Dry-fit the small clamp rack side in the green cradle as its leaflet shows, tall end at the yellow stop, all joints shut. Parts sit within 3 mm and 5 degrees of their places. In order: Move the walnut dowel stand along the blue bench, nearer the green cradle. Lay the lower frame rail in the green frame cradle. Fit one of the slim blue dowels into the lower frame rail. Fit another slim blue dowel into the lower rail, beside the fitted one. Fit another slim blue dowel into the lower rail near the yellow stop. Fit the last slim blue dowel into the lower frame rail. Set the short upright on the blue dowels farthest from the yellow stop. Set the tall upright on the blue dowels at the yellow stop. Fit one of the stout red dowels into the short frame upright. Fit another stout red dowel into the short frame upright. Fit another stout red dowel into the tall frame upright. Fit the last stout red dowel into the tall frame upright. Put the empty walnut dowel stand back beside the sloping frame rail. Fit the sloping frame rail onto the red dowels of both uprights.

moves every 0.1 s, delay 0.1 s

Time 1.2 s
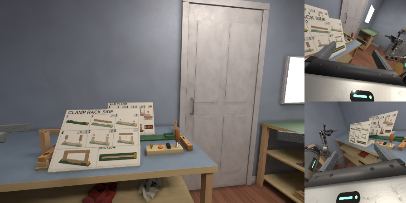C505 R562523292416507554555504584110e604590248 L414524311581507558559489420110e383586252 E510506

hold
R500498500 L500498500
R500494500e500494500 L500494500e500494500
R500489500e499489500 L500489500e501489500
R500484500e499484499 L500484500e501484500
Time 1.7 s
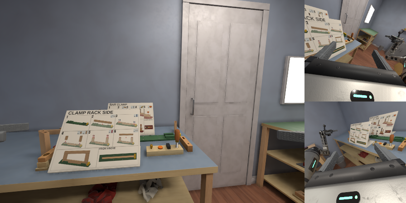C505 R562523292416507554555504584110e604590249 L414523311581507558559489420110e383586252 E510506

R500480500e500480500 L500480500e500480500
R500475500e502475501 L500475500e498476500
R500474500e503474502 L500474500e498475501
R500475500e502476501 L500476500e498476501
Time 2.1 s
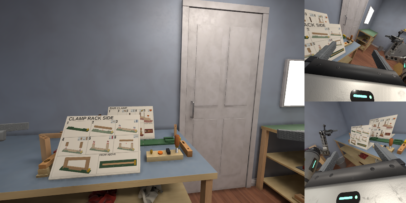C505 R562522292416507554555504584110e605589249 L414522311581507558559489420110e382585253 E510506

R500478500e501478500 L500478500e499478500
R500481500e499481499 L500480500e500480500
R500481500e499481500 L500480500e501481500
R500479500e500479500 L500479500e500480500
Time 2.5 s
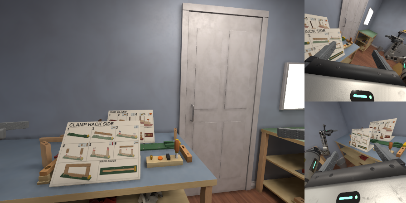C505 R562522292416507554555504584110e605589249 L414522311581507558559489420110e382584253 E510506

R500480500e500480500 L500480500e500480500
R500482500e499482500 L500482500e501481499
R500481500e499481500 L500481500e501481500
R500479500e500479500 L500479500e500480500
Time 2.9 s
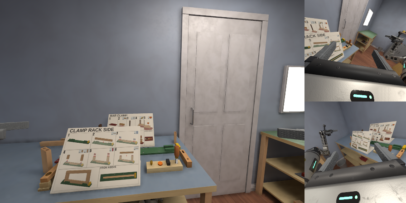C505 R562522292416507554555504584110e605589249 L414522311581507558559489420110e382584253 E510506

R500479500e500479500 L500479500e500480500
R500479500e500479500 L500479500e500479500
R500479500e500479500 L500479500e500479500
R500480500e500480500 L500480500e500480500
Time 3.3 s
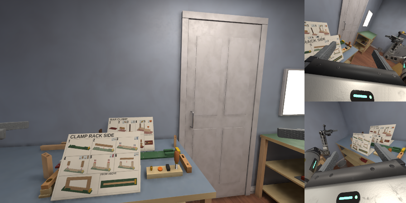C505 R562522292416507554555504584110e605589249 L414522311581507558559489420110e382584253 E510506

R500480500e500480500 L500481500e500481500
R500481500e500481500 L500481500e501481500
R500483500e499482499 L500483500e501482499
R500487500e496486497 L500486500e503485498
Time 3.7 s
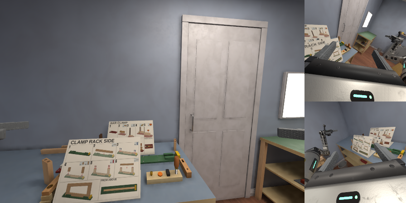C505 R562522292416507554555504584110e605589249 L414522311581507558559489420110e382585253 E510506

R500492500e497491498 L500491500e503491499
hold
R500499500
hold
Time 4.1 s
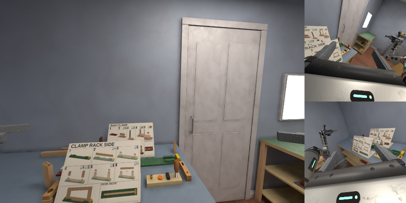C505 R562524292416507554555504584110e604590248 L414524311581507558559489420110e383586252 E510506

R500499500
hold
L500500500 E503504
E515524
E534554
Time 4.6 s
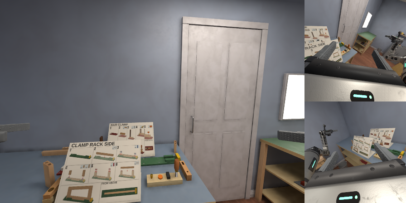C506 R563523291417507556556504583110e604590247 L416523312582507557557489419110e383585254 E511507

E552582
E560593
E553583
E535554
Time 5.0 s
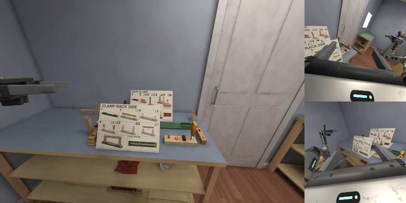C527 R576514276432507573573504568110e606581223 L437515329593507537538489408110e393577280 E524528

hold
hold
hold
hold
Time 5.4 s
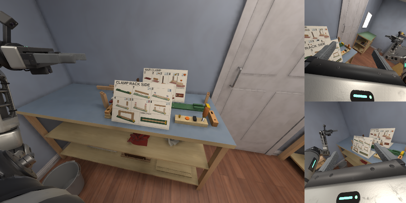C532 R579512272436507577577504563110e606579217 L444512333595507531532489406110e396574287 E528533

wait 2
L499500503499497501496
L497501508498494502489
L494503513497490504500
L492504517496487505491
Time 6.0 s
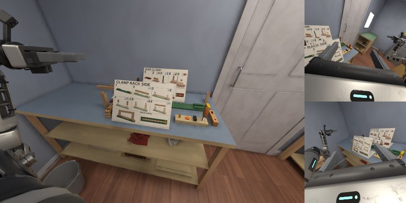C532 R579512272436507577577504563110e606579217 L443513336593510537538488408099e395573286 E528533

L492504519495485506500
L491505520495484506492
L491505519495484506500
L491505519495484506492
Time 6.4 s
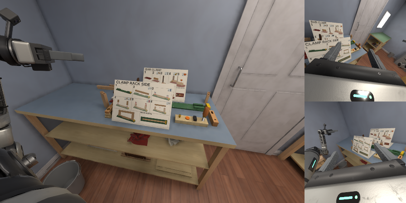C532 R579512272436507577577504563110e606579217 L439515344581521555558486420082e392569285 E528533

L490504519495484506500
L490504519495485506491
L490505519495485506500
L490505518495484506492
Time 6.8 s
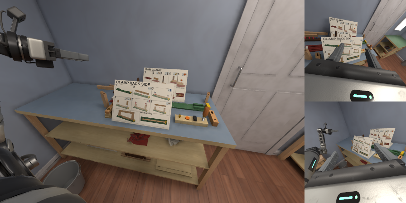C532 R579512272436507577577504563110e606579217 L435517352564532570576486437065e388564285 E528533

L490505518495484506500
L490504518495484506492
L489504518495484506500
L489504517495485506500
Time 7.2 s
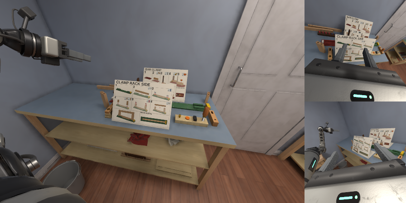C532 R579512272436507577577504563110e606579217 L430519360542543580590490458049e386556286 E528533

L489505517495485506500
L489505516495484506500
L490504515495485506500
L491503513496487505500
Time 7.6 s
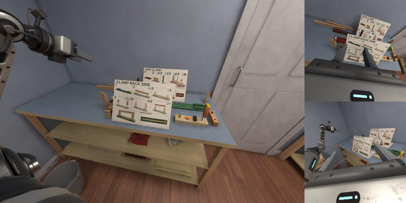C532 R579512272436507577577504563110e606579217 L426521367519552583598496481049e385547289 E528533

L493502510497491503500
L496501506498495502500
L498500502499497501500
hold
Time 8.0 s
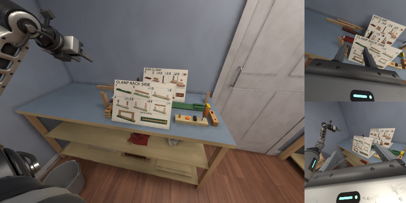C532 R579512272436507577577504563110e606579217 L423521371506556583600500493049e385543290 E528533

hold
hold
B501500498
B504500492
B508500483
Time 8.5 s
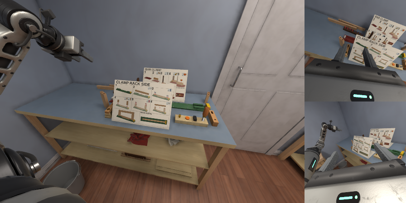C532 R579512272436507577577504563110e606579217 L423521371506556583600500493049e385543291 E528533

B512500474
L502500502 B516499466
R501500500 B519499457
B523499450
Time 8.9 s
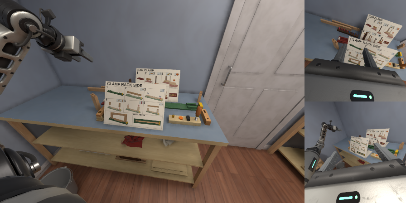C532 R579512271436507577577504563110e607579216 L423521371506556583600500493049e387542293 E528533

L501500500 B526499443
R500500500 B529498437
B531498431
L502500500 B534498427
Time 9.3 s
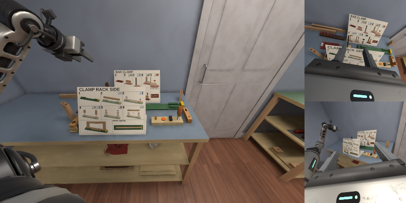C532 R579512271437507577577504563110e607579215 L423522371506556583600500493049e388542295 E528533

B535498424
B536497421
R501501499 B537497419
L501499499501501500500 B537497418
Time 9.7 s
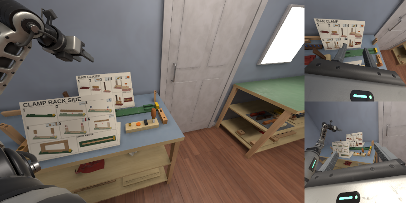C532 R579512271436507577577504563110e606579217 L424522371506556582600500493049e385542290 E528533

B537497419
L500500500500500500500 B537497420
L500499500 B536498422
B534498426
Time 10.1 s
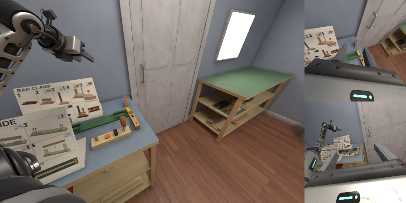C532 R579512271437507577577504563110e607579215 L424522372506556583600500493049e388542295 E528533

B531498431
B529498435
B527498441
L499500499 B524499448
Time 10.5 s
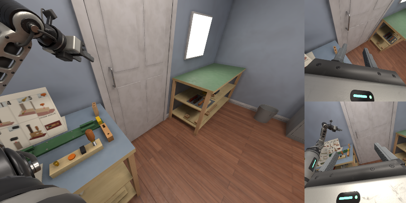C532 R579512271436507577577504563110e607579216 L424522372506556583600500493049e387542294 E528533

R499499501 B520499455
B517500463
B513500472
R500500500 L499500500 B509500480
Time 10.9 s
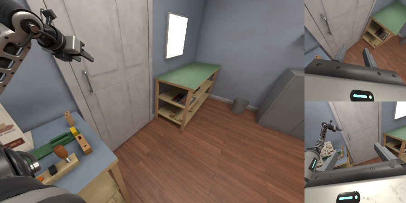C532 R579512271436507577577504563110e606579217 L423522371506556583600500493049e385542291 E528533

B505500489
R499500500 L498499498 B500500496
B494500497
B487500493
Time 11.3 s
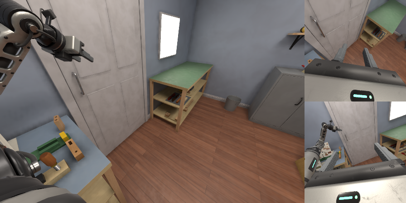C532 R579512272436507577577504564110e606579216 L423522371506556583600500493049e384543289 E528533

B479500488
L500500499 B472500484
B465501480
R500500498 L500500500 B459501477
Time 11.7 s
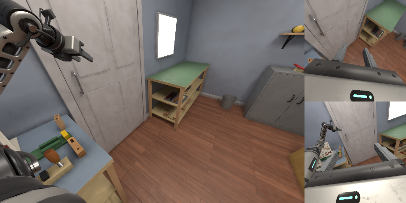C532 R579512272436507577577504564110e605579214 L423522371506556583600500493049e384543289 E528533

B453501474
B448501471
L501499499 B443502467
B439502465
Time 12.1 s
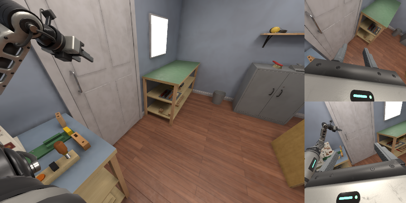C532 R579512271436507577577504563110e606579217 L423522371506556583600500493049e384543290 E528533

B435502463
B432502462
B430503461
B429503460
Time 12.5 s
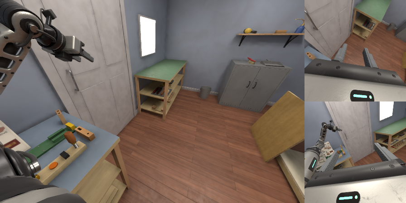C532 R579512271436507577577504563110e604579212 L423521371506556583600500493049e384542288 E528533

B428503459
B428503460
B429503461
B431502461
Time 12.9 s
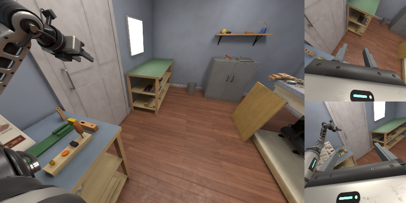C532 R579512271436507577577504563110e604579212 L423521371506556583600500493049e384542288 E528533

B434502462
B437502464
B441502467
B446502469
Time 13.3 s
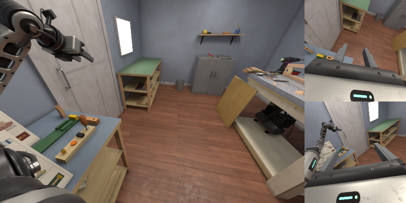C532 R579512271436507577577504563110e604579213 L423521371506556583600500493049e384542289 E528533

B451501472
L500501501 B456501475
B462501479
R500500501 B469500483
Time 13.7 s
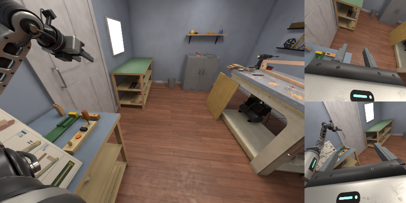C532 R579512271436507577577504563110e605579215 L423521371506556583600500493049e384543289 E528533

R500500502 L499501501 B476500486
B483500490
B490500495
B497500500
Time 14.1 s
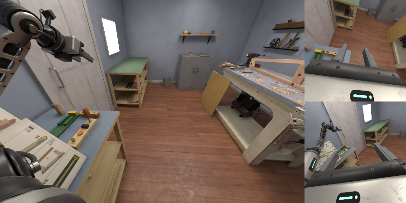C532 R579512272436507577577504563110e606579217 L423522371506556583600500493049e385543290 E528533

B500500507
B500500516
B500500525
R499499500 L499499499 B500500534
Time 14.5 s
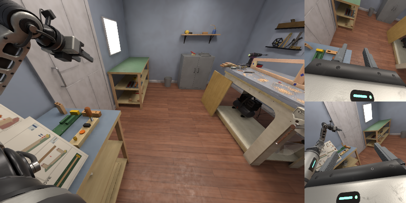C532 R579512272436507577577504563110e606579218 L423522371506556583600500493049e384543289 E528533

L499500500 B500500543
B499500551
R499500500 L499500499500499500500 B499500558
L499500499 B500500565
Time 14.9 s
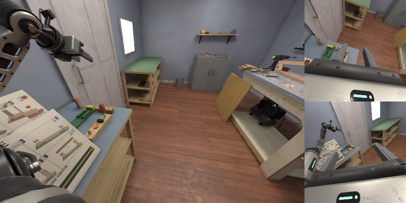C532 R579512272436507577577504564110e606579220 L423522371506556583600500493049e383543287 E528533

B500500570
B500500574
B500500577
B500500580
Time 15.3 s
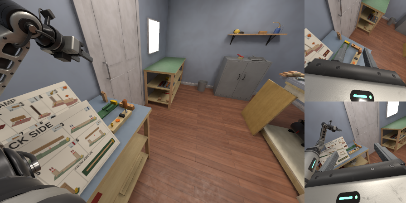C532 R579512272436507577577504564110e606579220 L423522371505556583600500493049e382543287 E528533

L500500500 B500500581
B500500581
B500500580
R500500500 B500500577
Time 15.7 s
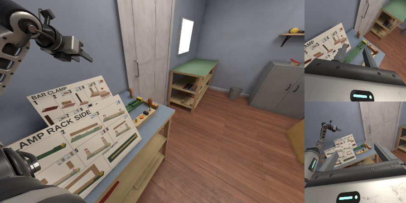C532 R579512272436507577577504564110e606579220 L423522371506556583600500493049e382543286 E528533

B500500574
B500500570
B500500565
B500500558
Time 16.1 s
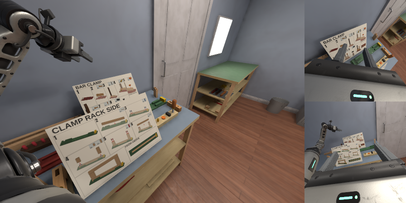C532 R579512272436507577577504564110e606579217 L423522371506556583600500493049e385543290 E528533

B500500550
B500500543
L501500500 B500500535
R501500499 B500500526
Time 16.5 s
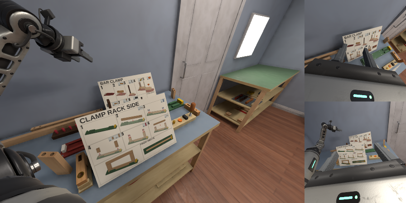C532 R579512272436507577577504564110e606579218 L423522371506556583600500493049e384543289 E528533

L501500501 B500500516
R501500499 L502500501
hold
hold
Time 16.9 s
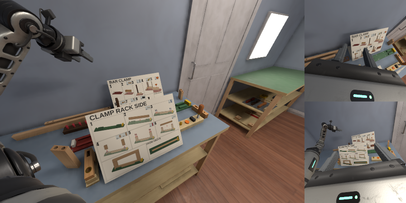C532 R579512272436507577577504563110e606579217 L423522371505556583600500494049e385543290 E528533

hold
hold
R500502500 L500502500
R500508500e500508500 L500508500e500508500
R500516500e500516500 L500517500e500517500
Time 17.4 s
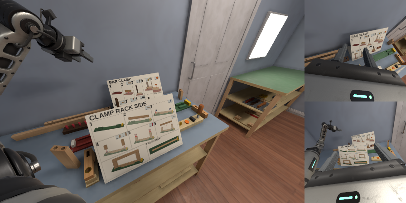C532 R579512271436507577577504563110e606580217 L423522371505556583600500494049e385544290 E528533

R500522500e499522500 L500522500e500522500
R500523500e499523499 L500522500e500522499
R500520500e501520500 L500519500e500520500
R500513500e503513501 L500513500e500514501
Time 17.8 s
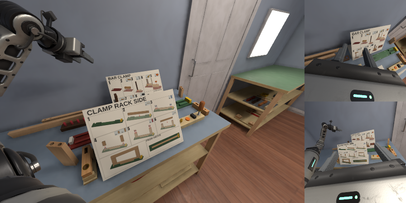C532 R579513271436507577577504563110e606581217 L423523371505556583600500494049e385544290 E528533

hold
R500500500
hold
hold
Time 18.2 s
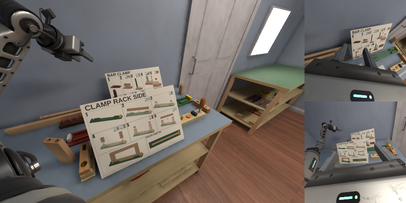C532 R579512272436507577577504563110e606579217 L423521371505556583600500494049e385542290 E528533

hold
B507500500
B518500500
B526500500
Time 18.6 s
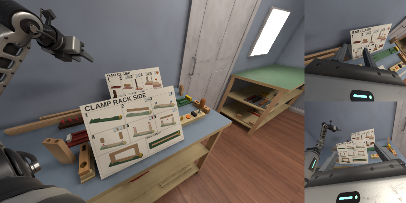C532 R579512271436507577577504563110e606579217 L423521371505556583600500494049e384543290 E528533

B522500500
hold
hold
hold
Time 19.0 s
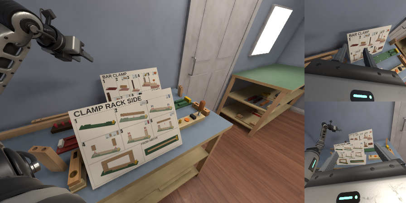C532 R579512272436507577577504564110e606579217 L423522371505556583600500494049e385542290 E528533

hold
hold
hold
L500514499498503500500
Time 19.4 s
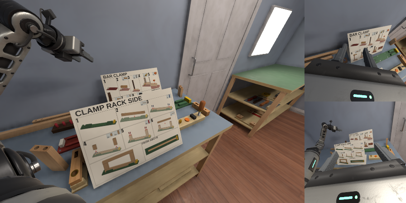C532 R579512272436507577577504563110e606579217 L423522371505556583600500494049e385542290 E528533

L500530500497507500500
L500544500495511501500
L499550499493515501506
L497551498492516502500
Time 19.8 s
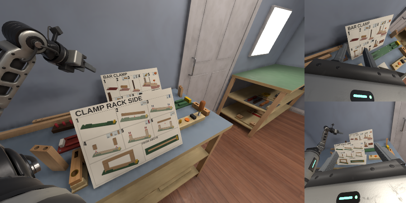C532 R579512272436507577577504563110e606579217 L423536371515561578598500481049e385551287 E528533

L495548498493516502509
L493545498493517503500e501516487
L491542498493517503505e500509489
L488539499493516503500
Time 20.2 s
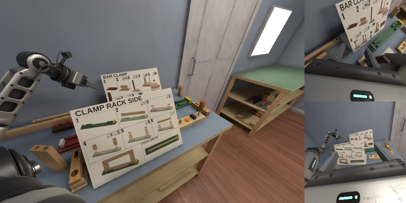C532 R579512272436507577577504563110e606579217 L421556370530570565590500457065e386561281 E528533

L485538499493516504505
L482537499493516505500
L479535499494517505500
L475533499494517506500
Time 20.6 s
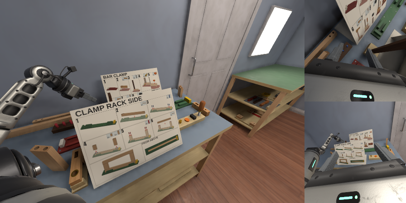C532 R579512271436507577577504563110e606579217 L414573370540578548577500436070e386563279 E528533

L472532500495516506500
L469531500495516506500
L466531501495516507503
L464531501496516507500
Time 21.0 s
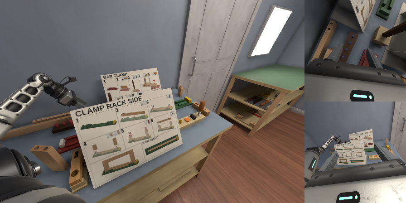C532 R579512272436507577577504563110e606579217 L399589370543585529557499418073e385557284 E528533

L464533501497515506500
L472531501498512505500
L481526501499508505500
L491516500499504503500
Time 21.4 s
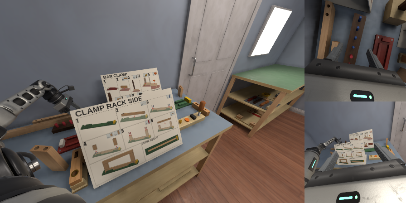C532 R579512272436507577577504563110e606579217 L387602370541589518541500409073e387550291 E528533

L497506500
hold
hold
L500510500
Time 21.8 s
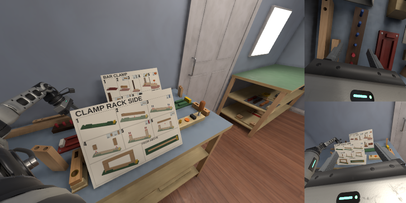C532 R579512272436507577577504563110e606579217 L386603370540590517540500408073e387549292 E528533

L501519500
L501524500501500500500
L500524500
L500522500
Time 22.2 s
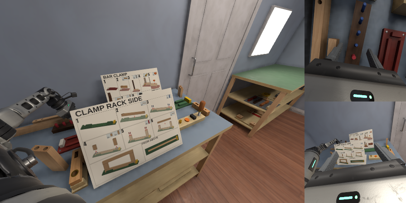C532 R579512272436507577577504563110e606579217 L387613370540590518540500408073e389554293 E528533

L500517500
L500509500
L500503500
hold
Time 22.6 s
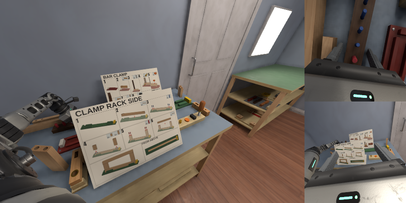C532 R579512272436507577577504563110e606579217 L387617370540590518540500408073e390556294 E528533

L500500500500500500460
L500500500500500500460
L500500500500500500460
L500500500500500500490
L500500500500500500490
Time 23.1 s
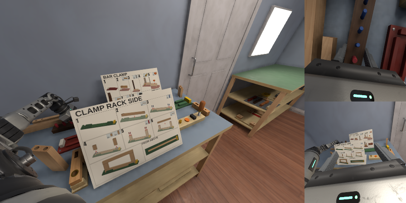C532 R579512272436507577577504563110e606579217 L387617370540590518540501408050e390556294 E528533

L500500500500500500490
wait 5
Le497492502
Le495484503
Le496484503
Le498488503
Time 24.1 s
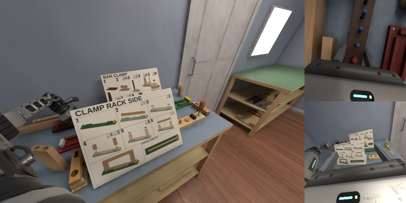C532 R579512272436507577577504563110e606579217 L387617370541590518540500408050e389551294 E528533

Le498488504
Le499488504
Le499490504
hold
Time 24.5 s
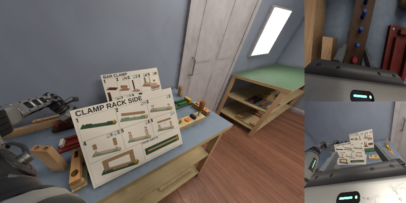C532 R579512272436507577577504563110e606579217 L387617370541590518540500408050e388548295 E528533

Le500493503
hold
Le501492502
hold
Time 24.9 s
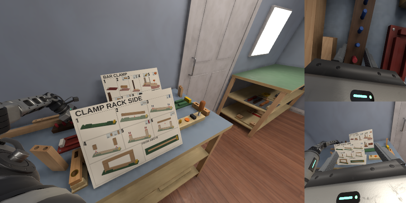C532 R579512272436507577577504563110e606579217 L387617370541590518540500408050e389544297 E528533

Le500496503
hold
Le500495503
hold
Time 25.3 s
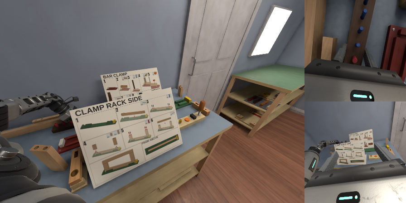C532 R579512272436507577577504563110e606579217 L387617370541590518540500408050e389542297 E528533

hold
Le500496502
hold
hold
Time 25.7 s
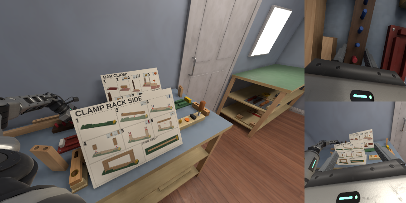C532 R579512272436507577577504563110e606579217 L387617370541590518540501408050e389541298 E528533

Re500500501 Le502496503
hold
hold
hold
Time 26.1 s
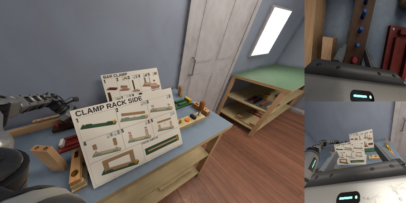C532 R579512272436507577577504563110e606579217 L387617370541590518539500408050e390540299 E528533

Le501498503
Re500501500 Le502494504
hold
hold
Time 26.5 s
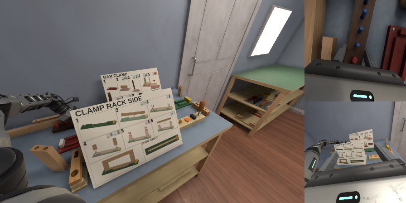C532 R579512272436507577577504563110e606579217 L387617370541590518540500408050e390538299 E528533

hold
hold
L500486500
L501470500
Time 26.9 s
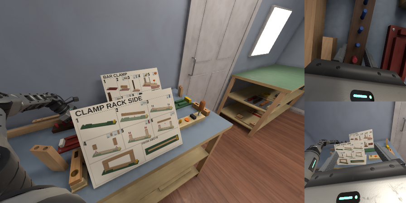C532 R579512272436507577577504563110e606579217 L387615370540590518539500408050e389537298 E528533

L504456499500500500500
L506448499
L509445499
L512446497
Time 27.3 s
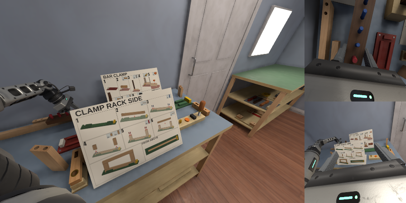C532 R579512272436507577577504563110e606579217 L389594370540590518540501408050e384535290 E528533

L516448495
L521450494
L526452493
L530455491500499500500
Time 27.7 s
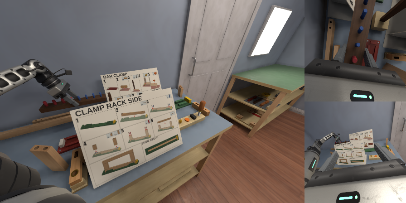C532 R579512272436507577577504563110e606579217 L398572367540590518540501408050e382535286 E528533

L534458489
L537461487
L541465486
L543469485499500499500
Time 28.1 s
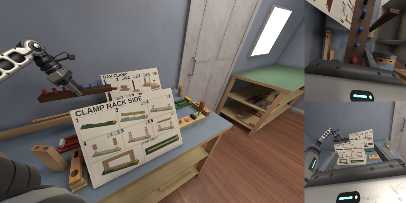C532 R579512272436507577577504563110e606579217 L414555362539590519541501409050e382534286 E528533

L545473485
L547476484
L548478483
L549480483500500499500
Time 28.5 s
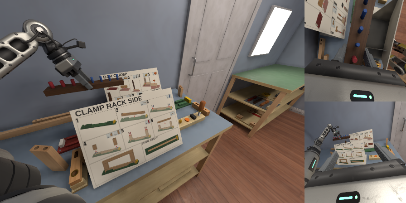C532 R579512272436507577577504563110e606579217 L431546356539590518541500409050e383533288 E528533

L550484483
L550487484
L551488484
L552490484500500500500e517487521
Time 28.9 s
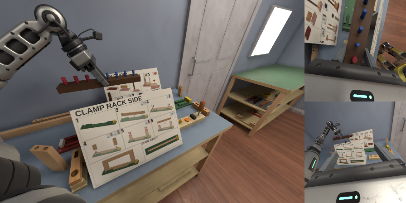C532 R579512272436507577577504563110e606579217 L453539348539590518542500409050e387530295 E528533

L552493485e519484522
L552494486e522483523
L553497487500499499500
L553499488500499499500
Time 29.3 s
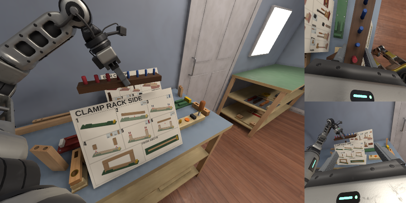C532 R579512272436507577577504563110e606579217 L479536341539590519542500409050e399523308 E528533

L553501489
L554502490
L554505492
L553507494
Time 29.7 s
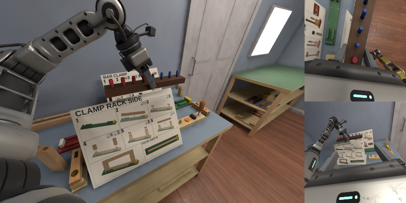C532 R579512272436507577577504563110e606579217 L502538337539590519543500410050e415517319 E528533

L553509496500499500500e543487516
L553511497
L552513499
L551516502
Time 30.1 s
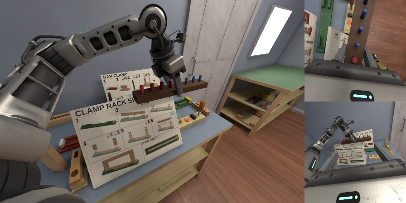C532 R579512272436507577577504563110e606579217 L525543335539590519544500410050e434513325 E528533

L550519505
L549522507
L547525510500499499500
L545528513
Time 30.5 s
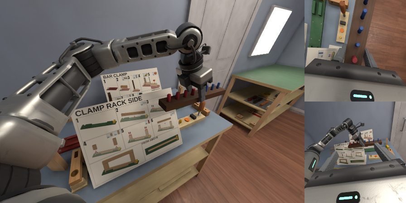C532 R579512272436507577577504563110e606579217 L547553338539590519544500410050e454515328 E528533

L542531515
L538534516
L534537518
L531540519
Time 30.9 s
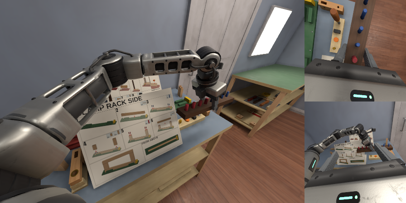C532 R579512272436507577577504563110e606579217 L562565343539590518544499410050e467521327 E528533

L527543520
L523545519
L518548518501499500500
L514550517
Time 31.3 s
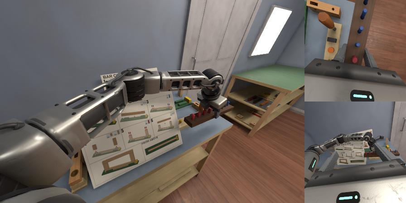C532 R579512272436507577577504563110e606579217 L575587351539590519545499411050e484535322 E528533

L510551514
L506551511
L503543508
L501531506
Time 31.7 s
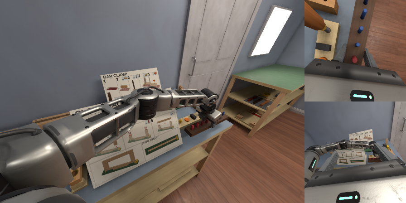C532 R579512272436507577577504563110e606579217 L579608355539590519545499411050e493546315 E528533

L499516505
hold
L499500501
hold
L499501501
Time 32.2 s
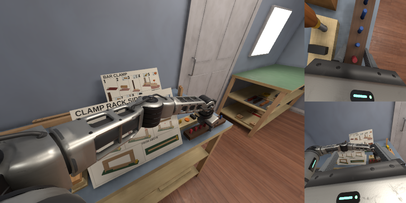C532 R579512272436507577577504563110e606579217 L579613356539590519545500411050e495549313 E528533

L499506501
L500512501
L501512500
L500509500
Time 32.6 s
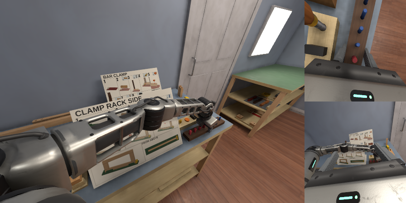C532 R579512272436507577577504563110e606579217 L579617357539590519545500411050e497551311 E528533

hold
hold
hold
L499503500499500500514
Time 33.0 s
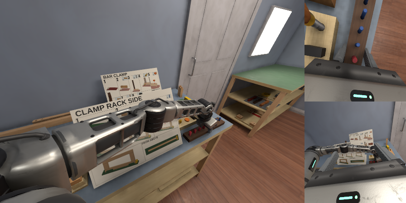C532 R579512272436507577577504563110e606579217 L579617357539590520545500411050e497551311 E528533

hold
hold
hold
hold
L499489499
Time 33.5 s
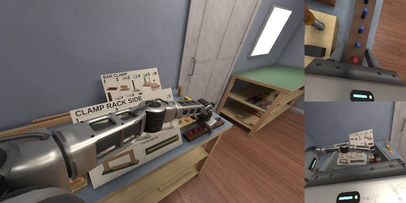C532 R579512272436507577577504563110e606579217 L579618357539590520545500411064e497552311 E528533

L499476499
L499467501500499500500
L500465501500498500500
L499459502500494500500
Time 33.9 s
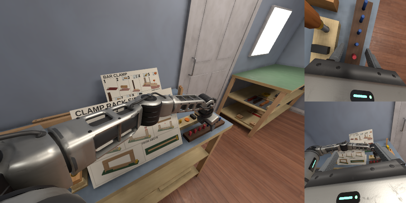C532 R579512272436507577577504563110e606579217 L579607357539590520546500411064e493545316 E528533

L497452503499490500500
L493448505499488499500
L490447507500487499500
L486448509500486499500
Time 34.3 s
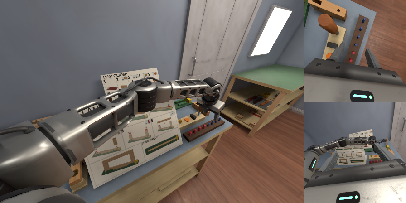C532 R579512272436507577577504563110e606579217 L577586359537590525559499419064e489533319 E528533

L483450510500485499500
L477453512500484499500
L473456514500483498497
L468460515500483498500
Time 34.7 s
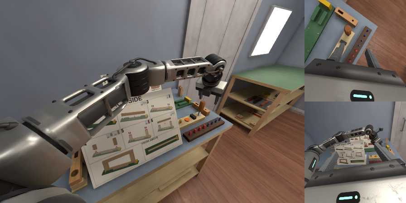C532 R579512272436507577577504563110e606579217 L568565363531589533576498435064e482521322 E528533

L463464516500483499500
L459469517500482499500e473477504
L457474517500481499496e472480503
L455478516500482499500e471487504
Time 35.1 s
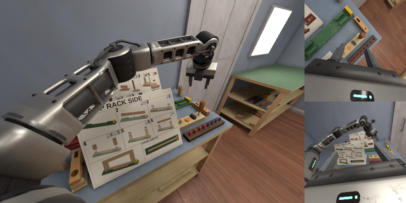C532 R579512272436507577577504563110e606579217 L554551370525588540589496454061e473514324 E528533

L454482515501482499500
L453486515501482499500
L453489514501482499495
L453493513501482499500
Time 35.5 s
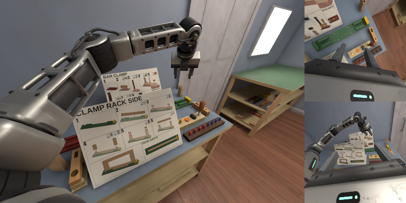C532 R579512272436507577577504564110e606579217 L531542377513587547598494484052e456509325 E528533

L453495513501481499500
L453497512501481500500
L452497511501482500496
L452499510501482499500
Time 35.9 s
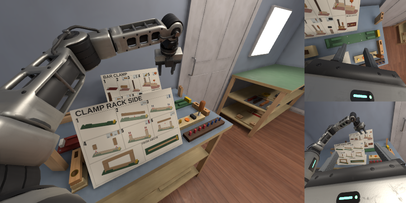C532 R579512272436507577577504563110e606579217 L511540382501586551599492512048e444508325 E528533

L452501510501482499500
L453503509501482500500
L453503508501482500496
L452504508502482500500e478501495
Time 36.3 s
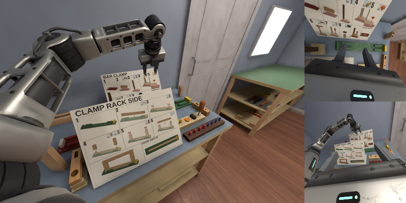C532 R579512272436507577577504563110e606579217 L490541386488585551592491538044e434510324 E528533

L451506507502481500500
L451507506501481500500
L451507505501482500500
L451508505502482500500
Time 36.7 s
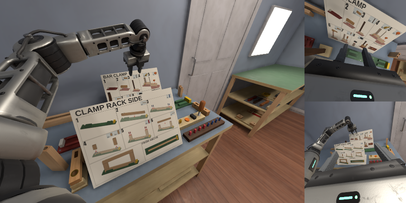C532 R579512272436507577577504563110e606579217 L471543389476584548580489559044e426511322 E528533

L451510504502482500497
L450511504501482501500
L449512503501481501500
L448513502502481501500
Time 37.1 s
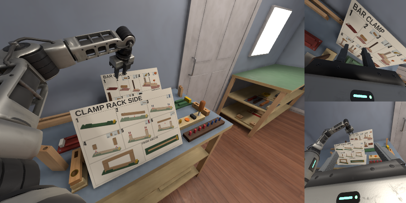C532 R579512272436507577577504563110e606579217 L450547391463583542561487578041e418514320 E528533

L448514501502482501500e483507492
L447515500501482501500e484505491
L448516499502483501500e485509493
L448517498502484501500e485512493
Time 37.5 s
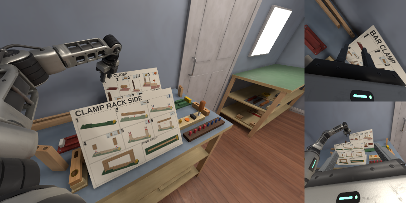C532 R579512272436507577577504563110e606579217 L424554391451582531534486593041e409519316 E528533

L449519497501484501500e488510494
L450522496501484501500
L451524495501486501500
L454528495501487501500
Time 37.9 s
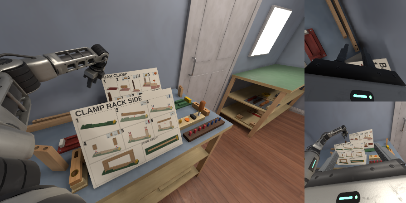C532 R579512272436507577577504563110e606579217 L402563390444580519511484598041e403524313 E528533

L458530496501488501500
L467527497501490501500
L477520497501493500500
L489511498501496500500
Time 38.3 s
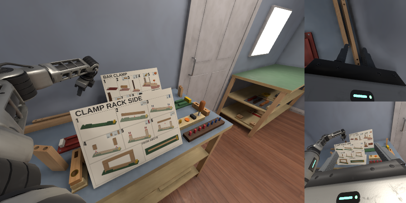C532 R579512272436507577577504563110e606579217 L385575388440580511495483598041e402528312 E528533

L497503500
hold
hold
L500500500
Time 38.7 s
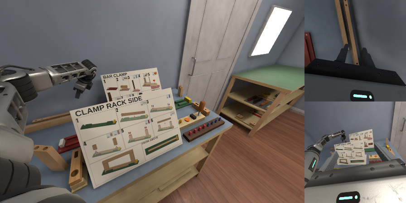C532 R579512272436507577577504563110e606579217 L383576388440580510493483598041e402528312 E528533

hold
L500504502501499498500
L499510506502497495500
L498517508505496492500
L499521508507495490500
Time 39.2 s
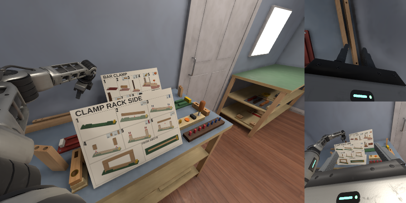C532 R579512272436507577577504563110e606579217 L383579390444582510489481598041e403529313 E528533

L500523506508494489500
L501523505509494488500
L501522503510494488500
L501521503511494489500
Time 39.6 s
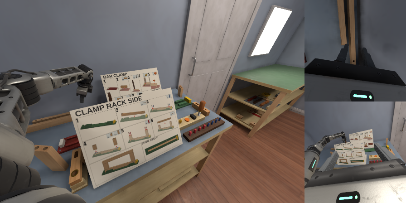C532 R579512272436507577577504563110e606579217 L383589392457589517477471593041e400532311 E528533

L502523503511495490500
L502525503511495490500
L502523503510496491500
L501520502508497493500
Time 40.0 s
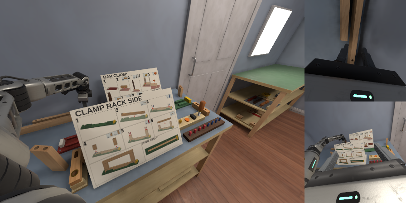C532 R579512272436507577577504563110e606579217 L384600394469591528464461585041e396535307 E528533

L501514501505499495500
hold
L500501500
L500500500500500500500
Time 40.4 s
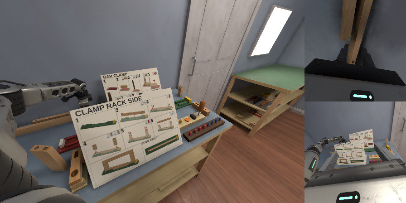C532 R579512272436507577577504563110e606579217 L384604394474591534461458582041e395536306 E528533

hold
L499504502
L497510505
L497516508501500500500
L497518508
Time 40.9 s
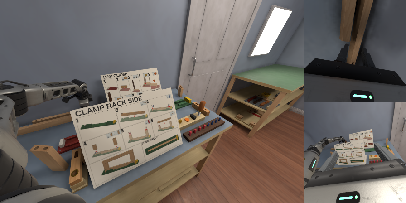C532 R579512272436507577577504563110e606579217 L383606395474591534460458582041e397536307 E528533

L497516507
L497514506
L498510504
L499504502
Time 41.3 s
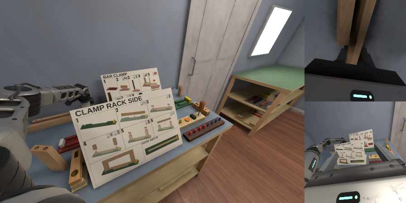C532 R579512272436507577577504563110e606579217 L382614398474590534460458581041e401540312 E528533

hold
hold
L500500500500500500460
hold
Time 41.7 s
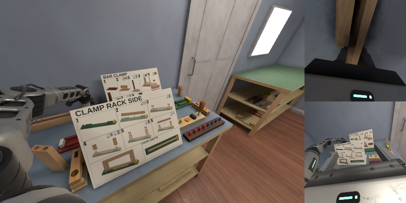C532 R579512272436507577577504563110e606579217 L382615399474590534460458581038e402540312 E528533

hold
hold
hold
hold
L500488499
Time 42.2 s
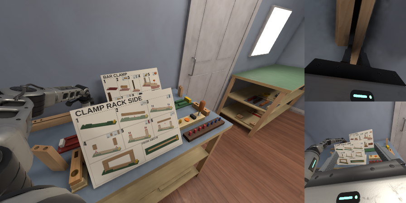C532 R579512272436507577577504563110e606579217 L382614399474590535460457581022e402540312 E528533

L500472497499501501500
L501458491499502501500
L503451484500503500500
L504452476500503500500
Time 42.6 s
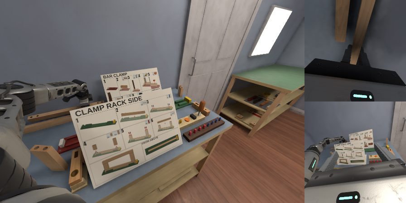C532 R579512272436507577577504563110e606579217 L382604397474590534462458582022e398536308 E528533

L506455471500504500500
L511459467500504500500
L515461464500505500500
L520464464499505500500e487506473
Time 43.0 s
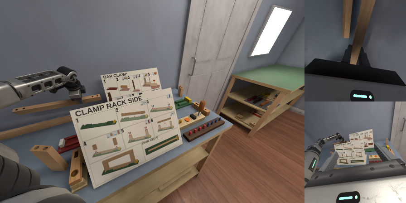C532 R579512272436507577577504563110e606579217 L386582383476590536467457584022e384534290 E528533

L525466466499505500500e492508479
L533467472499505500500e495505489
L538468479500505500500
L543469490499505500500
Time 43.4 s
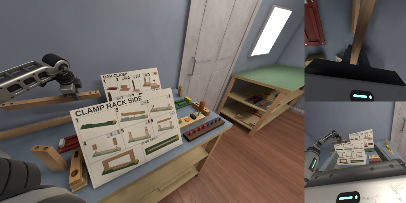C532 R579512272436507577577504563110e606579217 L398568370479590538473457586022e382536285 E528533

L546470501499506500500
L545470513499506500500
L542470521500505500500
L538470527500505501500
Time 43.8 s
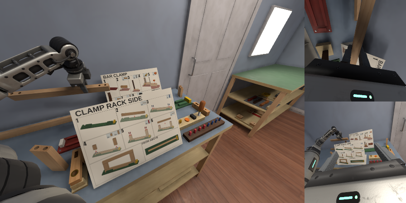C532 R579512272436507577577504563110e606579217 L414556370482590539479458588022e386532294 E528533

L533468529500505501500
L527463529501504500500e530476529
L521460527501503500500
L514463519501502501500
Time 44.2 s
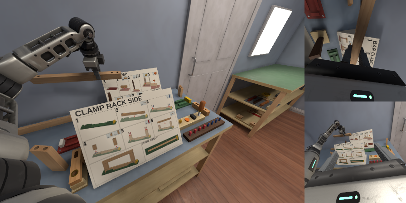C532 R579512272436507577577504563110e606579217 L429542382485591539484458590022e398523308 E528533

L508471510501502501500
L503483504
L500494501
hold
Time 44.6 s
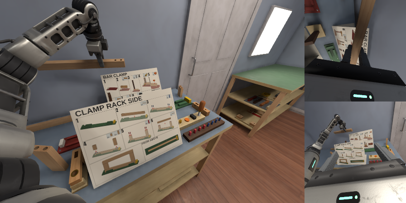C532 R579512272436507577577504563110e606579217 L433530388486590541487458590022e407517314 E528533

hold
R500499500 L500499499
R500495500e500495500 L500495499e501494500
R500487500e500487500 L500486500e501485500
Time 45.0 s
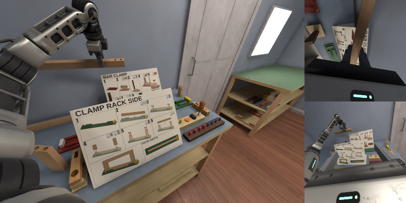C532 R579512272436507577577504563110e606579217 L433530388486590541487458590022e407517313 E528533

R500479499e501480500 L500479500500500501500e502479501
R500475499e502476501 L500475499e502477501
R500476500e502476501 L500475500e502477501
R500479500e500479500 L500478500e501478500
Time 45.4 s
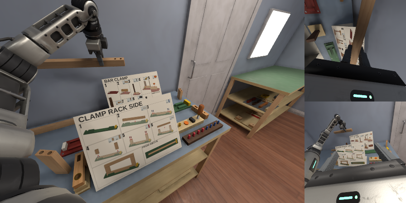C532 R579510271436507577577504563110e607577217 L433528388485590541487457590022e407516314 E528533

R501485500e496485498 L500485500e498482499
hold
hold
hold
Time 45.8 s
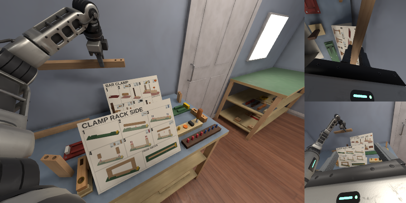C532 R579512272436507577577504563110e606579217 L433530388485590541487457590022e407517314 E528533

hold
hold
B500500499
B500500493
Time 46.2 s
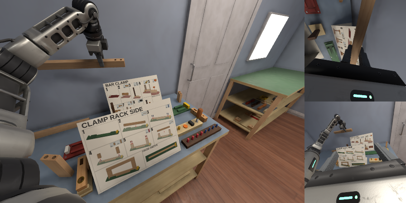C532 R579512272436507577577504563110e606579217 L433530388485590541487457590022e407517314 E528533

B500500483
B500500471
L502499500 B500500460
R501500499 L502499500 B500500451
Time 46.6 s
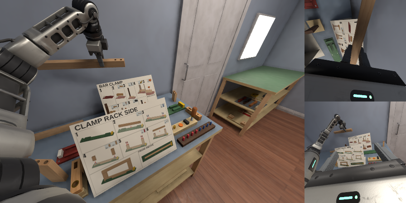C532 R579512272436507577577504563110e606579217 L433530388486590541487457590022e407517314 E528533

B500500442
R500500499 L501499500 B500500435
B500500429
B500500425
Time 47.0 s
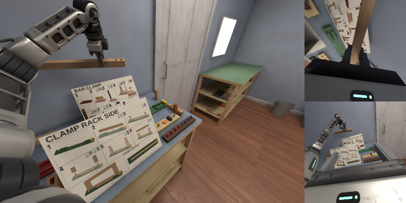C532 R579512271436507577577504563110e606579217 L433530388485590541487458590022e407516314 E528533

L501499499 B500500422
B500500421
B500500423
B500500426
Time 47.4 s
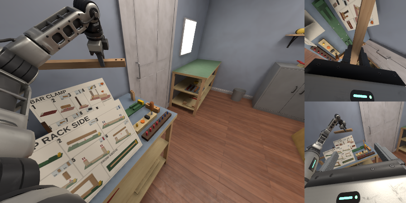C532 R579512271436507577577504563110e606579220 L434530388485590541487458590022e404516311 E528533

B500500431
B500500437
L499499500 B500500444
B500500453
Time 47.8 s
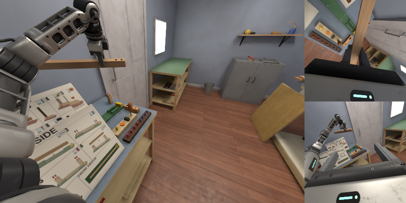C532 R579512271436507577577504563110e606579217 L433530388485590541487458590022e407516314 E528533

L499499499 B500500464
B500500475
L498500499 B500500486
R499500501 L498500499 B501500495
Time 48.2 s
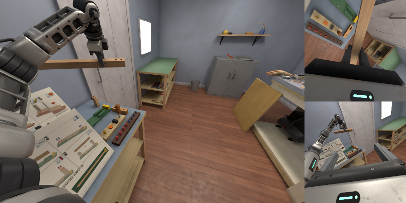C532 R579512271436507577577504563110e606579217 L433530388485590541487457590022e407517314 E528533

B507500497
B516500495
L501500502 B526500491
B535499488
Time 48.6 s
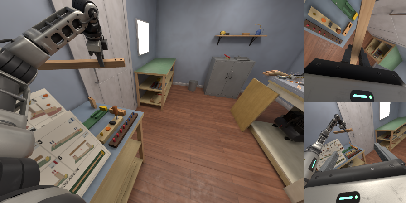C532 R579512271436507577577504563110e606579217 L433530388486590541487457590022e407517314 E528533

B542499484
B549499482
B555499480
L501500501 B560499479
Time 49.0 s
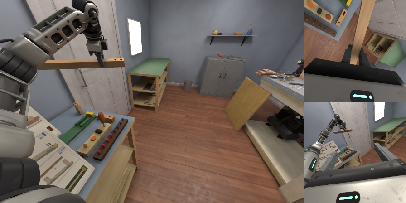C532 R579512271437507577577504563110e606579217 L433530388486590541487457590022e407517314 E528533

B564499477
R501500500 B567499476
B569498475
B570498475
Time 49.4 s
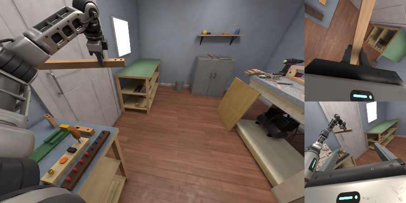C532 R579512271436507577577504563110e606579217 L433530388485590541487458590022e407517314 E528533

B569498475
B567499476
B564499477
B560499478
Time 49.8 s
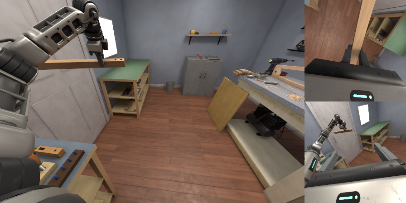C532 R579512271436507577577504563110e606579217 L433530388485590541487458590022e407517314 E528533

R500500499 B555499480
B548499483
L499499498 B541499485
B533499488
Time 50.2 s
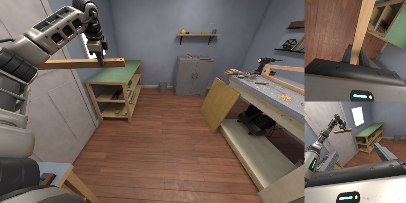C532 R579512271436507577577504563110e606579217 L433530388485590541487458590022e407517313 E528533

B525500491
B517500494
hold
B502500502
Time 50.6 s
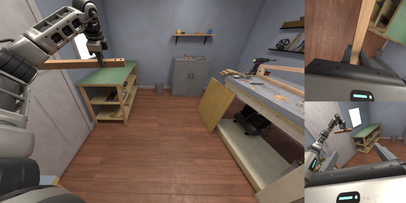C532 R579512271436507577577505564110e606579216 L433530388485590540487458590022e406517313 E528533

B502500508
B506500514
B509500520
L500500501 B512501526
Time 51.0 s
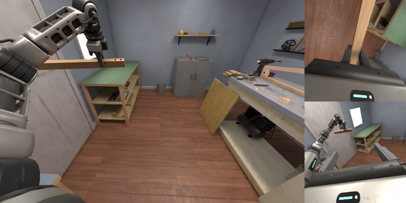C532 R579512271436507577577504563110e606579216 L433530388485590541487457590022e407517314 E528533

R499500500 L499499500 B514501533
R499500501 B516501539
L499500500 B518500544
B520500549
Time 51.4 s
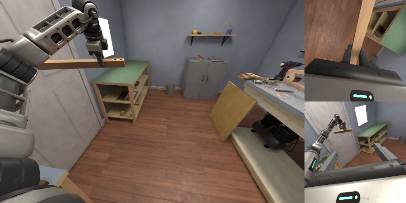C532 R579512272436507577577504563110e606579217 L433530388485590541487457590022e407517314 E528533

B522501555
B524502560
R499500501 L499500500 B525502564
B527502568
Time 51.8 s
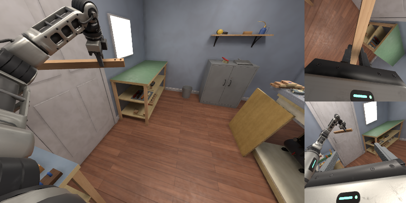C532 R579512272436507577577504564110e605579213 L432530388485590541487457590022e408517314 E528533

L499499499 B529502571
B530502575
B531502578
B532502580
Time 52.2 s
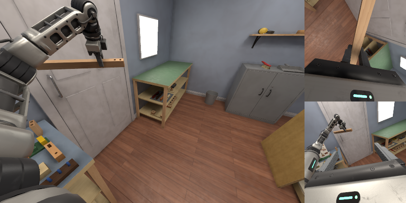C532 R579512272436507577577504564110e605579212 L432530388485590541487457590022e408517314 E528533

B533502582
B533503583
B534503584
B534503585
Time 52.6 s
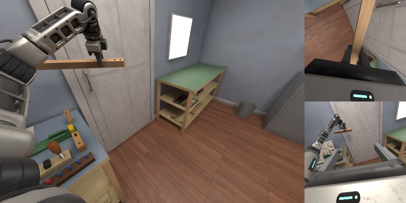C532 R579512272436507577577504564110e605579212 L432530388485590541487457590022e408517314 E528533

B534502585
B534502585
B533503584
B533503582
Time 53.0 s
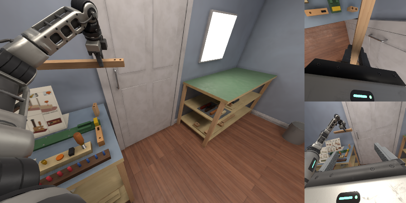C532 R579512272436507577577504564110e606579217 L432530388485590541487457590022e406517313 E528533

B532502580
B531502578
B530502575
B529502571
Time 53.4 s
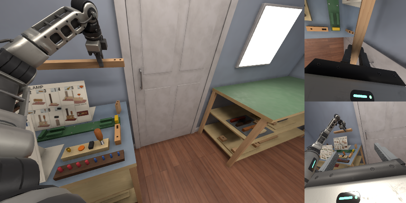C532 R579512272436507577577504564110e606579217 L432530388485590541487457590022e406517313 E528533

B527502568
B525502564
B524501559
B522501554
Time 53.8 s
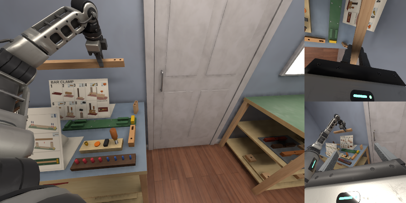C532 R579512272436507577577504564110e606579217 L432530388486590541487457590022e406517313 E528533

L501499500 B520501550
B518501545
B516500539
R501500499 L501499499 B513500532
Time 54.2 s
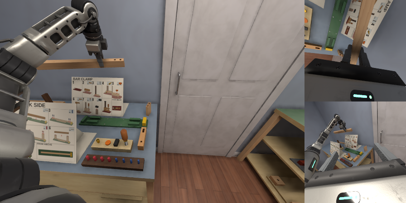C532 R579512272436507577577504564110e606579217 L432530388486590541487458590022e406517313 E528533

B510500526
L501499499 B508500520
B506500515
R501500499 L501499501 B503500508
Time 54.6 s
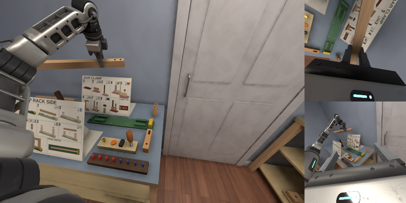C532 R579512272436507577577504564110e606579217 L433530388485590541487458590022e406517313 E528533

L501499500
hold
hold
hold
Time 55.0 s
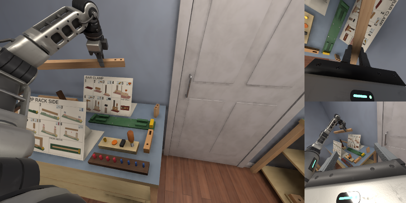C532 R579512271436507577577504563110e606579217 L433530388485590541487457590022e407517314 E528533

L502514500499501500500
L504530499497502500500
L509543500495503500500
L516547501494504500500
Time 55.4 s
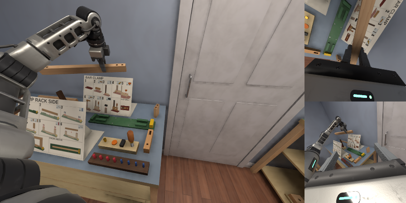C532 R579512271436507577577504563110e606579217 L435541388487592537489461592022e405521313 E528533

L525547501493505500500
L533543502493505500500
L538539502493505500500
L540536502492506501500
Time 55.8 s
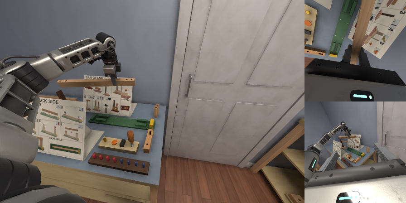C532 R579512271436507577577504563110e606579217 L448561389491595528496471596022e410525318 E528533

L541536503492506501500
L540537503492506501500e532506516
L536540502492506500500e531509514
L531542501492505501500e532511512
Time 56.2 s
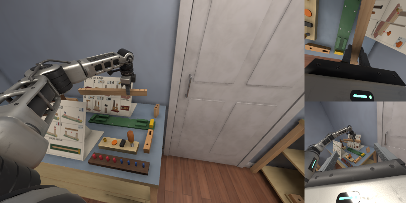C532 R579512271436507577577504563110e606579217 L465578390493598517505484599022e424529325 E528533

L525547501492505501500
L520548501493505501500
L513551500494505501500
L508550499495504501500
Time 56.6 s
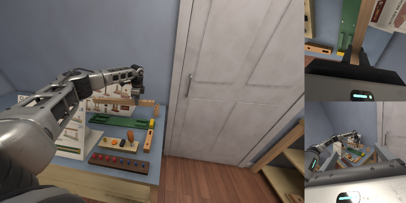C532 R579512272436507577577504563110e606579217 L474596390493600507512494599022e434534328 E528533

L503543499496503502500
L501531500497502502500
L500516500
hold
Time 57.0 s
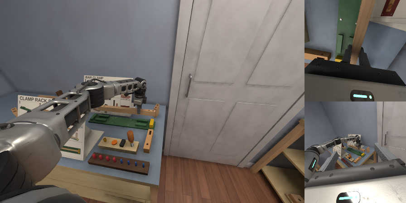C532 R579512271436507577577504563110e606579217 L475613390492600501516500599022e443544329 E528533

hold
hold
L500499500
hold
L496501497
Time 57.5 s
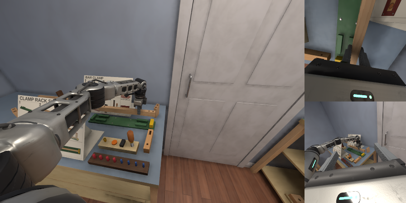C532 R579512271436507577577504563110e606579217 L475613390492600501516500599022e443544329 E528533

L490503492
L484505488500500500500
L482506487
L483507487
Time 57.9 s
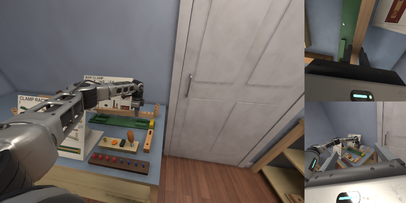C532 R579512271436507577577504563110e606579217 L470616386492600501516500599022e434544327 E528533

L485507488
L489508492
L496510496
L502508498
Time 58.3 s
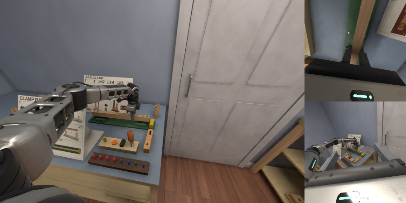C532 R579512271436507577577504563110e606579217 L465619382492600501516500599022e428544326 E528533

L506503499
L505500500
hold
L503500500
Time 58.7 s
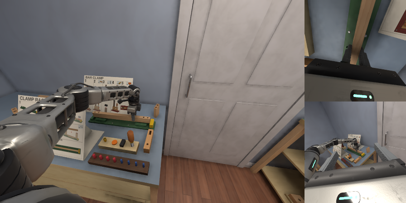C532 R579512271436507577577504563110e606579217 L466620382492600501516500599022e429545326 E528533

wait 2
L501501500
L499503500
L499507500
L499510500
L499513500
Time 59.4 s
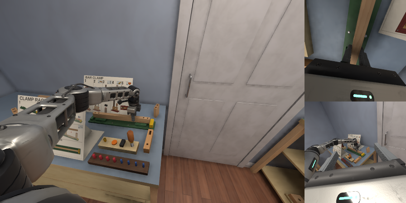C532 R579512271436507577577504563110e606579217 L466623382492600501516500599022e430547326 E528533

L500513500
L500508500
hold
L500502500
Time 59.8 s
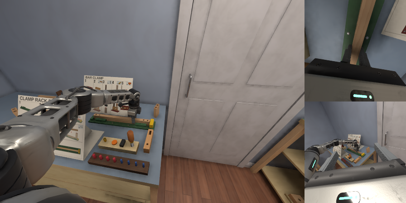C532 R579512272436507577577504563110e606579217 L466627382492600501516500599022e431548326 E528533

hold
L500503500500500500514
L500502500
L499500500
hold
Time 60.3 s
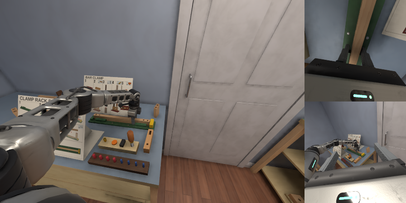C532 R579512271436507577577504563110e606579217 L466627382492600501516500599036e431548326 E528533

hold
hold
L500488500
L500474500500501500500
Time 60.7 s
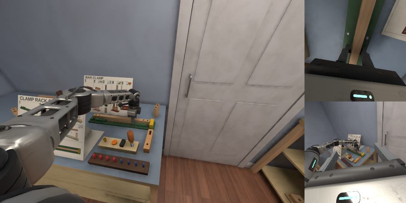C532 R579512271436507577577504563110e606579217 L466627382492600501516500599036e430547326 E528533

L500463500501505502500
L499458500501509504500
L499453500501513505500
L499450500501515506500
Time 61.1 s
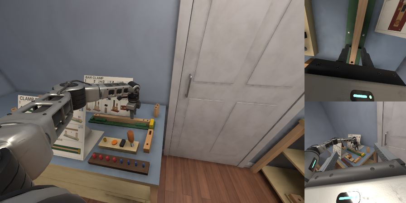C532 R579512271436507577577504563110e606579217 L465610382488599504526499597036e426540326 E528533

L499451500502516507500
L499454500503517507500
L499457499503517507500e496478498
L500459499503516506500
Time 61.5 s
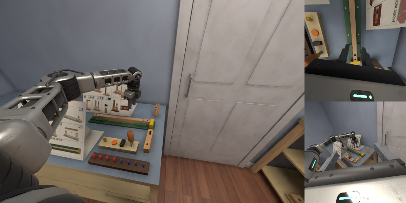C532 R579512272436507577577504563110e606579217 L465589382480597512549500587036e424531325 E528533

L501460499504516506500
L501461499505516506500
L501462498505517506500
L501463497505517505500
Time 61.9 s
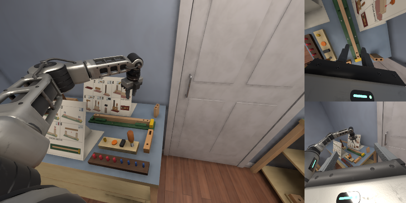C532 R579512271436507577577504563110e606579217 L465571381476594524569499573036e422524324 E528533

L502464497505516505500
L502464497505516504500
L503464496506516504500
L503465495506516504500
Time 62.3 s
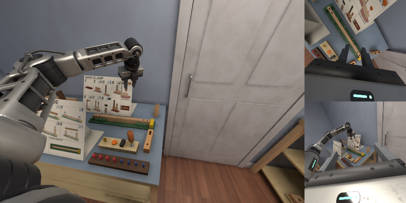C532 R579512272436507577577504563110e606579217 L466555380477590537585500553036e418519321 E528533

L504465494506517503500
L504465493507517503500
L505466491507516502500
L506466490507516502500
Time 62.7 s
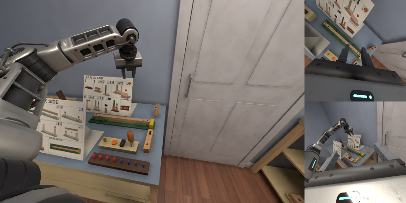C532 R579512271436507577577504563110e606579217 L468540377484584551595500530036e415516319 E528533

L507466488507516501500e490490491
L508466486507517501500
L508467483507517501500
L509468480507516500500
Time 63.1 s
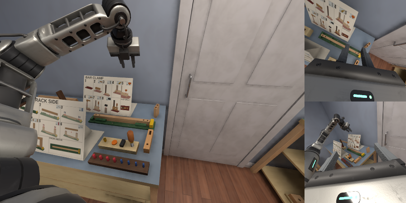C532 R579512271436507577577504563110e606579217 L471525371497578562600500505036e410512315 E528533

L511469477507516499500
L512470473507517499500
L514473469507517499500
L516476464507516498500
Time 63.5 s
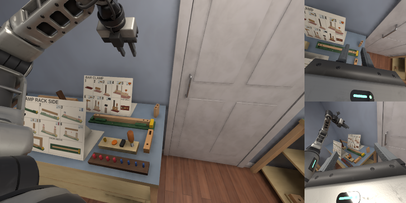C532 R579512272436507577577504563110e606579217 L476512360514571569598500480036e407511312 E528533

L517481459506516498500
L517485456505515498500
L515492461504512498500e495495494
L511496471503509498500
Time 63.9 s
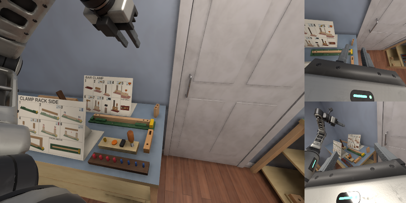C532 R579512272436507577577504563110e606579217 L483504343532563570591500458036e405509309 E528533

L506499485
L502500495
hold
hold
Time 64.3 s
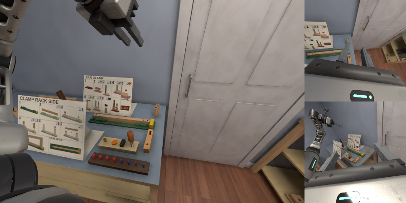C532 R579512272436507577577504563110e606579217 L485503337537562570588500453036e405508309 E528533

hold
B500500495
B500500486
B500500476
R501500499 L501500500 B500500466
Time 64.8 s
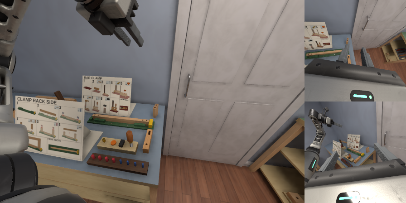C532 R579512271436507577577504563110e606579216 L485503337537562569588500453036e406508310 E528533

B500500457
L501500500 B500500449
L501500500501501500500 B500500442
B500500436
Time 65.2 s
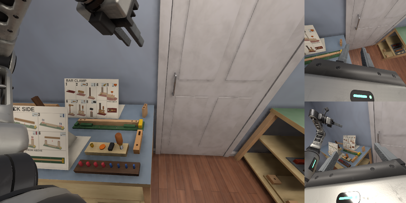C532 R579512271436507577577504563110e606579214 L485503337537562569588500453036e407508311 E528533

L500500500500500500500 B500500430
L501500500 B500500425
B500500422
R500500499 B500500421
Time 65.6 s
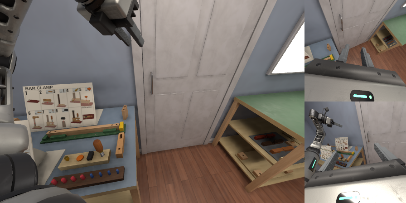C532 R579512271436507577577504563110e606579213 L486504337537562569588500453036e408508312 E528533

B500500420
B500500420
B500500422
B500500425
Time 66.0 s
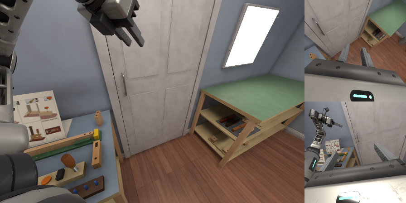C532 R579512271436507577577504563110e606579213 L486504337537562570588500453036e408508312 E528533

B500500430
B500500435
B500500441
R500500501 L499500500 B500500448
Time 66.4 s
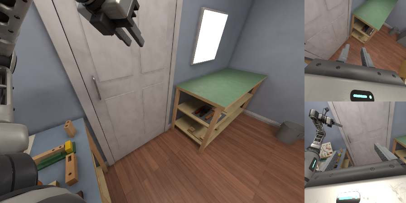C532 R579512271436507577577504563110e606579217 L486504337537562570588500453036e405508309 E528533

B500500457
B500500466
L499500500 B500500475
B500500485
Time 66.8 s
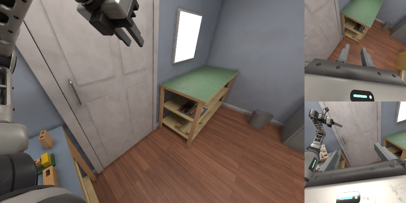C532 R579512271436507577577504563110e606579217 L486504337537561570588500453036e405508309 E528533

R499500501 L499500500
L499500500 B495500499
B487500499
B479500498
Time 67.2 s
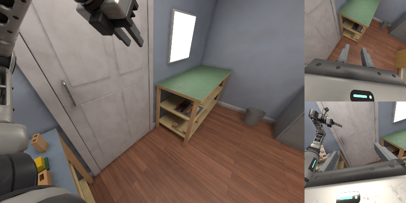C532 R579512272436507577577505563110e605579215 L485504337537562569588500453036e404508307 E528533

B471500498
B463500497
B456500497
B450500496
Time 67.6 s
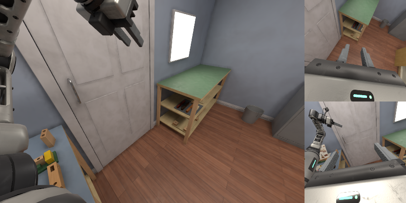C532 R579512272436507577577504564110e605579214 L485504337537562569588500453036e403508306 E528533

B445500496
B440500495
B436500495
B432501495
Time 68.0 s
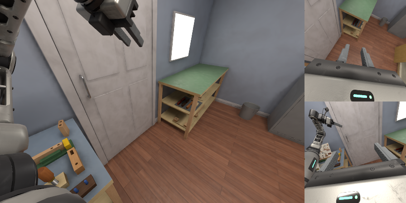C532 R579512272436507577577504563110e604579213 L485504337537562569588500453036e403508306 E528533

B430501495
B430500495
B430500495
B431500495
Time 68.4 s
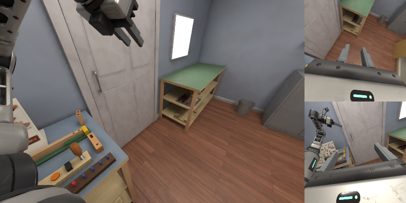C532 R579512271436507577577504563110e604579213 L485503337537561570588500453036e403508306 E528533

B432500495
B435500495
B439501495
B444501496
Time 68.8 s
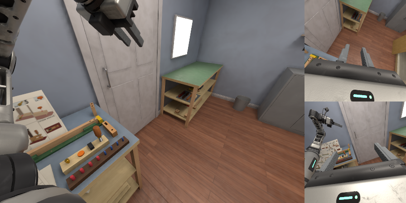C532 R579512271436507577577504563110e605579214 L485503337537561570588500453036e403508307 E528533

B449500496
B455500497
B462500497
B470500498
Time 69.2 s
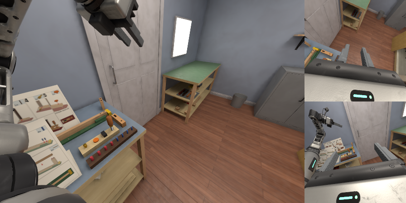C532 R579512272436507577577504563110e605579215 L485503337537561570588500453036e404508308 E528533

B478500498
B486500499
hold
B500500503
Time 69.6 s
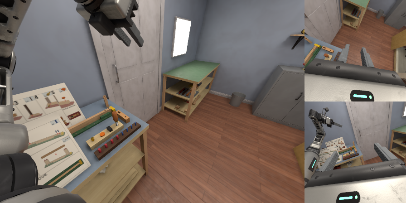C532 R579512271436507577577504563110e606579217 L485503337537561570588500453036e405508309 E528533

B502500509
B503500517
B505500525
L499500500 B507500532
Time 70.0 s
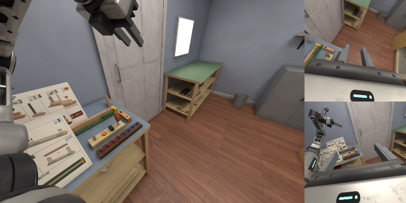C532 R579512272436507577577504563110e606579219 L485503337537561570588500453036e404508308 E528533

B508500538
R499500501 B509501545
B510501551
B512501557
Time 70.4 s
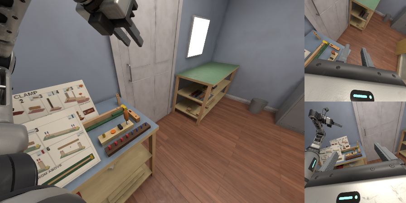C532 R579512272436507577577504564110e606579220 L485503337537561570588500453036e403508308 E528533

B513500562
L500500500 B514501567
L499500500 B515501571
L498500500500499500500 B516501574
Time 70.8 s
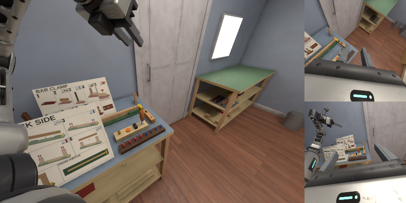C532 R579512272436507577577504564110e606579217 L485503337537561570588500453036e404508309 E528533

R500500501 B516501577
L501500500 B516501580
B517501582
B518502584
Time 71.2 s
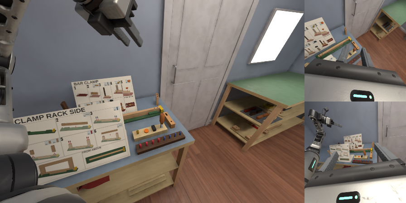C532 R579512272436507577577504564110e607579222 L485503337537561570589500454036e402508307 E528533

B518502584
B517501583
B517501582
B517501581
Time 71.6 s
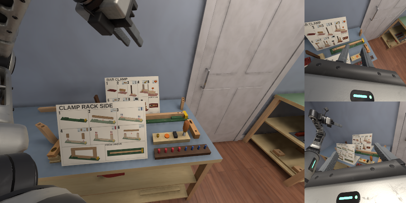C532 R579512272436507577577504564110e606579217 L485504337537561570589500454036e405508309 E528533

B517501579
B516501576
B515501573
B514501569
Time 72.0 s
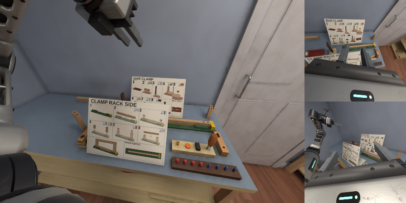C532 R579512272436507577577504564110e606579217 L485504337537561570589500454036e405508309 E528533

B513501564
B512501558
R500500499 B511501553
B510500547
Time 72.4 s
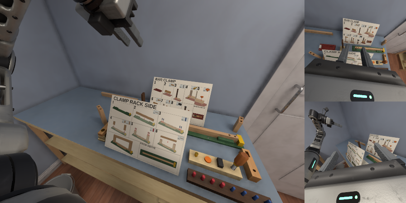C532 R579512272436507577577504564110e606579220 L485503337537561570589500454036e403508308 E528533

B509500541
B507500534
L501500500 B506500528
R500500499 B504500520
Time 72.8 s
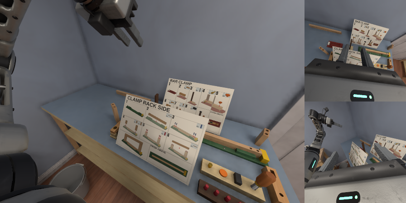C532 R579512272436507577577504564110e606579218 L485504337537561570589500454036e404508308 E528533

R501500499 B503500513
L501500500500501500500
hold
hold
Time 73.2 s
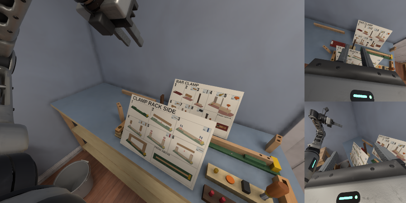C532 R579512272436507577577504563110e606579217 L485504337537561570588500453036e405508309 E528533

hold
hold
E499501
E483505
E455512
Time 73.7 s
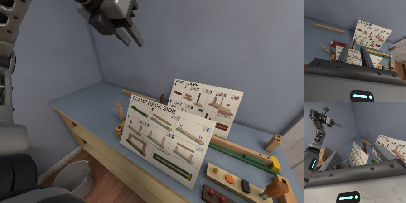C533 R579512273435507576576504565110e606579219 L484503337536561570589500454036e403508308 E527533

E426520
E410524
E416523
E443516
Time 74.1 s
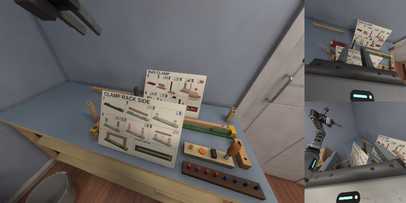C538 R559510298414507550551504586110e603577255 L448501327511561578599500486036e382506273 E508538

hold
hold
hold
hold
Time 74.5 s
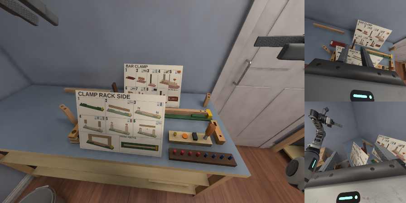C540 R552509304409507541542504591110e600576266 L439501321503561579600500496036e378506261 E502540

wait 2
R505513498499499498500
R510529496498498495496
R510543496497497493500
R507551497497497491478
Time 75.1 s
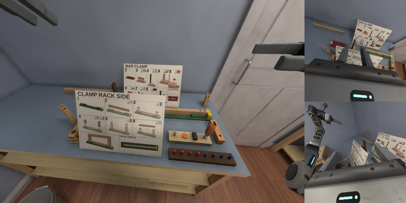C540 R554515303409511540541504591107e599579263 L439501321503561579600500496036e378506261 E502540

R504556497497497490500e497520465
R503556498496496489479e505514460
R503557498496496488500e510506459
R503557498496496487477e509502462
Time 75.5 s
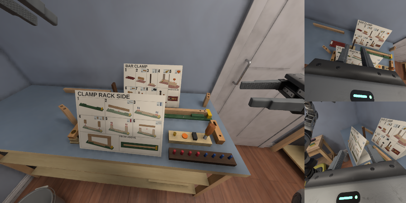C539 R556541302410527533536503593064e599588244 L439501321503561579600500496036e378506261 E502540

R503557498496496486500e509499466
R502556498496495486486e508497470
R502556498496495487500e503499477
R502556499497496487500
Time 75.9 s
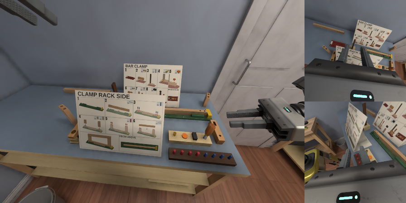C540 R557566301415546525530502595026e601588231 L439501321503561579600500496036e378506261 E502540

R502556499497497488500
R503556499498497488500
R502555499498497489500
R502553499498497490500
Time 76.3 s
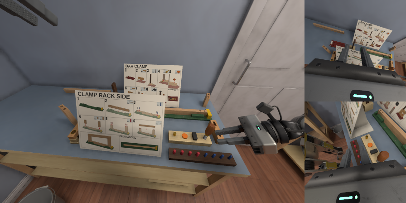C540 R558591300424562519524500597026e599590225 L439501321503561579600500496036e378506261 E502540

R502544499499498492500e494504492
R501532499499499495500
R500517500
R500505500500500499500
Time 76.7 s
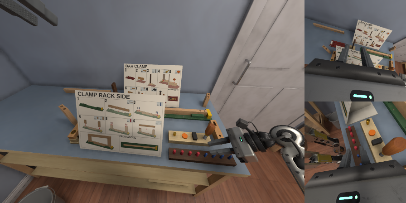C540 R558607300429569516522500598026e598591222 L439501321503561579600500496036e378506261 E502540

hold
hold
hold
hold
R501508500
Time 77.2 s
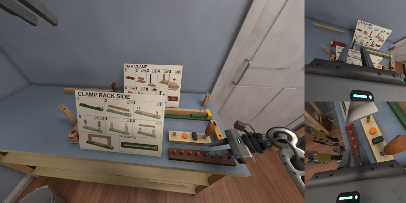C540 R558608300430569516522500598026e598591222 L439501321503561579600500496036e378506261 E502540

R501516501
R500519501
R501519500
R500517499
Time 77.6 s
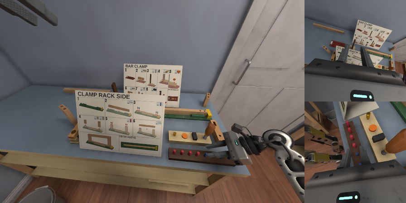C540 R559615300430569516522500598026e596592221 L439501321503561579600500496036e378506261 E502540

R500514500
R500508500
hold
hold
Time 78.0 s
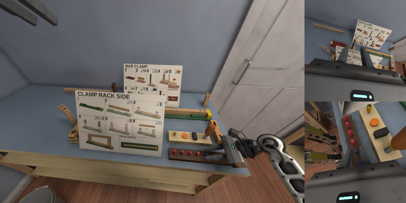C540 R559620300430569516522500598026e595592220 L439501321503561579600500496036e378506261 E502540

R500500500500500499473
hold
R500500500500500500500
hold
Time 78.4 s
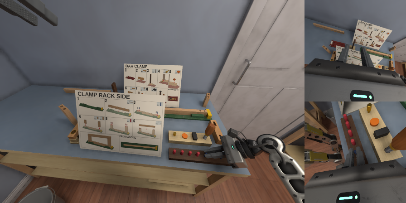C540 R559620300430570516522500598008e595592220 L439501321503561579600500496036e378506261 E502540

hold
hold
R500486501e501500503
R500471502e504498506
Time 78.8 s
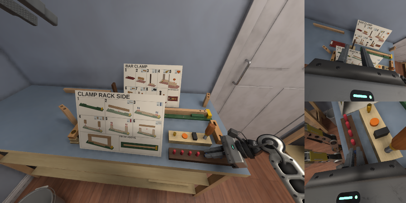C540 R559619300430570516522500598008e595592220 L439501321503561579600500496036e378506261 E502540

R498458503500501500500e509495511
R495450505500502500500e511494517
R491447511500502500500e511494527
R486449516500502501500e509493536
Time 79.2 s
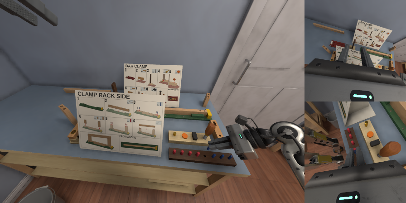C540 R557600302431570517524500597008e599590225 L439501321503561579600500496036e378506261 E502540

R481454522500503501500e505492543
R477459528500503500500e501491549
R473465533500503500500e495490553
R470471537500504501500e488490552
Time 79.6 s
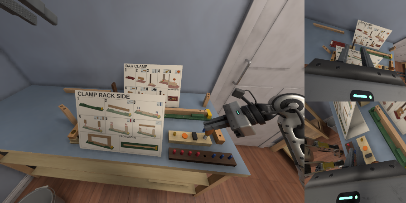C540 R547579314432570520528500596008e600585249 L439501321503561579600500496036e378506261 E502540

R467477540500504501500e481490550
R466482541501504500500e477490546
R465488542501504500500e473490542
R464493543501504501500e471491537
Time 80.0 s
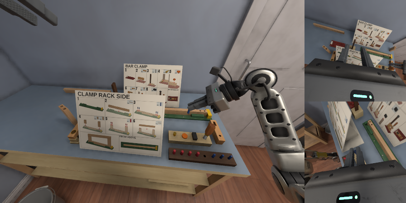C540 R533571332433570524533500594008e591581270 L439501321503561579600500496036e378506261 E502540

R463498544501504501500e470490533
R464502544501504500500e469489530
R464506544501503500500e468489526
R464511543501503500500e468490523
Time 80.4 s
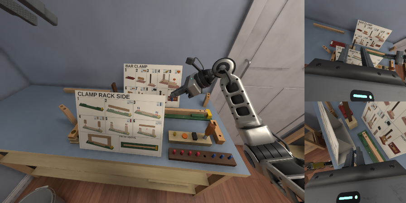C540 R517571351434570527538500593008e578576284 L439501321503561579600500496036e378506261 E502540

R465517542500504500500e468491519
R467523540500504500500e468491515
R470530536501503500500
R473538532501503500500
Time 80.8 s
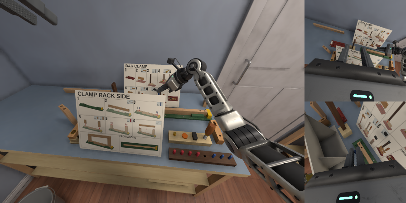C540 R503580368435570530542501591008e564571291 L439501321503561579600500496036e378506261 E502540

R479546525501503501500
R485551518501503500500
R492546510
R496536504500502500500
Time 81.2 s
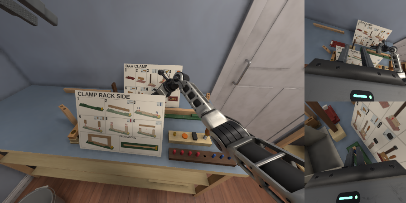C540 R496597376436570532545500589008e557571292 L439501321503561579600500496036e378506261 E502540

R499522501
hold
hold
hold
hold
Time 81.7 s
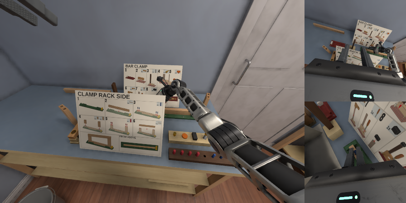C540 R495604377437570533547500588008e555572291 L439501321503561579600500496036e378506261 E502540

R489502500
R479503500
R477505500
R483508500501500500500
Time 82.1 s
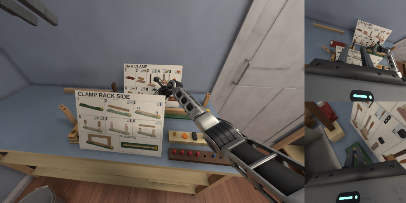C540 R489605377437570533546500589008e551571292 L439501321503561579600500496036e378506261 E502540

R491511500
R497512499
R500512499
R500511500
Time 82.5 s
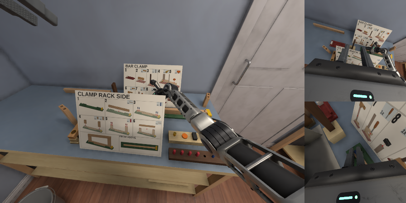C540 R486610376436569534546500589008e549572291 L439501321503561579600500496036e378506261 E502540

R500513500
R500514500
R500510500
hold
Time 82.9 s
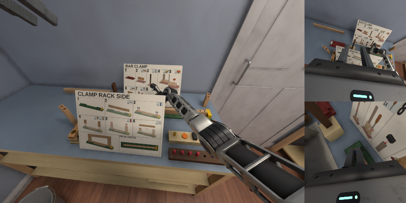C540 R486615377436569534546500589008e547572291 L439501321503561579600500496036e378506261 E502540

hold
hold
R500502500500500500510
R500501500
hold
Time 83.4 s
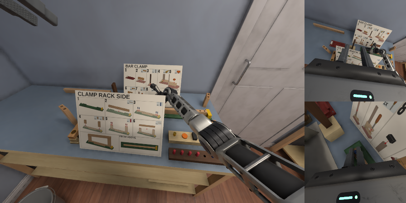C540 R486615376436569534546500589018e547572291 L439501321503561579600500496036e378506261 E502540

hold
hold
hold
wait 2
R501487500500499500500e500500500
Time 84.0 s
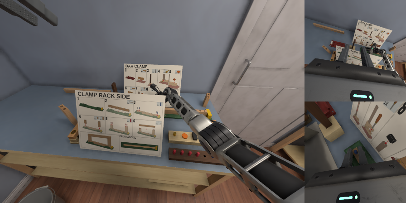C540 R486615376436569534546500589018e547572291 L439501321503561579600500496036e378506261 E502540

R502472500
R505459499500499500500
R510452498499498500500
R516450496499497500500
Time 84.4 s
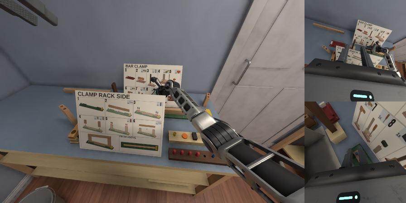C540 R489599376436569532545500589018e551570292 L439501321503561579600500496036e378506261 E502540

R523452492500497500500
R530457488500497500500e523497501
R535462485500496500503
R538469481500496500500
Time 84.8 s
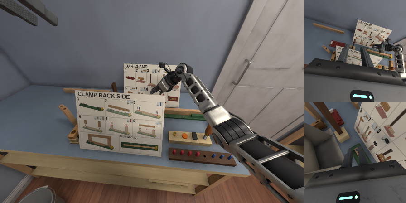C540 R501580371434569529540499591021e562568293 L439501321503561579600500496036e378506261 E502540

R541474478499496500500
R543480474499496500500
R543484471500496501500e531508486
R543489468500496501500e529510483
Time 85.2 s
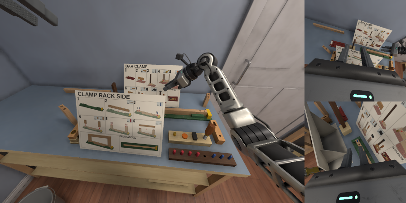C540 R517571362433570526536499593021e572569290 L439501321503561579600500496036e378506261 E502540

R542492467499495500504
R541496465499495500500
R541500463499495500500
R540504461500496500500e538505467
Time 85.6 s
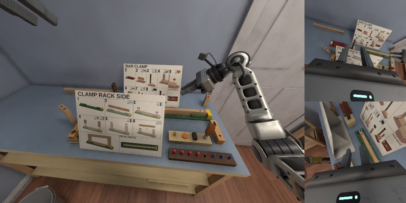C540 R537568345432570522530500595025e589574278 L439501321503561579600500496036e378506261 E502540

R537507460500496500500e538503463
R535510459499495501500e533504460
R534514459499495501500e534499455
R531519459500496500500e531499450
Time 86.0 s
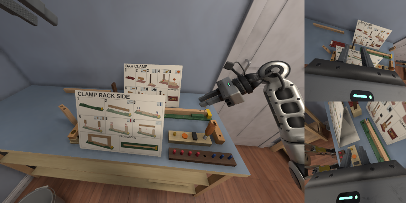C540 R553571328430569518524500597025e605575261 L439501321503561579600500496036e378506261 E502540

R528523459500496500500
R524529460499496501500
R521534463499496500500
R517540467500496500500
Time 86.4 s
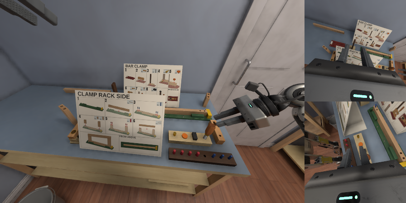C540 R564583311429570514519500598025e612576239 L439501321503561579600500496036e378506261 E502540

R513545472500497500500e492513461
R508550478499497500500
R505551484499497500500
R503543490
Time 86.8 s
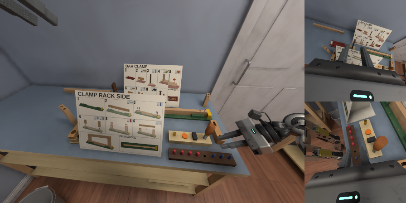C539 R567601301429569511515500599025e609581227 L439501321503561579600500496036e378506261 E502540

R501532495500499500500
R500517498
R500506500
hold
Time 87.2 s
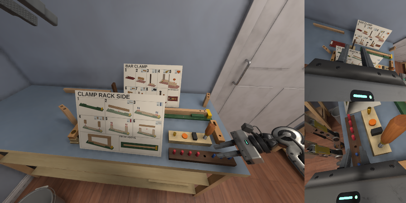C540 R568613299428569510513500599025e606583222 L439501321503561579600500496036e378506261 E502540

hold
R500507499500500499500
R500515499
R500518499
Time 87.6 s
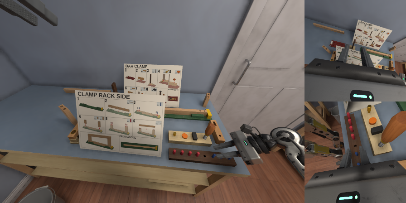C540 R568616299429570510513500599025e606584222 L439501321503561579600500496036e378506261 E502540

R500515500
R500508500
hold
hold
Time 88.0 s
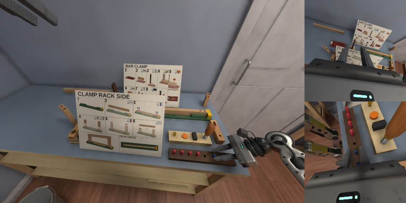C540 R568620299429570510513500599025e605585222 L439501321503561579600500496036e378506261 E502540

R500500500500500500475
hold
hold
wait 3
R500488500e501500502
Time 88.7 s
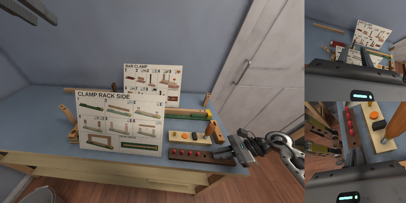C540 R568620299429570510513500599008e605585222 L439501321503561579600500496036e378506261 E502540

R499474501
R497461503500501500500
R494453506499502500500
R490450511500503500500
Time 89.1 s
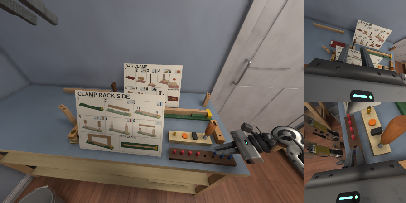C540 R567607300429570510514500599008e608582224 L439501321503561579600500496036e378506261 E502540

R485452515500503500500e507493525
R479457521500503501500e503495533
R475462526500503501500e500495540
R471468530500504500500
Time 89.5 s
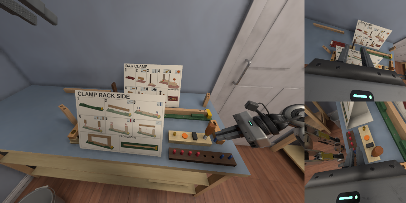C540 R560587308430570513519500598008e610579238 L439501321503561579600500496036e378506261 E502540

R468473533500504500500
R466479535501504501500
R464484537501505501500
R463488538501505500500
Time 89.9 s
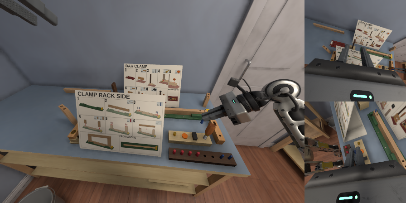C540 R546576322431570517524500597008e604577259 L439501321503561579600500496036e378506261 E502540

R463492539500505500500e470499541
R462496539500505501500e467499537
R462499538501505500500e468498533
R462503538501505500500
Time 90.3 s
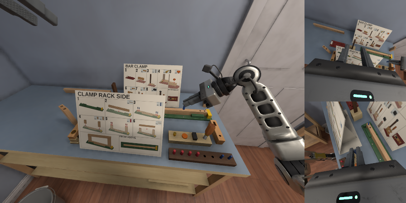C540 R529573339432570522531501595008e591576275 L439501321503561579600500496036e378506261 E502540

R463506539501504500500
R463510539501504500500
R463514538500505500500
R464519536500505500500
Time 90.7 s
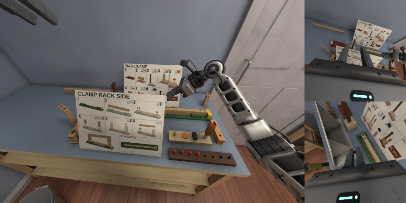C540 R513576355434570526537500593008e577572287 L439501321503561579600500496036e378506261 E502540

R466524535501504500500
R470531532501504501500
R474537528501504501500
R480545522501504500500
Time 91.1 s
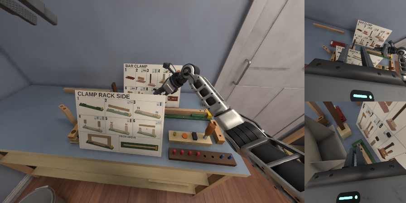C540 R499586370435570530542501591008e564570292 L439501321503561579600500496036e378506261 E502540

R485548515
R491544508500502500500e481508496
R496534504500502500500
R499520501
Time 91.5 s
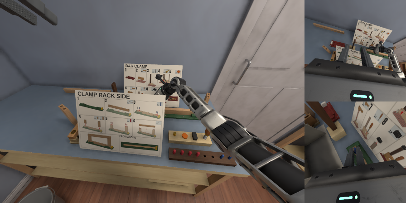C540 R493604375436570532545500589008e556572291 L439501321503561579600500496036e378506261 E502540

hold
hold
R500501499
R500502500
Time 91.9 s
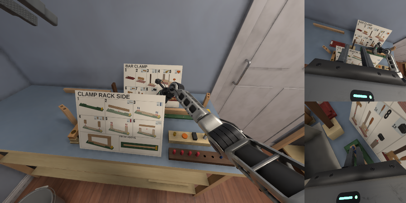C540 R493607376436570533546500589008e555573291 L439501321503561579600500496036e378506261 E502540

R500505500
R500508500
R500511500
R500512500
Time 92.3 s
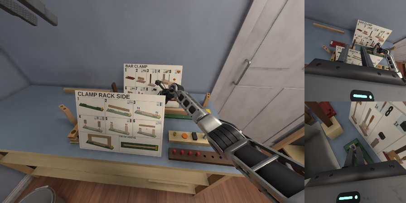C540 R493610376436570533546500589008e555573291 L439501321503561579600500496036e378506261 E502540

R500513500
R500514500
R500509500500501500500
hold
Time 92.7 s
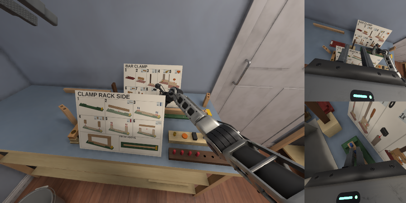C540 R493615376436569533546500589008e554573290 L439501321503561579600500496036e378506261 E502540

hold
hold
R500503499499500499510
R500502499
R500501500500500500500
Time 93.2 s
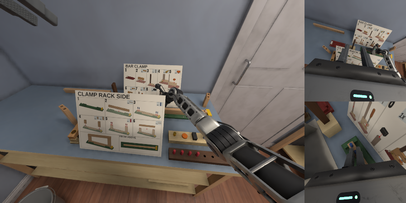C539 R493615376437570533547500589018e554574290 L439501321503561579600500496036e378506261 E502540

hold
hold
hold
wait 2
R501487500
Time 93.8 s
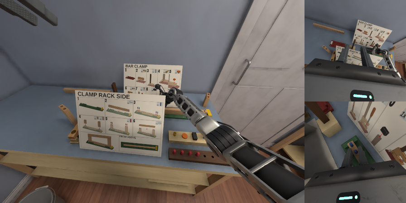C540 R493615376437570533547500589018e554574290 L439501321503561579600500496036e378506261 E502540

R503472499500499500500
R508459498500498499500
R514454496499497499500
R524455493499496499500e520492503
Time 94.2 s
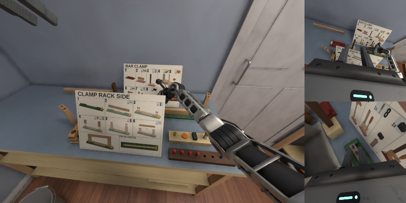C540 R496602375437570532545500589018e560571292 L439501321503561579600500496036e378506261 E502540

R532460489499496500500
R537467485500495500500
R541472481500495499503
R543478476499495499500
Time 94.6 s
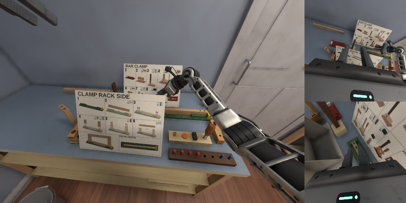C540 R510585370435571528539499592018e572569290 L439501321503561579600500496036e378506261 E502540

R544483473499495499500
R544488471499494499500
R543491469499494499503e530504480
R542495466499494499500e529506477
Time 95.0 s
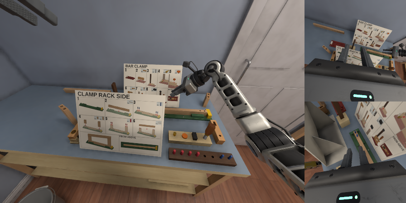C540 R529578358435572523532499595024e587570283 L439501321503561579600500496036e378506261 E502540

R542498465499494499500
R541500463499494499500
R540502462499494499503
R538505461499494499500
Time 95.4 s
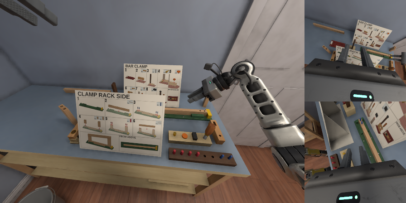C540 R547577342435574517525499597027e600572270 L439501321503561579600500496036e378506261 E502540

R536508459499494499500
R534512458499494499500e523502459
R532515458499495499500e520502457
R530520458499495499500e518500454
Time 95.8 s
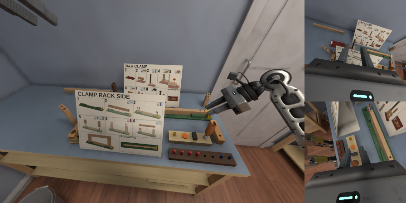C540 R562581325435575511517500599027e611572253 L439501321503561579600500496036e378506261 E502540

R527524458500495499500e515499453
R523530460500495500500
R519536464499495500500
R513543471499496499500
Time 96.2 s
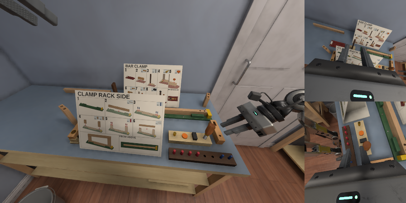C540 R572590309435576508511499599027e615572237 L439501321503561579600500496036e378506261 E502540

R509546477499496499500
R505541485500497499500
R503532492500498499500
R501517497
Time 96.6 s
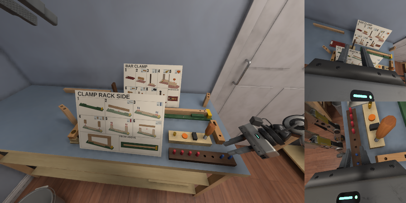C540 R576610299436576503505500600027e613576225 L439501321503561579600500496036e378506261 E502540

R500505499
hold
hold
R500508500
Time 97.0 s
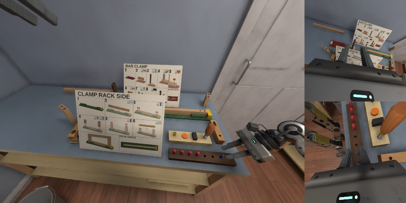C540 R576612298436577503504500600027e613576225 L439501321503561579600500496036e378506261 E502540

R501516501
R500518501e493508500
R500515500
R500509500
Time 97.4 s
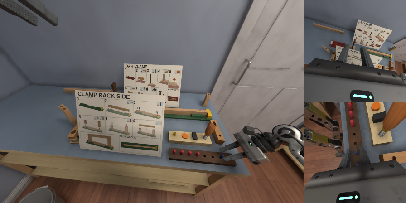C540 R576619298436577503504500600027e611578225 L439501321503561579600500496036e378506261 E502540

hold
R500500500
R500500499500500500473
hold
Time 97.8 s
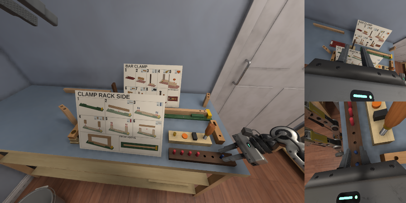C540 R577620298436577503505500600009e610579224 L439501321503561579600500496036e378506261 E502540

hold
hold
hold
hold
R502488502500501500500
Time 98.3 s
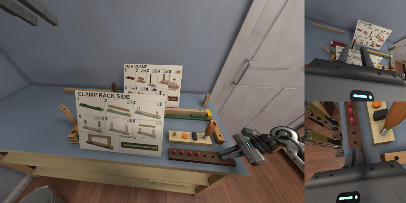C540 R577620298436577503504500600008e611579224 L439501321503561579600500496036e378506261 E502540

R505477505500504500500
R513473514500509500500
R520476524500514500500
R522482532500517500500
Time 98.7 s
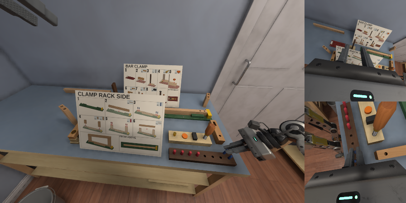C539 R582610304437577511517500599008e613576226 L439501321503561579600500496036e378506261 E502540

R520488534500517500500
R517492534500517500500
R514495535500518500500e496504516
R510497535501518500500e495506516
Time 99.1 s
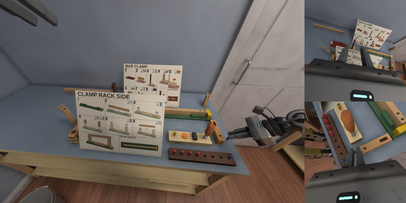C540 R589606319442577526542501591008e613576234 L439501321503561579600500496036e378506261 E502540

R507497534501517500500e495505516
R506497534500518499500
R504498534500518499500
R501499534501517500500
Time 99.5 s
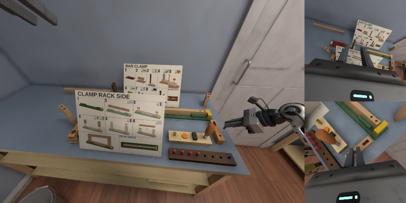C540 R592605332450577539562500579008e612577239 L439501321503561579600500496036e378506261 E502540

R499499535501517500500
R496499536500518500500
R493500536500518500500e485507523
R489501537500517500500e482508525
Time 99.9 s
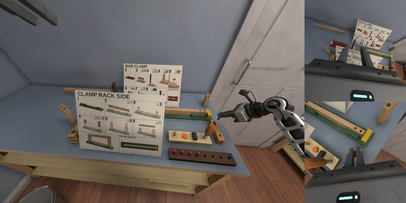C540 R590604349463577552582501557008e606579251 L439501321503561579600500496036e378506261 E502540

R486503537500517499500e480507526
R484503531501514499500
R484504522501510500500
R490503511500505500500
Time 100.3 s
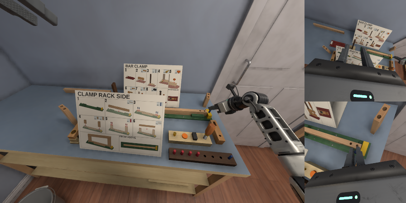C540 R584606363475577559592500539008e599581260 L439501321503561579600500496036e378506261 E502540

hold
R500500500500500500500
hold
R500501501
R501503508
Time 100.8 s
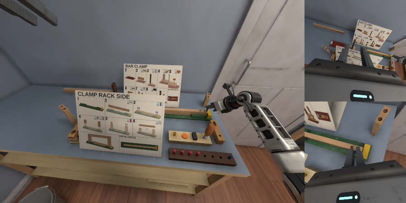C540 R583606364476577559592500538008e598582261 L439501321503561579600500496036e378506261 E502540

R501505515
R501507513
R501509506
R500510501
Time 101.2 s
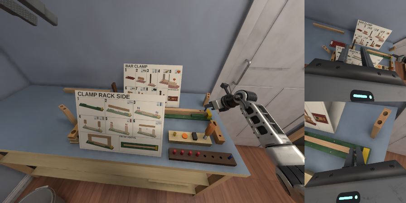C540 R584609369476577559592500538008e596581265 L439501321503561579600500496036e378506261 E502540

R500511500
R500514500
R500515500
R500509500
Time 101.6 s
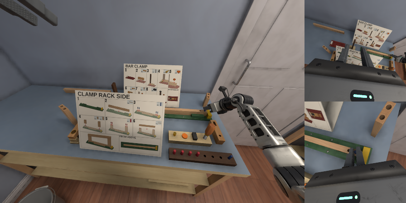C540 R583614369476577559592500538008e595582265 L439501321503561579600500496036e378506261 E502540

hold
hold
hold
R500502500500500500510
hold
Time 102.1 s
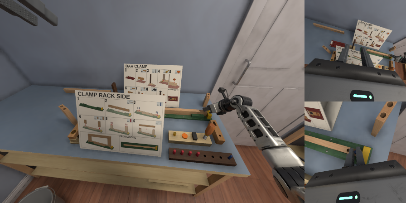C539 R583615369476577560592500538008e594582265 L439501321503561579600500496036e378506261 E502540

hold
R500498500
hold
hold
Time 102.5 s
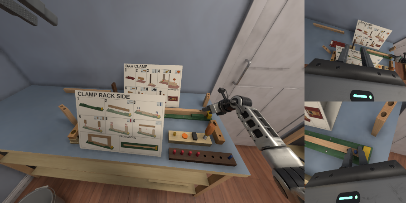C540 R583615369475577560592500538018e594582264 L439501321503561579600500496036e378506261 E502540

hold
hold
R500491493499497500500
R500484483499494500500
R501487471499489500500
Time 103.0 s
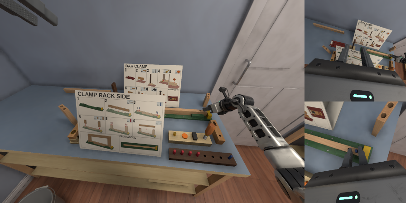C540 R584611365473577558591500542018e597582262 L439501321503561579600500496036e378506261 E502540

R500495463499484499503e517500475
R500498462499482499500e515499476
R500499463498481499500e515497478
R500500465498481499500e514495481
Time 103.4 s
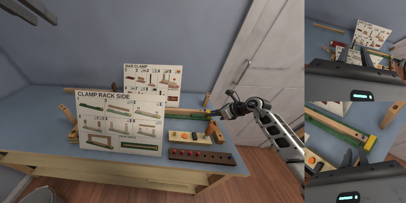C539 R584610349461578548578499563021e604581252 L439501321503561579600500496036e378506261 E502540

R500500466499481500503
R500500467499481500500
R500501468499482499500
R500501468499482499500
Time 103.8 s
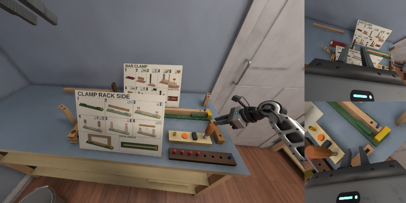C540 R584610337452579537560499580024e608579246 L439501321503561579600500496036e378506261 E502540

R501501468498482499503
R501501468499481499500
R501501468499481499500e506494488
R501501466499482498500e506494486
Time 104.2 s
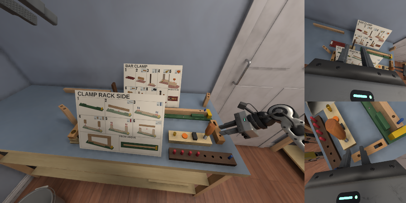C540 R584610323445581521536499593027e613575240 L439501321503561579600500496036e378506261 E502540

R501501464499482498500e507492484
R502502462499482499500e508491482
R503504461499483499500e508491480
R502506465500485499500
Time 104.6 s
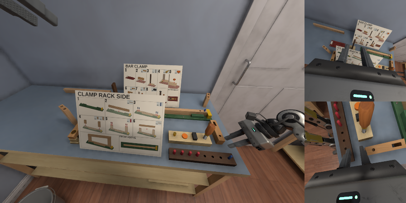C540 R585611305443582504506500600027e616571230 L439501321503561579600500496036e378506261 E502540

R502506473500489499500
R501504485499494499500
hold
hold
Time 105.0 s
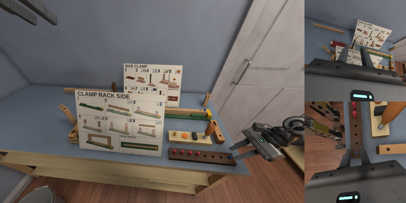C539 R585613297444583498496500600027e618569226 L439500321503561579600500496036e378506261 E502540

hold
R501509500
R501516501
R500518501
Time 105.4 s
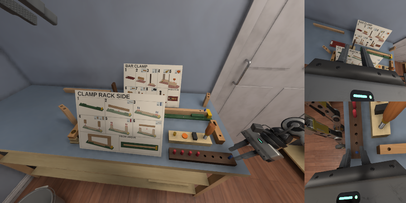C540 R586615297444583497496500600027e617569226 L439501321503561579600500496036e378506261 E502540

R500515500
R500509500
hold
hold
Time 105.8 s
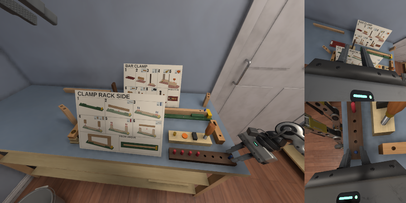C540 R586620297444583497496500600027e616572227 L439501321503561579600500496036e378506261 E502540

R500500500500500500473
hold
hold
hold
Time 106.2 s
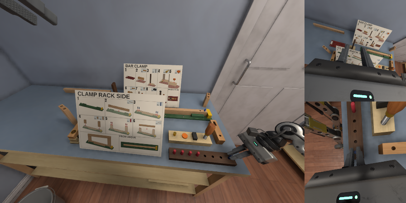C540 R586620297444583497496500600008e616572227 L439501321503561579600500496036e378506261 E502540

hold
hold
R500488502500501500500
R499476506500503500500
R497473519500509500500
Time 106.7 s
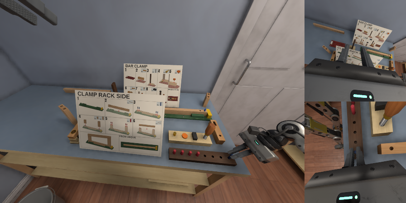C540 R585615299444583499498500600008e617570227 L439501321503561579600500496036e378506261 E502540

R495477533500514501500
R494484539501517501500e494508522
R494490540501518500500e491510522
R494494538500518500500
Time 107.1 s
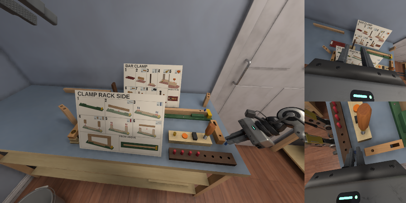C540 R583608312445583510518500598008e616571233 L439501321503561579600500496036e378506261 E502540

R495496537500517500500
R496498535501517500500
R496498534501518500500
R496498534500518500500
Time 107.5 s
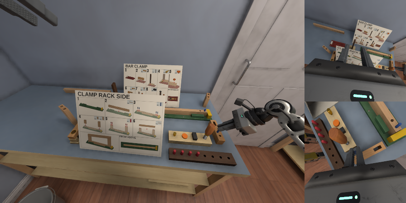C540 R581607330450583526546500589008e612575245 L439501321503561579600500496036e378506261 E502540

R496498534500517499500
R496498534500517499500
R496499535501518500500e485507521
R496500536501518500500e483507523
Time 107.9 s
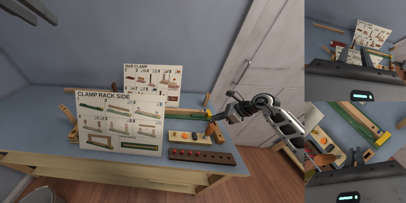C540 R579606345459583538568500574008e606577254 L439501321503561579600500496036e378506261 E502540

R496500537500517500500e483504525
R496500540500517500500
R495501541500517500500
R495504536501514499500
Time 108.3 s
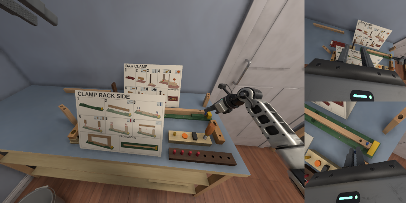C540 R577606362469583546584501554008e598578266 L439501321503561579600500496036e378506261 E502540

R497505527501510499500
R499503515
hold
R500500500500500500500
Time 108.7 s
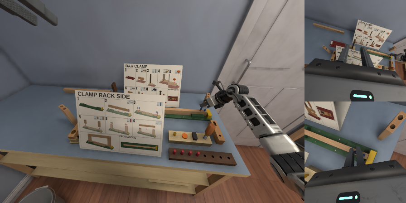C540 R576607369474583550589500546008e594577272 L439501321503561579600500496036e378506261 E502540

R500501499
hold
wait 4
R500505500
R500509500
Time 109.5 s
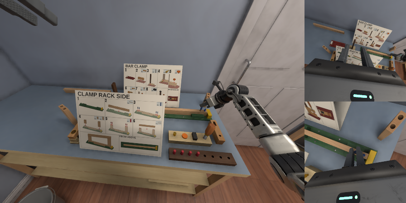C540 R576608369474583550589500546008e594577271 L439501321503561579600500496036e378506261 E502540

R499511500
R500511500
R500513500
R500514500
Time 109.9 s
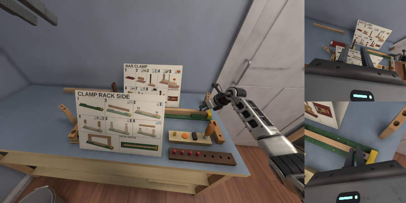C540 R577613369474583550589500546008e593578271 L439501321503561579600500496036e378506261 E502540

R500509500
R500503500
hold
hold
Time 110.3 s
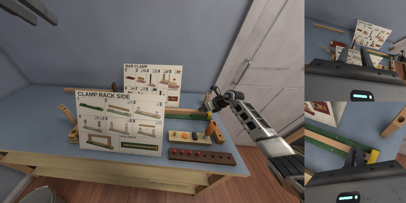C539 R576615369474583550589500546008e593579271 L439501321503561579600500496036e378506261 E502540

R500502500499501500510
hold
R500499500500500500500
R500498500
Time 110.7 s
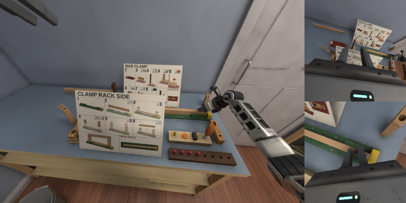C540 R576616369474583549589500546018e593579270 L439501321503561579600500496036e378506261 E502540

hold
hold
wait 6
R500489500
R500477500e502496503
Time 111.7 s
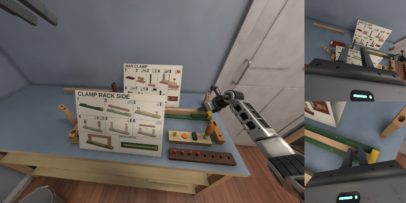C540 R576615369474583549589500546018e593578271 L439501321503561579600500496036e378506261 E502540

R500465500e503492505
R500459500e505489507
R501455500e506485509
R500455500e505484511
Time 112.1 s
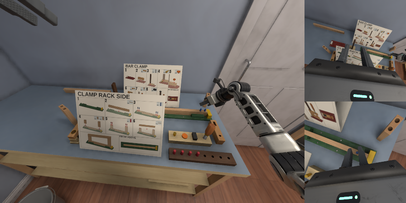C540 R576602369474583550589500546018e595575273 L439501321503561579600500496036e378506261 E502540

R500454500e503483512
R500457500
R500465500
R500475500
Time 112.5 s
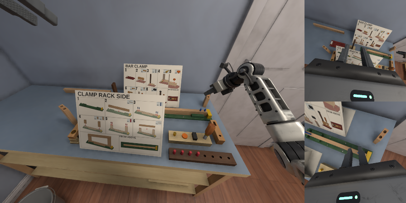C540 R577580369474583550589500546018e597567278 L439501321503561579600500496036e378506261 E502540

R500487500
hold
R500500500
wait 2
B500500508
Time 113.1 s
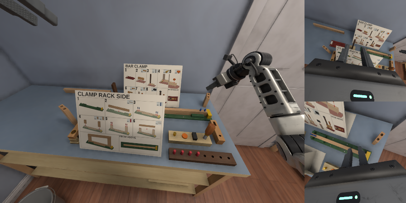C540 R576575369474583549589500546018e597565279 L439501321503561579600500496036e378506261 E502540

B501500521
R499500501 B501500536
R498500501 L498500500 B502500549
R498500500 B502500560
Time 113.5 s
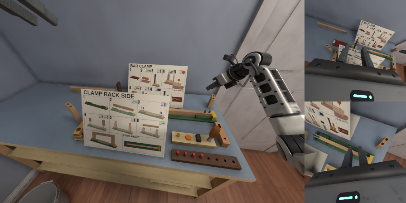C540 R576575369474583549589500546018e595565282 L439501321503561579600500496036e377506258 E502540

B503500567
R499500500 B503500571
B502500571
B502500568
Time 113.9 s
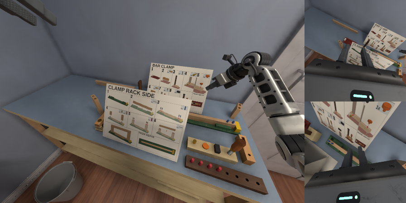C540 R576575369474583549589500546018e595565282 L438501321503561579600500496036e377506258 E502540

L500500499 B502500562
B502500552
B502501540
R501500500 B501500526
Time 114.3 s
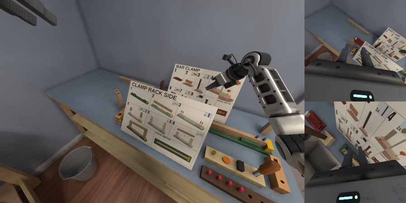C540 R576575369474583549589500546018e596565280 L438501321503561579600500496036e378506261 E502540

R501500500 L501500500 B500500512
R503500499 L502500500
R502500499
L500500501
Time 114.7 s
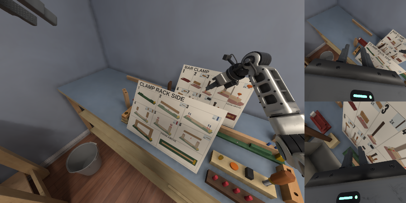C539 R576575369474583549589500546018e597565279 L439501321503561579600500496036e378506261 E502540

hold
hold
E498500
E483500
E454500
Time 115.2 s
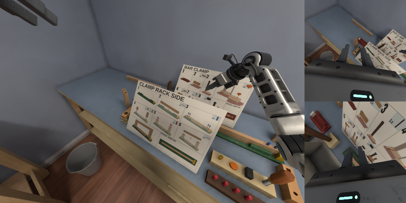C540 R576575370474583549589500546018e596565280 L438501321503561579600500497036e378506260 E502540

E422500
E399500
E396500
E414499
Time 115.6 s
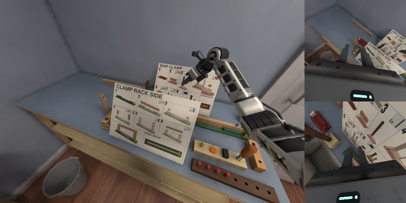C540 R536575385462583541573500568018e579565304 L416501302482561577597500523036e374506228 E487540

E446499
hold
hold
hold
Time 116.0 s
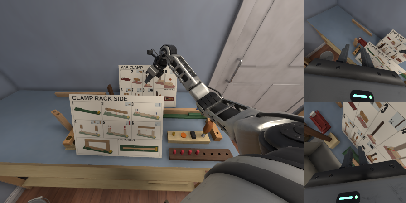C539 R488576389452583528550500586018e554565324 L398501275460561568586500551036e380506192 E470540

hold
hold
hold
R515499503500504499500
R532499506499508498500
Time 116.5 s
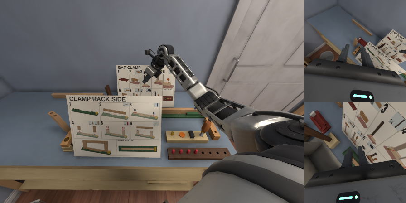C539 R487575389452583528550500587018e553565325 L397501274460561568586500551036e380506190 E469540

R546499508498512498500
R553500509498515498505
R555501509497517497500e527498493
R554501509497518497510e523498493
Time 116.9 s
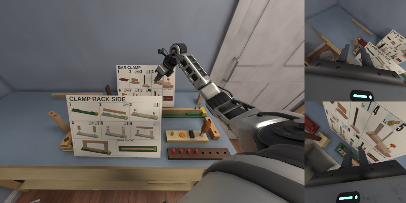C539 R511575393462586535568500573023e566564322 L397501274460561568586500551036e380506190 E469540

R551502509497518497500e521496494
R549502508497518497506e519495494
R548503507496519497500e517495495
R547504507496519497506e515495495
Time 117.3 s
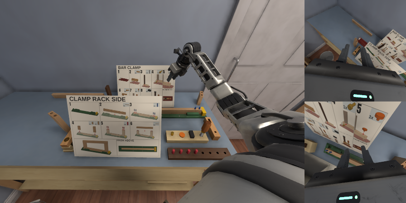C539 R532576397476589539586500551036e575562320 L397501274460561568586500551036e380506190 E469540

R546505507496518498500e513495496
R546505507496518498505
R546507506496518498500
R545507506496518499500
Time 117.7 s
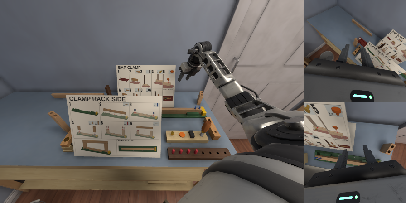C539 R553578400489592538597500526047e580560318 L397501274460561568586500551036e380506190 E469540

R546509506496519499500
R547512506496519499500
R547517506496518499500
R546522506496518500500
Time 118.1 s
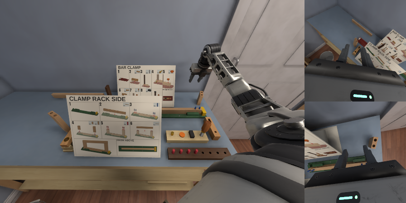C539 R570583402499594534600500501047e583558317 L397501274460561568586500551036e380506190 E469540

R542530505496517500500e496501502
R535537504496516500500
R522538503497513500500
R511531502499509500500
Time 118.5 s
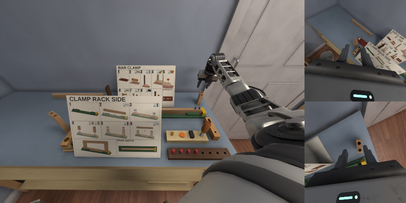C539 R588599404507596527597500475047e581558318 L397501274460561568586500551036e380506190 E469540

R503518501
R500506500500501500500
hold
hold
R501510499500501499500
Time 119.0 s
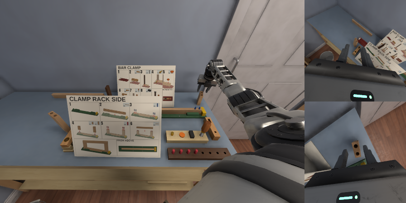C539 R589603404508596527596500471047e581559318 L397501274460561568586500551036e380506190 E469540

R502521499
R502527499
R500527500
R500524500
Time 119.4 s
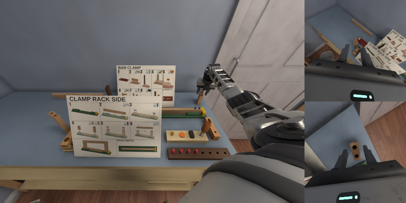C539 R590611404509596526595500470047e580561317 L397501274460561568586500551036e380506190 E469540

R500518500
R500510500
hold
hold
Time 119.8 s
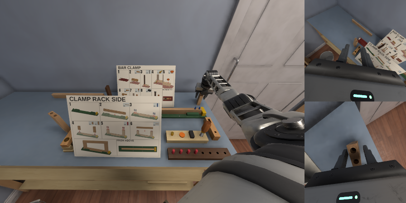C539 R590619404509596526595500470047e578563318 L397501274460561568586500551036e380506190 E469540

R500500500500500500460
R500500500500500500460
R500500500500500500460
R500499500500500500490
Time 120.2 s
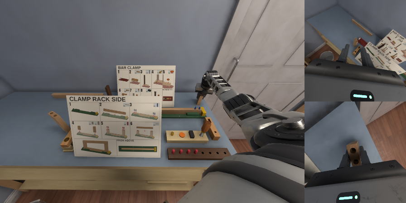C539 R590619404509596526595500470021e578563318 L397501274460561568586500551036e380506190 E469540

R500499500500500500490
R500500500500500500490
R500500500
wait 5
Re505495501
Re508491501
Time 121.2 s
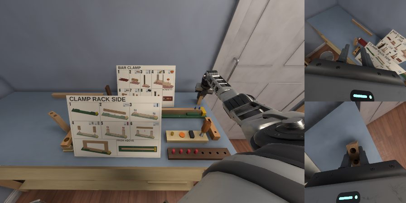C539 R589619404509596526595500470021e579562318 L397501274460561568586500551036e380506190 E469540

Re509490501
Re508489501
Re507489502
Re506489502
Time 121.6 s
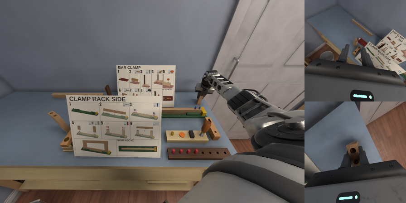C539 R590619404509596526595499470021e581558318 L397501274460561568586500551036e380506190 E469540

Re506488502
hold
Re503490502
Re503488503
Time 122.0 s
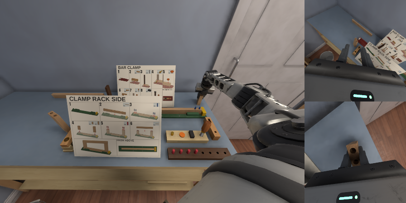C539 R589619404509596526595500470021e584553318 L397501274460561568586500551036e380506190 E469540

Re503488503
hold
Re501491503
hold
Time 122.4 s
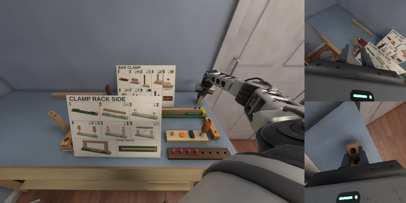C539 R590618404509596526595500470021e585550319 L397501274460561568586500551036e380506190 E469540

Re500490503
Re500489503
Re500490502
Re499492503
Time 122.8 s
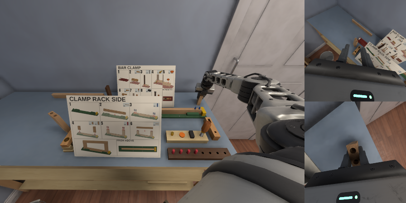C539 R590619404509596526595500470021e585545320 L397501274460561568586500551036e380506190 E469540

Re498491504
hold
Re498493503
Re496489505
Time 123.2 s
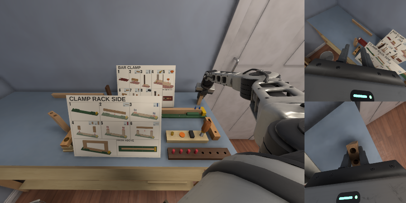C539 R590619404509596526595500470021e584541322 L397501274460561568586500551036e380506190 E469540

hold
Re496492504
hold
hold
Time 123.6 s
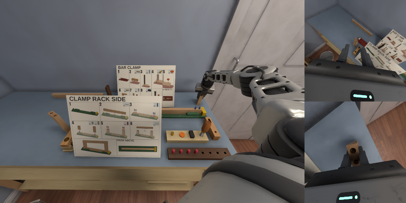C539 R590619404509596526595500470021e582538323 L397501274459561568586500551036e380506190 E469540

hold
R499488498500502500500
R495475495500504500500
R486467487500507500500
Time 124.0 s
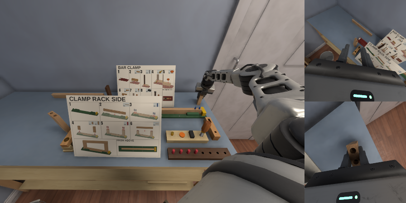C539 R589617404509596526595500469021e583536322 L397501274460561568586500551036e380506190 E469540

R476466480499511500500
R467472477499513500500
R461479476500514500500
R457485476500516500500
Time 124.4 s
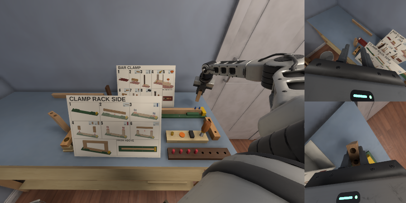C539 R578602395513596524588500453021e593528316 L397501274459561568586500551036e380506190 E469540

R455489478499517500500
R454492480499517500500
R453493482500517500500
R453494484500518500500
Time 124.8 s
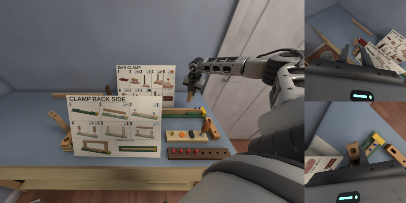C539 R558597386519596520574500433021e588526319 L397501274459561568586500551036e380506190 E469540

R453495486499518500500e472492517
R452496488499518501500e468489517
R452496489500518501500
R452497490500518500500
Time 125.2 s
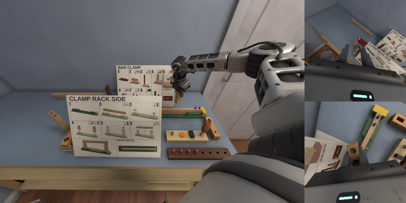C539 R540595380523596515556499417021e578523325 L397501274459561568586500551036e380506190 E469540

R451498492500517500500
R449499494500517500500
R449499496500517500500
R449500499500516500500
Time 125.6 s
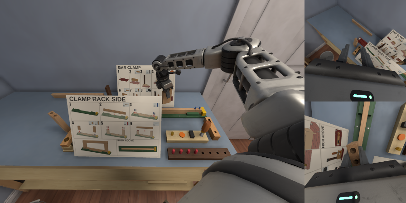C539 R516595377527596508530499404021e555522332 L397501274459561568586500551036e380506190 E469540

R448500501500515501500
R449501504500514501500
R452502508501512500500
R460503509501509500500
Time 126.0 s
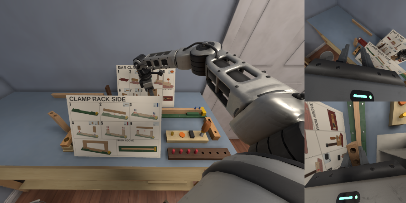C539 R494595378528596501508499400021e530527332 L397501274459561568586500551036e380506190 E469540

R471504508501506500500
R485502505501503500500
R496500502500501500500
hold
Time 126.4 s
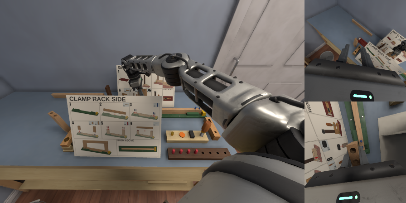C539 R483596380528596500500500400021e517532328 L397501274459561568586500551036e380506190 E469540

hold
R503502491
R505503483501501500500
R505506484
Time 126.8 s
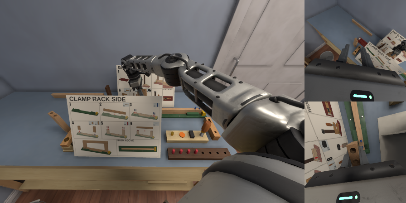C539 R484597378528596500500500400021e523530330 L397501274460561568586500551036e380506190 E469540

R503509490
R502510495
R501510498
R500510500
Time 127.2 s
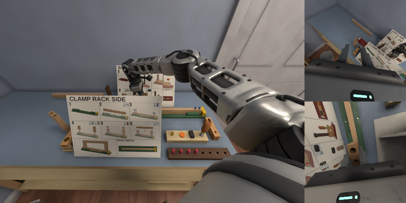C539 R485600374528596500499500400021e526530331 L397501274460561568586500551036e380506190 E469540

R499511501
R500512500
R500513500
R500509500
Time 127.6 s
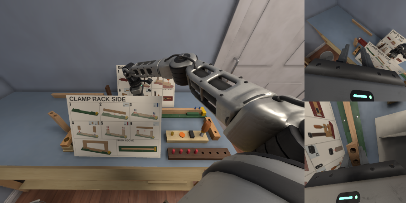C539 R485605374528596500499500400021e524534331 L397501274460561568586500551036e380506190 E469540

hold
hold
hold
R500502500500500500515
R500501500
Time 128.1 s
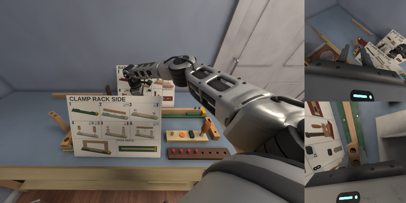C539 R485606374528596500499500400021e524534331 L397501274460561568586500551036e380506191 E469540

hold
hold
hold
R500487501 L499514502499499499500
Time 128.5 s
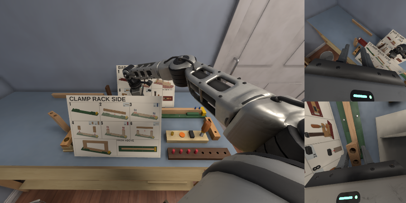C539 R485606374528596500499500400036e524534331 L397501274460561568586500551036e380506190 E469540

R500474501 L497530505498497499500
R500468500500496500500 L494542512497495498500
R501467499500492499500 L491546519496494497503
R502467501500487497500 L488544528496494497500
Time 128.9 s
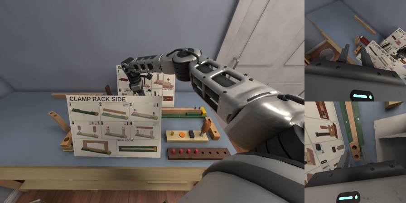C539 R485594374528596502505500400036e527526332 L395517279457566562582500557037e378510193 E469540

R502468501500483496500 L485539534496493497504
R502470500500482496500 L483533539495493496500e499499532
R504472499501482497500e508479498 L482529541495492496500e501496537
R505475499501482497500 L482526543495492496500
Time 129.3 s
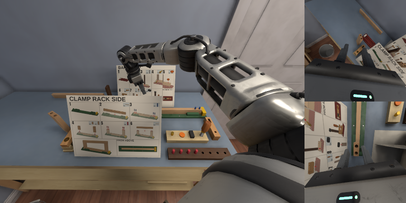C539 R486582374532594509527500404036e529520331 L389531293455571554577500564041e377511202 E469540

R505476499501481497500 L482526544495492496505
R505477498501481497500 L481526544496491495500
R506478497501482497500 L482526543496491495500
R507479496502482497500 L483527542496492495500
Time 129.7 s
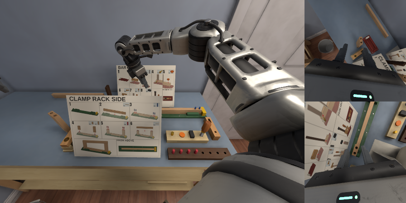C539 R489570373531593521556500417036e536511330 L380544314454579541566500575046e381512225 E469540

R508480496502482497500 L483529541496492495500
R509481496502482497500 L484534538496492495500
R509483495502481498500 L486538534497492495503
R509483494502481498500 L488542529498492496500
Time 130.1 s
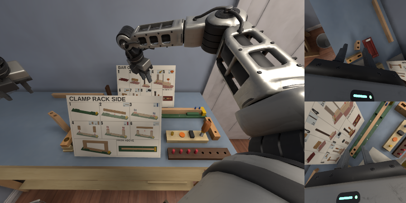C539 R492562371527590533577500436036e545505329 L373559330457585530557500582049e388518242 E469540

R510483494503482498500 L490546524498493496500
R510484494503482498500 L493550518498494496500
R510485493503482498500 L496550512498494496500
R510485492503482499500 L498543506499495497500
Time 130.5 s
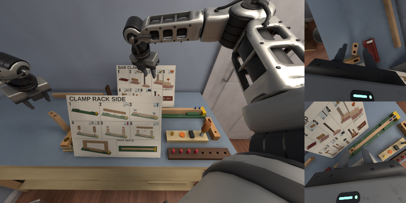C539 R496556369520588542590500457036e554503328 L370578338459588523549500587049e394526252 E469540

R511485492503481499500 L499532502499497498500
R511485493503481499500e527497491 L499517501500498499500
R510484493503482499500
R510483492503482499500
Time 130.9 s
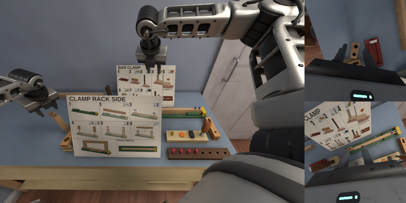C539 R501548365506585552599500487036e569502323 L369589339461590520545500589049e398534256 E469540

R510483492503482500500
R509481493503482500500
R508479493503482500500
R506478493503481500500
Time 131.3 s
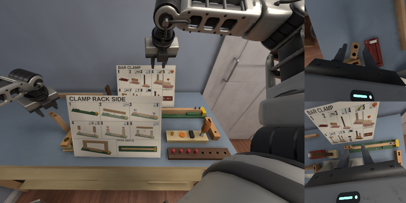C539 R505540362492583556599500515036e580504319 L369589339461590520545500589049e398534256 E469540

R505475494503481501500
R504472496503482501500
R502470496503483501500
R500473497502485501500
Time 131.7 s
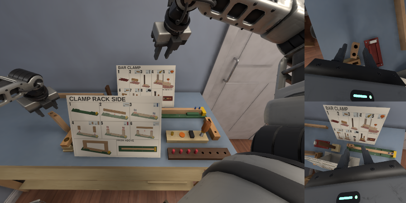C539 R507529360477580555592500539036e586507316 L369589339461590520545500589049e398534256 E469540

R500479499502489501500e505498495
R500489500501494501500
R500497500
hold
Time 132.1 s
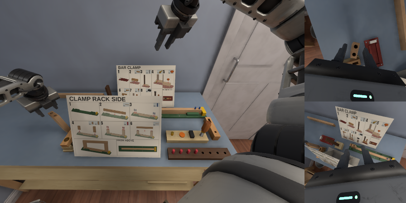C539 R507522359468579553586500551036e589506314 L369589339461590520545500589049e398534256 E469540

hold
L501511501
L502521502
L502527502
L501527501
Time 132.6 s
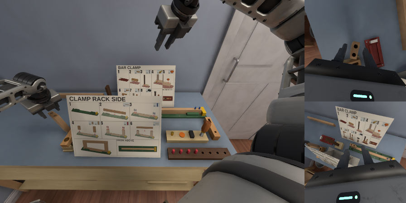C539 R507522359468579553586500551036e589506314 L370594339461590520545500589049e399536257 E469540

L501524500
L500519500
L500511500
hold
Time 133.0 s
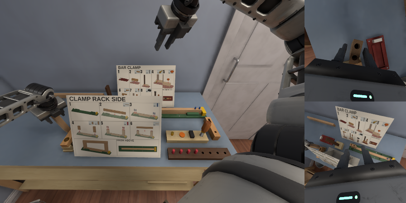C539 R507522359468579553586500551036e589506314 L370605339461590520545500589049e402542258 E469540

hold
L500499500500500500460
L499499500500500499460
L499500500500500499466
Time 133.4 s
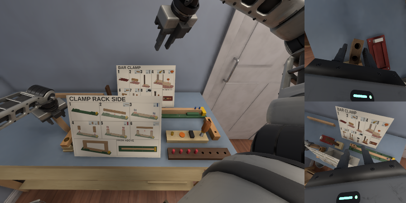C539 R507522359468579553586500551036e589506314 L370605339461590520545500589034e402542258 E469540

L500500500
hold
hold
hold
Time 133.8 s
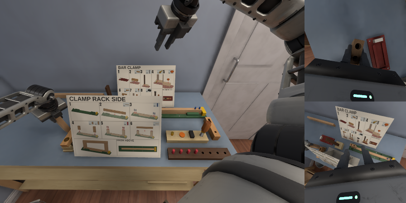C539 R507522359468579553586500551036e589506314 L370605339461590520545500589022e402542258 E469540

L500488500
L500474500
L500460500
L500453499
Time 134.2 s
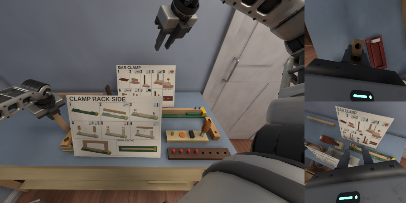C539 R507522359468579553586500551036e589506314 L370595339461590520545499589022e399537257 E469540

L500449499
L500449499
L500450499499499500500
L500450498
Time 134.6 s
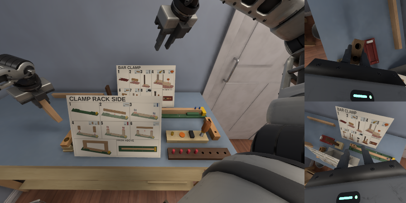C539 R507522359468579553586500551036e589506314 L370573339461590519545500590022e399526256 E469540

L501450498
L501450497
L501450496500499501500
L500450495
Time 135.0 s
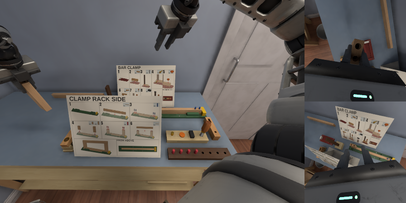C539 R507522359468579553586500551036e589506314 L370554338461590519544500590022e400518257 E469540

L501450494
L501450492500499500500
L502452487
L503456483
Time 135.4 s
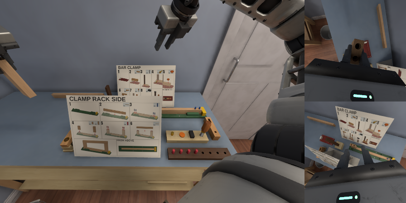C539 R507522359468579553586500551036e589506314 L371530334460590518543500590022e406505257 E469540

L502468480
L502481480
L501492487
hold
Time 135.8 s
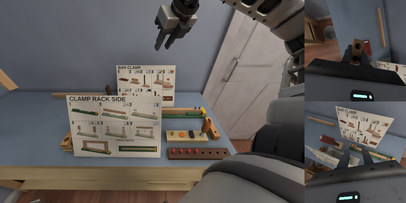C539 R507522359468579553586500551036e589506314 L372520326460590519543500590022e402500251 E469540

L501500500
hold
hold
B500500495
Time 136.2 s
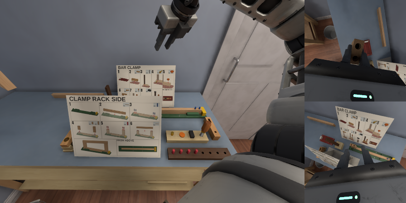C539 R507522359468579553586500551036e589506314 L372520326460590518543500590022e402500251 E469540

B500500488
B500500479
R501500500 L501500501 B500500471
B500500462
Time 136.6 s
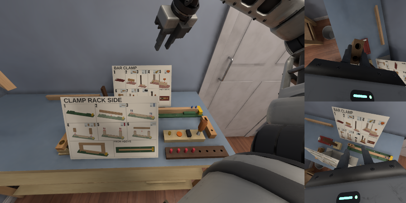C539 R507522359468579553586500551036e589506314 L372520326460590518543500590022e402500251 E469540

R501500500 B500500455
L501499501 B500500448
R501500500 B500500441
B500500435
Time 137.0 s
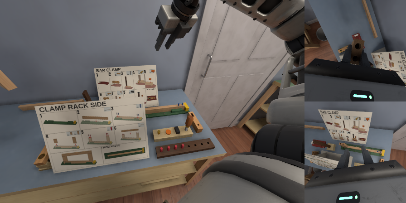C539 R507522359468579553586500551036e587507315 L372520326461590518543500590022e402500249 E469540

R501500500 B500500431
L501500500 B500500427
B500500423
B500500420
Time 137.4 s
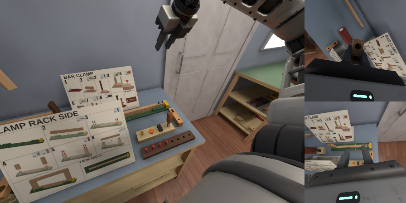C539 R507522359468579553586500551036e589507313 L373520326460590518543501590022e403500251 E469540

B500500418
B500500418
L500499500 B500500418
B500500420
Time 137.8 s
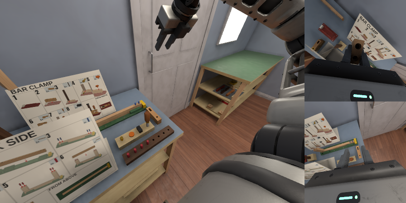C539 R507522359468579553586500551036e589507313 L372520326460590518543501590022e403500251 E469540

B500500422
B500500425
B500500428
B500500433
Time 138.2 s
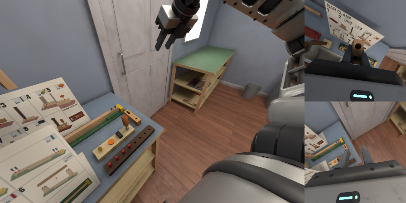C539 R507522359468579553586500551036e587507316 L372520327460590518543501590022e402500248 E469540

B500500439
L500500499501500500500 B500500446
B500500452
L499500499 B500500459
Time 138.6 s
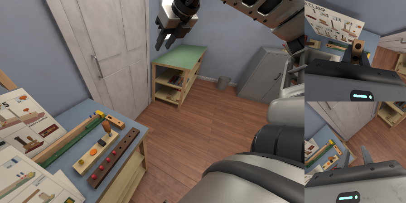C539 R507522359468579553586500551036e589507313 L373520326460590519543500590022e402500251 E469540

R499500500 B500500467
B500500476
L499500499 B500500485
R499500500 L498499498 B500500493
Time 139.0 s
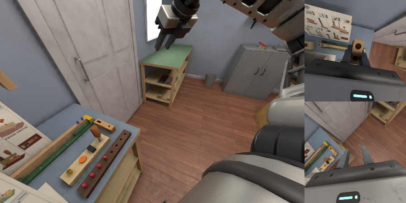C539 R507522359468579553586500551036e589507314 L372520326460590519543500590022e402500250 E469540

hold
hold
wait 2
E505501
E522501
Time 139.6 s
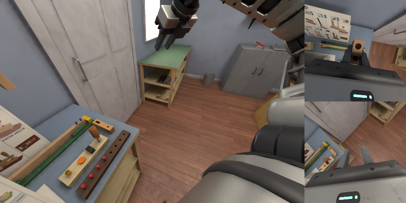C539 R507522359468579553586500551036e589507314 L372520326460590519543500590022e402500250 E469540

E550502
E583502
E613503
E635504
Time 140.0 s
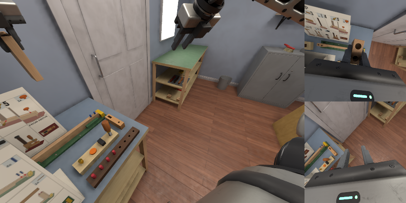C540 R537522354481579559595500530036e606506290 L398520352466590528562500578022e409500272 E482540

E648504
E650504
E641504
E622503
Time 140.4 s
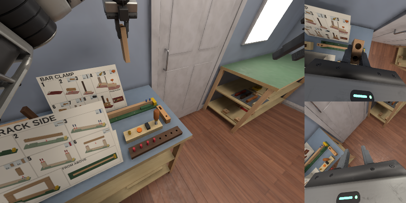C541 R603522307520579558595500468036e622506215 L490519388489590542596500526022e452499316 E518541

E593502
E558501
hold
hold
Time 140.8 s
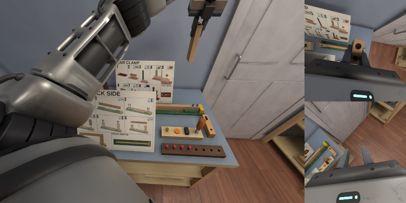C541 R625521261540579547575500434036e607506169 L551519379506590544599500488022e489499327 E541542

hold
hold
hold
hold
L509501494500505500500
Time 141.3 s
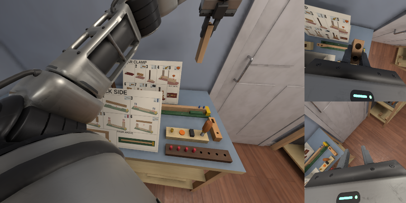C541 R626521258541579546574500433036e606506167 L555519378506590543599500486022e491499327 E542542

L519503488500510500500
L524509485500514500500
L523516485500517500500
L519522488500518500500
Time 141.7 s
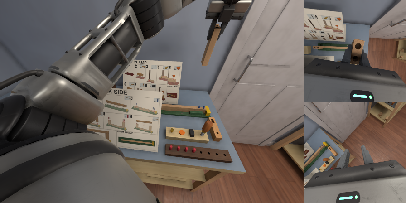C541 R626521258541579546574500433036e606506167 L562522373513590542595500470022e493500327 E542542

L515525491500518500500
L512525492499519500500
L510525493499519500500
L507524495500518499500
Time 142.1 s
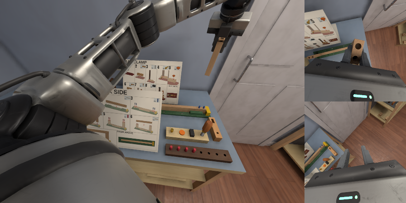C541 R626521258541579546574500433036e606506167 L569533369524590536583500444022e490506331 E542542

L506524496500518499500
L505524496500518500500
L505525496500518500500
L504524496500518500500
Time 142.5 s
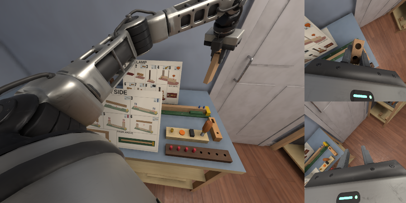C541 R626521258541579546574500433036e606506167 L572545367535590527562500422022e485515336 E542542

L503524496500518500500
L503524496500518500500
L503525497500518500500
L503526497500518500500
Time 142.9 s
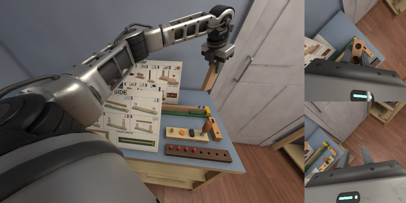C541 R626521258541579546574500433036e606506167 L573554365540590519542500409022e483520337 E542542

L502526497499518500500
L501527498500518500500
L501529498500518500500
L501532497500518500500
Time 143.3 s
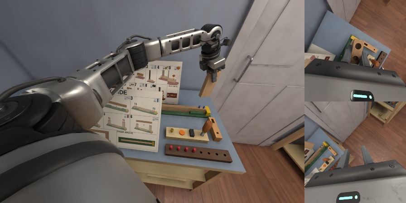C541 R626521258541579546574500433036e606506167 L574568364543590505512500401022e483529338 E542542

L501532497500518500500
L500529498500515500500
L499523499500511500500
L500513499
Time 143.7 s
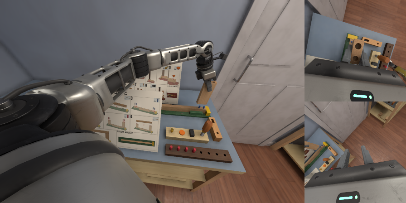C541 R626521258541579546574500433036e606506167 L574580363543590495490500401022e484536338 E542542

hold
hold
hold
L508501505500501500500
L515504509
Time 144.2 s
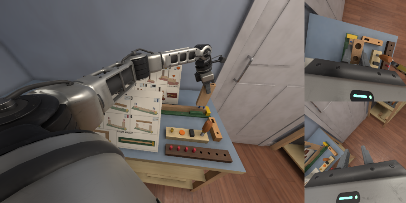C541 R626521258541579546574500433036e606506167 L575581363543590495489500401022e486536337 E542542

L513507507
L507509504
L503510503
L501510501
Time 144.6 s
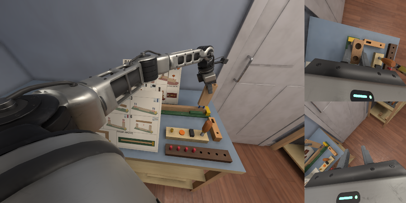C541 R626521258541579546574500433036e606506167 L579584366543590494488499401022e492537334 E542542

L500510500
L499510500
L500512500
L500513500
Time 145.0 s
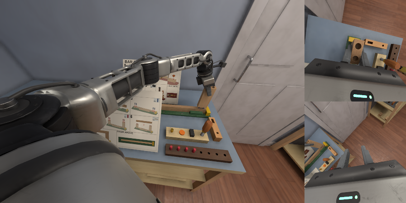C541 R626521258541579546574500433036e606506167 L579589366544590494488500401022e493539333 E542542

L500509500
hold
hold
hold
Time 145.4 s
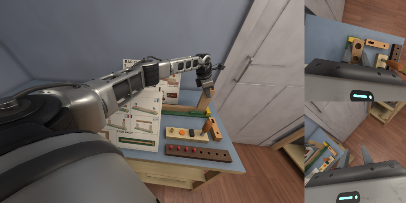C541 R626521258541579546574500433036e606506167 L580591366544590494488500401022e493540333 E542542

L500502500501500501514
L500501500
L500499500
hold
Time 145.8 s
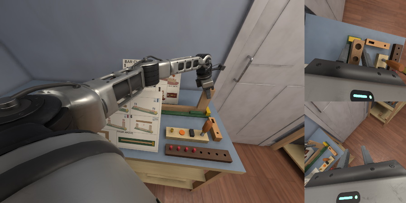C541 R626521258541579546574500433036e606506167 L579592366543590495488500401036e493540333 E542542

hold
hold
L500487500
L500474500
L500464500
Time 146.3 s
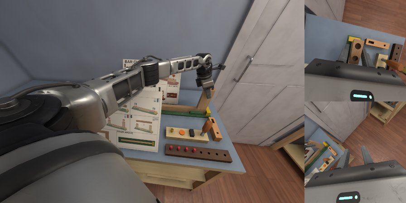C541 R626521258541579546574500433036e606506167 L579588366543590495488501401036e493537334 E542542

L498460498
L491455492
L484456486
L479470483
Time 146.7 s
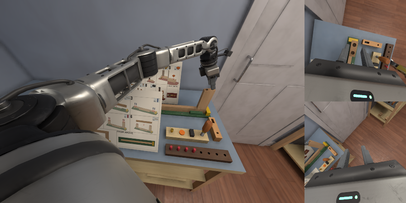C541 R626521258541579546574500433036e606506167 L578572365543590495488501401036e490531335 E542542

L479486482499500500500
L486496489
L495500496
hold
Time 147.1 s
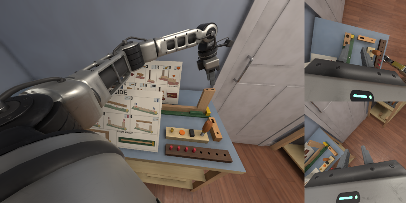C541 R626521258541579546574500433036e606506167 L570564358543590495488500401036e479528340 E542542

hold
B500500501
B500500508
B500500521
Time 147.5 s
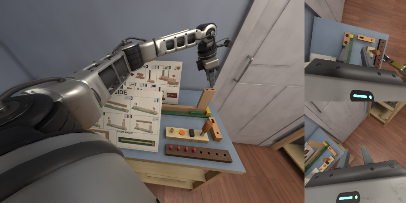C541 R626521258541579546574500433036e606506167 L570564358543590495488500401036e478529340 E542542

R500500501 L499500501 B500500536
R499500502 L498500501 B500500550
L498500501 B500500560
B500500568
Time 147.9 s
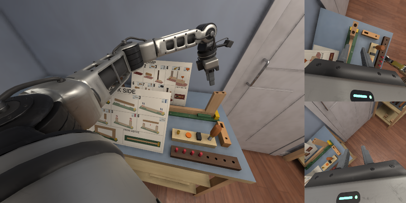C541 R626521259541579546574500433036e607506170 L569564358543590495488500401036e475529339 E542542

B500500571
L500500500 B500500572
B500500569
B500500562
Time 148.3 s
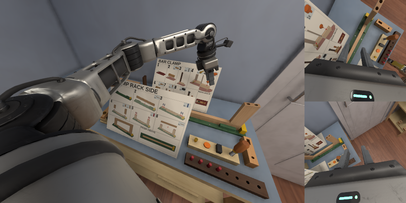C541 R626521259541579546574500433036e606506167 L569564358543590495488500401036e478529340 E542542

B500500553
B500500541
L501500499 B500500527
B500500511
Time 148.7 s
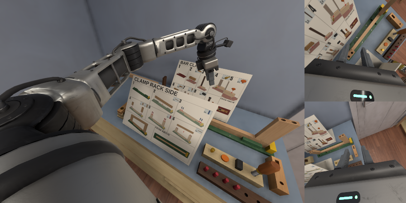C541 R626521259541579546574500433036e607506168 L569564358543590495488500401036e477529339 E542542

R501500498 L502500499
hold
hold
hold
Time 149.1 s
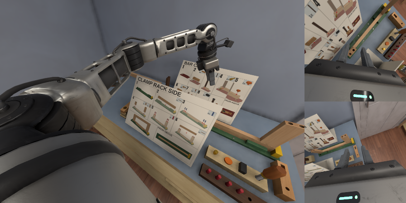C541 R626521258541579546574500433036e606506167 L570564358543590495488500401036e479529340 E542542

L500500500 E498500
E483500
E455500
E422500
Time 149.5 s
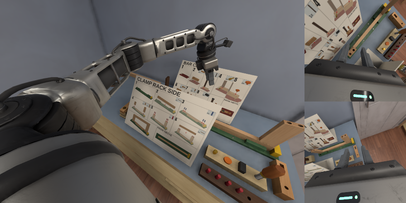C541 R625521263540579547576500435036e608506170 L565564361543590496491500400036e475529339 E540542

E399500
E396500
E414500
E446500
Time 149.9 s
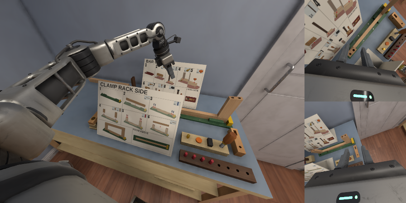C541 R601521310518579559596500471036e622506219 L508564376541590514531500405036e433529321 E517542

hold
hold
hold
hold
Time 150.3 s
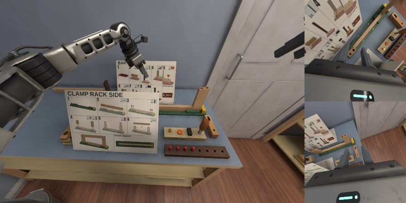C541 R589521323510579561599500484036e623506236 L488564376539590519544500410036e421529311 E509542

hold
hold
L506494489500501500500
L514487476
L520484464500502500500
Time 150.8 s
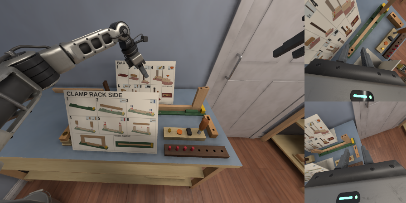C541 R589521323510579561599500484036e623506235 L490562373539590519543500410036e421528311 E509542

L524485457500503500500
L526488454500503500500
L527491453499503501497
L528494453499504501497
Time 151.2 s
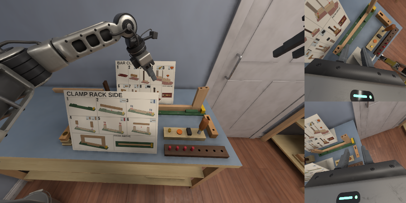C541 R589521323510579561599500484036e623506236 L501556352539590517540500408033e418525310 E509542

L528497453499505500500
L527502452499504500500
L527506453499504500500
L527512454500505501500
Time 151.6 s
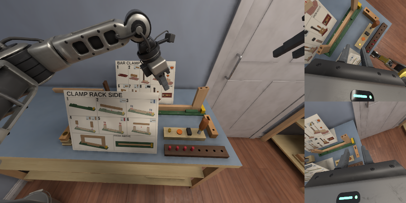C541 R589521323510579561599500484036e623506236 L514556331540591514534500406033e423524311 E509542

L525519456500505501497
L523527459499504500500
L521533463499504500500
L518539469500504500500e516515504
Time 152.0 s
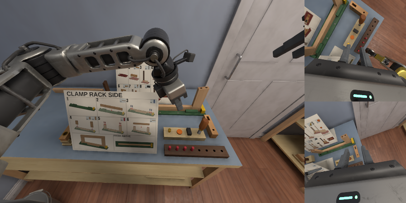C541 R589521323510579561599500484036e623506236 L524568314540591512528500404030e431528313 E509542

L514545474500504500500e514519502
L511549480500504500500e511524501
L508551486499504500500
L505552491499503500500
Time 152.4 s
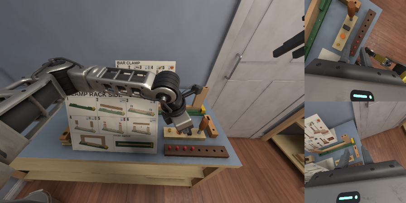C541 R589521323510579561599500484036e622506236 L529588304540591509522500402030e436537314 E509542

L503552494500503500500
L502544496
L500532498500501500500
L500517499
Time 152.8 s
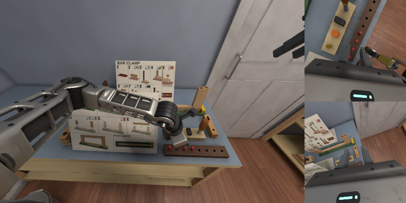C541 R589521323510579561599500484036e622506236 L530607302540591507519500402030e437548312 E509542

hold
hold
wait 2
L499507501
L499515502
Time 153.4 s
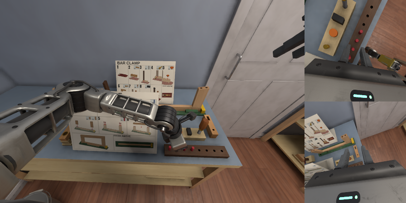C541 R589521323510579561599500484036e622506236 L530609302540591508519500402030e437550312 E509542

L500519502
L500519501
L500517500e502506498
L500514500
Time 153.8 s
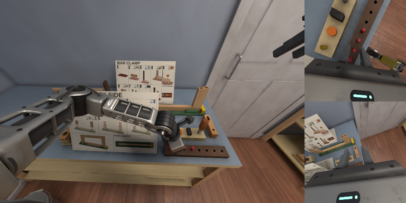C541 R589521323510579561599500484036e622506236 L530617303540591507519500402030e438554310 E509542

L500508500
hold
L500500500
L500500500500501500470
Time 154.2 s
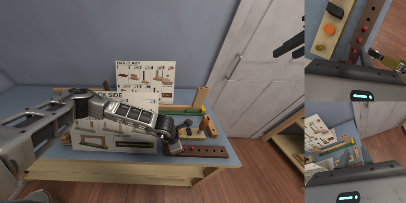C541 R589522323510579561599500484036e623506236 L530620303540591507519500402030e438555310 E509542

hold
hold
hold
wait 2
L500487501501499500500
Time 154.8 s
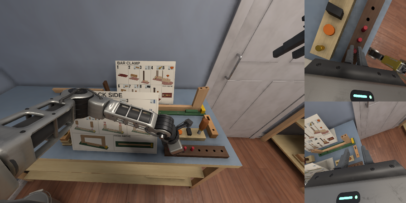C541 R589522323510579561599500484036e622506236 L530620303540591507518500402011e438555310 E509542

L500473501500498500500
L501460503500495501500
L501453506500492501500
L501450511500490500500
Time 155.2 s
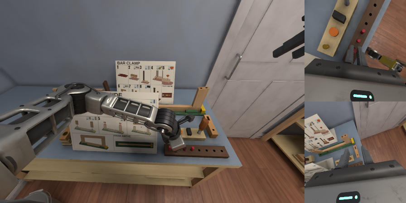C541 R589522323510579561599500484036e623506236 L530610304540591509522500402011e438550312 E509542

L501451517500488500500e502472505
L500452523500487500500e503471504
L499455528500487500500e500473503
L496460534500487500500
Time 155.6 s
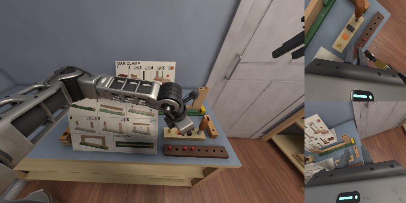C541 R589522323510579561599500484036e623506236 L530588311538591516538500408011e438538314 E509542

L492464539500486500500
L488469543500485500500
L485474546500484500500
L481480547500485500500
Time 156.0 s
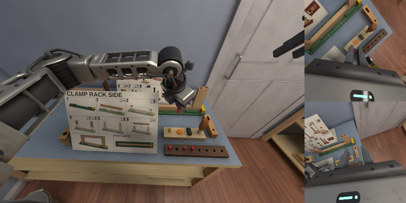C541 R589521323510579561599500484036e622506236 L527572327533591523557500418011e437529314 E509542

L477485547501485500500
L473490546501485500500
L470493545500485500500
L467498543500485500500
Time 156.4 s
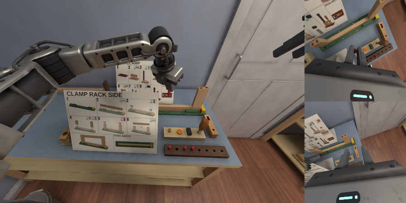C541 R589521323510579561599500484036e622506236 L515565350527591531576500435011e432526313 E509542

L465503541501486500500
L462509537501487500500
L460514533500487500500
L460522527500488501500
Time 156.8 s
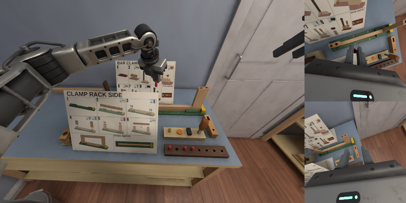C541 R589521323510579561599500484036e622506236 L500567367520591536588500452011e426527312 E509542

L464529520501490501500
L475530512501492500500
L486526506500494500500
L494516502500497500500
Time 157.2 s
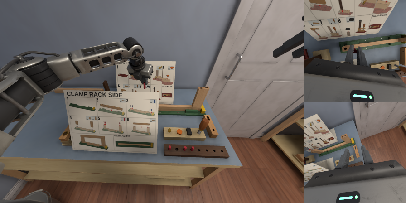C541 R589521323510579561599500484036e623506236 L486578375514591538594500465011e421533311 E509542

hold
hold
hold
hold
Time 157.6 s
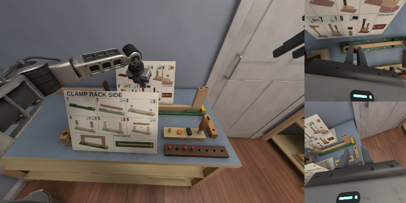C541 R589521323510579561599500484036e622506236 L485581375514591539594500467011e420534311 E509542

hold
hold
L501500500
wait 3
L500505500
L500511500
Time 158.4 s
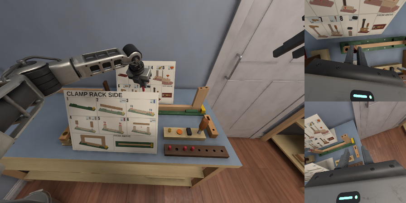C541 R589521323510579561599500484036e622506236 L486581375514591539594500467011e420534311 E509542

L500512500
L500509500
L500510500
L500512500
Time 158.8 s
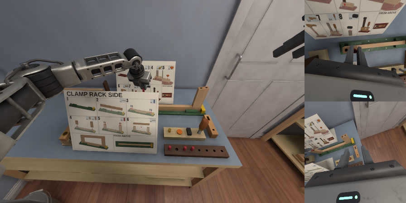C541 R589521323510579561599500484036e622506236 L486586375514591539594500467011e420536310 E509542

L500514500
L500514500
L500509500
hold
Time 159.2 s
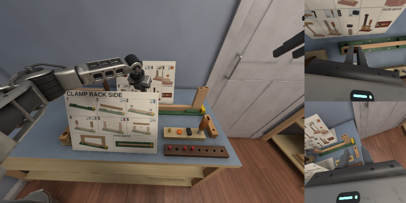C541 R589521323510579561599500484036e622506236 L486591375514591539594500467011e420538310 E509542

hold
L500500500500500500510
hold
hold
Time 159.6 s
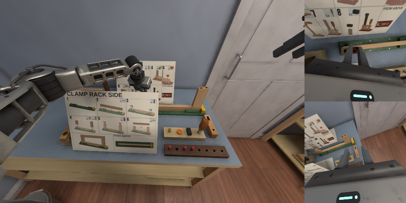C541 R589521323510579561599500484036e622506236 L486591375514591539594500467021e420539310 E509542

hold
hold
L503487500
L508474500500499500500
L520467498500498500500e516482506
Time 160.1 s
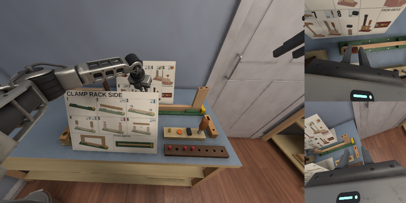C541 R589521323510579561599500484036e623506236 L487586375514591539594500467021e422536311 E509542

L532467497500498500500e526479508
L542472492500498500500e534483508
L545479486500497500503
L546484480500496500500
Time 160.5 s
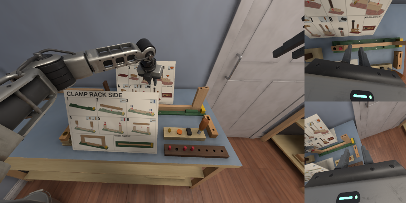C541 R589522323510579561599500484036e622506236 L501575372512591539595500470021e431530313 E509542

L544489475500496500500
L541493469500497500500
L537497463500497500500
L531501458500496500500
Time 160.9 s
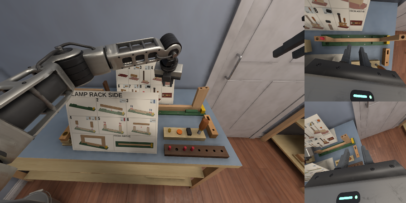C541 R589522323510579561599500484036e622506236 L522571358510591540597500476024e448527314 E509542

L524505454500496500504
L516510452500497500500
L510514451499497500500
L503518451499496500500
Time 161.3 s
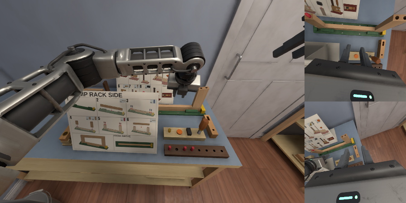C541 R589522323510579561599500484036e622506236 L529574340508591541598500481028e452527314 E509542

L497522452500496500500
L491527455500496500500
L488531459499497500500
L485535464499497500500
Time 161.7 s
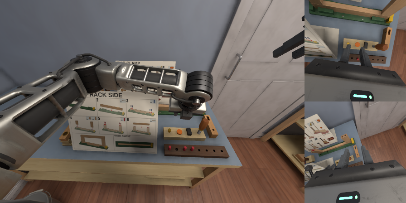C541 R589522323510579561599500484036e622506236 L527586318506591541599500487028e454534314 E509542

L484539468499497501500
L486543475499497501500
L488545482500497500500
L492540489500498500500
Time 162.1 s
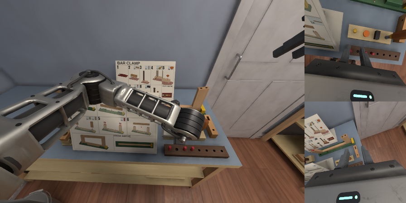C541 R589522323510579561599500484036e622506236 L520604307503591541600500491028e453544312 E509542

L495530494e500513497
L498516497
L500505499
hold
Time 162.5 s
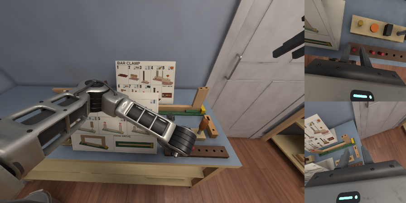C541 R589522323510579561599500484036e623506236 L519613305503591541600500492028e453548312 E509542

hold
L500508501500499500500
L500516501
L500518501
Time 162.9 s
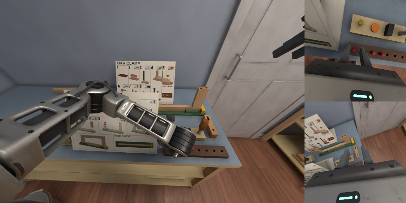C541 R589522323510579561599500484036e623506236 L519616305503591541600500493028e453550311 E509542

L500516500
L500509500
hold
hold
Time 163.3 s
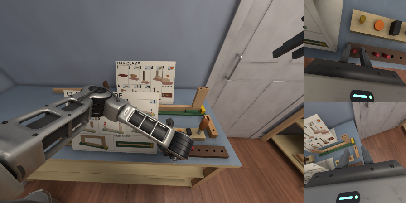C541 R589522323510579561599500484036e623506236 L519620305503591541600500493028e453552310 E509542

L500500500500500500472
hold
hold
hold
hold
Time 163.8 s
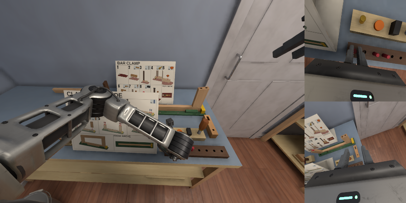C541 R589522323510579561599500484036e623506236 L519620305503591541600500493011e453552310 E509542

hold
L500488500
L501474501
L502462505
L505455509
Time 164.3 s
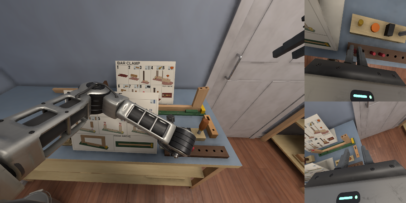C541 R589522323510579561599500484036e623506236 L520610306503591541600500493011e453548312 E509542

L508452514
L510454519e503471504
L511457526
L512460531
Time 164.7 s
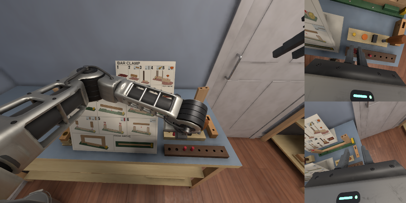C541 R589522323510579561599500484036e623506236 L524590314503591541600500493011e453536314 E509542

L510464536
L507468540
L503472544
L500476546
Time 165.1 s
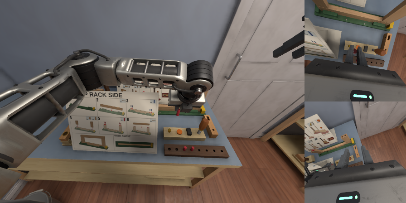C541 R589522323510579561599500484036e622506236 L527576331503592540600500493011e453528314 E509542

L494480547
L488483547
L481487547
L476492545
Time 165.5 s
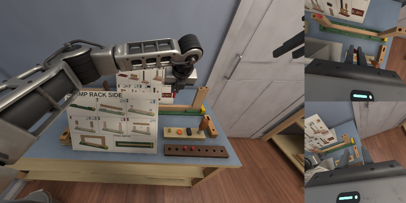C541 R589522323510579561599500484036e622506236 L522568352503592540600500493011e450525314 E509542

L469497541
L464500537
L460504531
L457507526
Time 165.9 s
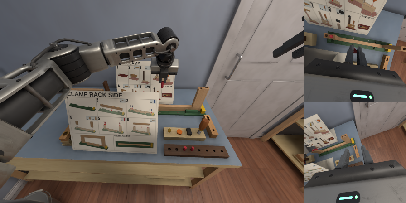C541 R589522323510579561599500484036e623506236 L507568368503591540600500493011e441525314 E509542

L454511521
L453515516
L455522509
L460527505
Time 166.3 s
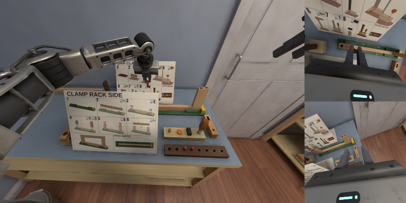C541 R589522323510579561599500484036e623506236 L489573375503591541600500493011e430528313 E509542

L470527502
L482523500
L492514499
hold
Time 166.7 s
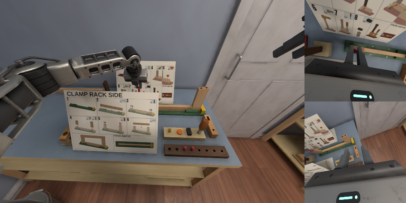C541 R589522323510579561599500484036e623506236 L478584375503591541600500493011e418534310 E509542

hold
hold
L501504500
L501509500
L501511500
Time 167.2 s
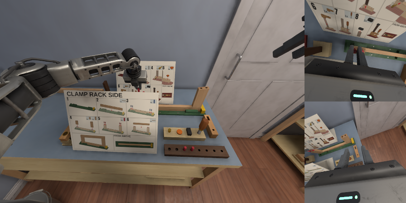C541 R589522323510579561599500484036e622506236 L478586375503591541600500493011e419535310 E509542

L500510500
L500512500
L500513500
L500509500
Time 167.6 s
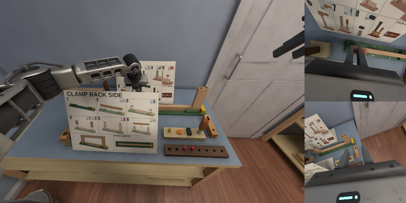C541 R589522323510579561599500484036e623506236 L478591376503591541600500493011e419537310 E509542

hold
hold
hold
L500501499499500500510
hold
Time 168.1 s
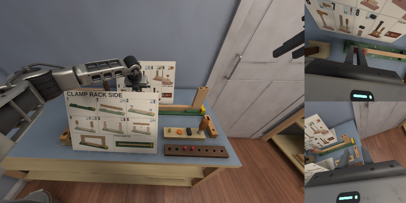C541 R589522323510579561599500484036e623506236 L478591376503591541600500493011e419538310 E509542

L500501500
hold
hold
R498513501500497500500 L500487500
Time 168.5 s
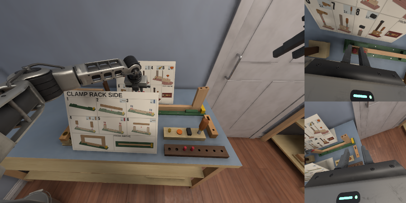C541 R589522323510579561599500484036e623506236 L478592375503592540600500493021e419538310 E509542

R494527503500493500500 L499473500501501500500
R489539506500489500500 L497460499502501500500
R482544508501486500500 L494453496503501499500
R475543509501484500500 L489451492504501499500
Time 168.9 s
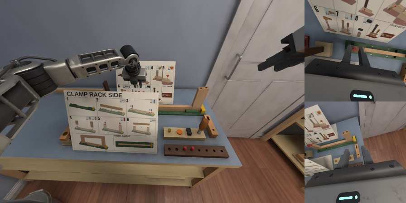C541 R584537326501579562600500499036e624512235 L477576375504590543600500492021e416531309 E509542

R469538508500483500497 L484454488504501500500e479478490
R465533505500482500500 L478459483504501500500
R463530502501482501500e498501510 L473463479504501500500
R463527498501483501500 L469467477504502499500
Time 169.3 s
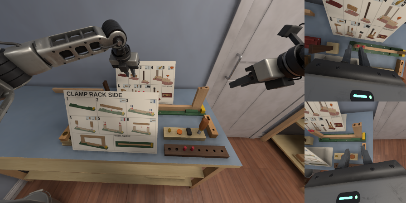C541 R569552328484578560597500525033e624514239 L468557367505587549599500490021e405523303 E509542

R464525494501483500500 L467470475505502499500
R466525490500482500500 L466473474505502500500
R467525487500482500497 L466473474504502500500
R469526485500482501500 L467471474504501499500
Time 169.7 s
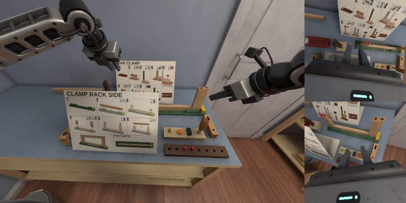C541 R554563324469578555587500550030e623516244 L453545356507583555599500487021e390521291 E509542

R471527482500483501500 L469468476504501499500
R475529480500483500500 L475463481503501500500
R478531479501482500500e499507505 L481459486503501500500
R481534478501482501500 L488463492502501500500
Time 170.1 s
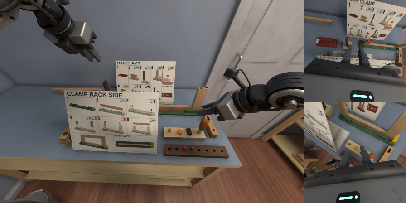C541 R543576316455577545571500571030e623520247 L442529348509580560599500485021e383519282 E509542

R484537478500483501500 L494471496501501500500
R487541479500483501500 L499484499
R490545481500483500500
R493547485500484500500e496513513
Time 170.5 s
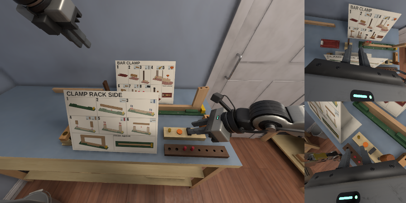C541 R537591308446577534553500585030e623524249 L440521346510579560599500484021e383517282 E509542

R495547488500486500500
R498540492500489500500
R499529495500492500500 L500500500
R500515498
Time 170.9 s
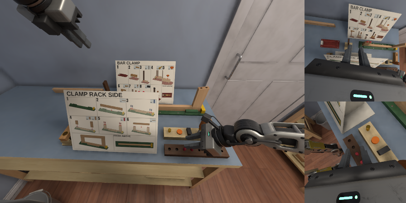C541 R535609303440577523536500593030e621531255 L441521346510579560599500484021e383517282 E509542

R500505500500499500500
hold
hold
R500508500500499500500
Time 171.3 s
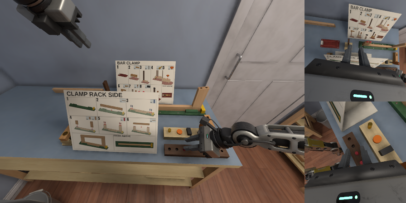C541 R535612303440577521534500594030e620533256 L440521346510579560599500484021e383517282 E509542

R500515500e499514500
R500517500e499515500
R501515500e498509502
R500509500
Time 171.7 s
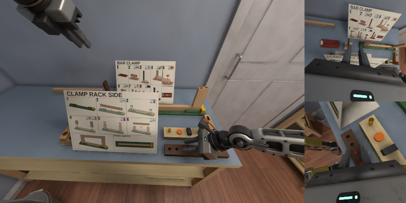C541 R535619303439577521533500595030e619538257 L440521346510579560599500484021e383517282 E509542

hold
hold
R500500499500500500470
hold
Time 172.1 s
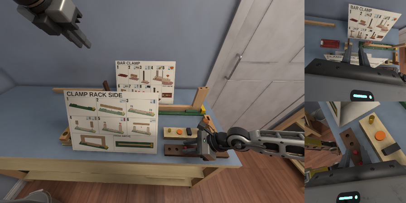C541 R535619303439577521533500595011e619538257 L441521346510579560599500484021e383517282 E509542

R500500500
hold
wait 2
R500487500500501500500
R501472501500503500500
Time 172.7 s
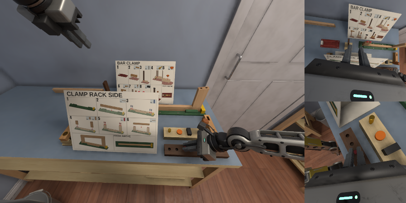C541 R535617303439577521533500594011e619537256 L440521346510579560599500484021e383517282 E509542

R502459504500509500500
R503453508500514500500
R505451513500516500500
R507454517500518500500e504483490
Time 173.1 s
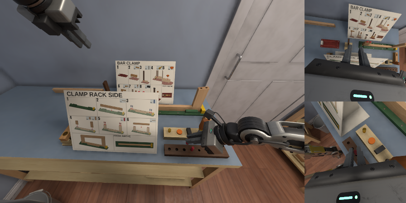C541 R537598306444577532550500587011e623531250 L440521346510579560599500484021e383517282 E509542

R509459521500518500500e501484496
R511465525500518500500e499486500
R513470529500519500500 Le499498498
R514474532500519500500
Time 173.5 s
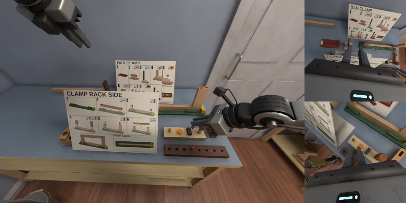C541 R542582317455577546572500570011e623524249 L441521346510579560599500484021e383516282 E509542

R515478534500518500500
R516482535500518500500
R517485536500519500500
R518487537500519500500
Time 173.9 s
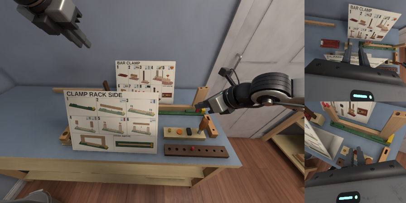C541 R549574332470577556588500547011e620521255 L441521346510579560599500484021e383516281 E509542

R518490537500518500500
R519492539501518500500
R520494541501518500500e485494522
R520494543500518500500
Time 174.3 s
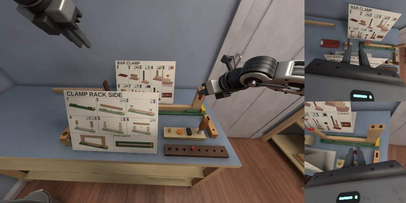C541 R556570347484577562597501525011e616520261 L440521346510579560599500484021e383516282 E509542

R521496545500518499500
R522500546500517499500
R519502539501514500500
R514504529501510500500
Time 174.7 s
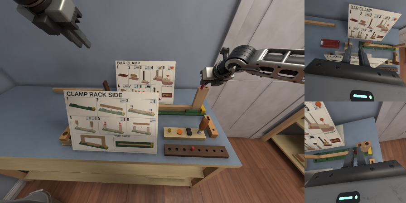C541 R566569368502577564600501497011e606519274 L440521346510579560599500484021e383516281 E509542

R508503515
R502501505
hold
R500500500500500500500
R500501500
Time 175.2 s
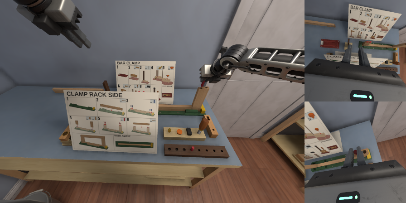C541 R568570372505577564600500493011e604520276 L441521346510579560599500484021e383516281 E509542

R500505500
R499509499
R499510500e499501501
R500510500
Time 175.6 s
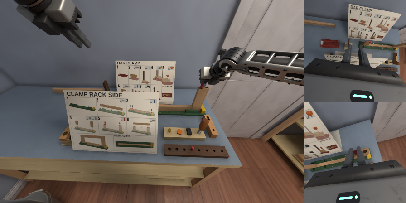C541 R567573372504577564600500493011e604521277 L440521346510579560599500484021e383516281 E509542

R500511500
R500514500
R500509500
hold
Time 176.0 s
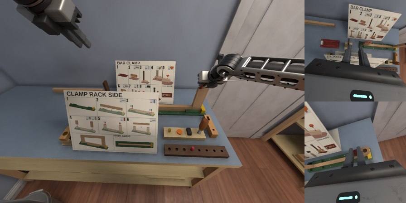C541 R568577372505577564600500493011e604522277 L440521346510579560599500484021e383516282 E509542

hold
hold
R500502500499500500510
R500501500
hold
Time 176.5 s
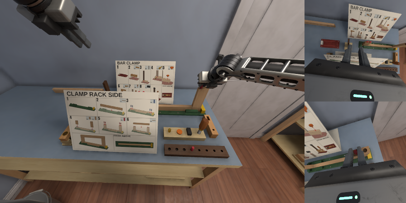C541 R567578372505577564600500493021e603522277 L441521346510579560599500484021e383516282 E509542

hold
hold
hold
R498491493500498500500
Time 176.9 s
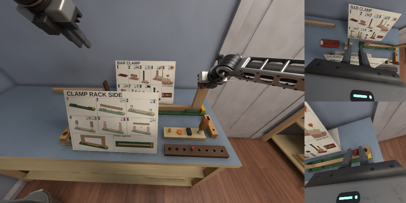C541 R567578372505577564600500493021e603522277 L440521346510579560599500484021e383516281 E509542

R495484483500495500500
R490487469500490500500
R486495458500485500500
R485500455500483500500e523499471
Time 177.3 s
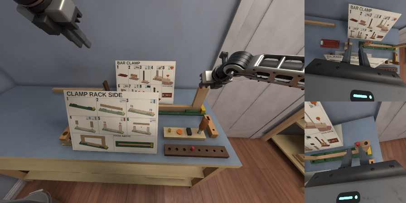C541 R564573360496577564600500507021e611520269 L441521346510579560599500484021e383516282 E509542

R485502457500482500503e520500472
R486505460500482500500e517503474
R486507462499482501500e515504475
R487507464499481501500e513504476
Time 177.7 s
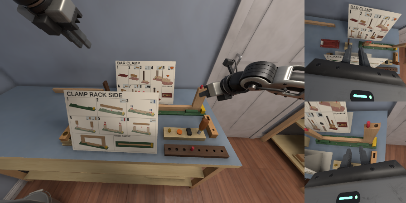C541 R558574344481577562596499530024e617521260 L440521346510579560599500484021e383516281 E509542

R487508464500481500504e511506478
R488510465500482500500e509506480
R488512466499482500500
R489514467499482500500
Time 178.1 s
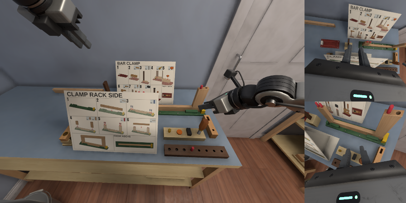C541 R552579327463577553582500558028e623524248 L440521346510579560599500484021e383516281 E509542

R489517467500482501500
R490520468500482501500
R490524470500482500503
R491529473500482500500
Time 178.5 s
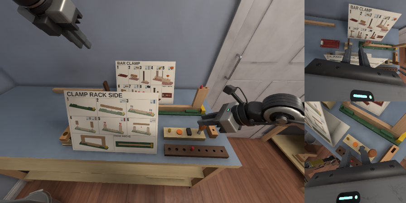C541 R548586314452576543566500575028e625527243 L440521346510579560599500484021e383516281 E509542

R492534475500482500500
R494540480500483500500
R495543485500483500500e497509513
R497539491500486500500e495509516
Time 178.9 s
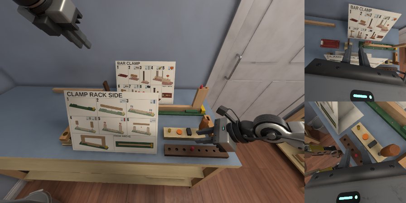C541 R545604304441576527541500591031e625533244 L440521346510579560599500484021e383516282 E509542

R499529496500490499500
R500516498
hold
R500500500500500500500
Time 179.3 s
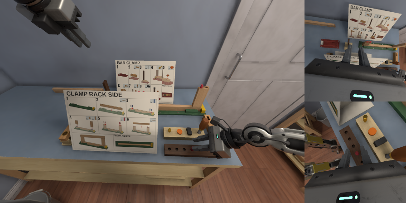C541 R544611303440577521533500594031e624535247 L440521346510579560599500484021e383516282 E509542

R500500500
hold
R500501500
R500508500
R500516500
R500518500
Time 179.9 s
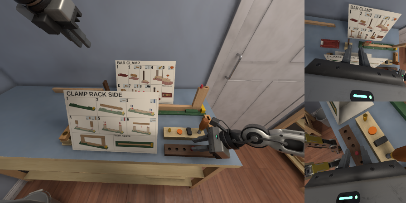C541 R544614303439577521533500594031e623535248 L441521346510579560599500484021e383516282 E509542

R501515500
R501508500
R500503500
hold
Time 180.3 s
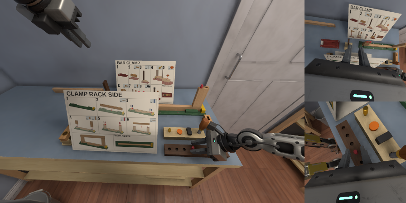C541 R545619303439577521533500594031e622538249 L440521346510579560599500484021e383516282 E509542

hold
hold
R500499500500500500469
hold
hold
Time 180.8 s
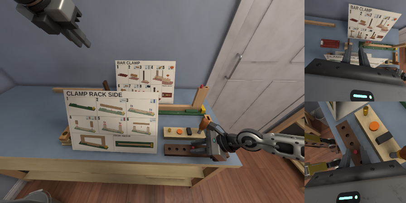C541 R544619303439577521533500594011e622538249 L440521346510579560599500484021e383516282 E509542

hold
hold
hold
R500487500500501500500
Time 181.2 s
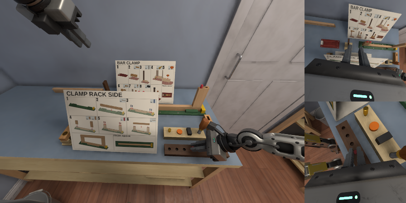C541 R544619303439577521533500594011e622538249 L440521346510579560599500484021e383516282 E509542

R501473501500503500500
R502460503500508500500
R502452506500513500500
R503451510500517500500
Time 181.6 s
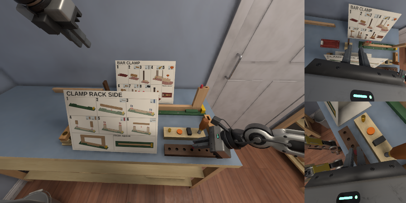C541 R545608303441577525539500592011e624534245 L441521346510579560599500484021e383516282 E509542

R505453513500518500500e503485487
R507458517500518501500e502485492
R509462521500518501500
R510466524500519500500
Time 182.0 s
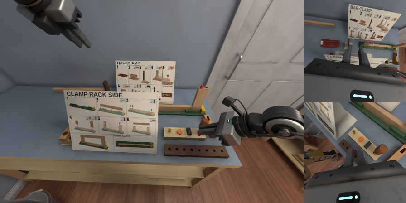C541 R547588309449576540561500579011e626528239 L441521346510579560599500484021e383516282 E509542

R511469527500519500500
R513474530500518500500
R514477532500518500500
R515480533500519500500
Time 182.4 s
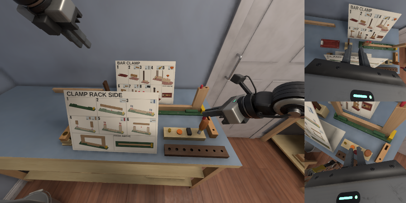C541 R553574322464577553582500557011e624523244 L440521346510579560599500484021e383516282 E509542

R515483535500519500500
R516487537500518500500e490488522
R517489538500518500500
R519491540500519499500
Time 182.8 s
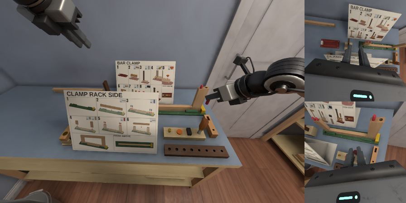C541 R560567338479577561595500532011e620518253 L441521346510579560599500484021e383516281 E509542

R519493543500518500500
R520496546501518500500
R521498546501517500500e480494528
R517501539500513499500
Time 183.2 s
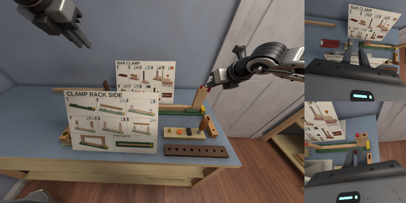C541 R568564357497577564600501504011e612516266 L440521346510579560599500484021e383516281 E509542

R513503529500509499500
R507504515500505500500
hold
R500500500
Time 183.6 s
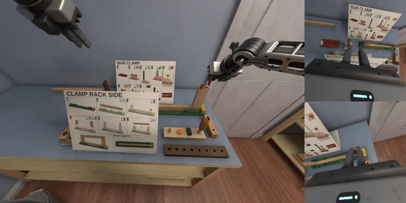C541 R573565367505577564600500493011e608516271 L440521346510579560599500484021e383516281 E509542

hold
R501500502
R503503508501500500500
R505506514
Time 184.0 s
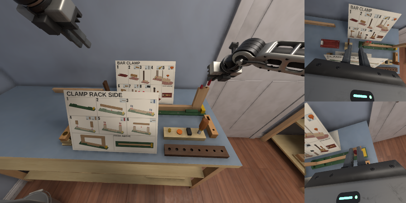C541 R573565368505577564600500493011e608516272 L441521346510579560599500484021e383516282 E509542

R504510512
R502512505
R501511501
R501510500
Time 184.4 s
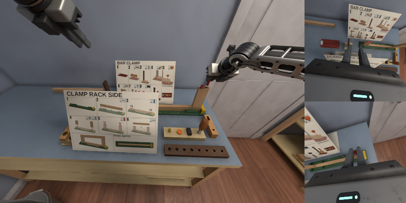C541 R575569372504576564600500493011e607519273 L441521346510579560599500484021e383516281 E509542

R500511500
R500512500
R500514500
R500515500
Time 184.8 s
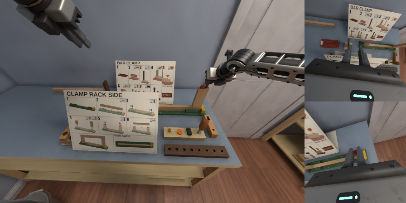C541 R575574372504576564600500493011e607521274 L441521346510579560599500484021e383516281 E509542

R500509500
R500503500
hold
hold
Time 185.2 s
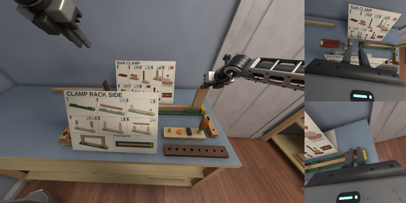C541 R575577372505576565600500493011e607522274 L441521346510579560599500484021e383516282 E509542

R500501500500500500510
hold
hold
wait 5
R500487500 L503513497500502500500
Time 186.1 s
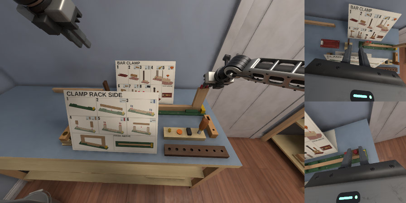C541 R575578372505576564600500493021e607522274 L440521346510579560599500484021e383516282 E509542

R501473499499501500500 L507528493499505500500
R502460496499502500500e501479494 L513538486498508500500
R504454493500502500500 L519541481498510500500
R508452487500503500500 L527538476497511501500
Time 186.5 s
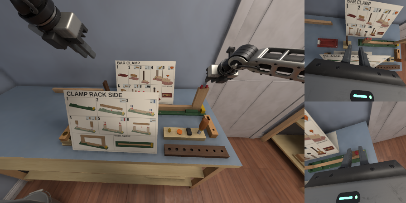C541 R575565371506577564600500491021e607515272 L445534342515580558597500476021e380522278 E509542

R512454482499503500500 L533533472497512501507
R516459476499504500500 L537528471496513501500
R518464470499504500500 L540525472496514501512
R521468466499504500500 L543522473496514502500
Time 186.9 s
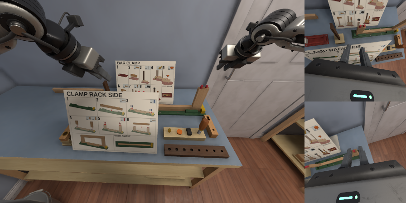C541 R580548363508577563599500487021e611510266 L457546332522583552592500461028e381523280 E509542

R523472463499504500500 L544520474497515502507e520496525
R524475461499504500500 L545518475497515502500
R525476461499504500500 L546517476496515502508
R525477461499504500500 L547518477496516502500
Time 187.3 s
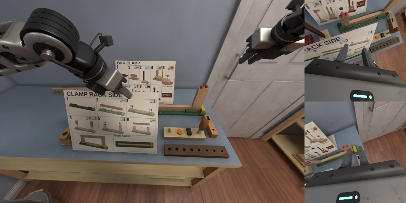C541 R590535347512577562598500481021e618508252 L476555321530586542581500442042e389522291 E509542

R525477461499504500500 L547517480497516502508
R523473463499504500500e508500471 L547517481497516503500
R522469465499504500500 L547517482497516503506
R518464471499503500500 L547518483497517503500e547501521
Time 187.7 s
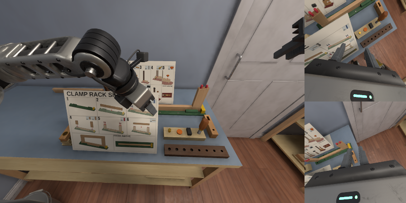C541 R601522329516578561597500474021e623509236 L499564311535589528563500422064e412524307 E509542

R514460478499503500500 L547519485498516503504e547504518
R508463487 L547520487498516503500e550508514
R504471494499502500500 L547522489498516503500e547511511
R502485498 L545525492499515503500e546513507
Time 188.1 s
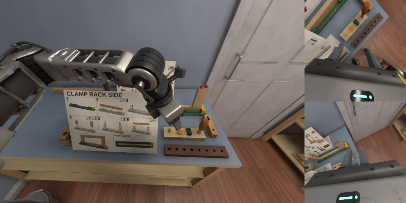C541 R606506320518579559596500471021e622504235 L520572304535592516542500409068e434526314 E509542

L544527494499514503500e545513504
L542532495499514503500
L539534497499514503500
L534538500500513503500
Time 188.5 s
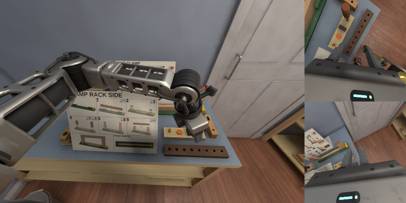C541 R607504320518579559595500470021e622504236 L539585301533594507521499402068e453534314 E509542

L529542502500512502500
R500500500 L522546503500511502500
L514548503500510502500
L508541502501508501500
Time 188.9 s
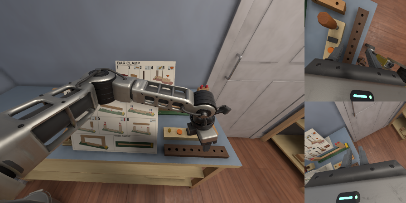C541 R607504320518579559595500470021e622504236 L550604301529596500503499400068e464544310 E509542

L503531502501505501500
L500516502
L500505501500501500500
hold
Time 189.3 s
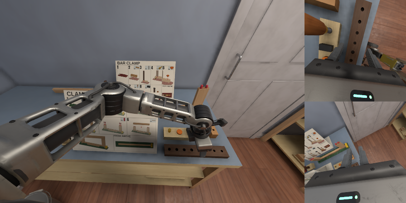C541 R607504320518579559595500470021e622504236 L552615302528596499497500400068e466548308 E509542

hold
L499509501
L499519501
L499524500
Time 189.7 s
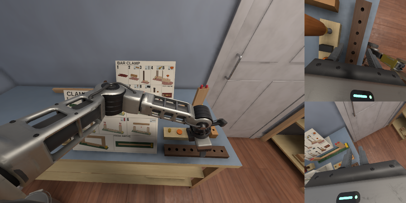C541 R607504320518579559595500470021e622504236 L552618302528596499496500400068e466550308 E509542

L500523500
L500521500
L500517500
L500509500
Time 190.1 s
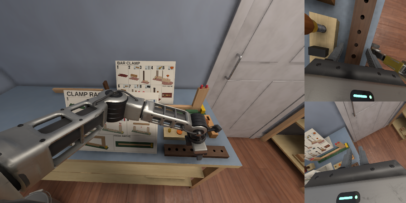C541 R607504320518579559595500470021e622504236 L552627302528596499496500400068e467555306 E509542

hold
hold
L500500500500500500460
L500500500500500500460
L500500500500500500460
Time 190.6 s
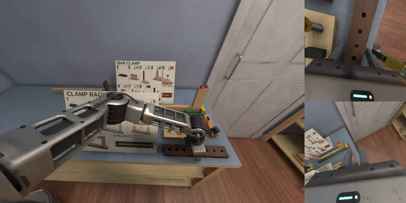C541 R607504320518579559595500470021e622504236 L552629302528596499496500400068e468555306 E509542

L500500500500500500490
L500500500500500500490
L500500500500500500490
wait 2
L500487500
L500473500
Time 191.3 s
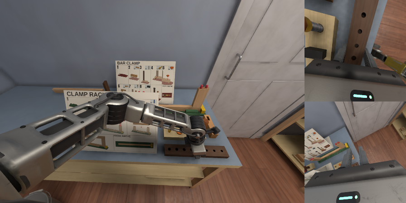C541 R607504320518579559595500470021e622504236 L552628302527596499496500400050e467555306 E509542

L499460500
L497452499
L495449497
L491450495
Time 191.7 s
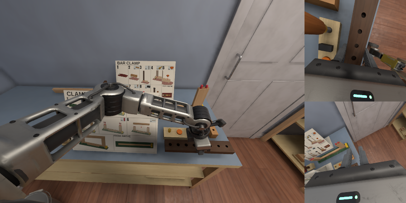C541 R607504320518579559595500470021e622504236 L551610302528596499496500400050e464544310 E509542

L485454491
L478458487
L470470482
L464482479
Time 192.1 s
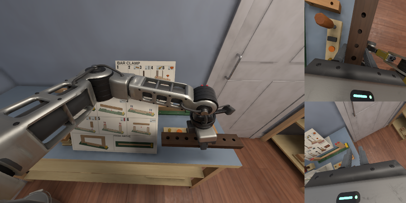C541 R607504320518579559595500470021e622504236 L543591297528596499496500400050e456535313 E509542

L467493481
L475499485
L486502491
hold
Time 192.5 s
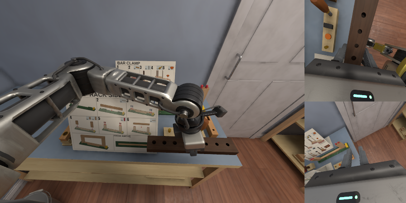C541 R607504320518579559595500470021e622504236 L532588290528596499496500400050e448534314 E509542

hold
hold
hold
hold
B500500498
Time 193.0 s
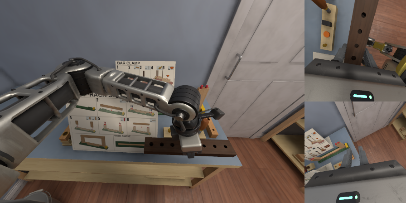C541 R607504320518579559595500470021e622504236 L530589289528596499496500400050e447534314 E509542

B500500492
L500499500 B500500483
B500500474
R501500499 B500500466
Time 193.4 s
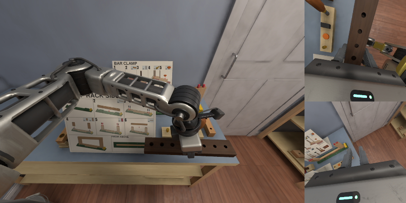C541 R607504320519579559595500470021e622504237 L530589289528596499496500400050e446534314 E509542

B500500458
R501500499 B500500451
B500500444
L501499500 B500500438
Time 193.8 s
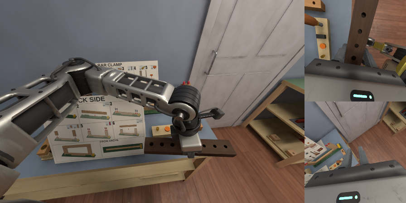C541 R607504320518579559595500470021e621504238 L530589289528596499496500400050e445534313 E509542

B500500432
B500500428
R501500499 L500500499 B500500424
B500500421
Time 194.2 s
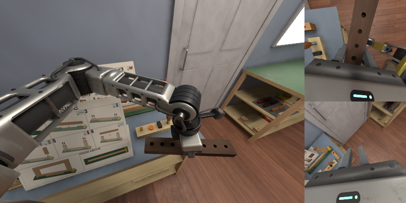C541 R607504320518579559595500470021e622504235 L531589289528596499496500400050e447534314 E509542

B500500419
B500500418
L500499500 B500500418
B500500419
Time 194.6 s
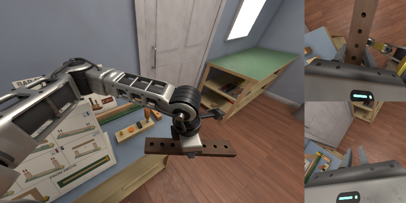C541 R607504319518579559595500470021e622504235 L531589289528596499496500400050e447534314 E509542

B500500421
B500500424
B500500428
B500500433
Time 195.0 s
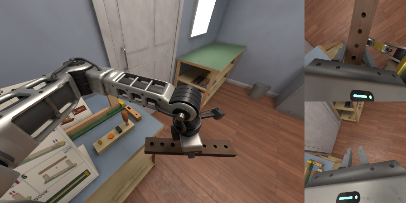C541 R607504320518579559595500470021e621504239 L531589289528596499496500400050e445534313 E509542

R499499500 B500500438
B500500444
B500500450
B500500458
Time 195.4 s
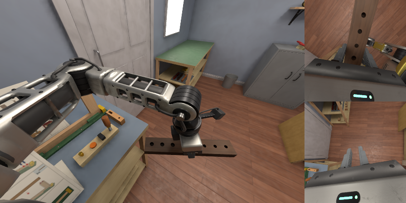C541 R607504320518579559595500470021e621504238 L531589289528596499496500400050e446534313 E509542

R499500501 L499499500 B500500466
B500500475
B500500483
R499501501 L499500501 B500500492
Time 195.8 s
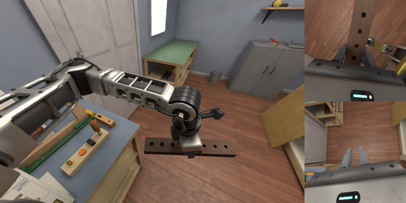C541 R607504320518579559595500470021e622504236 L530589289528596499496500400050e447534314 E509542

B497500495
B489500491
B479500483
B468501475
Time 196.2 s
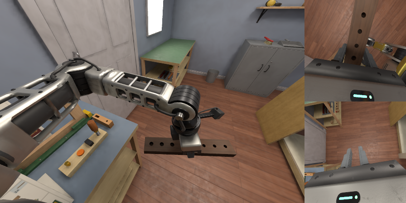C542 R606504320518579558595500470021e622504237 L530589289528596499496500400050e447534314 E509542

R501498497 B459501467
L500499498 B452502460
R501499498 B445502454
B440503450
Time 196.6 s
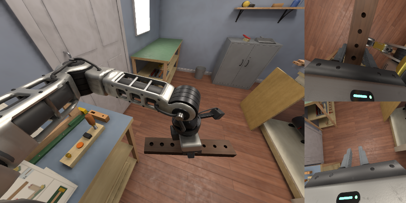C541 R607504320518579559595500470021e622504241 L530589289528596499496500400050e446534316 E509542

B436503447
L500499500 B433504445
R499500499 B432504444
B433503444
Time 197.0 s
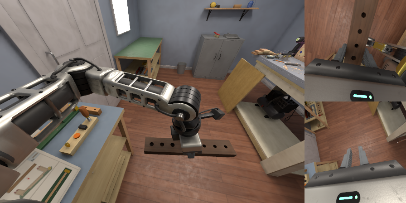C541 R607504320518579559595500470021e622504235 L530589289528596499496500400050e447534314 E509542

B435503446
B439503449
B444503453
B450502458
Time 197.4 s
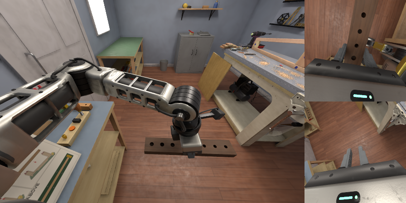C541 R607504320518579559595500470021e622504236 L530589289528596499496500400050e447534315 E509542

B458501465
B467501472
B476501480
R499500503500500500500 B486500488
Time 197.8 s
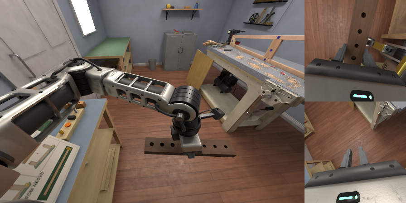C541 R607504320518579559595500470021e622504238 L530589290528596499496500400050e447534316 E509542

R499500503 L499499501 B495500497
B500500506
B501500516
R499500500 B500500525
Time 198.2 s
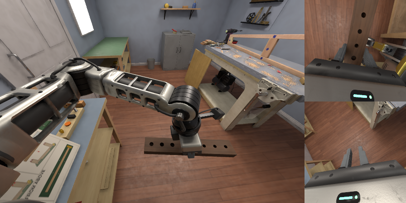C541 R607504320518579559595500470021e622504235 L530589289528596499496500400050e447534314 E509542

B499500534
R499500500 L499500500 B499500543
R499500501 L499500501 B500500551
B500500558
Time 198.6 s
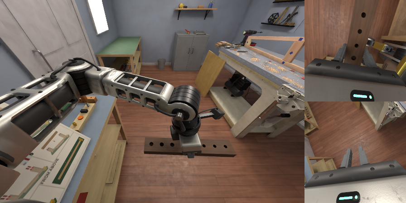C541 R606504320518579559595500470021e622504236 L530589290528596499496500400050e447534314 E509542

R499500501 B500500564
B499500570
B500500575
B500500578
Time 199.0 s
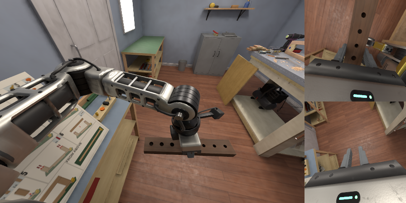C541 R606504320518579559595500470021e622504236 L530589290528596499496500400050e447534314 E509542

B500500580
B500500581
B500500581
B500500579
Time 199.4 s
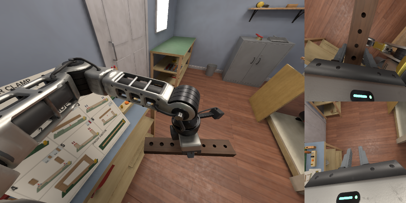C541 R606504320518579559595500470021e622504236 L530589290528596499496500400050e447534314 E509542

B500500576
B500500573
B500500569
B500500563
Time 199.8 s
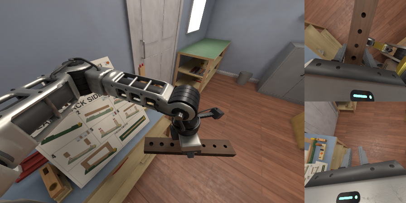C541 R606504320518579559595500470021e622504233 L530589290528596499496500400050e449534315 E509542

B500500556
B500500548
B500500540
R501500499 B500500532
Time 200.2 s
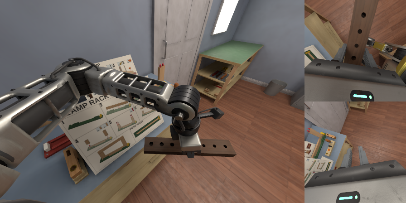C541 R606504320518579559595500470021e622504236 L530589290528596499496500400050e447534314 E509542

B500500523
B500500513
R501500499 L501499499
hold
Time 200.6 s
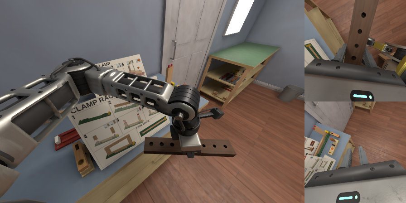C541 R607504320518579559595500470021e622504236 L530589289528596499496500400050e447534314 E509542

hold
hold
hold
E506499
E527494
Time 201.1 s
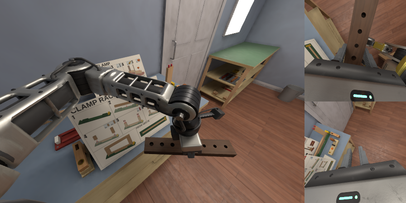C541 R607504320519579559595500470021e622504235 L531589289528596499496500400050e448534314 E509542

E558488
E588481
E603478
E597479
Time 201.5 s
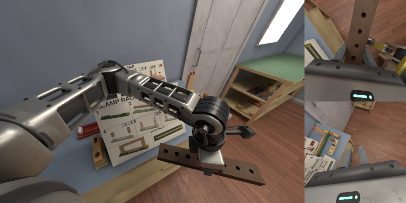C538 R626505289533579552585500447021e620505203 L545590279526596492471500404050e470535324 E524539

E570484
hold
hold
hold
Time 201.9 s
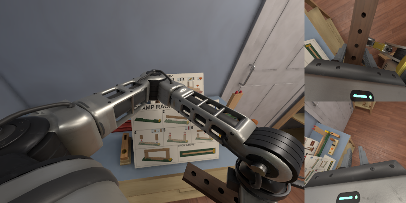C534 R638507248547579541566500424021e607507168 L557591262523596485444500417050e500537327 E541535

hold
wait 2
L499498501
L495489508500499500500
L490479517
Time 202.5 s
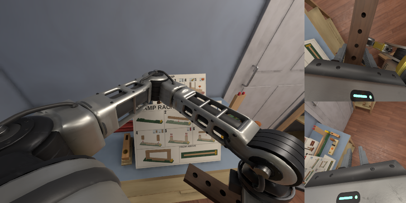C534 R638507247547579540565500424021e606507168 L557590263523596485444500417050e499536328 E541535

L486470526500498500500
L484466533500497500500
L483466538500497500500
L484469541500497500500
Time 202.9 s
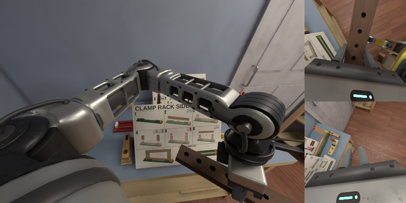C534 R638507247547579540565500424021e607507167 L551578274524596485447500415050e490531333 E541535

L485471543500497501500
L485473545500497501500
L485475546500496500500
L485476547500496500500
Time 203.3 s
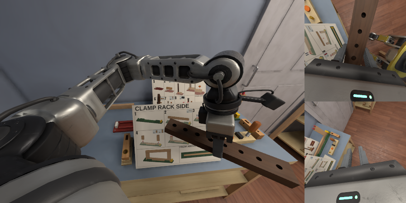C534 R638507247547579540565500424021e607507167 L543564296524596486452500413050e469526339 E541535

L484477547500496500500
L484478547500496500500
L484479547501495500500
L483480547501495500500
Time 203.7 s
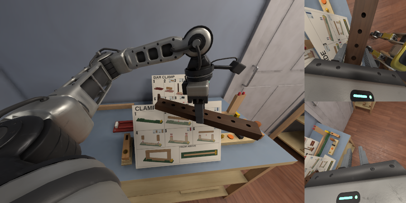C534 R638507247547579540565500424021e607507167 L536555317525596488457500410050e456524340 E541535

L482481547500496500500e479494498
L481483548500496500500e482495498
L480484548500495500500e485497498
L479486547501495500500e487498498
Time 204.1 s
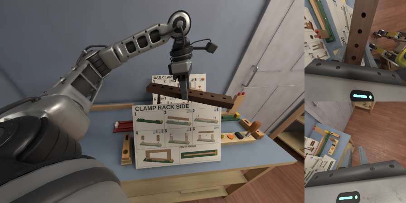C534 R638507247547579540565500424021e607507167 L528547337526596489463499407050e448523339 E541535

L477488547501495500500e487496497
L475489547500495500500
L473491546500495500500
L472494545501495501500
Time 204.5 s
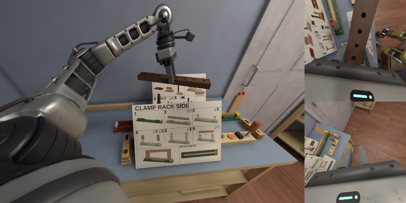C534 R638506247547579540565500424021e607507168 L517542358527596491470499405050e443522338 E541535

L470497545501495501500
L469501543501495500500
L466505541500495500500
L464510539500495500500
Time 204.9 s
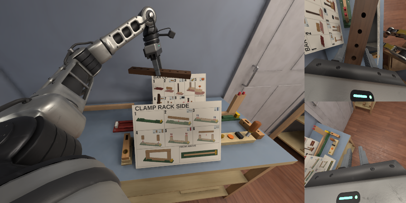C534 R638506247547579540565500424021e607507168 L503543377527596493477500403050e440522337 E541535

L463515535501495500500
L463520532501495500500
L462525528501496501500
L463530523500496501500
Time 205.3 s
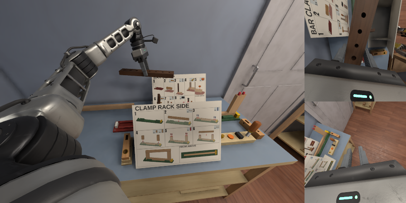C534 R638506247547579540565500424021e607507168 L487551391527596495483500401050e436525337 E541535

L464535519500495500500
L466538515500495500500
L469541511500496500500
L471543509501496500500
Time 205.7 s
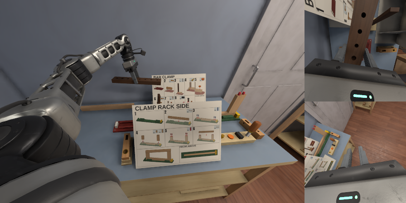C534 R638506247547579540565500424021e607507168 L472568398528596497490499401050e429531335 E541535

L474545506501496500500
L477547503500496500500
L480549502500496500500
L482549501500496500500
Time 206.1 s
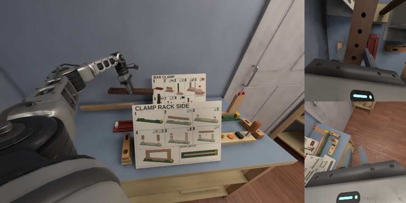C534 R638506247547579540565500424021e607507168 L462589400528596499496500400050e423537332 E541535

L485550500500497500500e497510498
L488551500500497501500
L492552500500497501500
L494551499500497500500
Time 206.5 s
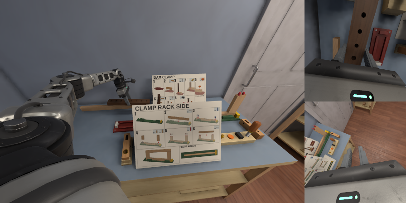C534 R638507247547579540565500424021e607507167 L457612400527596500500500400050e424543332 E541535

L495541499
L497529500501499500500
L499515500
hold
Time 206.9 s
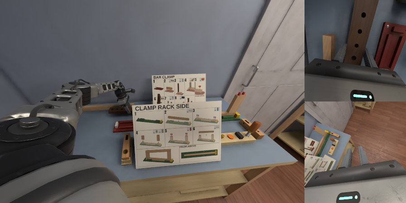C534 R638507247547579540565500424021e607507167 L455625400528596501502500400050e427548332 E541535

hold
hold
hold
L501507500
L501514500
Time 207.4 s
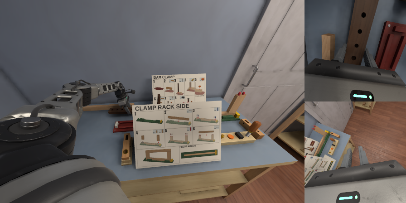C534 R638507247547579540565500424021e607507167 L455626400528596501502500400050e427549332 E541535

L501514500
L500509500500499500500
L500505500
L500501500
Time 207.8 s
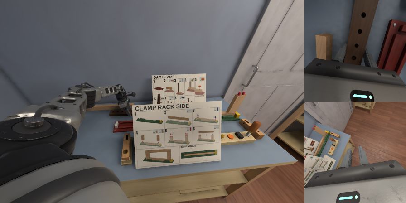C534 R638507247547579540565500424021e607507168 L455631400528596501503500400050e431552333 E541535

hold
hold
L500501500500500500513
L500500500
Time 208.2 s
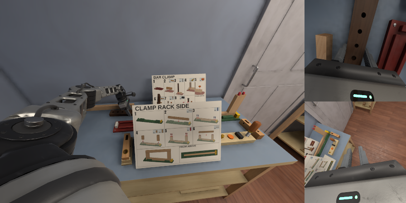C534 R638507247547579540565500424021e607507168 L455631400528596501503500400063e431552333 E541535

hold
hold
hold
L500488500
L500475500
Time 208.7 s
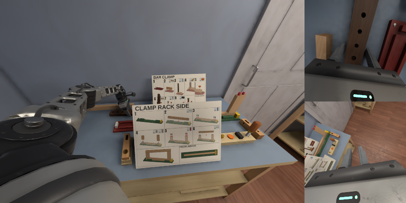C534 R638507247547579540565500424021e607507167 L456631399528596501503500400063e431552333 E541535

L499471500500498500500
L500474501500495500500
L501482501499490499500
L501489501499484498500
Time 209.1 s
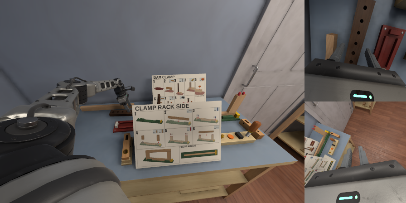C534 R638507247547579540565500424021e607507168 L456619400528596503511500401063e424545331 E541535

L500493501499481497500
L500495502500481497500
L500495502500482498500
L500495501500482498500
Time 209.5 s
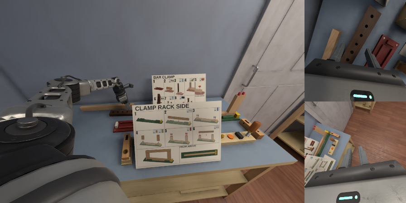C534 R638507247547579540565500424021e607507168 L456616400530595511538498408063e419543329 E541535

L500495502500481498500
L500496502500481498497
L500495502500481497500
L500495502500482497496
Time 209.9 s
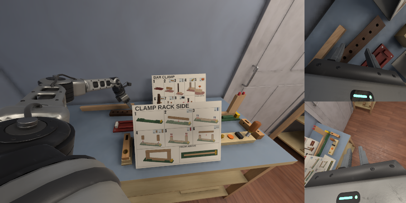C534 R638507247547579540565500424021e607507168 L456614401529594519563496422060e415541327 E541535

L499496502501482498500
L500496502501481498500
L499496502501481498500
L499496502501481498496
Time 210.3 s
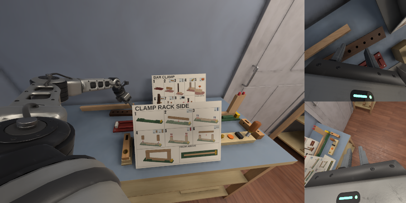C534 R638507247547579540565500424021e607507168 L455612402525593528582495443057e412539325 E541535

L499496502501481498500
L499496502501481498500
L499497503502481498500
L499497503502482499497
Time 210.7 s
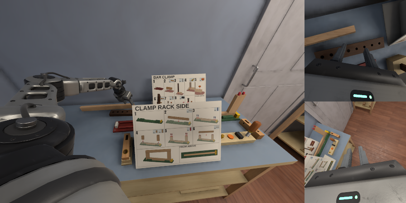C534 R638507247547579540565500424021e607507168 L455611403520592535593493465053e411538324 E541535

L499497502501482499500
L498496502502481499500
L499496502502481499500
L498496502502481498496
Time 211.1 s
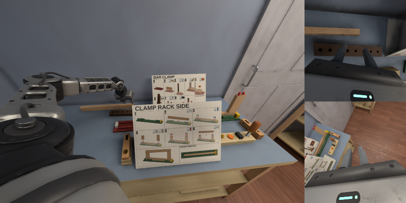C534 R638507247547579540565500424021e607507168 L454609404510590542599493492050e411538323 E541535

L499497502502481499500
L498497502502481499500
L499497502502481499500
L498496503502481500497e507498506
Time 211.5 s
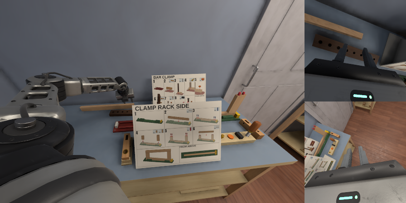C534 R638507247547579540565500424021e607507168 L453608405498589546597490523046e412539325 E541535

L498496503502481500500
L498496503503481500500
L497498502502482500500
L498498502502482500500
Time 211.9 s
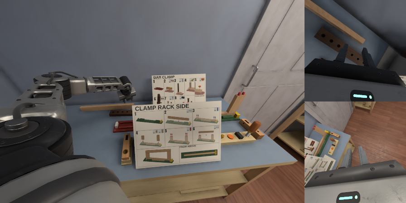C534 R638507247547579540565500424021e607507168 L453606406485587547587489549043e416539327 E541535

L498497502502481500500
L498497502502481501500
L498497502502481501500
L498498502502481501500
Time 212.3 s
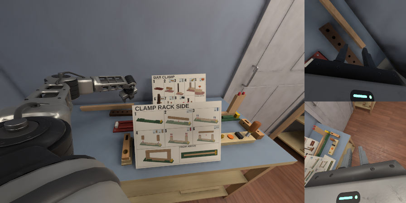C534 R638507247547579540565500424021e607507168 L452605407471586543569488571043e421541331 E541535

L499498502502482501500
L499497502502482501500
L498497502502481502500
L498498502502481502500
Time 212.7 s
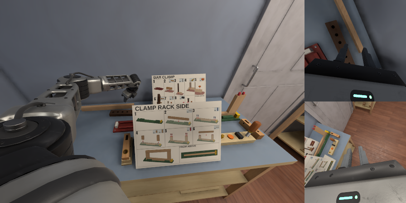C534 R638507247547579540565500424021e607507168 L451604408460584537550486586043e427542333 E541535

L499499503502482502500
L499498503502482502500
L499498502502481502500
L499498502502481502500
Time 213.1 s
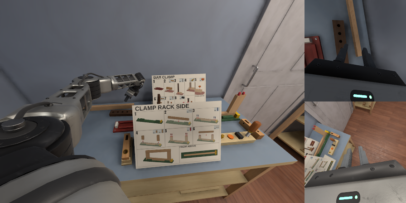C534 R638507247547579540565500424021e607507168 L450603409448582524521484597043e439544337 E541535

L499499503501482502500
L499499503501482502500
L500499503501485501500
L500499502501489501500
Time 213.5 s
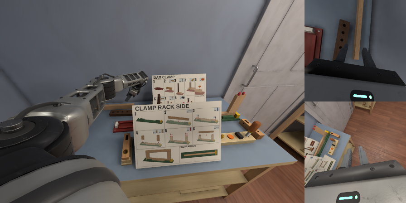C534 R638507247547579540565500424021e607507167 L450603410441580511495483598043e454546339 E541535

L500500501
hold
hold
hold
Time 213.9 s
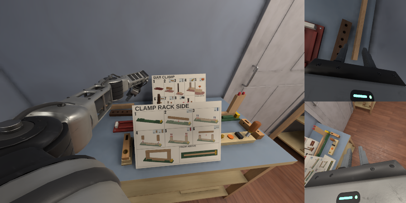C534 R638507247547579540565500424021e607507168 L450603410440580509491483598043e458546339 E541535

hold
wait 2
L499501501
L499501501500499500500
L500500500
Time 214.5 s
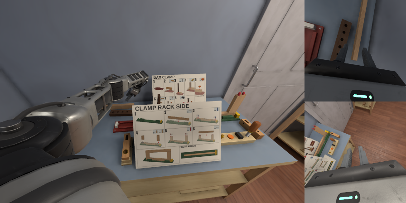C534 R638507247547579540565500424021e607507168 L450603411440580508491483598043e459546339 E541535

hold
hold
L487501500502501499500
L472503500504501498500
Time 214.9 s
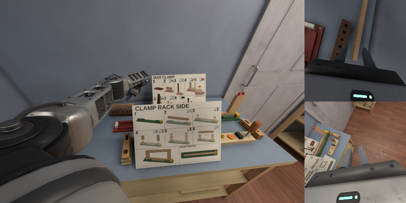C534 R638507247547579540565500424021e606507167 L450603411440580509491482598043e459546339 E541535

L458507499506501497500
L454511500508501496500
L451513500509501495500
L451514500510502494500
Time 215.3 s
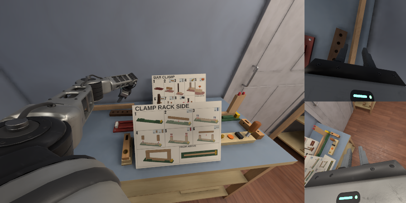C534 R638507247547579540565500424021e607507167 L429607411445581519491471595043e433546335 E541535

L452516500510502494500
L455518500509502495500
L465518500507502497500
L476517499504501498500
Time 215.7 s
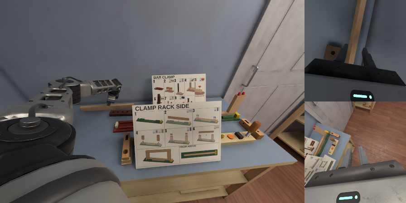C534 R638507247547579540565500424021e607507167 L411614411451582531491460591043e420544329 E541535

L488511500502501499500
hold
hold
hold
hold
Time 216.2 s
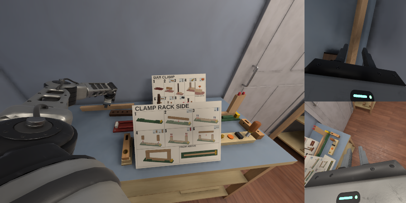C534 R638507247547579540565500424021e607507167 L407617411453581534492458590043e417545327 E541535

L500512505
L500523510
L500525511
L499521510
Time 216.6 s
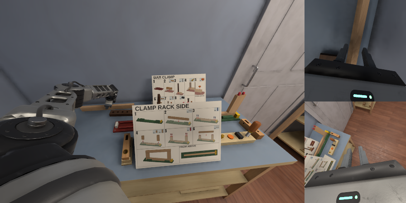C534 R638507247547579540565500424021e607507167 L407624413453581534492458590043e422548329 E541535

L500512506
hold
hold
hold
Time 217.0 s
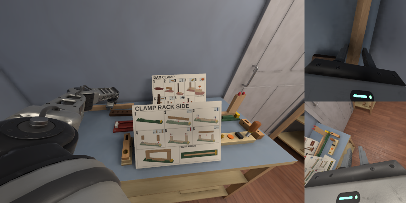C534 R638507247547579540565500424021e607507167 L407628415453581534492458590043e428553331 E541535

hold
L499500500500500499460
L499500500500500499460
L500501499500500500470
L501501500
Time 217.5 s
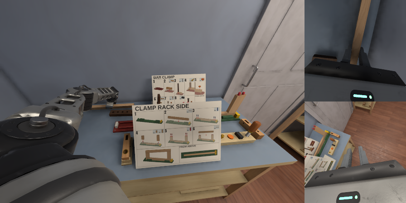C534 R638507247547579540565500424021e607507168 L406628415453582534492458590022e428553331 E541535

hold
hold
L501488500
L503472500500501500500
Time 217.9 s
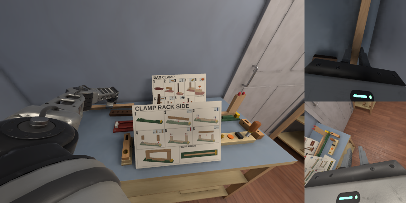C534 R638507247547579540565500424021e607507168 L407627415453582534492458590022e428553331 E541535

L505457500500503500500
L511450499500505500500
L520450498500506500500
L528453497500507500500
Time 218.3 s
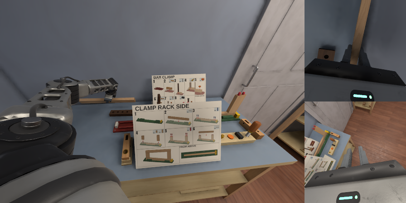C534 R638507247547579540565500424021e607507167 L412606415455582537498458591022e417542328 E541535

L535459496500508500500
L540464495500508500500
L545469494500508500500e503492504
L548472494500509500500
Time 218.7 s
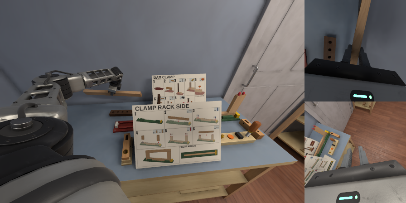C534 R638507247547579540565500424021e607507167 L429590412460581542509458590022e415538327 E541535

L550475494500509500500
L550478494500509500500
L552481494500509499500
L552481493500509500500
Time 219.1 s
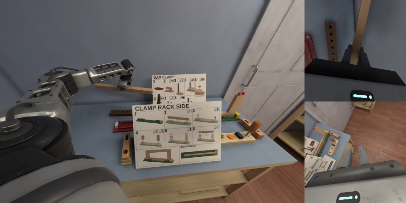C534 R638507247547579540565500424021e607507167 L448582410465581547520458589022e419537329 E541535

L552482493500509500500
L552482493500509500500
L552482493500509500500
L552481493500509500500e528493511
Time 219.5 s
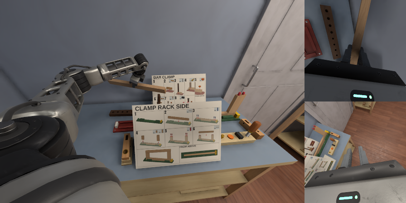C534 R638507247547579540565500424021e607507167 L473573407473581551533458585022e431537335 E541535

L551480493500509500500
L550478493500508499500
L548474493500508499500
L545470494501507500500
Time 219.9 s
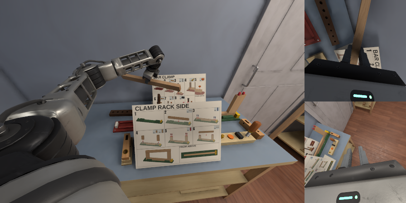C534 R638507247547579540565500424021e607507167 L495563404480582554543458580022e445533339 E541535

L539463495501507500500
L531459496500506500500
L520462497500505500500
L511470498501504500500
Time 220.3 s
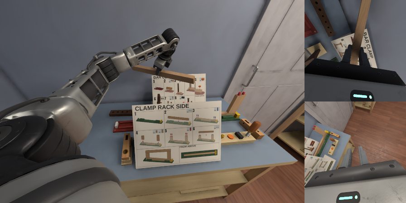C534 R638507247547579540565500424021e606507168 L508549402484582555550458576022e455528340 E541535

L504483499
L501494500
hold
hold
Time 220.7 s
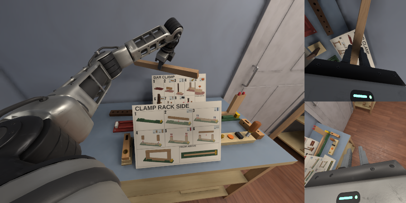C534 R638507247547579540565500424021e607507167 L510543402486581556552457574022e458524340 E541535

B500500499
B500500491
B500500477
R501500499 L502499499 B500500461
R501500498 B500500447
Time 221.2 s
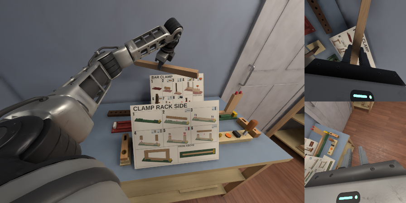C534 R638507247547579540565500424021e606507165 L510543402486581556552457574022e461524340 E541535

L502499499 B500500437
R500500498 L501499499500500500500 B500500432
B500500431
B500500435
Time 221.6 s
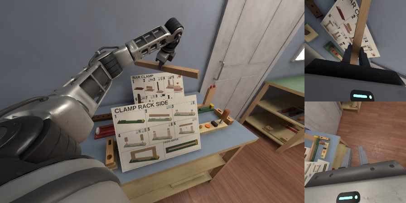C534 R639507247547579540565500424021e605507164 L511543402486581556552458574022e462524341 E541535

B500500443
B500500454
R499500501 L499500500 B500500468
L498500500 B500500484
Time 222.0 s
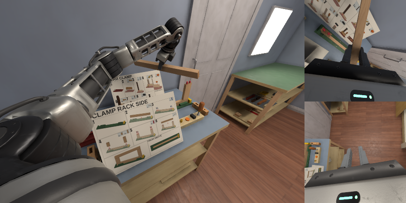C534 R639507247547579540565500424021e606507166 L511543401486581556552458574022e460524340 E541535

R499500502 L497500501
hold
hold
hold
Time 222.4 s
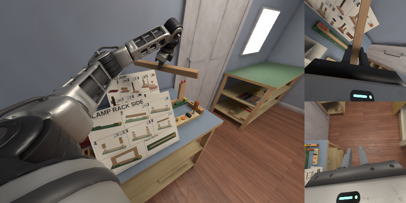C534 R638507247547579540565500424021e607507167 L510543402486581556552458574022e458524340 E541535

L501488500500505501500
L502477502499510502500
L503469503498515503500
L505466504498517503500
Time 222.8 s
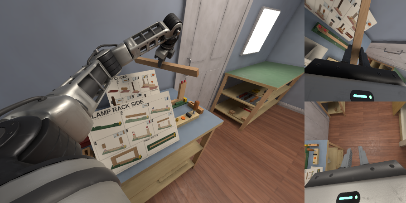C534 R638507247547579540565500424021e607507167 L510537402490582556560460569022e459520339 E541535

L505466505499518504500
L505469506499518504500
L505473507499518504500
L505477507499518504500
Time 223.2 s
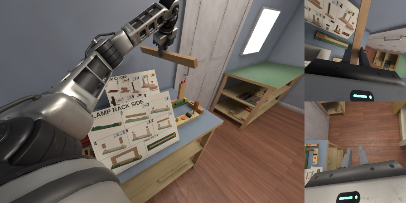C534 R638507247547579540565500424021e607507167 L513523405501583555579465551022e463513337 E541535

L506485509500519504500
L506496509500519504500
L505509508501518504500
L504519506501518505500
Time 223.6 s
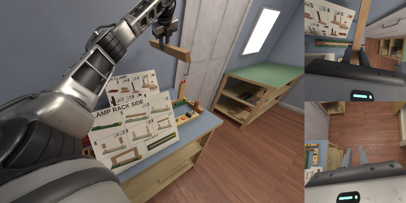C534 R638507247547579540565500424021e606507167 L515519408511584553592471527022e464511337 E541535

L503523504501518505500
L503523501501518504500
L502523500501518503500
L502523500501518504500
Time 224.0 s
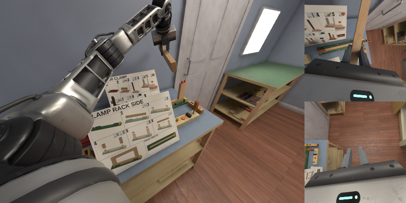C534 R638507247547579540565500424021e606507167 L516529410520584550597477500022e459518339 E541535

L502524500502518504500
L502524500502518504500
L501523500502518503500
L501523500502518503500
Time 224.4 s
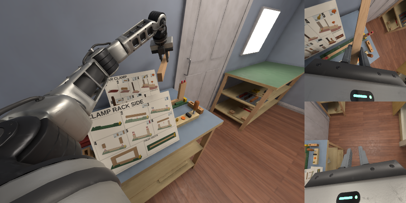C534 R638507247547579540565500424021e607507167 L517539410528584546595484472022e454524340 E541535

L501524500503518503500
L501525499503518503500
L502525499503518503500
L502526499503518502500
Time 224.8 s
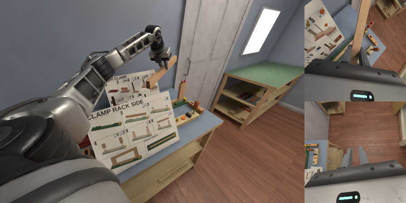C534 R638507247547579540565500424021e607507167 L518549410535584541586489449022e450528340 E541535

L501527499503518502500
L500529499504518502500
L501531499504518502500
L502533499504518501500
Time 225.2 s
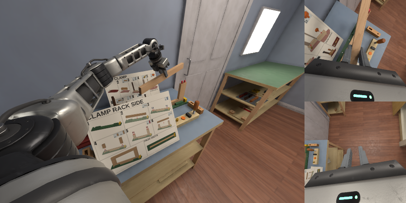C534 R638507247547579540565500424021e607507167 L519563410544583534566496425022e447536339 E541535

R500500500 L501529499503515501500
L500522499502511501500
L500511499501506500500
L500503499501502500500
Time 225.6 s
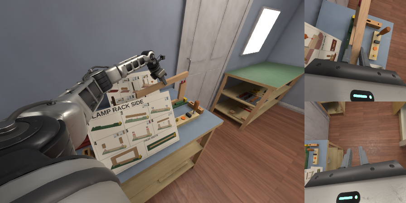C534 R638507247547579540565500424021e607507167 L519574409549583528550499414022e446540339 E541535

hold
hold
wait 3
L499499500
hold
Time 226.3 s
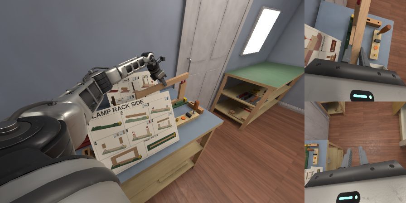C534 R638507247547579540565500424021e607507167 L519574409549582528549500413022e446540339 E541535

hold
L500499500
hold
L502500505
L506502514
L508505516
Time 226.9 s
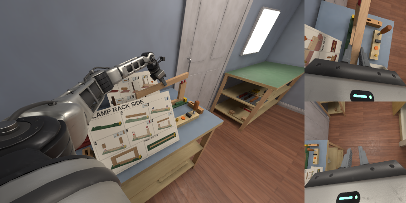C534 R638507247547579540565500424021e607507168 L520575412549582527549500413022e450540340 E541535

L506509511
L502510505
L500510502
L500510500
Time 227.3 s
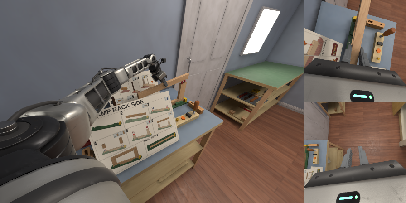C534 R638507247547579540565500424021e607507167 L521579415549582528549500413022e455541340 E541535

L500511500
L499513500
L499517499
L499517499
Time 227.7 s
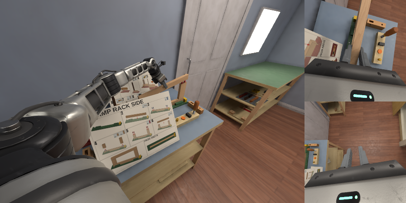C534 R638507247547579540565500424021e607507168 L522582416551581529549500413022e454543340 E541535

hold
L501515500
hold
hold
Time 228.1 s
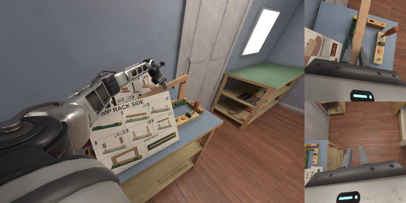C534 R638507247547578540565500424021e607507168 L521583416551581529549500413022e454543340 E541535

L502509501498500503500
L502502501497500504500
L501497500
L501493499498500503500
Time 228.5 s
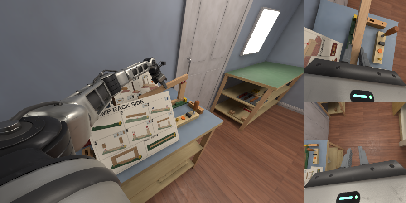C534 R638507247547579540565500424021e606507167 L521582415549583527549500413022e455542340 E541535

L500489499
L500487500
L500492500
L500497500500500500500
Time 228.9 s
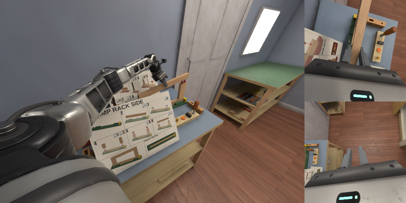C534 R638507247547579540565500424021e606507168 L521578415547584526549500413022e457540340 E541535

L500499500
hold
hold
L500500500499500501500
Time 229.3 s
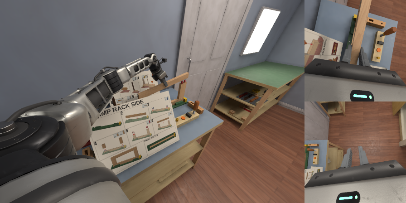C534 R638507247547579540565500424021e607507167 L521578415547584526549500413022e457540340 E541535

L500501500499499502500
L500501500499500502500
hold
L500499500500500500500
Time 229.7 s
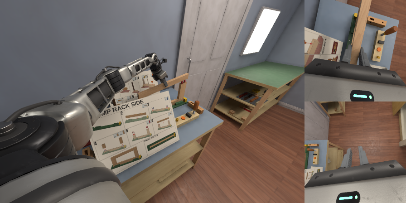C534 R638507247547579540565500424021e607507167 L521579415545586525549500413022e459539340 E541535

hold
L500500500
L500502500
L499505500
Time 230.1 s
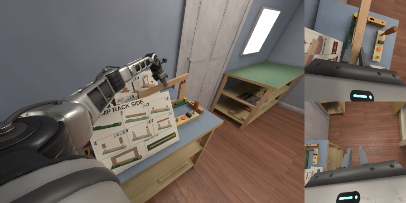C534 R638507247547579540565500424021e607507167 L521579415545586525549500413022e459539340 E541535

L499506500
L500506499
L500504499
hold
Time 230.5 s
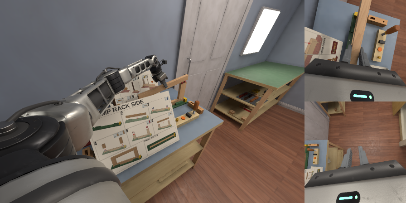C534 R638507247547579540565500424021e607507167 L521582415545586525549500413022e458540340 E541535

hold
L500504500
L500508500
L500510500
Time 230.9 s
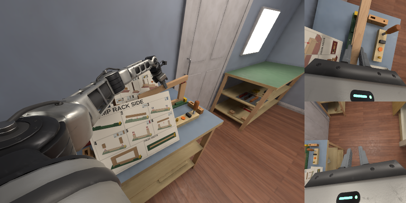C534 R638507247547579540565500424021e607507168 L521583415545586525549500413022e458541340 E541535

L500510500
hold
hold
hold
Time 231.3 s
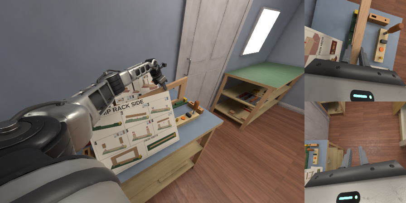C534 R638507247547579540565500424021e607507168 L521585415545585526549500413022e458542340 E541535

L500504500
L500505500
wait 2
L500503500499500500514
L500501500
L501498500500500500500
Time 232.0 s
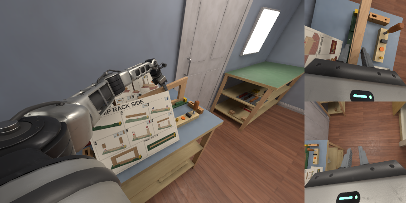C534 R638507247547579540565500424021e607507167 L521586415545586525549499413036e459542340 E541535

hold
hold
hold
L500488500
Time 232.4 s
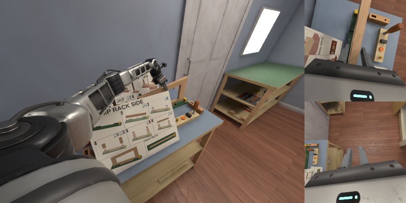C534 R638507247547579540565500424021e607507167 L521585415545586525549500413036e458542340 E541535

L500475500500499500500
L499463498500498500500
L498457494501497499504
L497454485501496499500
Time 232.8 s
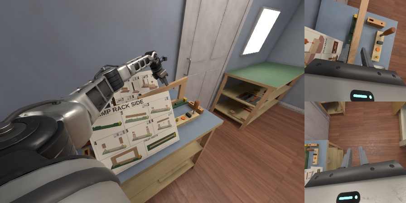C534 R638507247547579540565500424021e606507167 L521571414545585527552500414040e456536340 E541535

L496455475501495499509
L495461466501494498500
L493468459501493498509
L492474454501493498500
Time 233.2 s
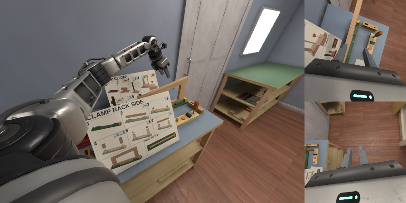C534 R638507247547579540565500424021e607507168 L519555402544584532558500419058e446533339 E541535

L493477452501493498508
L493479452501494498500
L493480451501494498500
L492479451501493498500
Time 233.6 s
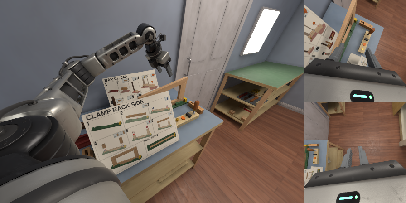C534 R638507247547579540565500424021e607507168 L515544379543581540567501426066e430531335 E541535

L492477453501494498500
L493471458500495499500e495487497
L495466464500495499500
L497466475500496499500
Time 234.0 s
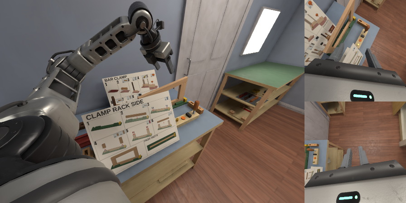C534 R638507247547579540565500424021e607507168 L512533363541579545573500432066e427527334 E541535

L499471487500497500500
L500483495
hold
hold
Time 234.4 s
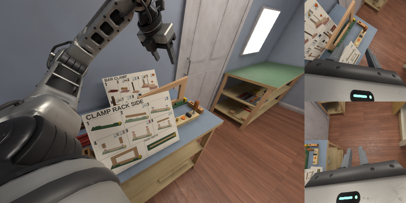C534 R638506247547579540565500424021e606507168 L512523357540579547576500435066e431522335 E541535

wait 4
L501501501
hold
L500500500
hold
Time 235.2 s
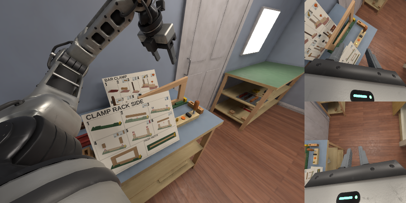C534 R638506247547579540565500424021e607507168 L512524357540579546576500434066e431522335 E541535

hold
hold
hold
hold
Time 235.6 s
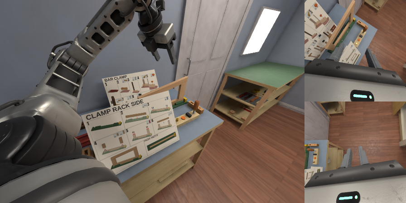C534 R638506247547579540565500424021e607507168 L512524357540579546576500434066e431522335 E541535

hold
hold
hold
hold
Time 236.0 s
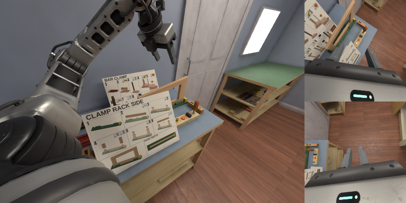C534 R638506247547579540565500424021e607507168 L512524357540579546576500434066e431522335 E541535

done
